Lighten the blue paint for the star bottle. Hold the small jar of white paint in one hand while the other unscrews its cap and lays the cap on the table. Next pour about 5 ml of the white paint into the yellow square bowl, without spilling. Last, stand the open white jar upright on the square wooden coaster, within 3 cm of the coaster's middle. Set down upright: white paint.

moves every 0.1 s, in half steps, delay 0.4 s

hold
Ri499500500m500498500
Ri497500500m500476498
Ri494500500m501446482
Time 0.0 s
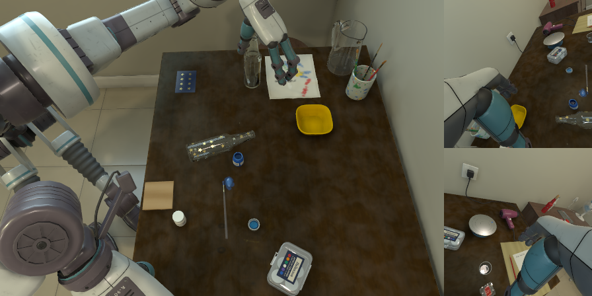C559 R469639259500600500570500429119t521486652i530630654m506630655e367614203 L516647398501600500430500571119t521514652i530370654m506370654e452669487

R500500500i493500499m502434454 L500500500
Rm502453449
Rm502480464
hold
Rm500498492
Rm500500494
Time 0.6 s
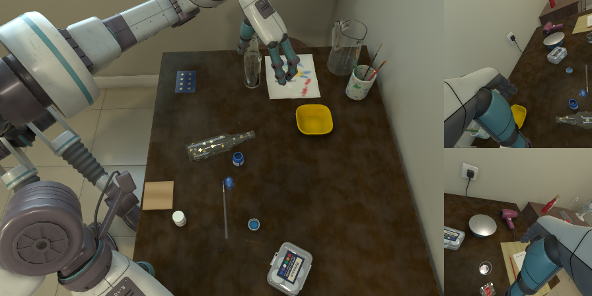C559 R469639259500600500570500429086t521486652i522626654m507559612e367614203 L516647397501600500430500571119t521514652i530370654m506370654e452669487

hold
R499504504502500500500
R500510510508502500500e500504500
R499516516512502501500e497506497
R498522520516504501500e497508497
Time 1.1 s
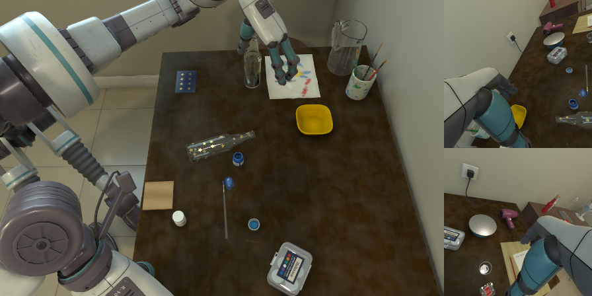C559 R469639259500600500570500429083t521486652i522625654m508554593e367614203 L516647398501600500430500571119t521514652i530370654m506370654e452669487

R496528526522504501500e493510496
R495530534528506502500e489512494
R491534541532508503500e491516494
R490536547536512504500e491520494
R486536552541514507500e489522494
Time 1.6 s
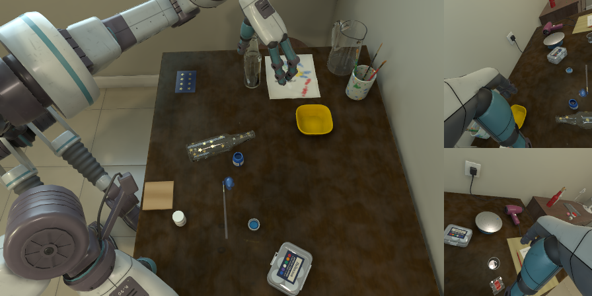C559 R469644265499599513568510428083t521486652i522625654m508554593e366616203 L516647397501600500430501571119t521514652i530370654m506370654e452669487

R483536558547516510500e487522493
R480534563551520511500e483522492
R477528567554524516500e485528493
R476522571557528521500e485528493
R476518571560532525500e483532492
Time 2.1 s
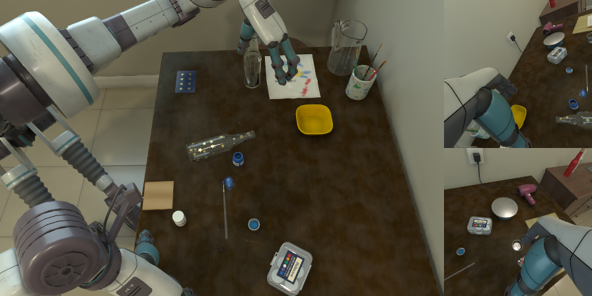C559 R465653280497588547558540429083t521486652i522625654m508554593e364621201 L516647398501600500430500571119t521514652i530370654m506370654e452669487

R475510568563536530500e477530491
R475502566566540535500e474534490
R478494561567542541500e477534493
R482488555567544550500e477534493
R488482546566546555500e473534492
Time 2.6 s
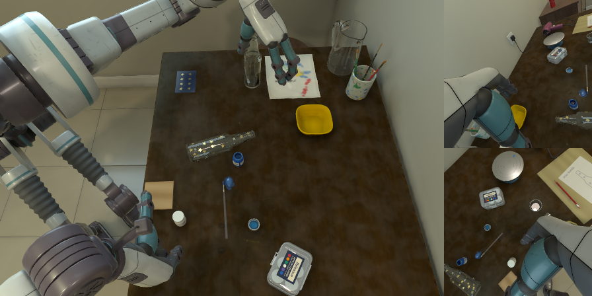C559 R459657301503552586527582449083t521486652i522625654m508554593e359628199 L516647398501600500430500571119t521514652i530370654m506370654e452669487

R491480539566546562500e475538494
R496480528567546568500e473538494
R502482517568546574500e472538496
R510486508567544578500e472540496
R515492499566542582500e472540498
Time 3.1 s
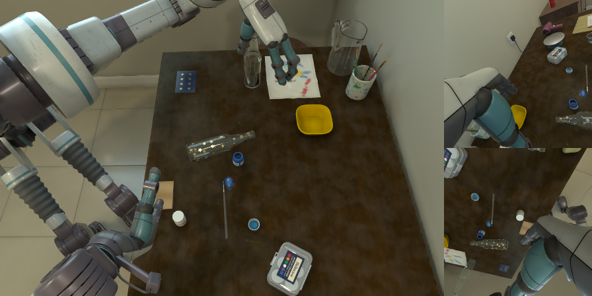C559 R456652316532502595471595508083t521486652i522625654m508554593e353636198 L516647398501600500430501571119t521514652i530370654m506370654e452669487

R517498489565540586500e470540497
R518506483564536590500e468540497
R519516478566534590500e469540499
R520524474566532590500
R518534473564530590500
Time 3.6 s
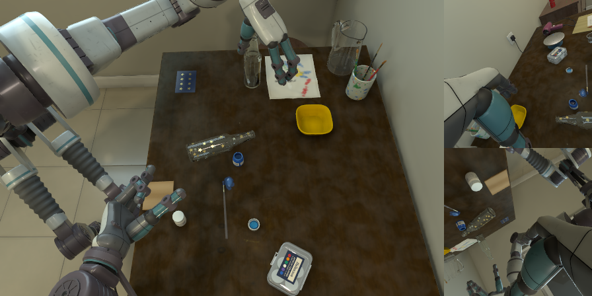C559 R461648316573493567437530571083t521486652i522625654m508554593e346645196 L516647397501600500430501571119t521514652i530370654m506370654e452669487

R517540471564528590500
R512548472565526588500
R508554473563524586500
R504560474560522583500
R501562476558522580500
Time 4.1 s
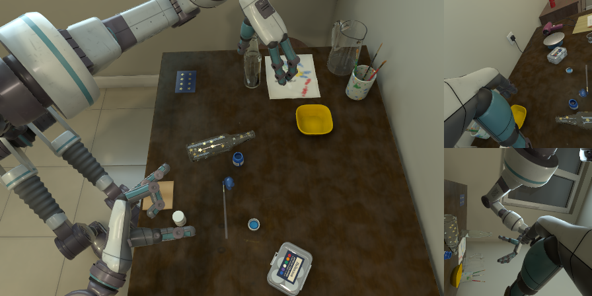C559 R466656309581531549477439576083t521486652i522625654m508554593e338653196 L516647398501600500430501571119t521514652i530370654m506370654e452669487

R496564479555522576500
R491564484552520571500
R488562487550518568500
R486560489545518563500
R484556490540516558500
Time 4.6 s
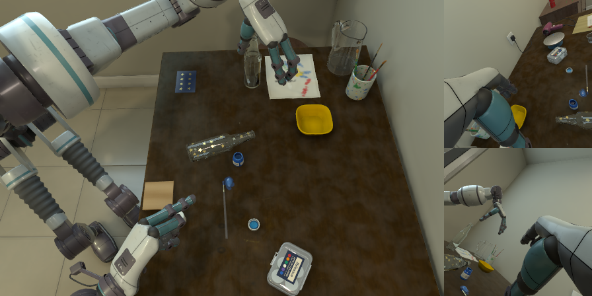C559 R466674303556556560550418530083t521486652i522625654m508554593e331660197 L516647398501600500430501571119t521514652i530370654m506370654e452669487

R483554492537516553500
R482548496532514548500
R482542498529512543500
R484536499524510538500
R484532499520510531500
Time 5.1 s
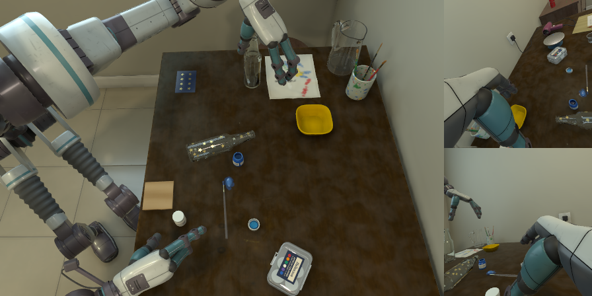C559 R461690301534553578590457490083t521486652i522625654m508554593e325664198 L516647398501600500430501571119t521514652i530370654m506370654e452669487

R486524499515508524500
R490518500512506519500
R494512501508504512500
R498508502503502507500
hold
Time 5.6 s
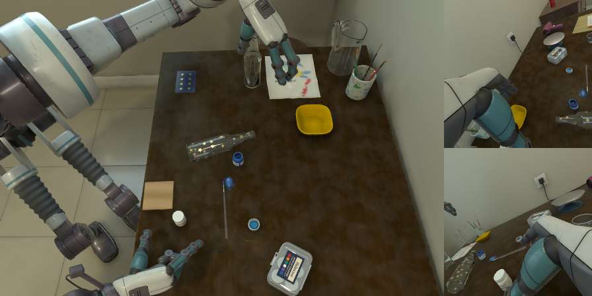C559 R456699301525544586597493475083t521486652i522625654m508554593e321667199 L516647398501600500430500571119t521514652i530370654m506370654e452669487

hold
hold
hold
Li501500500m501500500
Li503500500m502500500
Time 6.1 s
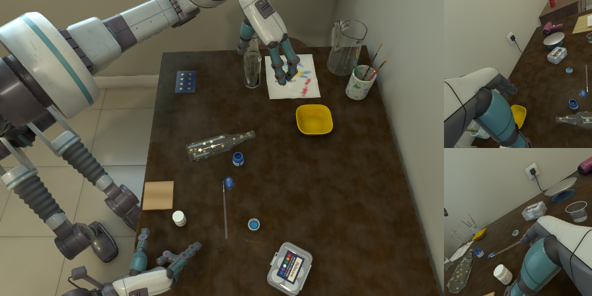C559 R456700301524542587596500473083t521486652i522625654m508554593e320668199 L516647397501600500430500571119t521514652i530370654m506370654e452669487

Li503500500m503500500
hold
hold
hold
Li501500500
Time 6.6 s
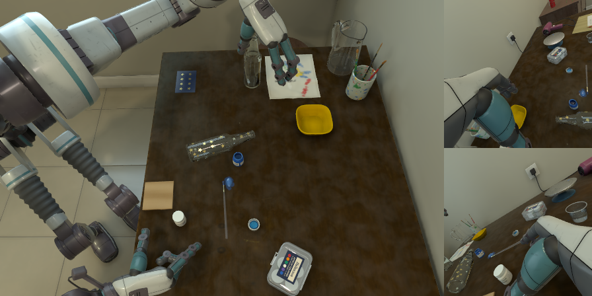C559 R456700301524542587596500473083t521486652i522625654m508554593e320668199 L516647397501600500430500571119t521514652i532371654m508370654e452669487

Rt500501500i499499500 Li501503501m500501500
Rt500504501i500495500 L494498480500514500500t500496501i500507501m500504500
Rt500507501i500493500 L488494454500532500500t500493501i500510501m500508500
Rt500509501i500493499 L482490431500546500500t500490501i500510500m500510500
R500500498500498500500t500510501i500494499 L476488415500558502500t500490500i500510499m500510500
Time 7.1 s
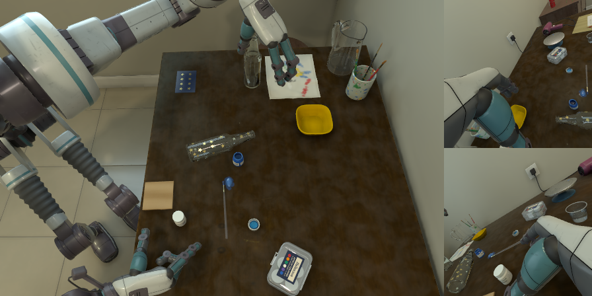C559 R456700301524542587596500473082t521487652i522624654m508554593e320668199 L516647397501600500430500571119t521514652i534371654m509370654e452669487

Rt500510500i500493499 L472488406500568502500t500490500i500510500m500510500
Rt500511500i500492500 L470490401500572502500t500490500i500510500m500511500
Rt500511500i500490500 L467496401500578502500t500489500i500510500m500511500
Rt500510500i500495500 L464502404498586502500t500489500i500505500m500511500
Rt500510500i500496500 L462508414498592502500t500490500i500505500m500505500
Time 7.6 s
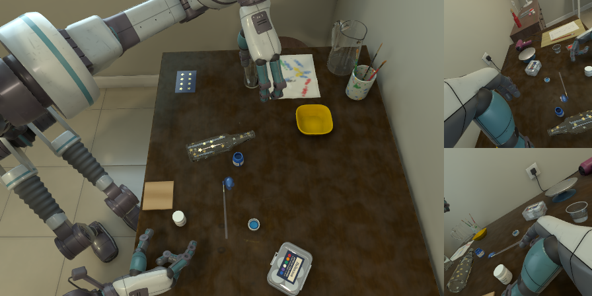C559 R456700301524542587597500474062t522500654i522612655m508554593e321667199 L510644378501600501470500595093t522500653i533388654m509384654e464659482

Rt500503500i500496500 L462512422497592503500t500496500i500504500m500505500
Rt500503500 L460518430499592504500t500497500m500504500
Rt500504500i500494500 L461522434500592502500t500495500i500503500m500504500
Rt500499500i499500500 L460524440498592502500t500501500i500501500m500501500e559396417
Rt500501500i500501500 L459526444500592502500t499500500i500499500e558406404
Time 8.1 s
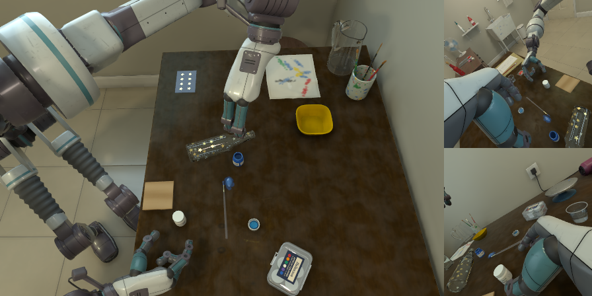C559 R456700301524542587597500474043t522515653i522601655m508554593e321667199 L500645354501600501548499587066t522485653i533399655m509397654e483636471

L458526448500590502500t500501500i500499500e557420390
L458526450500590500500
L457526454500592500500
L457524456500592500500
L454524459500590500500
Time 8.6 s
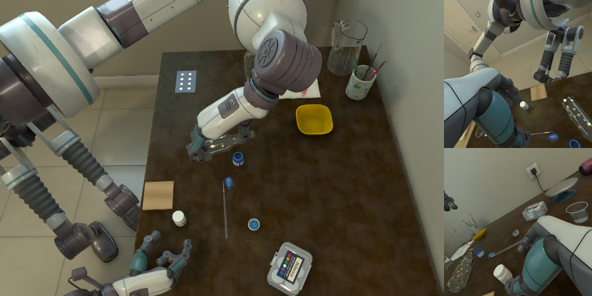C559 R456700301524542587597500474040t522516653i522599655m508554593e321666199 L489652338500600500598500519063t521484653i533401655m509400655e499610447

L453526463500590500500
L452526465500590500500e518474383
L452524467500590500500e512480388
L454528469500592500500e507482393
L453532471500592498500e504486398
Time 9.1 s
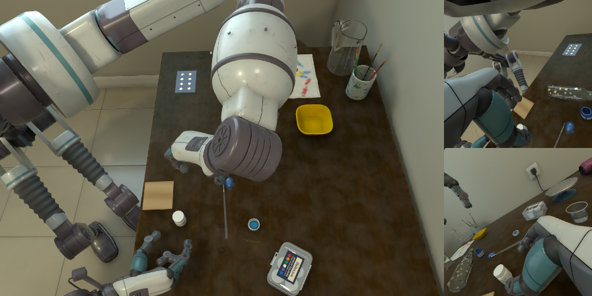C559 R456700301524542587597500474040t522517653i522599655m508554593e321666199 L476659326500600500577500436063t521484653i533401655m509400655e508595414

L455538474500590498500e501494404
L460544477500588500500e499504414
L469556481500580500500e503516431
L482568490498568500500e505528450
L493566496498552500500e507534469
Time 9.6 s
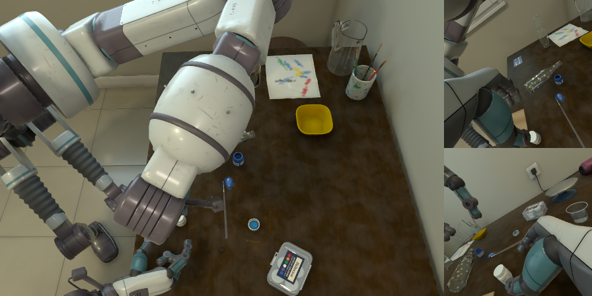C559 R456700301524542587597500474040t522517653i522599655m508554593e321666199 L464668318500600500500500400063t521484653i533401655m509400655e510591385

L498556500498536500500
L500534500498520500500
L500512502
hold
hold
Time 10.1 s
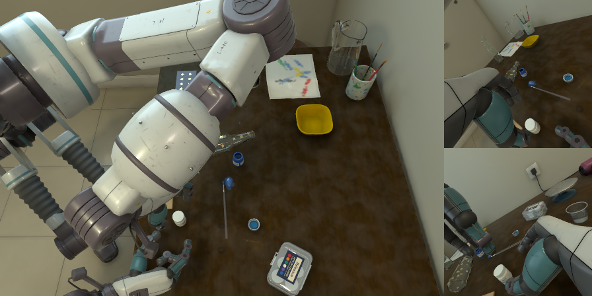C559 R456700301524542587597500474040t522517653i522599655m508554593e321667199 L459684315500600501445501417063t521484653i533401655m509400655e511598371

R502506511i500499500 L502506500t500499500i500501500m500501500
R503512523t500504500i500496500 L502512500t500496500i500504500m500504500
R506516530t500505500i500495500 L500516500t500492500i500508500m500508500
R507518532i500495500e512548519 L500516502t500490500i500510500m500510500
R506520536t499504500i500495500e514550521 L500520502t500496500i500502500m500502500
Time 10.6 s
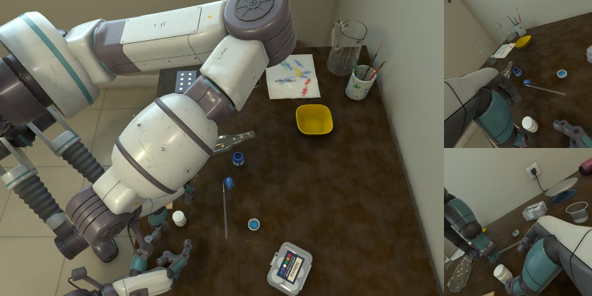C559 R456701302524543587597500474040t522517653i522599655m508554593e321668199 L459686315500600500442500418063t521484653i533401655m509400655e511599371

R506520536t500504500i500496500e513550523 L501522504t501484497i499508499m500507498
R507518532t500499500i500499500e512546521 L501522504t499500500i500502500m500503500
R507516526t501509498i501489498m500500499e510538519 L500518502t500499500i500503500
R504512521t500501500i500499500m500500501e507530516 L500516500t500492499i500505499m500505499
R503508515t500506499i500495499m500501500e504522511 L500512500t500501500i501500500m501500500
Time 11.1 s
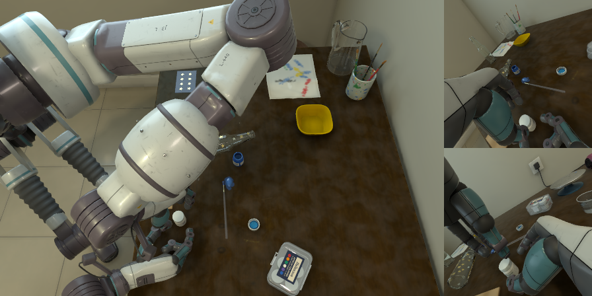C559 R457706311523542588597500474030t521523653i522592655m508554593e325680204 L459691316500600500442500418042t522472653i533410654m509409654e512601370

R500506508t499498501i499504501m500500501e501512506 Lm500499501
Re500504502 L500502502i500497501
Lm500499500
R500500500i500501500
Rt500503500i500497500 L500502500
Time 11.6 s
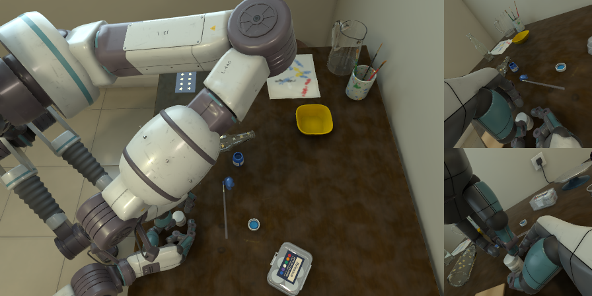C559 R458709316524542587597500474023t522528653i522588654m508555592e327687208 L459695316500600500442500418035t521469652i534414654m509413654e512604370

Rt500507500i501494500 L500508500
Ri501494500 L500516502
Rt500506500i501494500 L498520502
Rt500505500i500494500 L498522502
Rt500505500i500494500 L498520502e505520497
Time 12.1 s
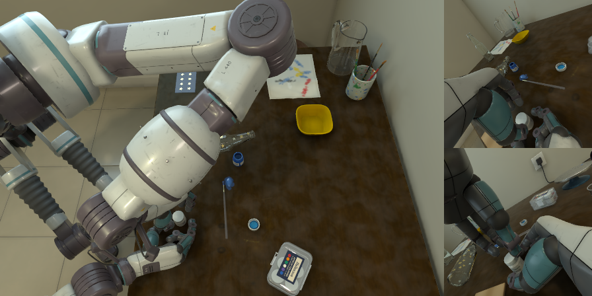C559 R458709316524542587597500474022t521528654i522588655m509554593e327687208 L459696316500600500442500418039t521472653i533412655m509412654e512604369

Rt500501500i500498500e500500500 L498518502e503518497
Rt501505498i501495498m500500499 L500512500
Rt501509497i502490497m500499496
Rt501512497i502488497
Rt500512497m500500496 L498500502
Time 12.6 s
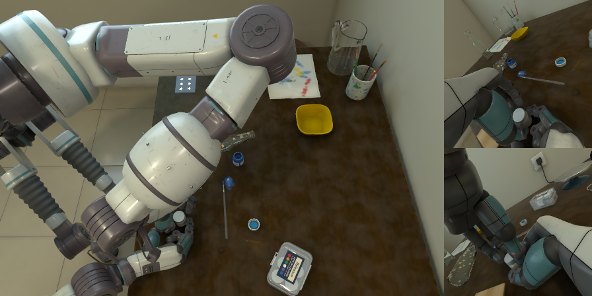C559 R459708316524542587597500474014t521534654i523581656m509554593e327686208 L459701317500600500442500418039t521472653i533412655m509412654e513608368

Rm500500496
Rm500500496
Rm500500496 Lt500499501i500502500m500501500
Lt500496501i500506500m500505501
Rt502511498m500500496 Lm500505500
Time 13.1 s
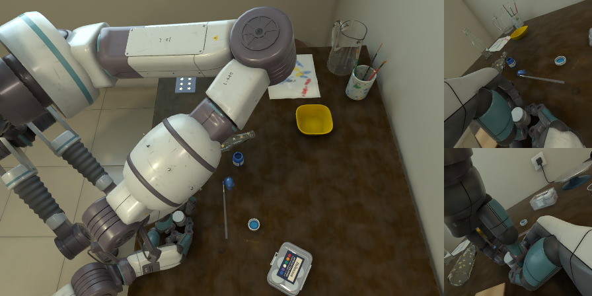C559 R458709316524542587597500474012t521535653i524580655m509554588e327687208 L458702317500600500442500418039t521472653i533412655m509412654e513608368

Lt500494500i500506500m500505500
Rm500500497 Lt500494500i500506500m500506500
Rm500501498 Lt500495500i500506500m500505500
Lt500500499i500501500m500506500
Rm500502498 Lt501491497i499505498m500504498
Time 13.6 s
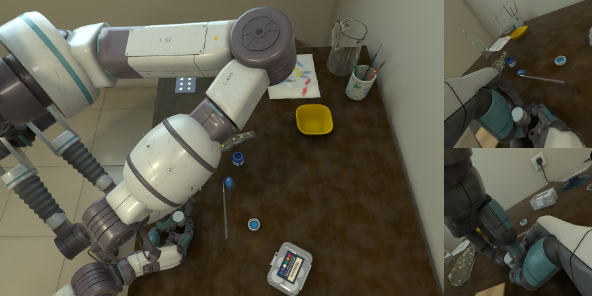C559 R458709316524542587597500474012t521535653i524580655m509554582e327687208 L458702317500600500442500418029t521467654i533419655m509417655e513608368

Lt502474492i498512496m499510495
Lt504461485i498519493m499516492
Lt504463486
L500502500
R500500500 L500506500t504468488i496517494m499515493
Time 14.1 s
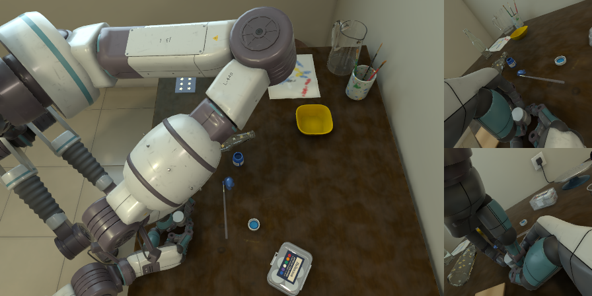C559 R458709316524542587597500474013t521535653i524580655m509556579e327687208 L458702317500600500442500418022t521465653i533422655m509422654e513608368

L502508500t503471490i496516495m499513494
L502508500t504467488i496518494m498515493
L500510500t505463485i497520493m498517493
L500512500t506459483i496522492m499519492
Lm500518492
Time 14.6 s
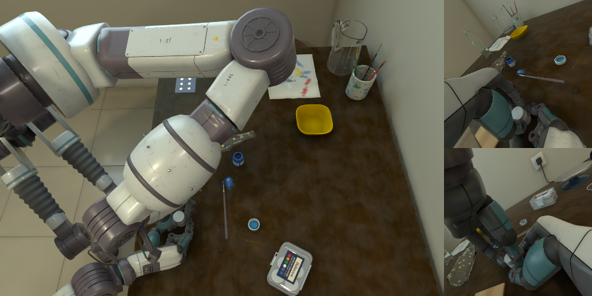C559 R458709316524542587597500474013t521535653i523580655m509556578e327687208 L459702317500600500442500418021t521463653i534422655m509422654e513609367

Lt505460483
hold
hold
Rt503521494i503478493m500499502
Rt505534487i506465486
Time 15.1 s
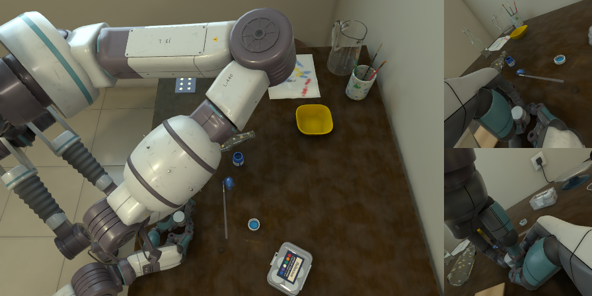C559 R458709316524542587597500474013t521535653i523581655m509556578e327687208 L459703317500600500442500418020t521463653i534422655m509423654e513609367

Rt506540483i508460481m500500501
Rt506541483i508458481
Rm500501499
Rm500500499
L500510500502490500500
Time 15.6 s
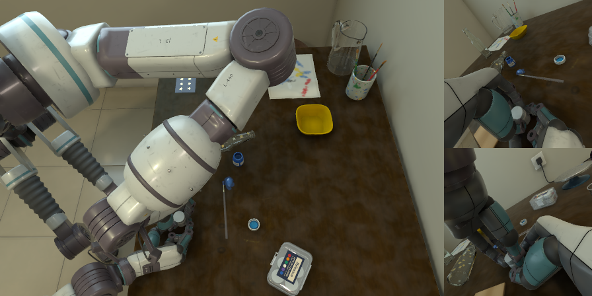C559 R458709316524542587597500474010t521537653i524580655m509555580e327688208 L459703317500600500442500418020t521462653i533422655m509423654e513609367

L500510500502478500500
L500510500500474500500
L500510502500474502500e503514507
L500510502500474502500e503514507
L500510502500474500500e503512505
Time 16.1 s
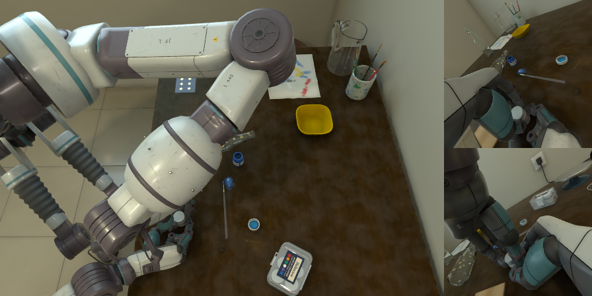C559 R458709316523542587597500474011t521537653i523580655m509556579e327687208 L459703317500600500449500414020t520462652i534422655m509422654e513609367

L498510500502472500500t511461484e505514505
Re497500503 L498510500502472502500
L500510502500472502500
L498510502500472502500t514461484m498521491e504510511
Re498508502 L498510502500472502500e505518513
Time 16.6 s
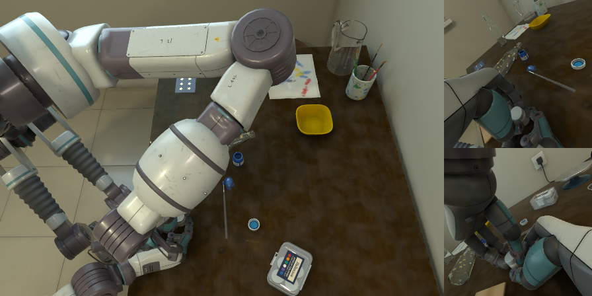C559 R458709316523542588597500475011t520537653i523580655m509556579e327688207 L459703317501600500471500404019t516462652i534423654m509421654e514611369

L498510500500472502500t516461484i496521492e503516513
L498510500500472502500
Rt510540483i508458480 L498510502502470502500t518461484
L498508502500470502500
L498510500500470502500t519460483
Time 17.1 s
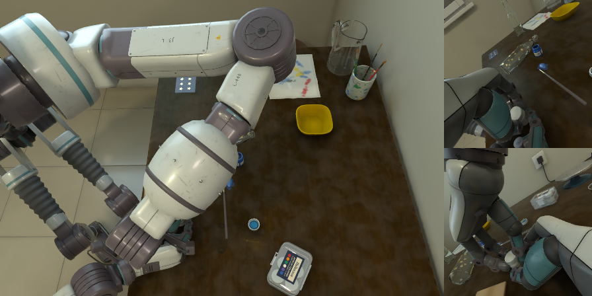C559 R458708316522542588597500475010t518537653i523580655m509556579e328686207 L459703316501600500494500400018t513461652i534423654m507421654e514611372

L498510500500470502500
L498508500500474502500t519461483i496522491
L498508500500482502500
Rt512540483
hold
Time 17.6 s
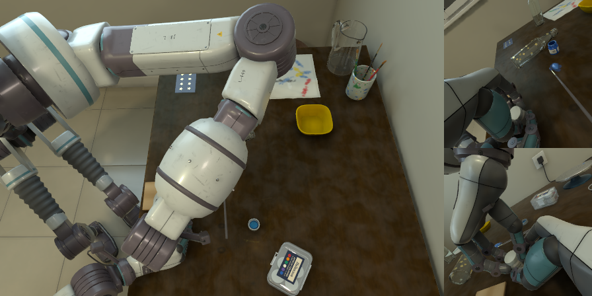C559 R458708316522542588597500475010t518537652i524580655m509556579e328686207 L459703317501600500519500402018t516461652i534424654m507421654e515612376

hold
L498508500500484500500t519461483m500521490e502512509
Re494516509 L498508500500474500500e504514519
hold
L498508498498490502500t521461483m499522490
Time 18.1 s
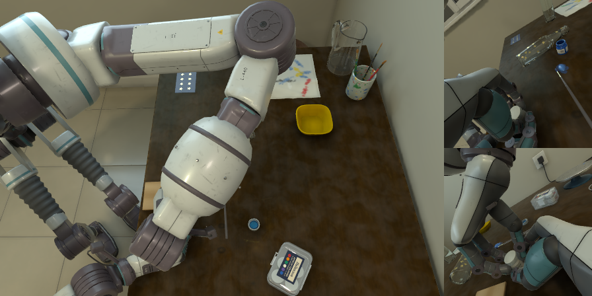C559 R458708316522542588597500476010t518537652i525580655m509556579e328686207 L459703317500600500525500403017t516461652i536425654m507421654e515612377

Rt514540483
hold
hold
L498508498500484500500t522460482i494522491m499522489
L498508498500474500500
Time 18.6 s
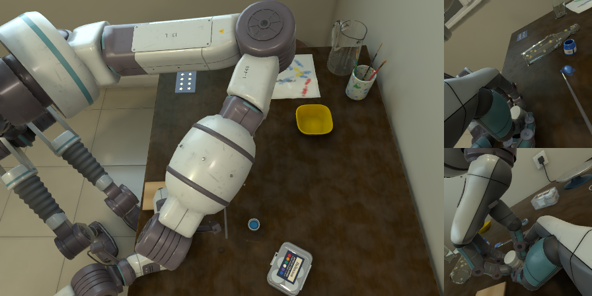C559 R458708316522542588597500476010t518537652i525580655m509556579e328685206 L459703317500600501535500406018t516461652i536425654m509421655e515614379

L498508498498478502500
Lt524460482m498524489
Rt515540483
Lt506461483i496516494m499522491
R504502501500506500500t516538485i506461482 Lt504470489i497512496m500516494
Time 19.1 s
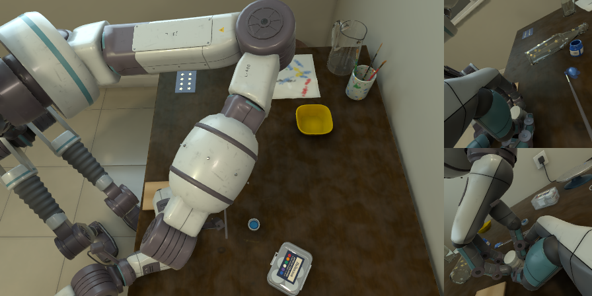C559 R458708316522542588597500476010t518537652i525580655m509556579e328685206 L459703317500600501544501410018t516461652i536425654m509419655e515614381

Rt515532489i504467487m500500499 L496504499498500500500t502489497i499504499m500506498
Rt515527491i503474490 L496498499498506500500t503501500i500499500m499501499
Rt515525493i503479493 L496496499500512500500m499501499
Rt512523494i502482494 L497496497500514500500t503501500i499499499m499501499
Rt509521494i502484495 L497498497498514500500i499499500m500501500
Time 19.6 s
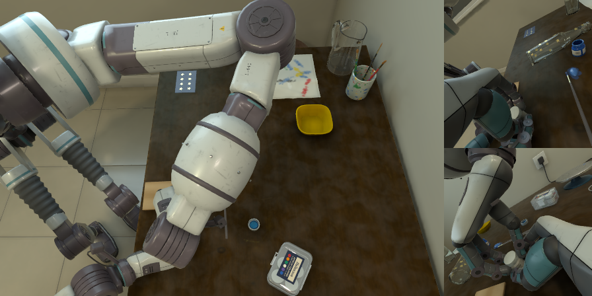C559 R458708316522543588597500475011t519535653i524578655m509556579e327686207 L459703317500600501543500410019t516461652i535427654m509418655e515614382

Rt507520495i502486496 L496496499498514500500t502501500i499498500m500499500
Rt506519495 L496490499498514500500t502506500i499493500m500495500
Rt503518495i502487496 L498486500500522500500t502508500i499489500m500493499
Rt500517496m500500501 L498488500500550500500t502507500i499489500m500494499e498492471
Rt498517496 L498496500500580500500t501502501i499495501m500498500e497494458
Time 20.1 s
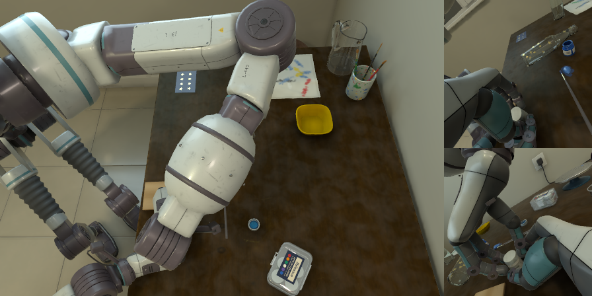C559 R458708316524543587597499474013t526533654i523578655m509556578e327687207 L459702317500600500530500405027t520466653i535422654m509416655e515612379

Rt498516496 L500500498500594500500i499500500m500502500
Ri502486496 L500502500500592500500t500498500m500504500
L498504500498570498500i500502500e498496481
L498508500498544498500
L500508500500520500500
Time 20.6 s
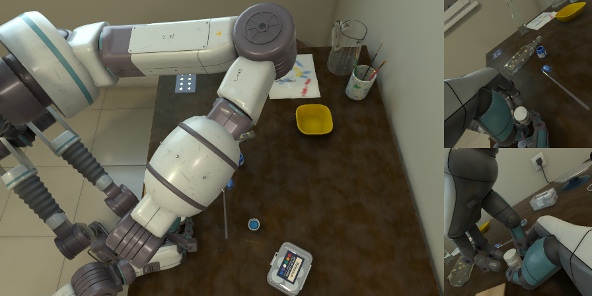C559 R459709316524542587597500474012t527535654i523579655m509556579e327688208 L458700316499600500476500403042t522473653i534411655m509410655e514609371

hold
Rt499515496
R500500500
Rt499511497i501489497
Rt501504499i501496499 L501500504
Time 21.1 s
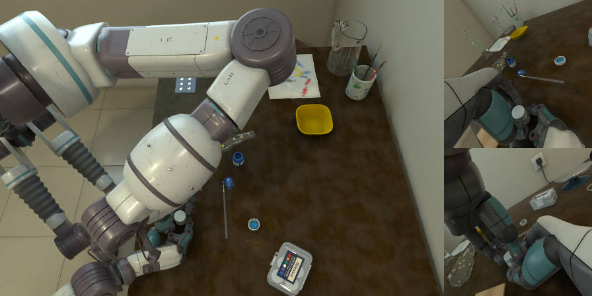C559 R458709316524542587596500474012t526535654i523580655m509556579e327688208 L458701316499600500442500418038t522471653i534413655m509413654e513609368

Rt501500500i500501500 L501500506
Rt501500500
Rt501499500
Rt501499500i500500499
R500500502t501497500i500502500
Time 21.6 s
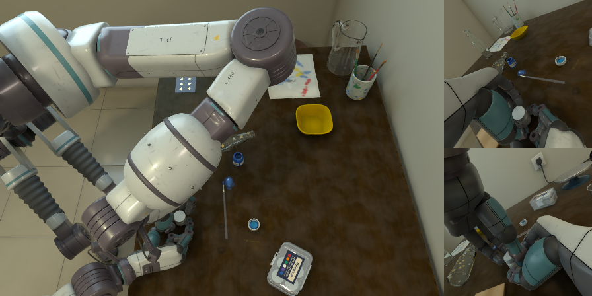C559 R459709316524542587596500474014t525534654i523581655m509556579e327688208 L458701317499600500442500418038t522471653i534413655m509413654e513609369

Rt499495500i499506500m500499504
Rt497496500i499505500m500500507
Rt496499500i499502500m500500507
Rm500500508
L500500500500502500500
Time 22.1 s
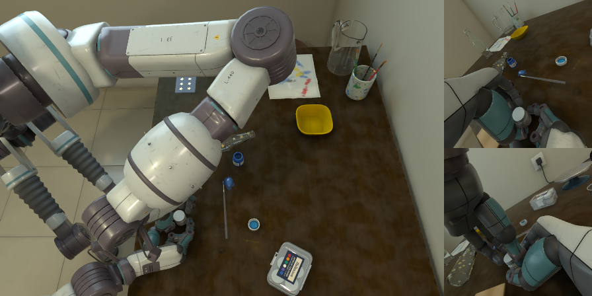C559 R458709316524543587596500474019t526530654i523584655m509555580e327688208 L458701317499600500442500418038t522471653i534413655m509413654e513609369

R502502500499500496500m500499505 L500502500500506500500
R502504502497500493500m500500502 L500504498500512500500
R500502502499500496500m500500502 L502504498500514500500
Rt499501500 L502504498500512500500
L502502500500508500500
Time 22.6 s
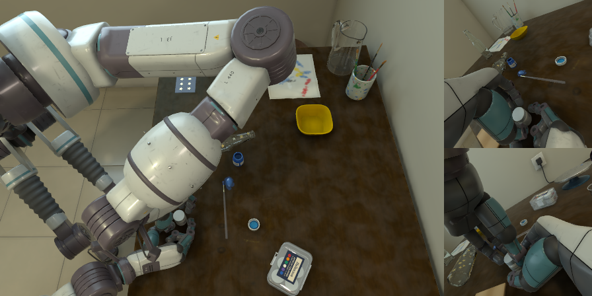C559 R459709316524543587596499474021t522529654i522586655m509554591e327688208 L458701317500600500441500419038t522471653i534413655m509413654e513609369

hold
Rt498500499 L500500500
hold
Rt499503500i501497500
Rt499504500i501494500
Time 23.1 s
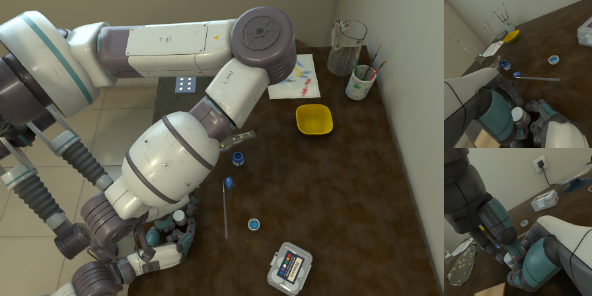C559 R459709317525542587596497474020t522530654i522586655m509554592e326689209 L459702317499600500434500425038t522471653i534413655m509413654e513608369

hold
Rt499505500i500494500
Ri500497500
Rt499503499i500496499
Rt500507498i501492498m500500496
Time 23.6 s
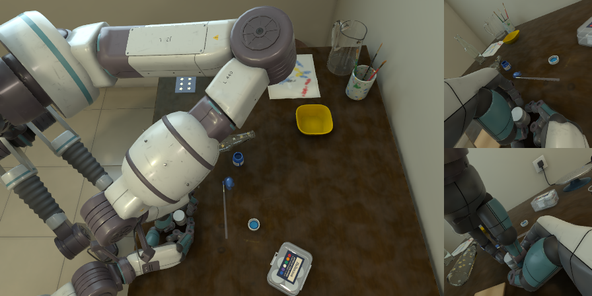C559 R459709317525542587596497474015t522532653i523582655m509554593e326689209 L459702317500600500434500425038t522471653i534413655m509413654e513608368

Rt500504498i501495498
Rt500506499i501494499m500500496
Rm500500496
Rm500500496
hold
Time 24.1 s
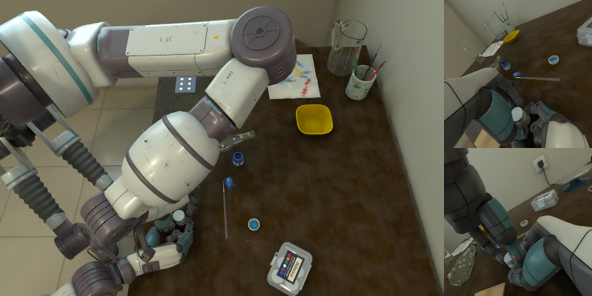C559 R459709317525542587596497474013t522533653i523580655m509555589e326689209 L459702317500600500434500425038t522471653i534413655m509413654e513608368

Rm500500496
Li500502500m500501500
Lt500496500i500505500m500505500
hold
Li500505500m500505500
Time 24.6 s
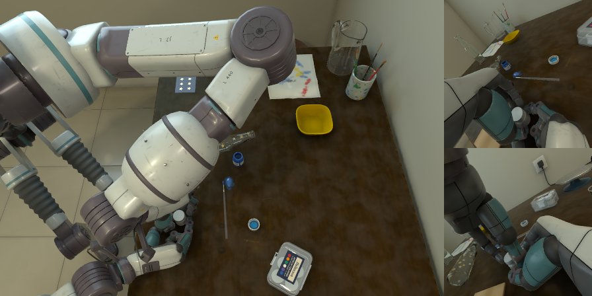C559 R459709317525542587596497474013t522533653i523580655m509555584e326689209 L459702317500600500434500425038t522471653i534413655m509413654e513608368

Lt499497500i500505500m500505500
Lt499497500i500505500m500505500
Lt500496500i500501500m500499500
Lt500501500i500501500m500501500
Lt501486496i499508497m500508497
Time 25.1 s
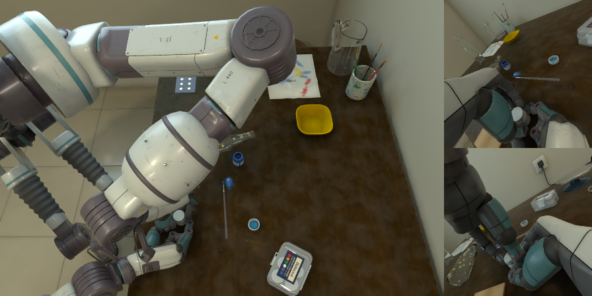C559 R459709317525542587596497474013t522533653i523580655m509555582e326689209 L459702317500600500434500425028t522467653i534419655m509419654e513608368

Lt503471490i497516495m499516494
Lt505460483i497521492m499520490
Lt504462484m499520491
L500502500t504462485i497521493
L500504500i496520493
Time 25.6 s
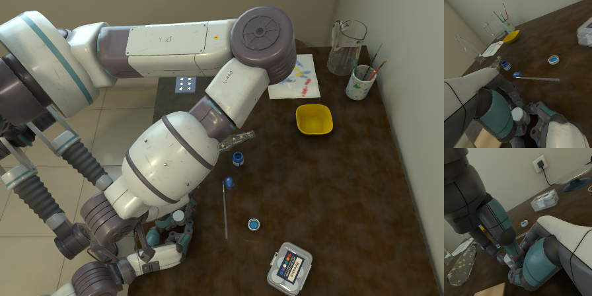C559 R459709317525542587596497474013t522533653i523580655m509555582e326689209 L459702317500600500434500425022t522464652i534422654m509421654e513608368

L500506500t504462484
Rt500507498i501493498m500501499 L500510500
Rt499508498i501491498m500501498 L500510500
Rt500509498i502490497m500501498 L500510500
Rt500510498i502489497m500500498
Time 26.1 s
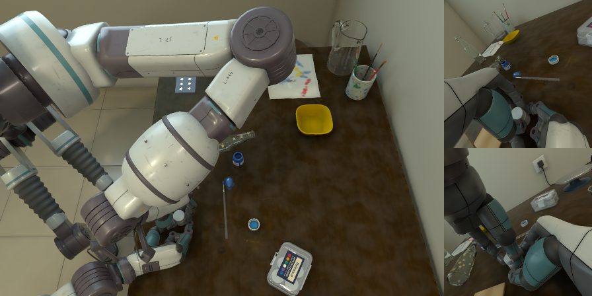C559 R459709317525542587596497474013t522534653i523580655m509555582e326689209 L459702317500600500434500425020t522463652i535423654m509421654e513609368

Rt500512498i502488497
Rt500512497
Rt500516496i502484495
Rt502529490i505471489m500500502
Rt504541483i508459481m500500501
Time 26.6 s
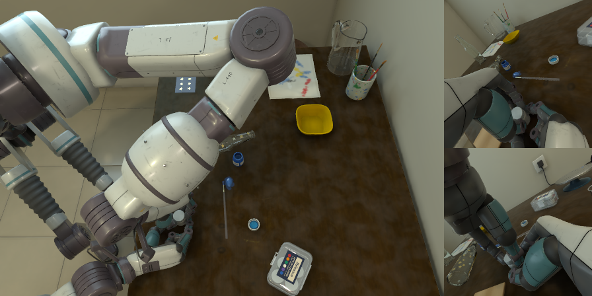C559 R459709317525542587596497474013t522534653i523579655m509556579e326690209 L459702317500600500434500425020t522462652i535423654m509421654e513609368

hold
Rt504541483i508459480m500500499
R502500498
L500510500500498500500
L500510500500488500500e502516498
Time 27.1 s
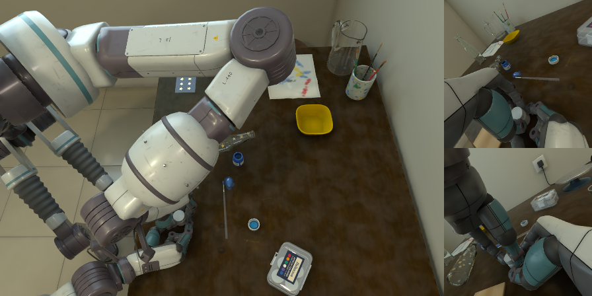C559 R458709317525542587596497474011t522536653i523579655m509555580e326690209 L459702317500600500434500425020t522462652i535423654m509421654e513609368

L500510500500478500500
L500510500500474502500
L500510500500472502500
L500510502500470502500
L498510502500470502500t509463485m498522491
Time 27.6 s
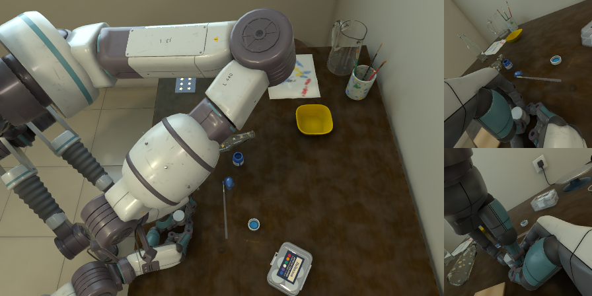C559 R458709317525542587596497474011t522536653i524579655m509555579e326690209 L459702317501600500440501420020t520462652i535424654m509421654e513610368

L498510500502472500500e505516505
Re500500500 L498510500502472500500
L498510502500470502500e504512511
L500510502500470502500t513463485m499522490
L500510500500470500500t510463485m500520491
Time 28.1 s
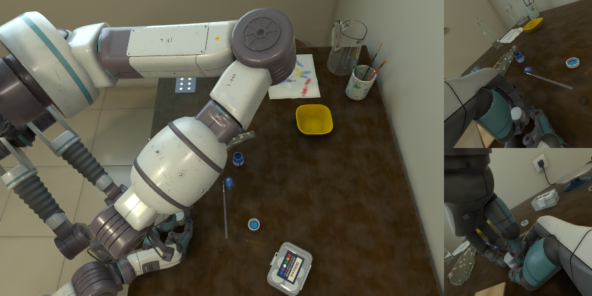C559 R458709317525542587597497474011t521536653i524579655m509555579e326688209 L459702317500600500463500407019t517462652i535424654m509420655e514611369

L498510502500470500500
L500508502500470502500
L500508502500470502500
L498508502500470502500t515464486i495517494m498522490
L496508499500472502500t517464486i495516494e504514517
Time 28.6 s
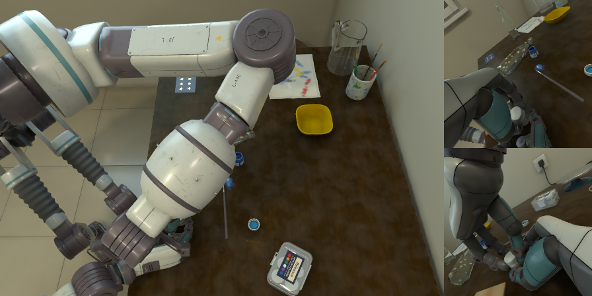C559 R458709317524542587597497475010t520536653i524579655m509555579e327688208 L459702317501600500488500401018t513461651i536425654m509420655e514612372

Rt507540483m500501499 L496508499502482502500
Lt519463485m498524489
L496510499
hold
Rt509540483 L496510501498496500500
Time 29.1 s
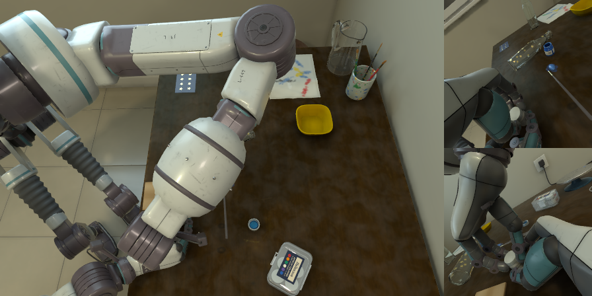C559 R458709317524542587597497475011t520536653i524579655m509556579e327687208 L459702317500600500510500400018t510461651i535427654m509419655e515613375

L496514501498486500500t520463485
L496518499500480502500
L496518499500484502500t514464485m499522490
L494516499500492502500
hold
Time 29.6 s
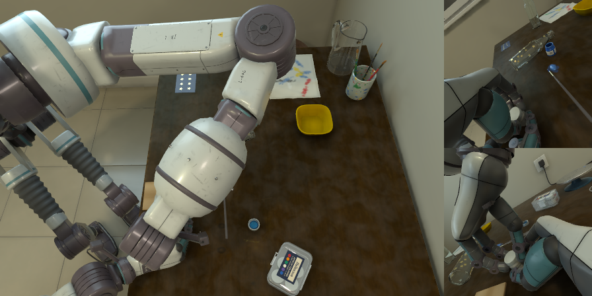C559 R458709317524542587597497475011t520536652i524579655m509556579e327687208 L459703317501600500513500401018t511461651i535427653m509419655e515613376

hold
L496512501500492502500
L496508501500486502500
L496506501500484500500
L498504500500484500500
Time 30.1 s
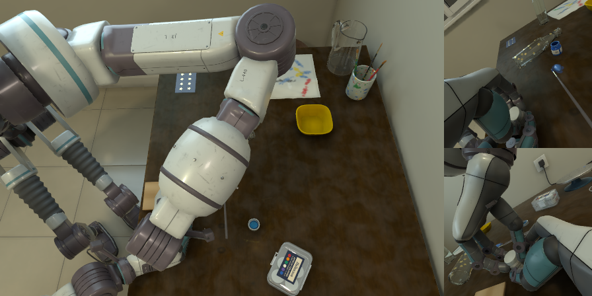C559 R458709317524542587597497475011t521536652i524579655m509556579e327687208 L459703317500600500519500402017t509460650i535427653m510419655e515614377

Rt510541484i507459481
hold
L496504499
hold
Lt525466487
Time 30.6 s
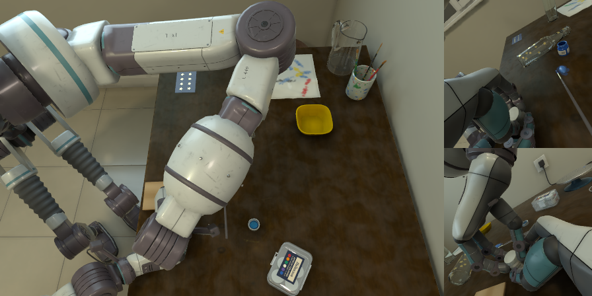C559 R458709317524542587597497475011t520536652i524579655m509556579e327688208 L460703317501600501529500404016t507460650i534428653m510418655e515614379

hold
Lm498523490
hold
hold
hold
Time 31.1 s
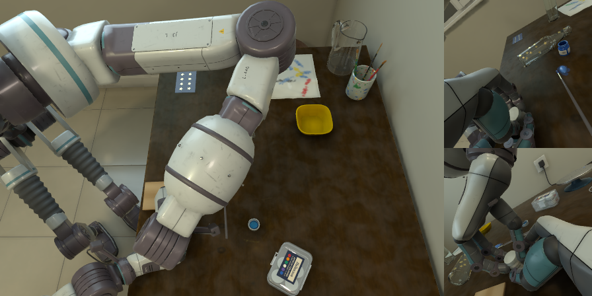C559 R458709317524542587597496475011t520535653i524578655m509556579e327687208 L459703317500600500529500404017t509461650i534428653m510418655e515614379

Rt511542483i507460481 Li496515493
hold
hold
hold
Lt526466486
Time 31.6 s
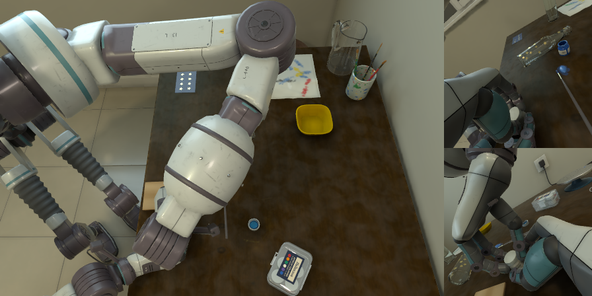C559 R458709317524542587597496475012t520535653i524578655m509556579e327687208 L459703317500600500528500404017t510461651i534427653m510419655e515614379

hold
hold
hold
L498504500t516466485
Lt514466486i496515494
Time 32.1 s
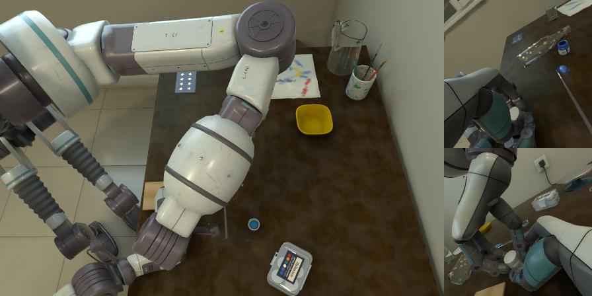C559 R458709316524543587597496475012t521535653i525578655m509556579e327687208 L459703317500600500528500404019t515462652i535427653m510419655e515614379

Rt512542483 Lt513465485i496516493
hold
hold
R500500500500500500500
hold
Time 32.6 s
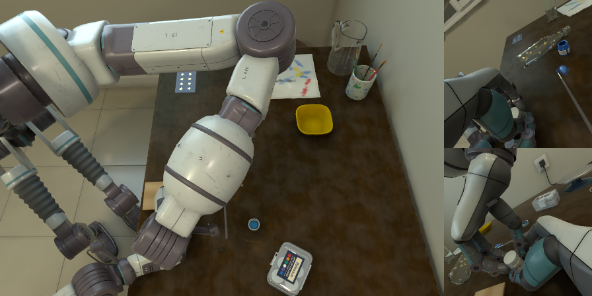C559 R458709316524543587597496475012t521535653i525578655m509556579e327686208 L459703317500600501528500404017t523461652i533428652m509420655e515614379

hold
hold
R500500500500500500500
Rt513542482
hold
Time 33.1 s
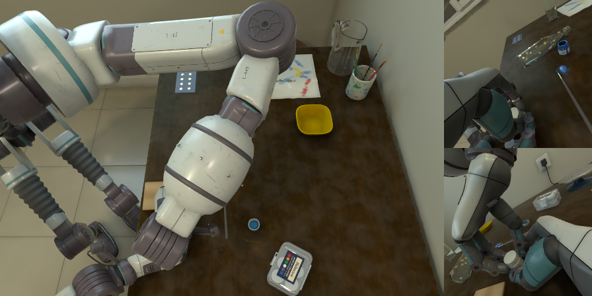C559 R458709316522543588597496477012t521535653i525578655m509556579e328684206 L459703317500600501528500404017t523461652i533428652m509420655e515614379

hold
hold
Rt507522494i502479493 L500498500t510482494i498508497m499511496
Rt500499500i500499500 L500494500t499500500i500501500m500501500
Ri500501500 L500492500t500501500i500499500m500499500
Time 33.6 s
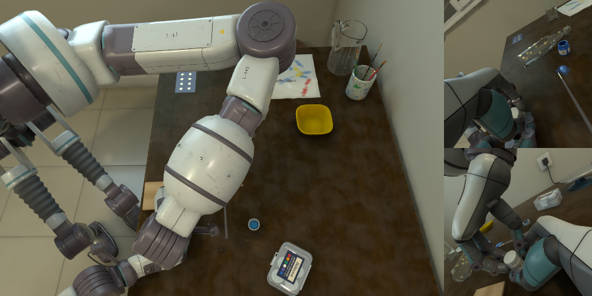C559 R458709316521543588598496479012t521535653i525578655m509556579e329682205 L459703317500600501528500404017t523461652i533428652m509420655e515614379

Rt501500500 L500492498
Rt501500500 L498490498500506500500t502500500i500499500
Ri500500499 L498486498500522500500t501500500i500499500m500500499
Rt500497500i499504500m500500501 L496490499498554502500t501504499i500495500m500496499
Rt500496500i499506500m500499506 L496496499500586500500t499508500i500488501m500493499e496488454
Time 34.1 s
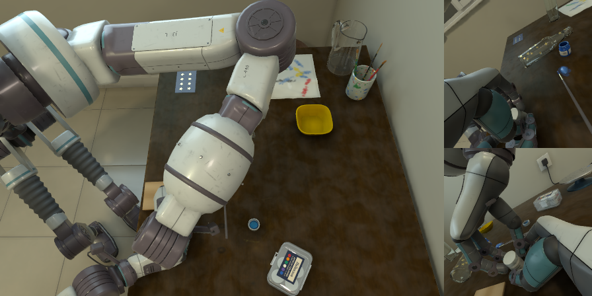C559 R458708316522543588597496478016t521532653i524581655m509556579e329683206 L459702317500600500529500404022t522464652i533426653m509417655e515613379

Rt500497500i498505500m500500507 L496500499500598500500t499508501i500488502
Rt500499500i499502500m500500507 L498502500500596500500t499504501m500498500e495490468
Rt500501500i499500500m499500507 L500502500500576498500m500501501
Ri500499500m500498505 L500506502500548498500
Rm500499505 L500506500498524498500m500501500
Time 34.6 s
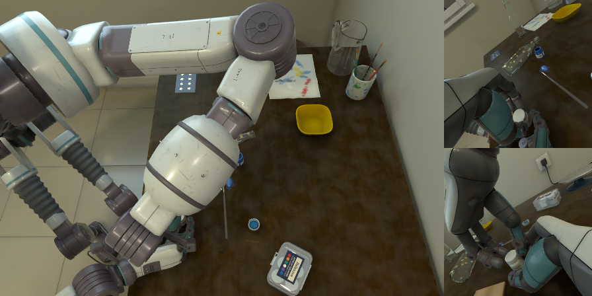C559 R458709316522543588597497477021t521529653i523586655m509556584e328685206 L458700317499600500472500404037t522471652i534416654m509411654e514610371

Rm500500502 L500502500
Rm500500502 L500500500500500500500
hold
hold
R500502498500504500500t500501500i500497500 L500504498e502508500
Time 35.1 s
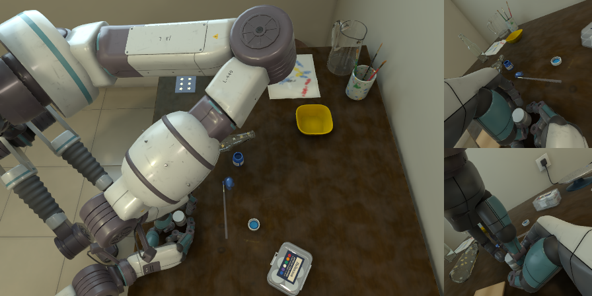C559 R458709316522543588597496477020t521530653i523586655m509554592e328684207 L459701317500600500436500423039t522472653i533413654m509412655e513608368

R500504498500506500500t500505500i501494500 L500506498e504512499
R500504498500506500500 L498504498e499504496
Rt499504500i501494500 L498504498e501500496
Rt499500500i500498500
Rt499504499i500494498m500500498
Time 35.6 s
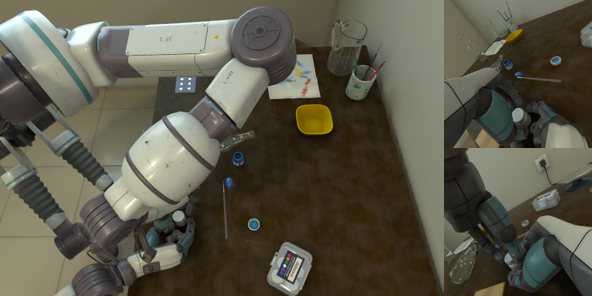C559 R458709316524543587597497475017t522531653i523583655m509554593e327687208 L459701317500600500437500423039t522472653i533413654m509412654e513609368

Rm500499496
Rt500506499
Rt500505499m500500496
Rm500500496
Rt499505499m500500496 Lt499499500i500501500m500502500
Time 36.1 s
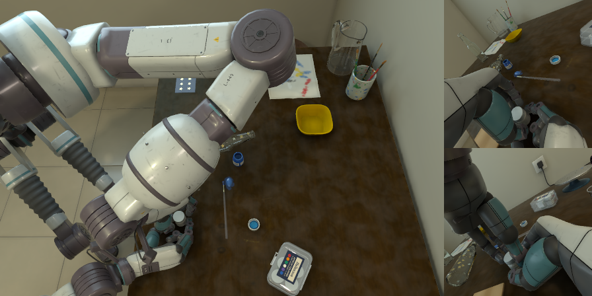C559 R459709316525543587596496473013t522533653i523580655m509554591e326689209 L458702316500600500437500423039t522472653i533413654m509412654e513609368

Rm500500496 Lt499496500i500505500m500505500
hold
Lt500496500i500505500m500505500
Rm500501498 Lt500497500i500505500m500505500
Rt499506499i501495499 Lt500497500i500505500m500505500
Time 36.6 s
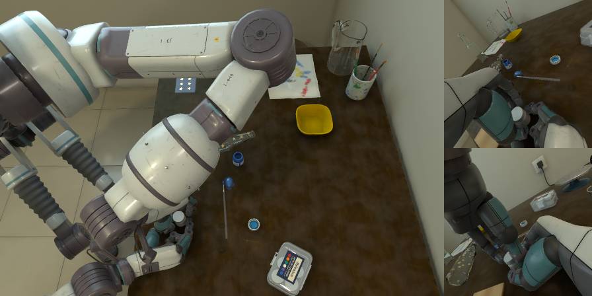C559 R458709316525543587596497473013t522533653i523580655m509554584e326689209 L458702316500600500437500423036t521471653i533414655m509414654e513609368

Rt499505499i501496500 Lt500497500i500499500m501500500
Rt499506498i501495499 Lt500496500m500499500
Rt500507498i501494498m500501498 Lt501494498i499505498m500505498
Rt499506499 Lt502479494i498515496m499514495
Rt499504499i500496499 Lt504466486i497522493m499520491
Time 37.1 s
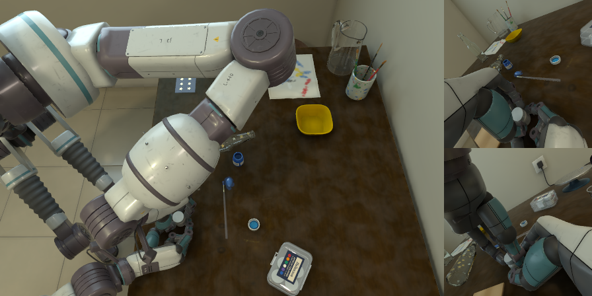C559 R458709316525543587596496473014t522533653i523580655m509555582e326689209 L458702316500600500437500423026t521466653i534420655m509420655e513609368

Rt499505499 Lt504462484i497522493m499520491
Rt499507498i500495499 L500500500t504461484m499520491
Rt500508499i501493499
Rt500506499i501494499m500500499 L500502500t504462484
Rt500507498i501493498
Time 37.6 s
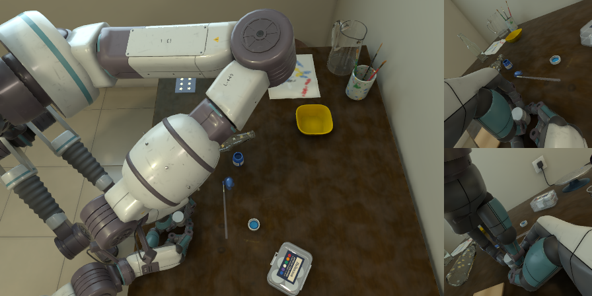C559 R458709316525543587596496473014t522533653i523580654m509556580e326689209 L458702316500600500437500423021t522463652i534422654m509422654e513609368

Ri501494499 L500504500
Ri501493498
Rt499509498i501492498
Rt499505499i500496499 L500504500
Rm500500501
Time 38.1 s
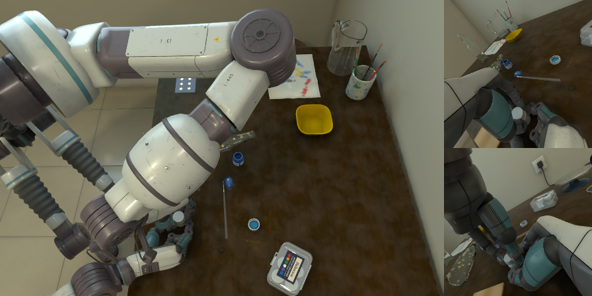C559 R458709316525543587596497473014t522533653i523580655m509556579e326689209 L458702316500600500437500423020t522463652i534422654m509422654e513609368

Rt500506499i501495499
Rt499505499
Rt499506499m500500501
Rt500513497i502488497m500499502
Rt501520495i503481494
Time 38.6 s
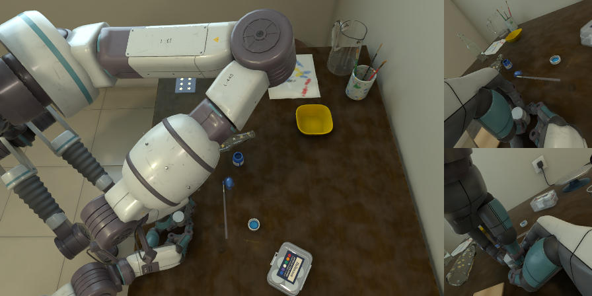C559 R458709316525543587596496473014t522533653i523580655m509556579e326689209 L458702316500600500437500423020t522463652i534422654m509422654e513609368

Rt501527492i504474491m500500499
Rt502531490i505471489
Rt503535487i506467486
Rt504538485i507464484 L500504500500498500500
Rt504540483i507462482m500500499 L500504500500486500500
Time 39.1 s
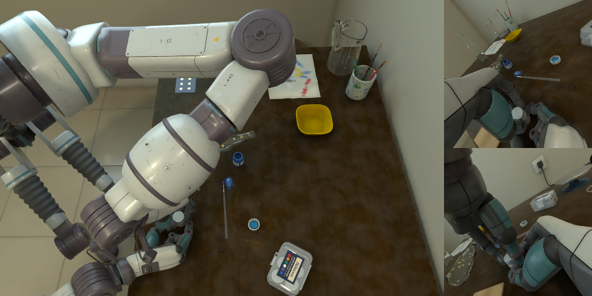C559 R458709316525543587596497473012t522534653i523579654m509555581e326689209 L458702316500600500437500423020t522463652i534422654m509422654e513609368

R502500500 L500506500500474500500
Rt504537485i507464484 L498506500500468500500e503512503
L498506500500466500500
Rt504539484i507462482 L500506500500464502500
L498506500500466502500
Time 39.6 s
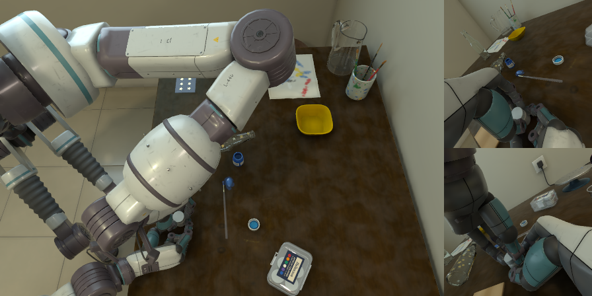C559 R458709316525543587596497474011t522535653i523579654m509555579e326689209 L459702316500600500445500417020t521463652i534422654m510421654e513610368

L498508500500480500500
L498508500500492500500t511463485m497523490
hold
L498508500500498502500
Lt520464485
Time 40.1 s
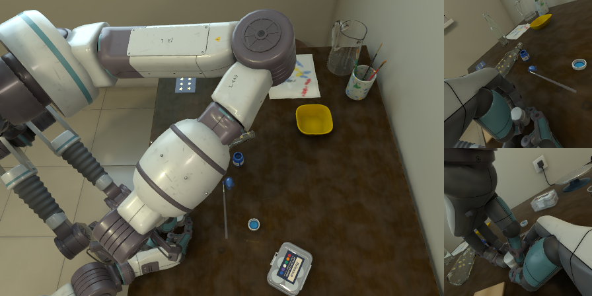C559 R458709316525543587596497474011t521536652i525579655m509555579e326688209 L459702316501600500469500405020t516462652i534424654m510420655e514611369

Lt521464485
Lt520464485
Rt506538484 Lt518463485m499520491
Lm500518491
R502502498500502498500 Lt515463484i496521492m500517492
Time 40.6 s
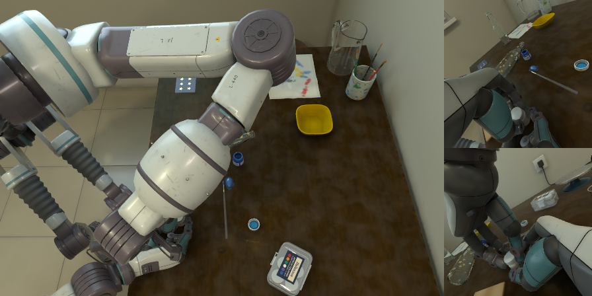C559 R458709316525543587597497474011t521536652i525579655m509555579e326688208 L458702317500600500469500405020t520463652i534423654m508422654e514611369

Lm500516493
hold
hold
hold
L502506498500486502500e502512509
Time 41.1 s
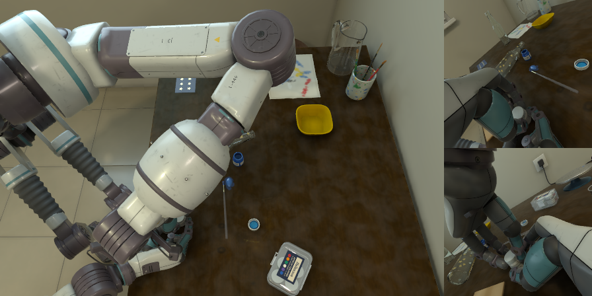C559 R458709316524542587597497475010t522537652i525580655m509555579e326687208 L458702317500600500469500405020t525463653i536422655m509424654e514611369

Re494514507 L502506498500474500500
Rt507534487i505462483 L502508498500468500500
Rt508527491i504467487m500501499 L500506498500468502500
Rt507528490i505464485 L502506498500468502500
Rt507532488i503458481 L502506500500470500500
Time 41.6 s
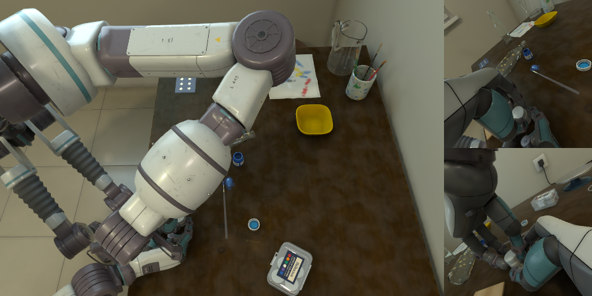C559 R458709316524542587597497475010t520538651i525581655m509555579e327686208 L458702316501600500477500403019t525463652i536422655m509424654e514612370

Rt508534487i502456479 L502506500500480500500
Rt509535486i508458481m500500501
Ri508459481
hold
Rt506533487i507462483 Lt507473489i497518494m500508496
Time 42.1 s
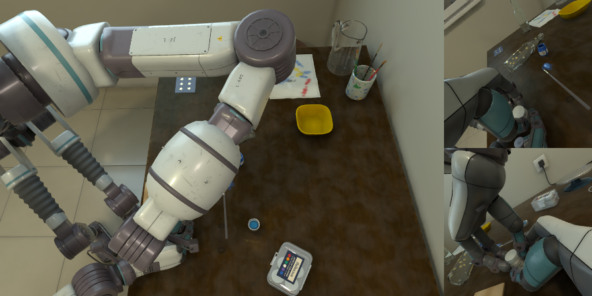C559 R459709316524542587597497475011t522537652i523581655m509556578e327687208 L458702316500600500500500400018t534462652i535420655m509428652e514613373

Rt505527491i505468487m500500499 L502500498t503491498i499506499m500503499
Rt504521494i504474491 L504496499t499500500i500499500m500499500
Rt504518495i504477492 Lt498501500
Rt502516496i503480494 L502498498500500500500m500499500
Rt501515496i503482494m500500501 L502492498500506500500t501500500i500500499m500499500
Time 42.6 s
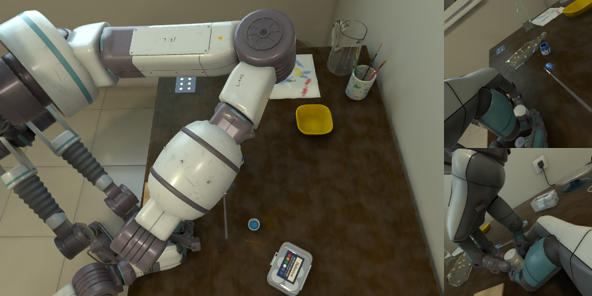C559 R459709316525542587597496474011t523537652i523581655m509556579e326688208 L458702316500600500501500400017t538462652i535419655m509430652e514613373

Rt500514496i502483495 L502484498498514500500t501502500i500498500m500497500
Rt499513497i502484496 L502486500498530500500t496507500i499495499m500489500
Ri502485496 L502494500500546500500t490509500i499494499m500485501
Rt500512497 L500500500500554500500t489505501i499497500m500485502e497492477
Ri502486496 L500500500500554498500t492501501m500494502
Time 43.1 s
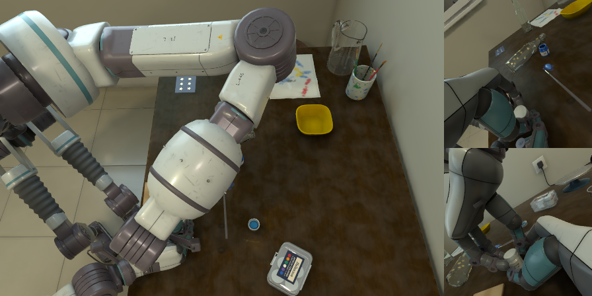C559 R459709316525542587596496474012t526535653i523580655m509556578e326688209 L458700316500600500496500400023t536465652i535416655m509426652e514612373

Ri502487496 L500504500500544498500t495499501i500501500m500500501e499500485
R500500500 L500508500500534500500i500501500m500503500
L500508500500518500500t498500500
Rt500513497
Rt500508498i501492498
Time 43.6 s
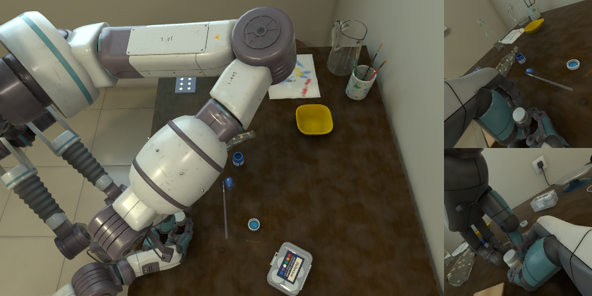C559 R458709316525542587596496474013t524534653i523579655m509556579e326689209 L459700316500600500452500412040t523472653i534412655m509411654e513610369

Rt499505499i500495499 L500500500500500500500
hold
Lt500498500i500503500m500501500
Rm500499501 L500502500t500494500i500506500m500504500
L502502500i500506500m500504500
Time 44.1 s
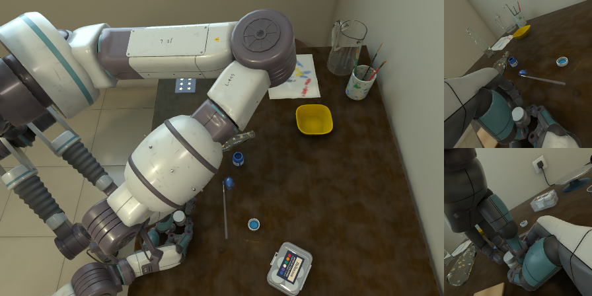C559 R458709316525542587596496474014t524533653i523579654m509556579e326689208 L458701316500600500445500416039t522472653i534412655m509412654e513610368

Lt500495500i500506500m500504500
Lt500495500i500506500m500504500
Li500506500m501504500
Lt500500499i499501499m501501500
Rt501507499i501494499 Lt500495498i499504498m500501499
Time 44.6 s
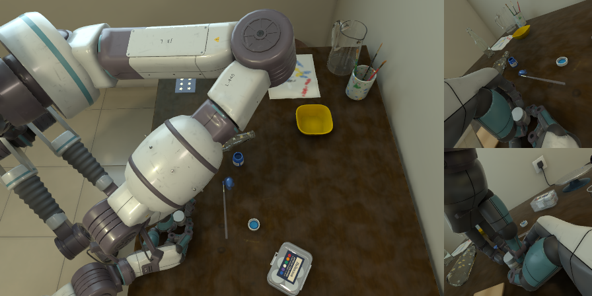C559 R458709316525542587596496474014t523533653i523580655m509555580e326689208 L459701316500600500445500416028t522466653i534419655m509417654e513610368

Rt501508498i501493498 L500502498t501488497i499507498m499504498
Rt501510498i501492498m500500499 L500500498500496500500t501481495i499510497m499508497
L500500500500478500500t502481495i498511497m500509497
L500500500500456500500m500509497e504508511
Re500496502 L500500500500432500500
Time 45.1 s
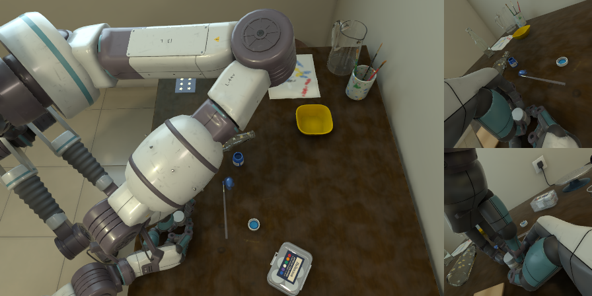C559 R458709316525542587596496474014t523533653i523579655m509555580e326689208 L459701316500600500445500416023t522464653i534421655m509419654e513610368

Rt500510498i501491498 L502500500500414500500
Rt501513497i501489497 L502502502500406500500
R502500500t501515497i502487497 L502498500500406500500e508514559
Rt501517496i502485496 L500500502500406502500
Rt502518495i503483495 L500500502500406502500
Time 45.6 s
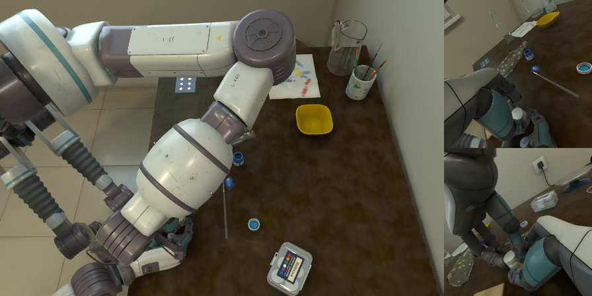C559 R458709316525542587596496474013t523533653i523579654m509555579e326688209 L459701316500600500491500400022t521463653i534422655m509419654e514613372

Rt502520494i503481494 L500500500498406502500
L500500502498406502500e497520600
L502502502498404502500t507482495
Rt502520495 L502502502498404502500
L500500502498406502500
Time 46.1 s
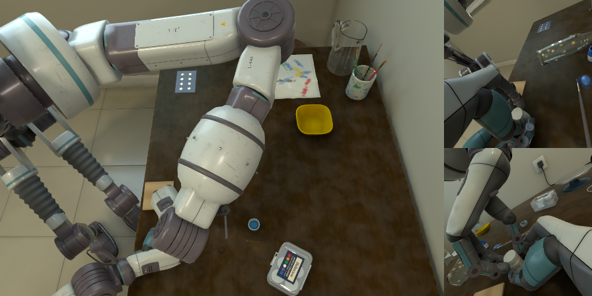C559 R458709316525542587596497474013t522534653i524578654m509555579e326689208 L459701317501600501573500431021t518462653i534422655m509419654e516615391

L498500500498406502500
L498500500498406502500
Re499504504 L500502500498406500500e464522609
L500500500498414500500
L498500500496422501500
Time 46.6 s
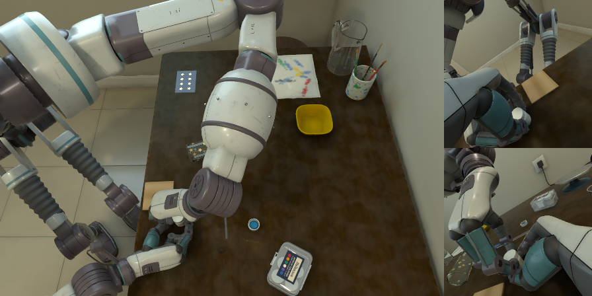C559 R458709316525542587596497474012t523534653i523578654m509555579e326689208 L459701317501600501599499514022t523463653i534422655m509420654e511618420

L498500500496430501500
L498500500498438500500
L498500498498458500500
L498500498498482500500t501481494
L500500500498496500500
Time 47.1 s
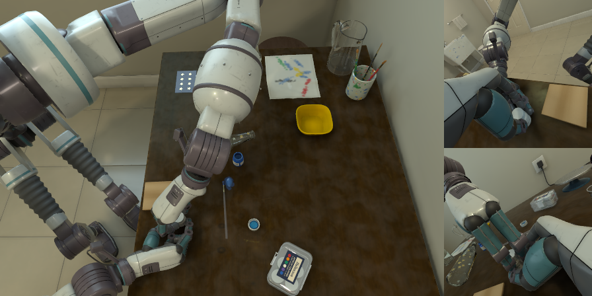C559 R458709316525542587596497474012t523534653i523579654m509555579e326689208 L459701317500600501560499580021t523463653i534422655m509420654e503622443

L500500500
hold
Lt500490498i499505499m500503499
Rt502518495i503483495 L500498500t501500500i500500501m500501500
Lt500501500i500499500m500499500
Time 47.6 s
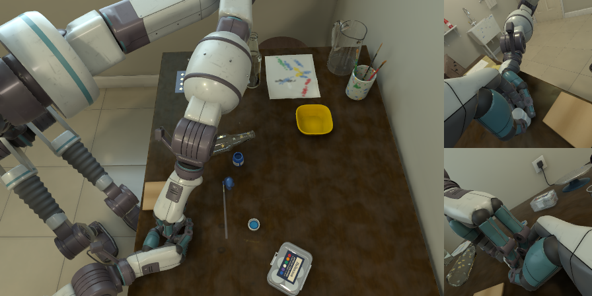C559 R459709316525542587596497474012t522534653i523579654m509555579e326689208 L458700317500600500543500590021t523463653i534422655m509420654e501623447

hold
L500498498500504500500t500500499i500499499m500499499
Rt501515496i502486496 L500496498500508500500i500498500m500498500
Rt500513497i501488497m500501500 L502498498500524500500t500503500i500494500m500495500
Rt501515496i502486496 L502500498502548500500t499505500i500492500m500494501e520492464
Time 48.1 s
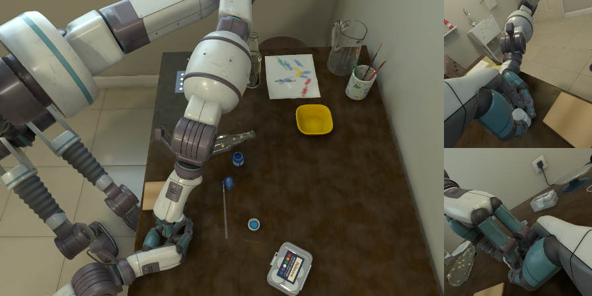C559 R459709316525542587596497474012t523534653i524579655m509555579e326689209 L458700317500600500543501590025t523466653i534421655m509419654e501623447

Rt500509498i501491498 L500500498502564500500t498506500i500494500m500496501
Rt501507498i501493498 L498500500500572500500t499503500i500496500
Rt500509498i501492498 L500500500500582500500t499500500i500497500
Rt500508498 L500502500502590500500e538488402
L500502498502598500500
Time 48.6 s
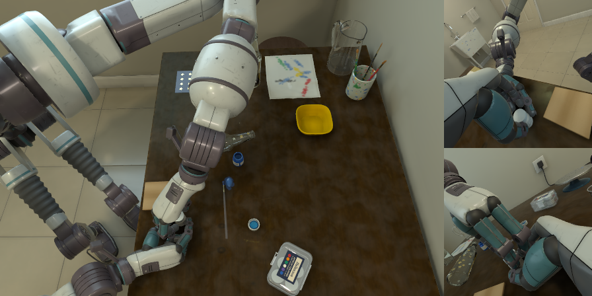C559 R458709316525542587596496474013t523534653i523579655m509556579e326689209 L459700317500600500569500572036t522471653i534415654m509413654e504621440

L500502498504604501500i500501500
L498498498504606501500e526484373
L498500500502606500500
L500502500502606498500
Rt500509498e500500502 L498502498502606498500e505486382
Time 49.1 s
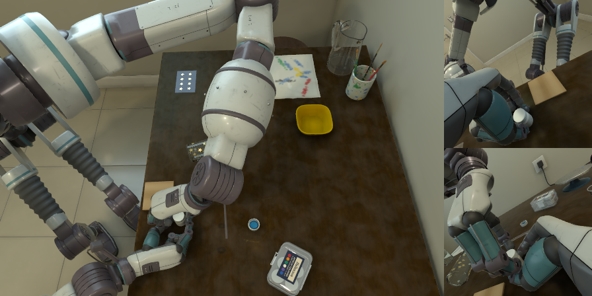C559 R459709316525542587596497474014t523533653i523579655m509556579e326690209 L459700317500600499600500494038t521471653i534412654m509414655e513617415

Rt500511498i502490498 L498500498502606498500
Rt500513497i502488497 L498502498502606498500t497502501
Rt500514497i502486496 L500502500503606497500e494486417
Rt500508499i501491498 L500500500501606496500t499501500
Rt500507499i501492498 L500500500500606498500t501500500e491490447
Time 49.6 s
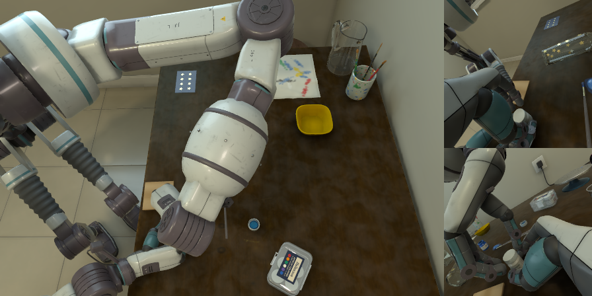C559 R459709316525542587596497473013t523534653i523580655m509556579e326689209 L459699317499600499550499413035t523469653i534413654m509413655e515614386

L500500500500598498500
L500504500500570498500
Rt500510498i502490498 L498508500500542498500
Rt500508498i501492498 L498508500500520498500e500508492
Le501504496
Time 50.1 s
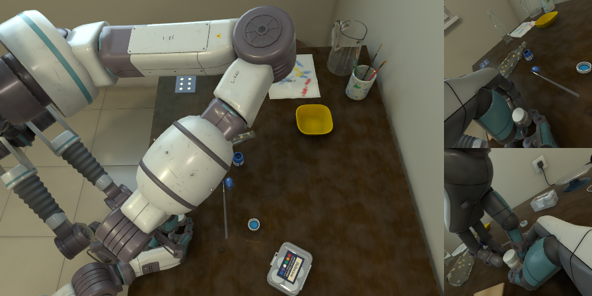C559 R458709316525542587596497474014t523534653i523580655m509556579e326689209 L459700317499600500456499410038t521471653i534413654m509413655e514610370

hold
hold
Lt500497500i500501500m500502500
L500498502t500494500i500504500m500505500
Li500504500m500505500
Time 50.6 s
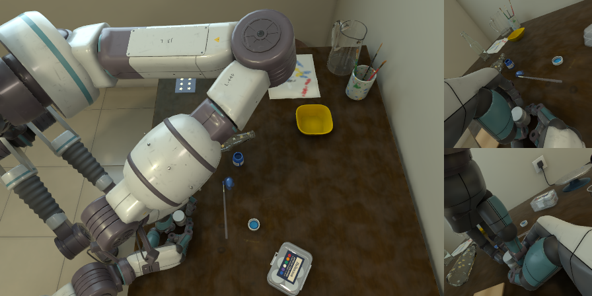C559 R459709316525542587596497474014t523534653i523580655m509556579e326689209 L459701316500600500439500420038t521471654i534413654m509413655e513610368

Lt500495500i500504500m500505500
Lt500495500i500504500m500505500
Lt500500499i500504500m500501500
Li500505500
Lt500494498i500501499m500504498
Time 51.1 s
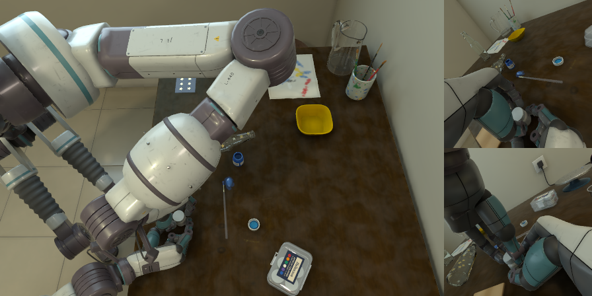C559 R459709316525542587596497474014t523534653i523580655m509556579e326689209 L458701317500600500439500420027t522465654i534417654m509418655e513610368

Lt501486497i499503498m500507497
Li499503499
Lt501487497i499505499m500507498
Lt501487497
hold
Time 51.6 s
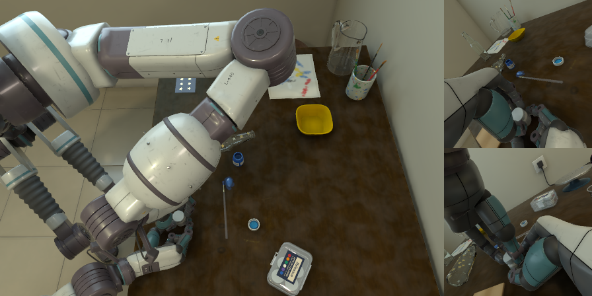C559 R459709316525542587596497474014t523534653i523579655m509556579e326689209 L459701317500600500439500420024t522464653i534420654m509420654e513610368

hold
Lm500508497
hold
hold
L502500500500478500500
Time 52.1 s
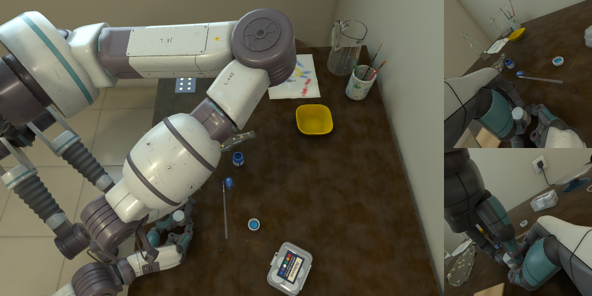C559 R459709316525542587596497474014t523534653i523580655m509556579e326689209 L458701317500600500439500420023t522463653i534420654m509419655e513610368

L502500500500450500500e503508507
Re500494498 L502500498500426500500t501486496i499506498m499508497e506516520
L502500498500408500500t501484496m499509497
Rt499508498 L502500500500400500500t502482495i499507498m499510496e507516544
L502500502500398500500i499507498
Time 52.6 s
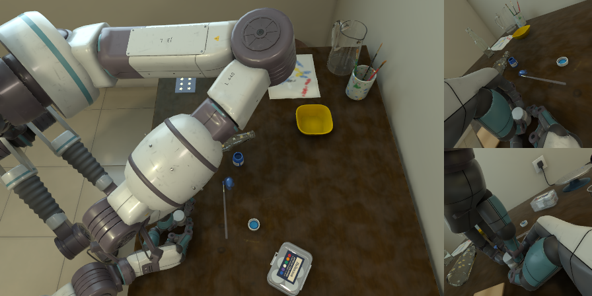C559 R459709316525542587596496474014t523534653i523580655m509556579e326690209 L459701317500600500455500411023t522463653i534420654m509420655e514610369

Rt500510497i502490497 L502500502500398502500t502482495
Rt500512497i502488497 L502500502500398502500e505518589
Rt500515496i502486496 L502498502500398502500
Rt500516496i502485496 L503500503500398502500
Rt501518495i503483495 L503500503500398502500e490520619
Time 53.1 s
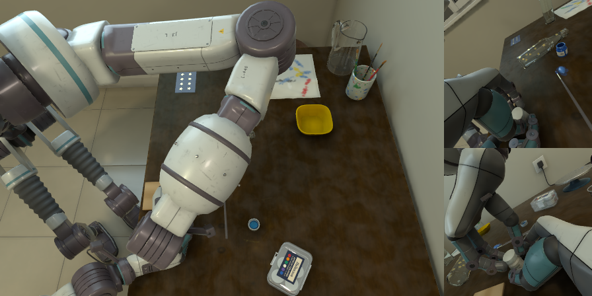C559 R459709316525542587596496474014t522534653i523579655m509556579e326689209 L459701317501600500543499410022t521463653i534421654m509420654e515614383

Rt501519495i503482494 L501500504498398502500
L501500504498398502500t505482495m500511496
Rt500513497i501487496 L501498504498398502500
Rt500514497i502486496 L502498502498400502500e462522625
Rt501518496i503483495 L500500502498404502500
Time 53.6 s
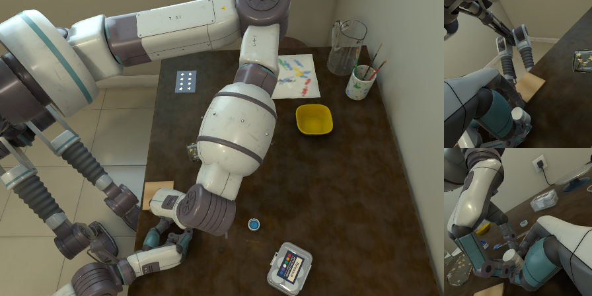C559 R459709316525542587596497474013t522534653i524579655m509556579e326688209 L459701317501600501599499483022t520462653i534421654m509419655e514618411

Rt501519495i503482494 L500500502498418502500
Rt500518495 L500498502496436499500
Rt500513497i502486497 L498496502496464499500
Rt499508498i501492498 L500494500498488500500
L500494500t501485496m499509497
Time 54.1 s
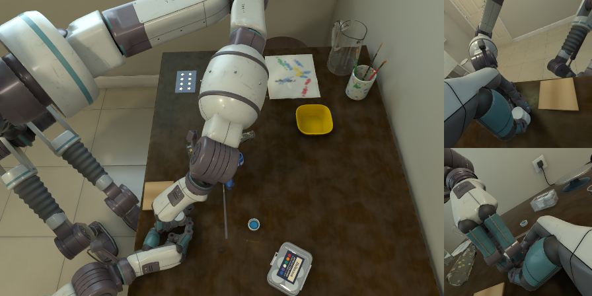C559 R459709316525542587596497474013t523535653i524579655m509556579e326689209 L460700318500600502575499566022t523462653i534420654m509420654e505621438

L500496500t500488497i499505499m500508498
Rt500510498i502489497 L500496500
Rt500509498i501491498
Rt500508498
hold
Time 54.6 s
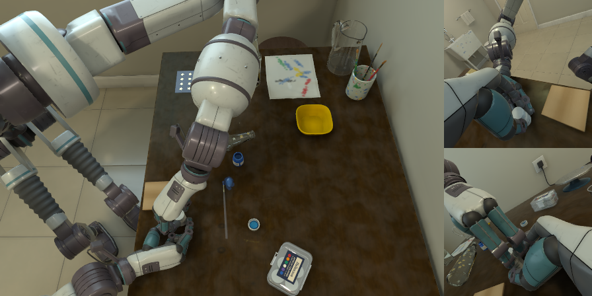C559 R459709316525542587596497474013t522534653i523580655m509556579e326689209 L459699318500600500564500577022t523462653i534420654m509420655e502622444

L500498500
L500482500
R500500500 L502464502
L508460520500506500500
L517468543500516502500
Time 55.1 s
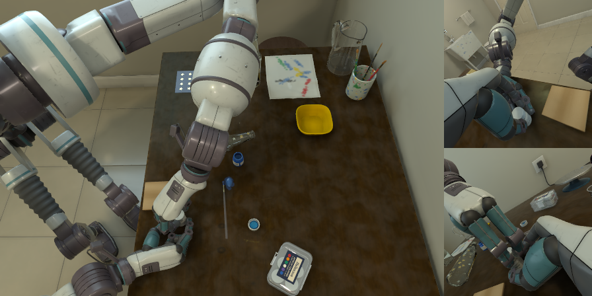C559 R459709316525542587596497474013t523534653i523580655m509556579e326689209 L459699318500600500564500577022t523463653i534420654m509420655e502622444

L529486566500524502500t500486496i499507498m499508496
L536506580500528500500t500484496m499509496
L533526575502528500500t500482495i498508498m499510496
L527540563502524500500
L518552539504514501500
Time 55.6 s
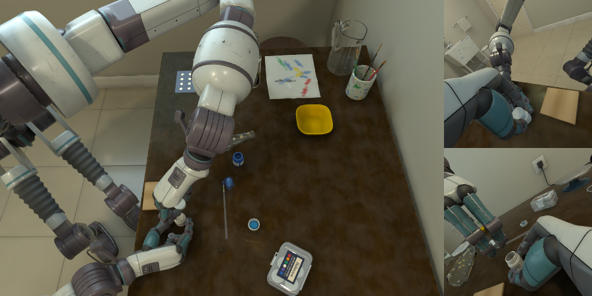C559 R459709316525542587596497474013t522534653i523580655m509556579e326689209 L463691327500600499571501570022t523463653i534420654m509420655e497624453

L509556516
L502548502502502498500
L500536502
L500520502
hold
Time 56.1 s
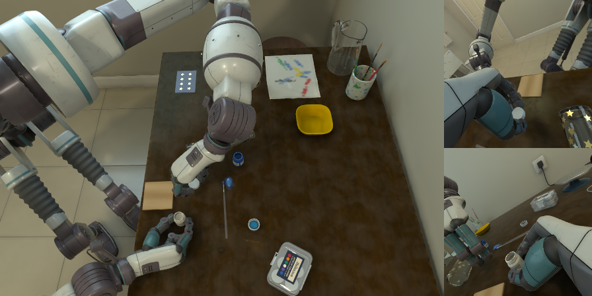C559 R459709316525542587596496474014t522534653i523580655m509556579e326689209 L469702340499600500582501557022t522462653i533420654m508421654e491630462

hold
hold
L500504500
L500508500
L500512500
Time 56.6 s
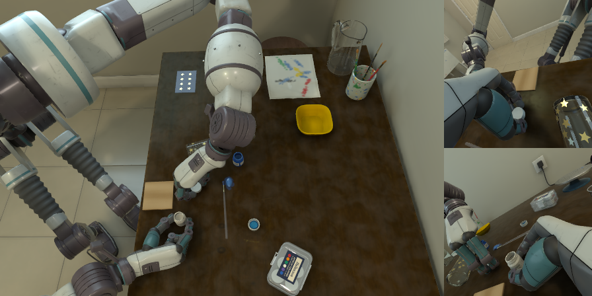C559 R459709316525542587596497474014t522534653i523580655m509556579e326689209 L469706340500600500582500557022t522462653i533420654m508421654e491630461

L500500500
Lt499482495
hold
hold
hold
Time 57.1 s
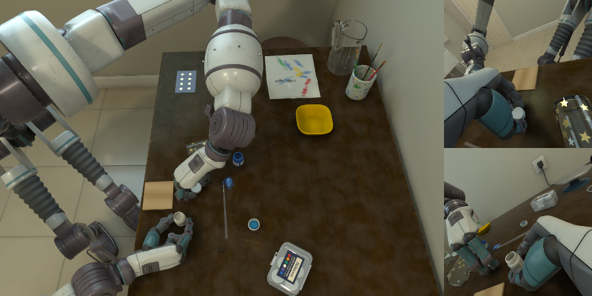C559 R458709316525542587596496474014t522534653i523580655m509556579e326689209 L469707340500600500582500557022t522462653i533420654m508421655e491630461

hold
Lt500486496i499506498m500508497
Lt500495499i500502499m500503499
Lt500501500i500499500m500499500
hold
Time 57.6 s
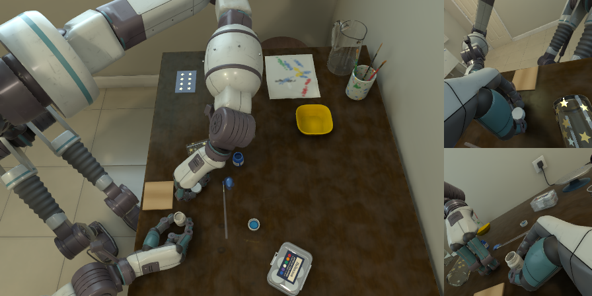C559 R459709316525542587596497474014t522534653i523580655m509556579e326689209 L469707340500600500582500557022t522462653i533420654m508420655e491630461

Lt500501500i500499500
Li500499500m500499500
Lt500502500i500497500m500498500
Lt500508499i500493500m500494499
Lt500511499i500493500m500491499
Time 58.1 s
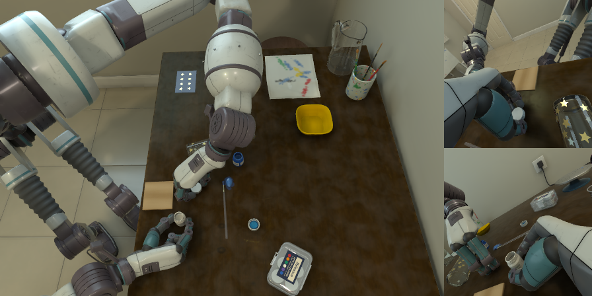C559 R459709316525542587596497474014t522534653i523580655m509556579e326689209 L469707340500600500582500557025t522464653i533419654m508419655e491630461

Lt500508500m501494500
Lt500502500i500499500m501498500
hold
Lm500501500
hold
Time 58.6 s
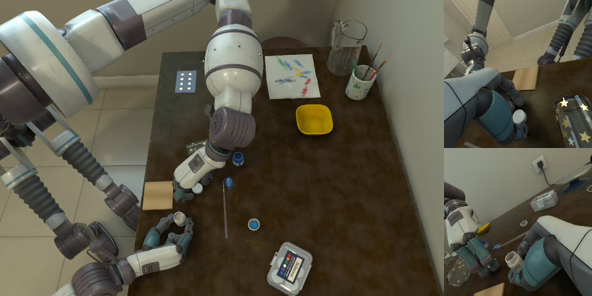C559 R459709316525542587596497474014t522534653i523580655m509556579e326689209 L469707340500600500582500557043t522474653i534411654m509410654e491630461

hold
L500478500
Rt499509498 L500452500
Ri501490498 L502432500
R500498500 L505420503500498500500
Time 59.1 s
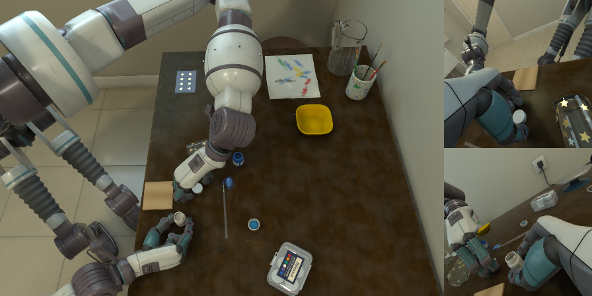C559 R459709316525542587596497474014t522534653i523580655m509556579e326689209 L469707340500600500582500557042t522473653i533411654m509411654e491630461

R504482501499496504500 L516414520500492500500
R512464503497492505500 L531416537502486500500
R525448509496488507500t501511498i502489497 L545426555502482502500
R535438516496486507500 L553440567500478502500
R552434526494484507500t502513497i502487496e605394478 L557450574500474500500e437546554
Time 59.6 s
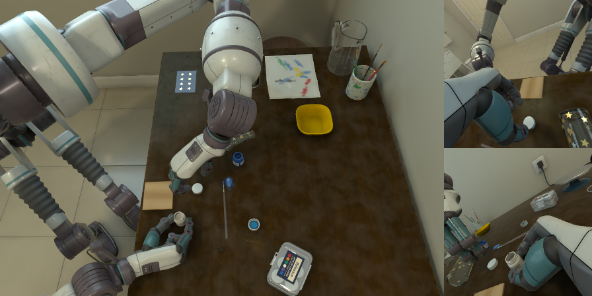C559 R459708316524542587597498475013t521534653i523579655m509556579e327686207 L470688342500600500581500559042t522473653i533411654m509411654e487631466

R568438537495484505500t502511498i502490497e623390492 L559454576502474500500
R580448546493484503500t502513497i502488497 L561456577502474500500
R587458552492484498500t501511497i501490497 L563456577502474500500
R588468556491486494500t502513497i501488497e619438536 L561458577502474500500
R590476559490486490500t502515496i502486496e611452545 L561456577502474498500
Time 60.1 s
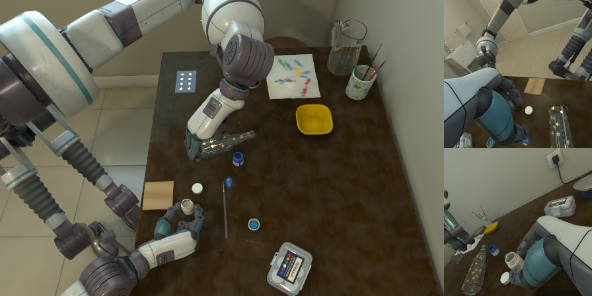C559 R470692322510547588599502487013t521534653i524579655m509556579e352662202 L484672360500600499567501574042t522473653i533411654m509411654e472642480

R590482559491488486500t502517496i502484495e601470551 L561456577502472498500
R590490559492490482500t503519495i503482494e596482558 L561456577502472500500
R589494561490490479500t503521494i503480493 L557458574502474500500
R589496561489490477500 L555460567502476498500
R587500560490492473500e573526567 L547466557502480498500e493498505
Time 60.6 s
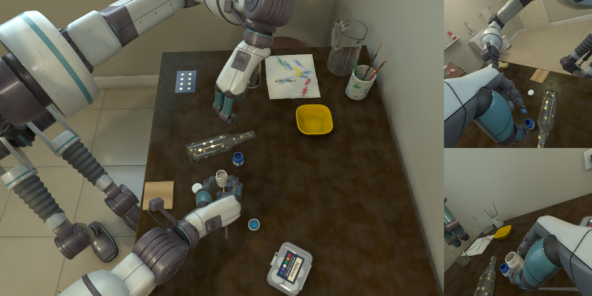C559 R494684337501554584600496502013t521534653i523579655m509556579e384644212 L501659381500600499546501589042t522473653i533411654m509411654e461651486

R587502560488492471500t502521494i504480493e568530570 L537474545502484500500
R587502560486492468500e564534573 L521486527
R585506560486494468500e555556578
R580508556485496466500e546566580
R574510553485496466500e541552576
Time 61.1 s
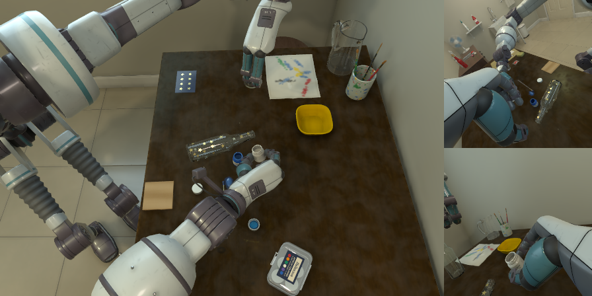C559 R517684354505562579596475514013t521534653i523578654m509556579e406648230 L514649398499600499527501596042t522473653i533411654m509411654e458653488

R567510550483496466500e537532572
R560510546483498466500e532526567
R553508540481498465500e528520559
R547510537481498467500e525510553
R540508533480498469500e522506548
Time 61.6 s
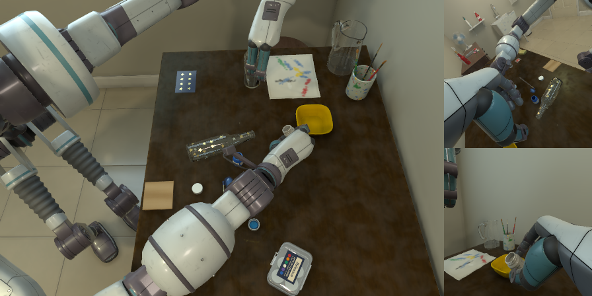C559 R539686370519569570583450526013t521534653i525578654m509556579e419662252 L515649399499600500527500596042t522473653i533411654m509411654e458653488

R534508530478496469500e517510545
R529506527478496469500
R524506522478496471500
R517504518476496470500
R513504517475496472500
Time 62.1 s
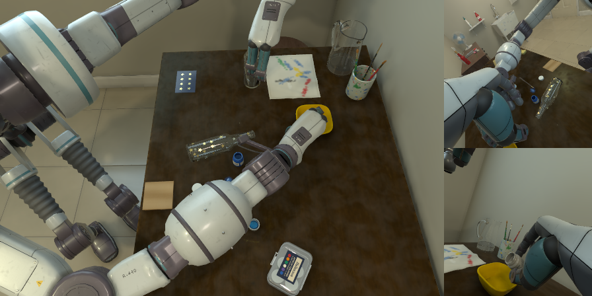C559 R551687380538572558564434540013t521534653i525578654m509556579e426666267 L515649399500600500527500596042t522473653i533411654m509411654e458653488

R509504514477494473500t502519495i501482495
R506504511477494473500t501512497i500489497
R502502509477494474500t502514497i501487497
R498500508478494479500t502513497i502488497
R497502505483494484500t501510498i501490497
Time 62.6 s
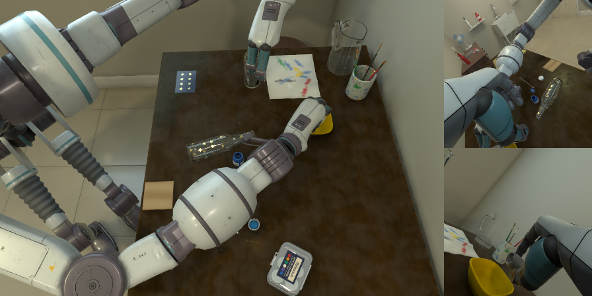C559 R557688385555571544542431558013t521534653i524578655m509556579e428669274 L515649399500600500527500596042t522473653i533411654m509411654e458653488

R499502504487496487500
R500502502493498492500
hold
hold
hold
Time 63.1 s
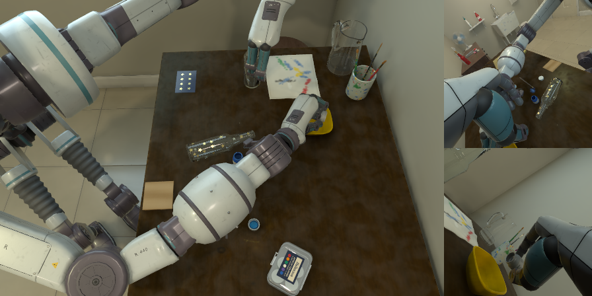C559 R557689386567566534526436572013t521534653i523579655m509556579e428670276 L515649399500600500527500596042t522473653i533411654m509411654e458653488

hold
hold
hold
hold
R501496506492498490500e502494500
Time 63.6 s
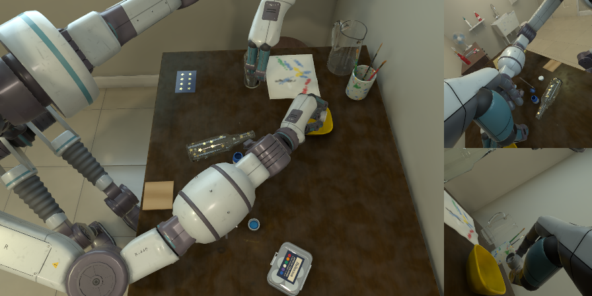C559 R557689386567566534525436573014t521533653i523579655m509556579e428670276 L515649399500600500527500596042t522473653i533411654m509411654e458653488

R499492514486496479500
R498490518483494476500
R497492514481494475500t502512497i502489497e503496503
R495490511481494475500t501511498i501490498e502492498
R496492509483496476500e500494498
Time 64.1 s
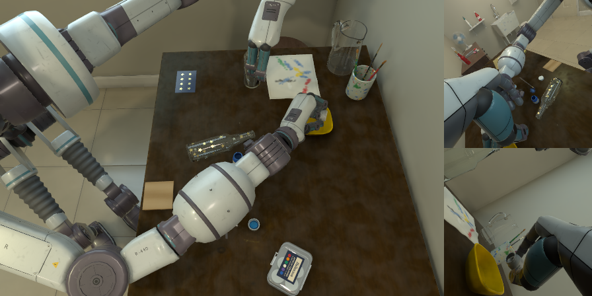C559 R557688388572562532519438576014t521533653i523579655m509556579e428670276 L515649399499600500527500596042t522473653i533411654m509411654e458653488

R496494509482496478500
R496496507483494482500i502489497
hold
Rt501512497i502488497
R498500500500500500500t501511497i501489497
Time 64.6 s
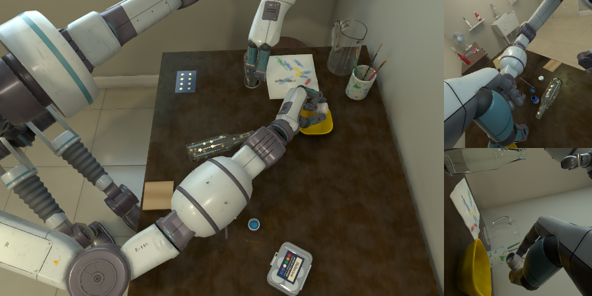C559 R557685391583549526502450587013t521534653i523579655m509556579e429669277 L515649399500600500527500596042t522473653i533411654m509411654e458653488

R498500500
hold
hold
hold
hold
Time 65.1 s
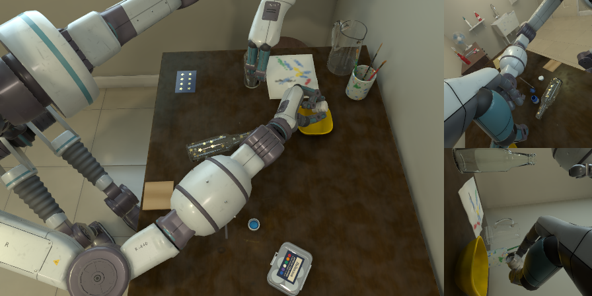C559 R557685391585547526499454589013t521534653i523579655m509556579e429669277 L515649399499600500527500596042t522473653i533411654m509411654e458653488

R500500502495498495500
R499498504490498490500
R497498503490498490500
R497498503490496490500
R497500503490496490500
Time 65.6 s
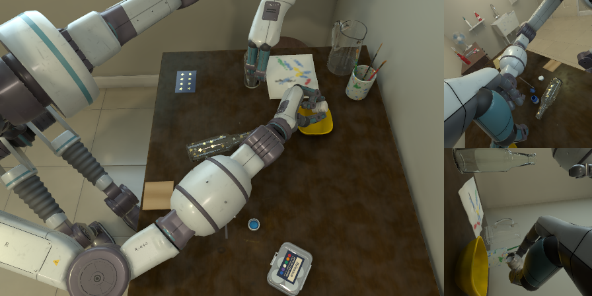C559 R557685391585546525498455589013t521534653i523579655m509556579e428669277 L515649399500600500527500596042t522473653i533411654m509411654e458653488

R498500502492498492500
hold
R500500500498500500500
hold
hold
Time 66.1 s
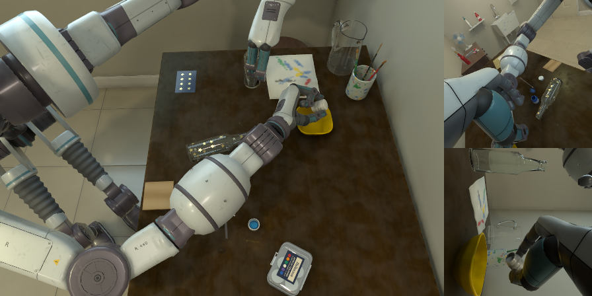C559 R556684392589540524491464593013t521534653i523579655m509556579e429669277 L515649399499600500527500596042t522473653i533411654m509411654e458653488

hold
hold
hold
hold
hold
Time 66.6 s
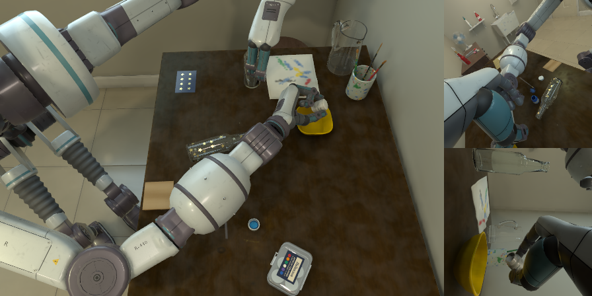C559 R556684392589540523491465593013t521534653i523579655m509556579e429668276 L515649399499600500527500596042t522473653i533411654m509411654e458653488

hold
hold
hold
hold
hold
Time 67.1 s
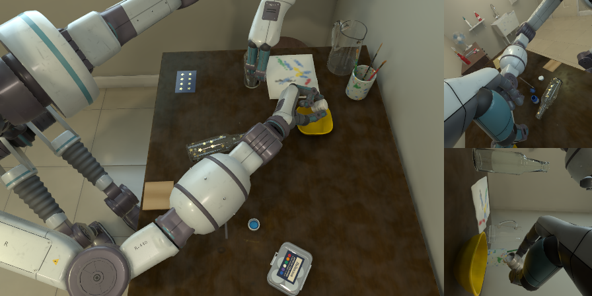C559 R556684392589540523491465593013t521534653i523579655m509556579e429668276 L515649399499600500527500596042t522473653i533411654m509411654e458653488

hold
hold
hold
hold
hold
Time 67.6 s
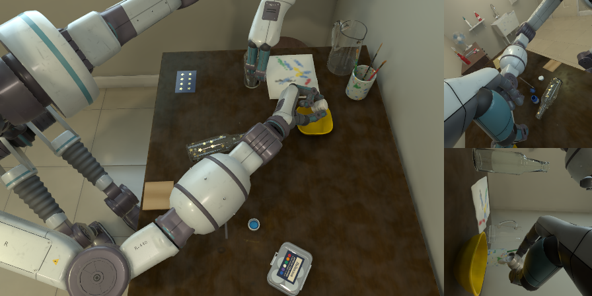C559 R556684392589540523491465593013t521534653i523579655m509556579e429668276 L515649399499600500527500596042t522473653i533411654m509411654e458653488

hold
hold
hold
hold
hold
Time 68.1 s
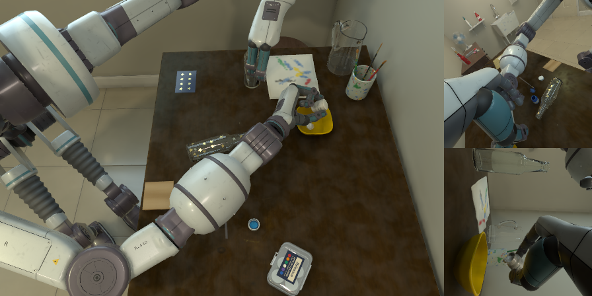C559 R556684392589540523491465593013t521534653i523579655m509556579e429668276 L515649399499600500527500596042t522473653i533411654m509411654e458653488

hold
hold
hold
hold
hold
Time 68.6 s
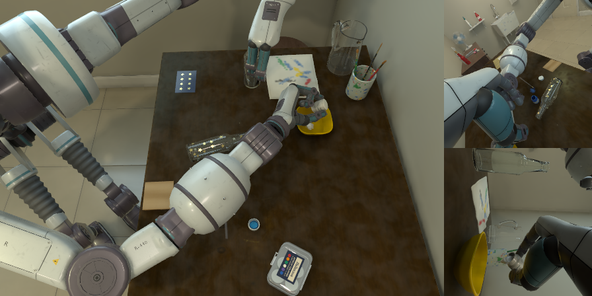C559 R556684392589540523491465593013t521534653i523579655m509556579e429668276 L515649399499600500527500596042t522473653i533411654m509411654e458653488

hold
hold
hold
hold
hold
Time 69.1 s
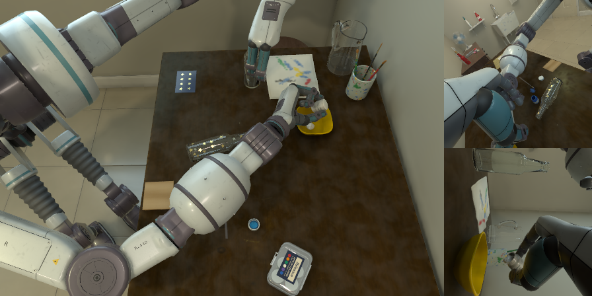C559 R556684392589540523491465593013t521534653i523579655m509556579e429668276 L515649399499600500527500596042t522473653i533411654m509411654e458653488

hold
hold
hold
hold
hold
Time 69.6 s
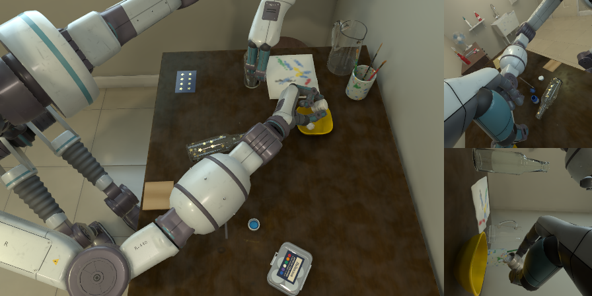C559 R556684392589540523491465593013t521534653i523579655m509556579e429668276 L515649399499600500527500596042t522473653i533411654m509411654e458653488

hold
hold
hold
hold
hold
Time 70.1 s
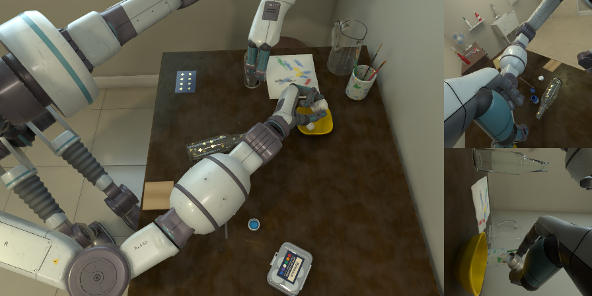C559 R556684392589540523491465593013t521534653i523579655m509556579e429668276 L515649399499600500527500596042t522473653i533411654m509411654e458653488

hold
hold
hold
hold
hold
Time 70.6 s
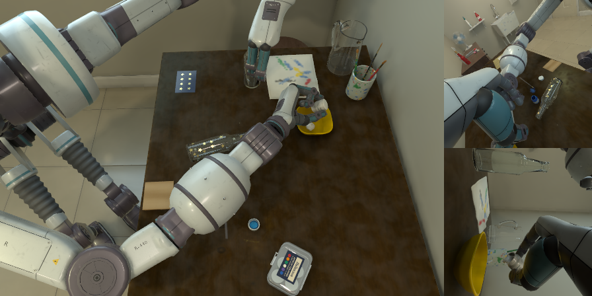C559 R556684392589540523491465593013t521534653i523579655m509556579e429668276 L515649399500600500527500596042t522473653i533411654m509411654e458653488

hold
hold
hold
hold
hold
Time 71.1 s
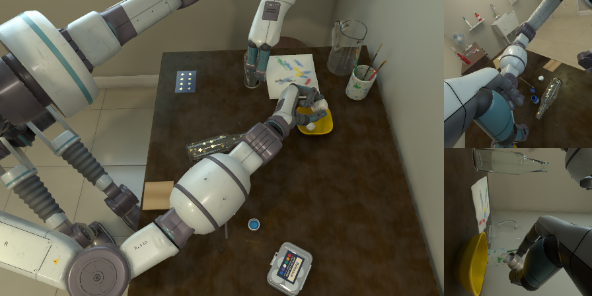C559 R556684392589540523491465593013t521534653i523579655m509556579e429668276 L515649399499600500527500596042t522473653i533411654m509411654e458653488

R498500502497498497500
R498500502493498494500
R500500502493498494500
R500500500495498495500
hold
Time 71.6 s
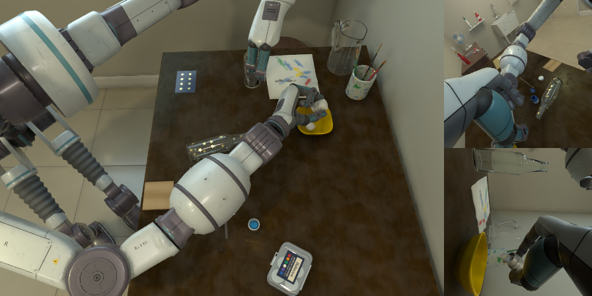C559 R556684392589539523490466593013t521534653i523579655m509556579e429668276 L515649399499600500527500596042t522473653i533411654m509411654e458653488

hold
hold
hold
hold
hold
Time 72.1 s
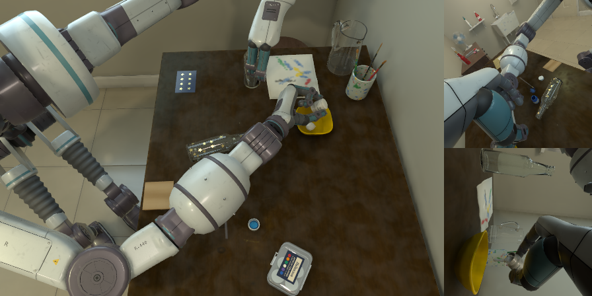C559 R556684392590537523488470595013t521534653i523579655m509556579e429668276 L515649399499600500527500596042t522473653i533411654m509411654e458653488

hold
hold
hold
hold
hold
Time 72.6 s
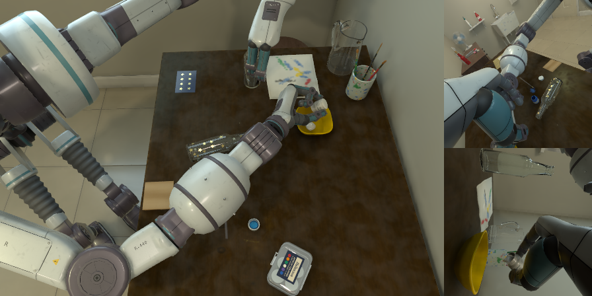C559 R556684392590537523488470595013t521534653i523579655m509556579e429668276 L515649399499600500527500596042t522473653i533411654m509411654e458653488

hold
hold
hold
hold
hold
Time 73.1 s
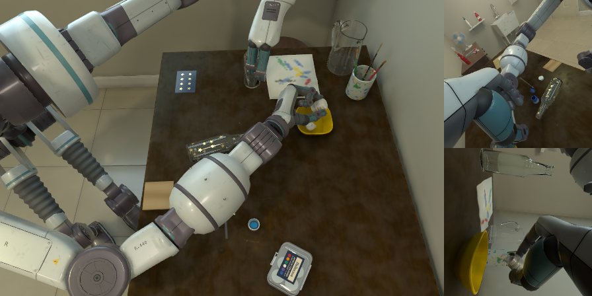C559 R556684392590537523488470595013t521534653i523579655m509556579e429668276 L515649399499600500527500596042t522473653i533411654m509411654e458653488

hold
hold
hold
hold
hold
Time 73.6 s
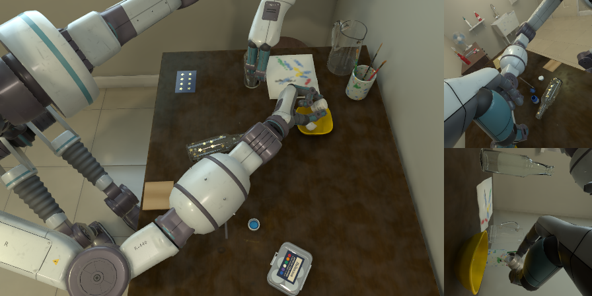C559 R556684392590537523488470595013t521534653i523579655m509556579e429668276 L515649399499600500527500596042t522473653i533411654m509411654e458653488

hold
hold
hold
hold
hold
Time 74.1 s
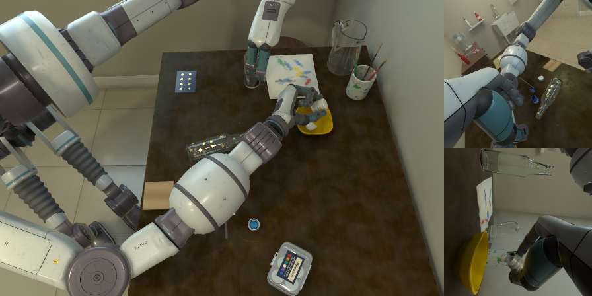C559 R556684392590537523488470595013t521534653i523579655m509556579e429668276 L515649399499600500527500596042t522473653i533411654m509411654e458653488

hold
R502500498508502508500
R503500497517506516500
R505500495522508521500
R506500493523508524500t502513498i502488497
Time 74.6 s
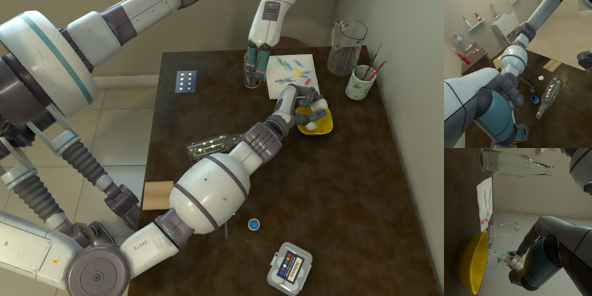C559 R556684392590537523488470595013t521534653i523579655m509556579e429668276 L515649399499600500527500596042t522473653i533411654m509411654e458653488

R506506491525506526500t501511498i501489497
R506508489525506528500
R505510487523508527500
R503510486521508527500
R503510486519506525500t501513497i502488497
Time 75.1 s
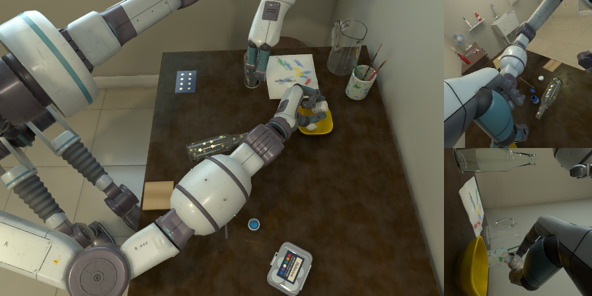C559 R557685390583550526502450587013t521534653i523579655m509556579e428670277 L515649399500600500527500596042t522473653i533411654m509411654e458653488

R503508486516504522500t501511497i501489497e499502496
R501506488511502517500i502489497e499496494
R500502492508502510500
hold
R500502500
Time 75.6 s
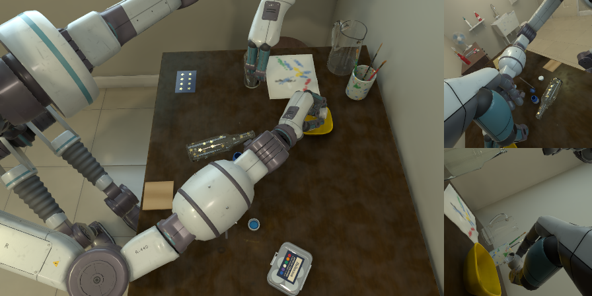C559 R557688387570563533521438575013t521534653i523579655m509556579e428670276 L515649399500600500527500596042t522473653i533411654m509411654e458653488

R502502500500500502500
hold
R500498500500500500500
hold
hold
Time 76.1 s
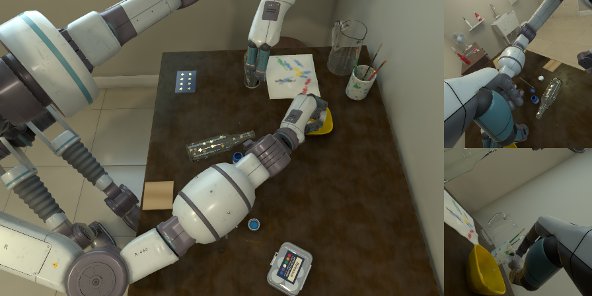C559 R557689386567566534525436573013t521534653i524579655m509556579e428670276 L515649399499600500527500596042t522473653i533411654m509411654e458653488

hold
hold
hold
hold
hold
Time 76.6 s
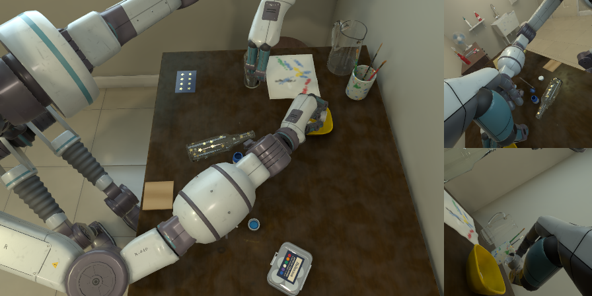C559 R557689386567566534525436573013t521534653i524579655m509556579e428670276 L515649399499600500527500596042t522473653i533411654m509411654e458653488

hold
hold
R500500500507502506500
R502500500512504511500
R504500499517506516500
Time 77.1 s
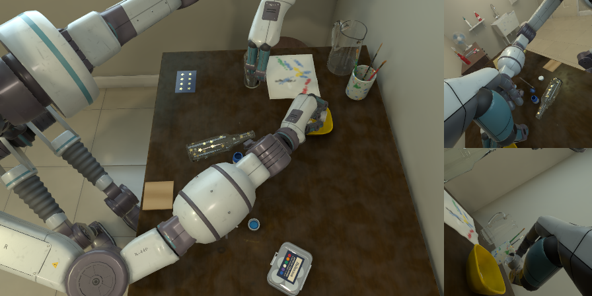C559 R557689386567566534525436573013t521534653i524579655m509556579e428670276 L515649399500600500527500596042t522473653i533411654m509411654e458653488

R504498499520506519500
R504498499522508521500
R503498497523508524500
R503498495525508524500t502513498i501488497e501494496
R501500494527508524500t503515497i502486496
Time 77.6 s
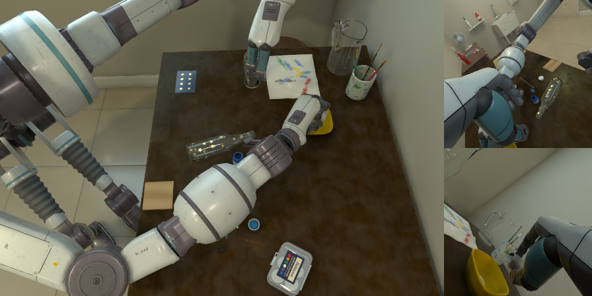C559 R558689386561568540535431564013t521534653i524579655m509556579e428671276 L515649399500600500527500596042t522473653i533411654m509411654e458653488

R499498494525508524500t502512498i501489498
R497498493525506524500t502513497i502487497
R494498490525506524500t501512497i502489497e496502489
R490500490527506524500t501513497i502487496e494496480
R483498486527504524500
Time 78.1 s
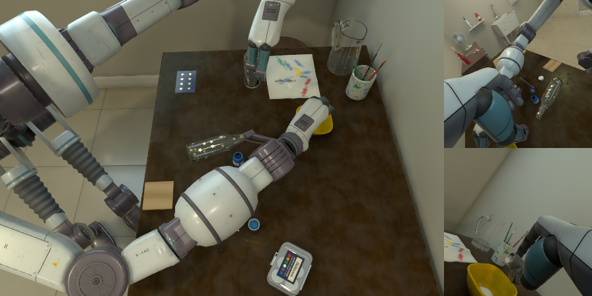C559 R557688386548570553556429543013t521534653i523579655m509556579e428669275 L515649399499600500527500596042t522473653i533411654m509411654e458653488

R475498482525502526500t501515496i502485496
R466496478525502526500t502518496i503483495
R456496476525502526500t501516496i502485496
R443496471525498528500t502517496i503483495e471496438
R430496466524496530500t502519495i503481494e462502430
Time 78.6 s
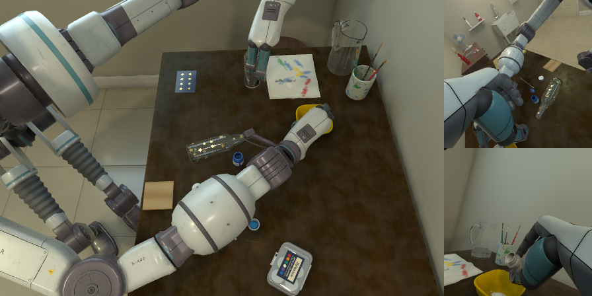C559 R553688383534565568574437523013t521534653i523579655m509556579e426670270 L515649399499600500527500596042t522473653i533411654m509411654e458653488

R417496459521496527500t502522494i503479493e454504422
R407496457519496527500t502524493i503477492e443512422
R401496456517494524500e432540430
R401498458514494521500e428546435
R401500458510494521500e430528436
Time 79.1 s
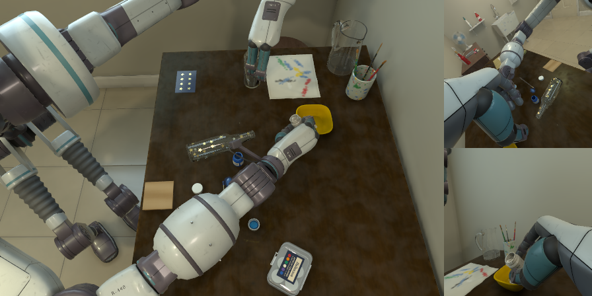C559 R536686374519555582588454511013t521534653i524579655m509556579e417668252 L515649399499600500527501596042t522473653i533411654m509411654e458653488

R401500458508494518500e430512436
R400502460508494518500e430506437
R400502460506496518500e427504439
R400504460505496515500e427502443
R400506460503496513500e422502444
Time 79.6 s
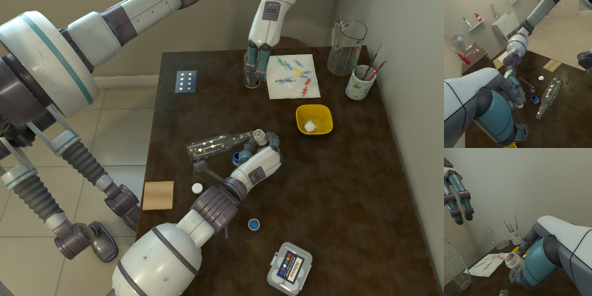C559 R509686362506547588595471509012t520534653i523579655m509556579e398675233 L515649399499600500527501596042t522473653i533411654m509411654e458653488

R400508460503496513500e419500447
R400510460503498513500e417498451
R400514460501498513500e414496454
R402518462499500512500e409498459
R404524462500502510500e405500465
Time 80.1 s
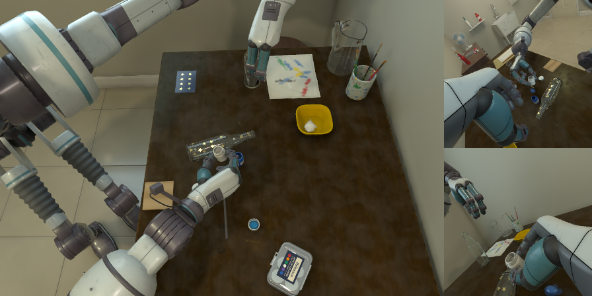C559 R482687351499543590598484509012t520534653i523579655m509556579e377676217 L515649399499600500527501596042t522473653i533411654m509411654e458653488

R406528463500502510500e403502468
R415536467498502508500e409508478
R428540472499504506500e417510486
R447544480499504504500e431516495
R462544486500504502500e446520503
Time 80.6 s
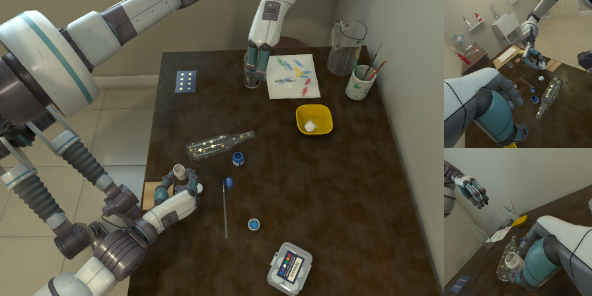C559 R456692340497542591600494506012t520534653i523579655m509556579e350677207 L515649399499600500527501596042t522473653i533411654m509411654e458653488

R477540493500504500500t503521495i503480494
R489534495t502514497i502486496
R497518497t502512497i502488497
hold
R500502500i502488497
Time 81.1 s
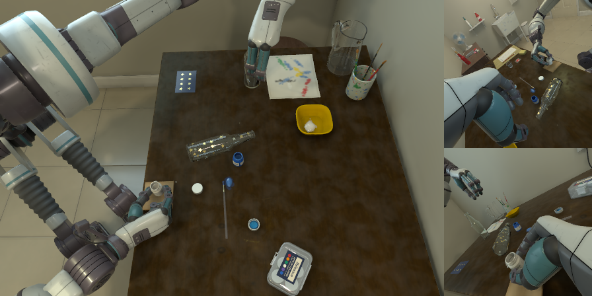C559 R442703335500542591600497501012t520534653i523579655m509556579e332683206 L515649399499600500527500596042t522473653i533411654m509411654e458653488

hold
R500500500500500502500
R500500500499500506500
R500504500500500508500
R502504502500502510500
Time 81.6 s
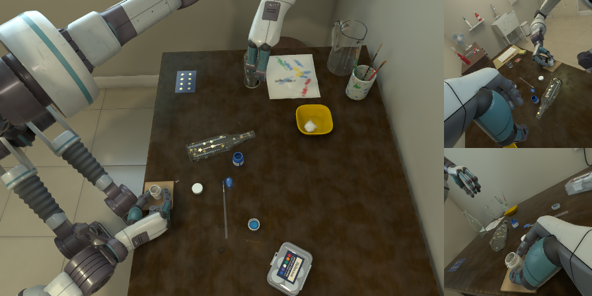C559 R442706334500542591600496501013t520534653i523579655m509556579e331684206 L515649399500600500527500596042t522473653i533411654m509411654e458653488

R502506502500500510500
R500506500501500506500
R500508498
R500510500
R500510502
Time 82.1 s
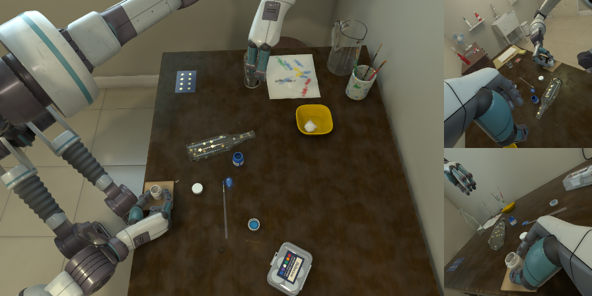C559 R442707335497542591600504501013t520534653i523579655m509556579e333684206 L515649399500600500527500596042t522473653i533411654m509411654e458653488

R500498500t501514497i502486496
hold
hold
hold
hold
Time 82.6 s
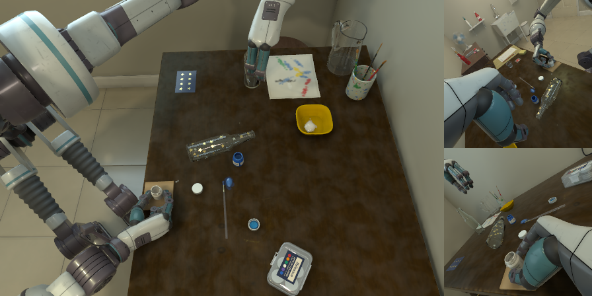C559 R442708334497542591600505501013t521534653i524579655m509556579e333684206 L515649399500600500527500596042t522473653i533411654m509411654e458653488

hold
Rt501512497i501488497
hold
hold
hold
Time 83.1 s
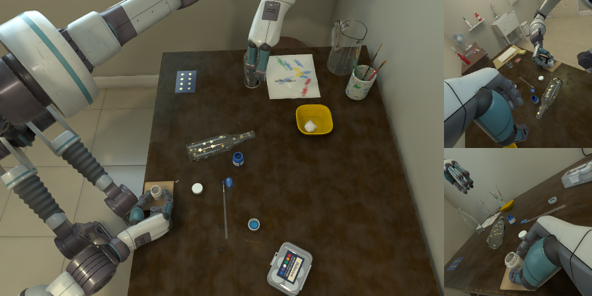C559 R442707334497542591600505501013t521534653i524579655m509556579e333684207 L515649399500600500527500596042t522473653i533411654m509411654e458653488

hold
hold
hold
Rt501506499i501494499
Rt501500500i500499500
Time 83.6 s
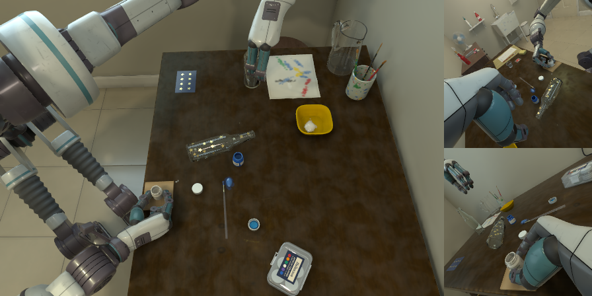C559 R442707334497542591600505501013t521534653i523579655m509556579e333684207 L515649399500600500527500596042t522473653i533411654m509411654e458653488

Rt500499500i500501500
hold
Rt500499500i500501500
hold
Rt500495499i499505499m500500501
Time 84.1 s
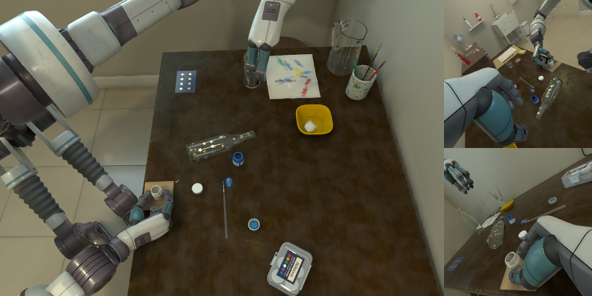C559 R442707334497542591600505501015t521532654i523580656m509556579e333684207 L515649399500600500527500596042t522473653i533411654m509411654e458653488

Rt500493500i499509499m500499506
Rt501491500i499510499m500500507
Rt501492500i499509500m499500507
Rt500496500m499500507
Rt500499500m500499506
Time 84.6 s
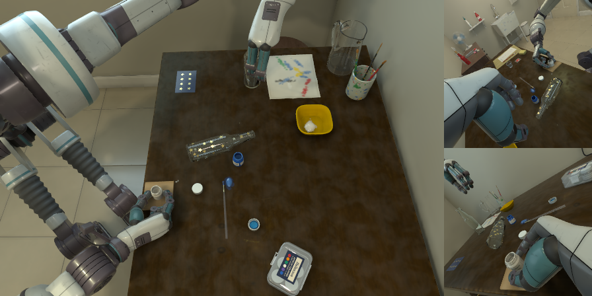C559 R442707334497542591600505501022t521528653i522586655m509556581e333684207 L515649399499600500527500596042t522473653i533411654m509411654e458653488

Rm500500503
Rm500500502
Rm500499502
Ri499501500
hold
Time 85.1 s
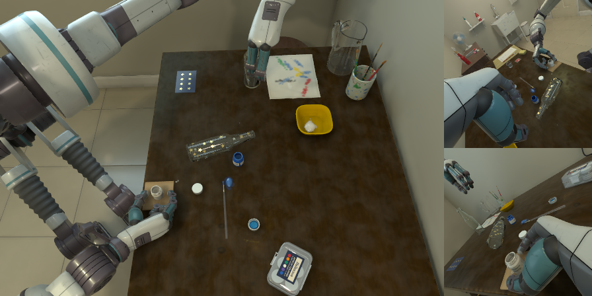C559 R442707334497542591600505501032t521521653i522594655m509555591e333684207 L515649399500600500527500596042t522473653i533411654m509411654e458653488

hold
R500494492i499502500
R501484478
R502468464i500500499
R502454453i500499500
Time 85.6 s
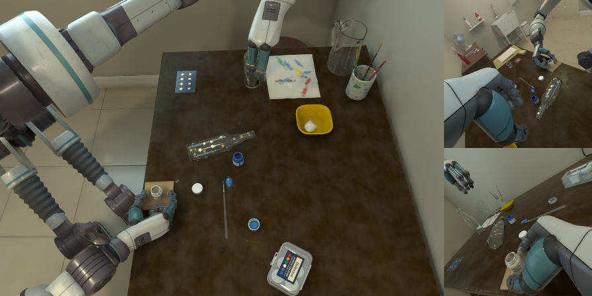C559 R442707334497542591600505501032t521522653i521594655m509554593e333684207 L515649399500600500527500596042t522473653i533411654m509411654e458653488

R501438451
R501422451e483434476
R502414455e484436478
R502416462e485448482
R501424467e488460489
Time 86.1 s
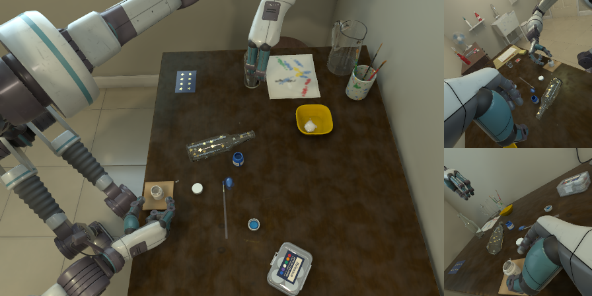C559 R442697324498542591600505500032t521522653i521595655m509554593e329672201 L515649399499600500527500596042t522473653i533411654m509411654e458653488

R502436474
R502456482
R500482492
hold
hold
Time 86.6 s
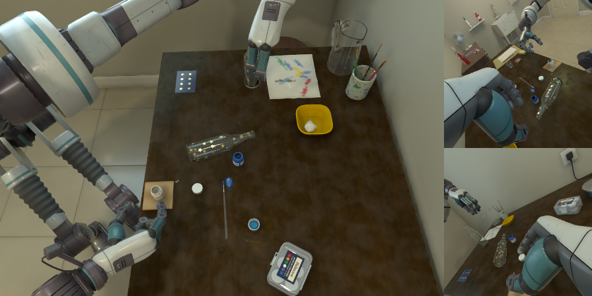C559 R443676314497542591600505500032t521522653i521595655m509554593e325659197 L515649399500600500527500596042t522473653i533411654m509411654e458653488

hold
hold
hold
hold
hold
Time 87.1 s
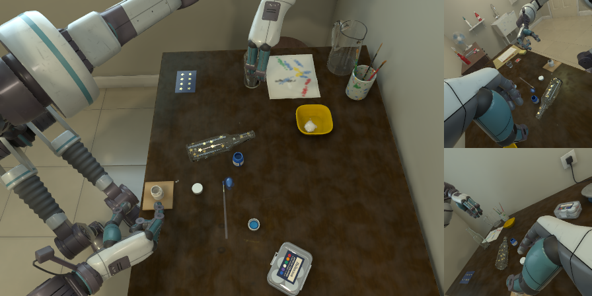C559 R443674313497542591600505501032t521522653i521595655m509554593e324658196 L515649399499600500527500596042t522473653i533411654m509411654e458653488

hold
hold
hold
hold
hold
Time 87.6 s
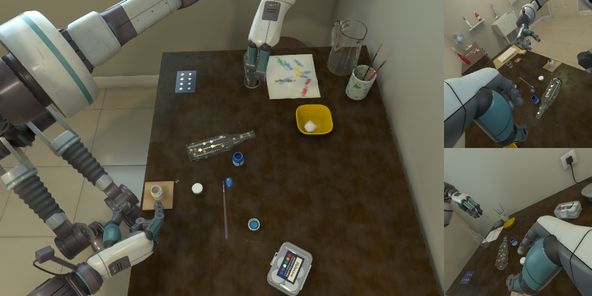C559 R443674313497542591600505501032t521522653i521595655m509554593e324658197 L515649399500600500527500596042t522473653i533411654m509411654e458653488

hold
hold
hold
hold
hold
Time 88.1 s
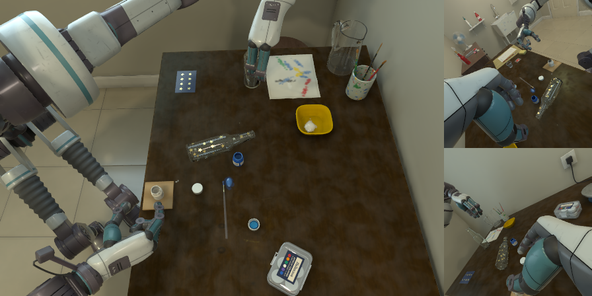C559 R443674313497542591600505501032t521522653i521595655m509554593e324658197 L515649399500600500527500596042t522473653i533411654m509411654e458653488

done
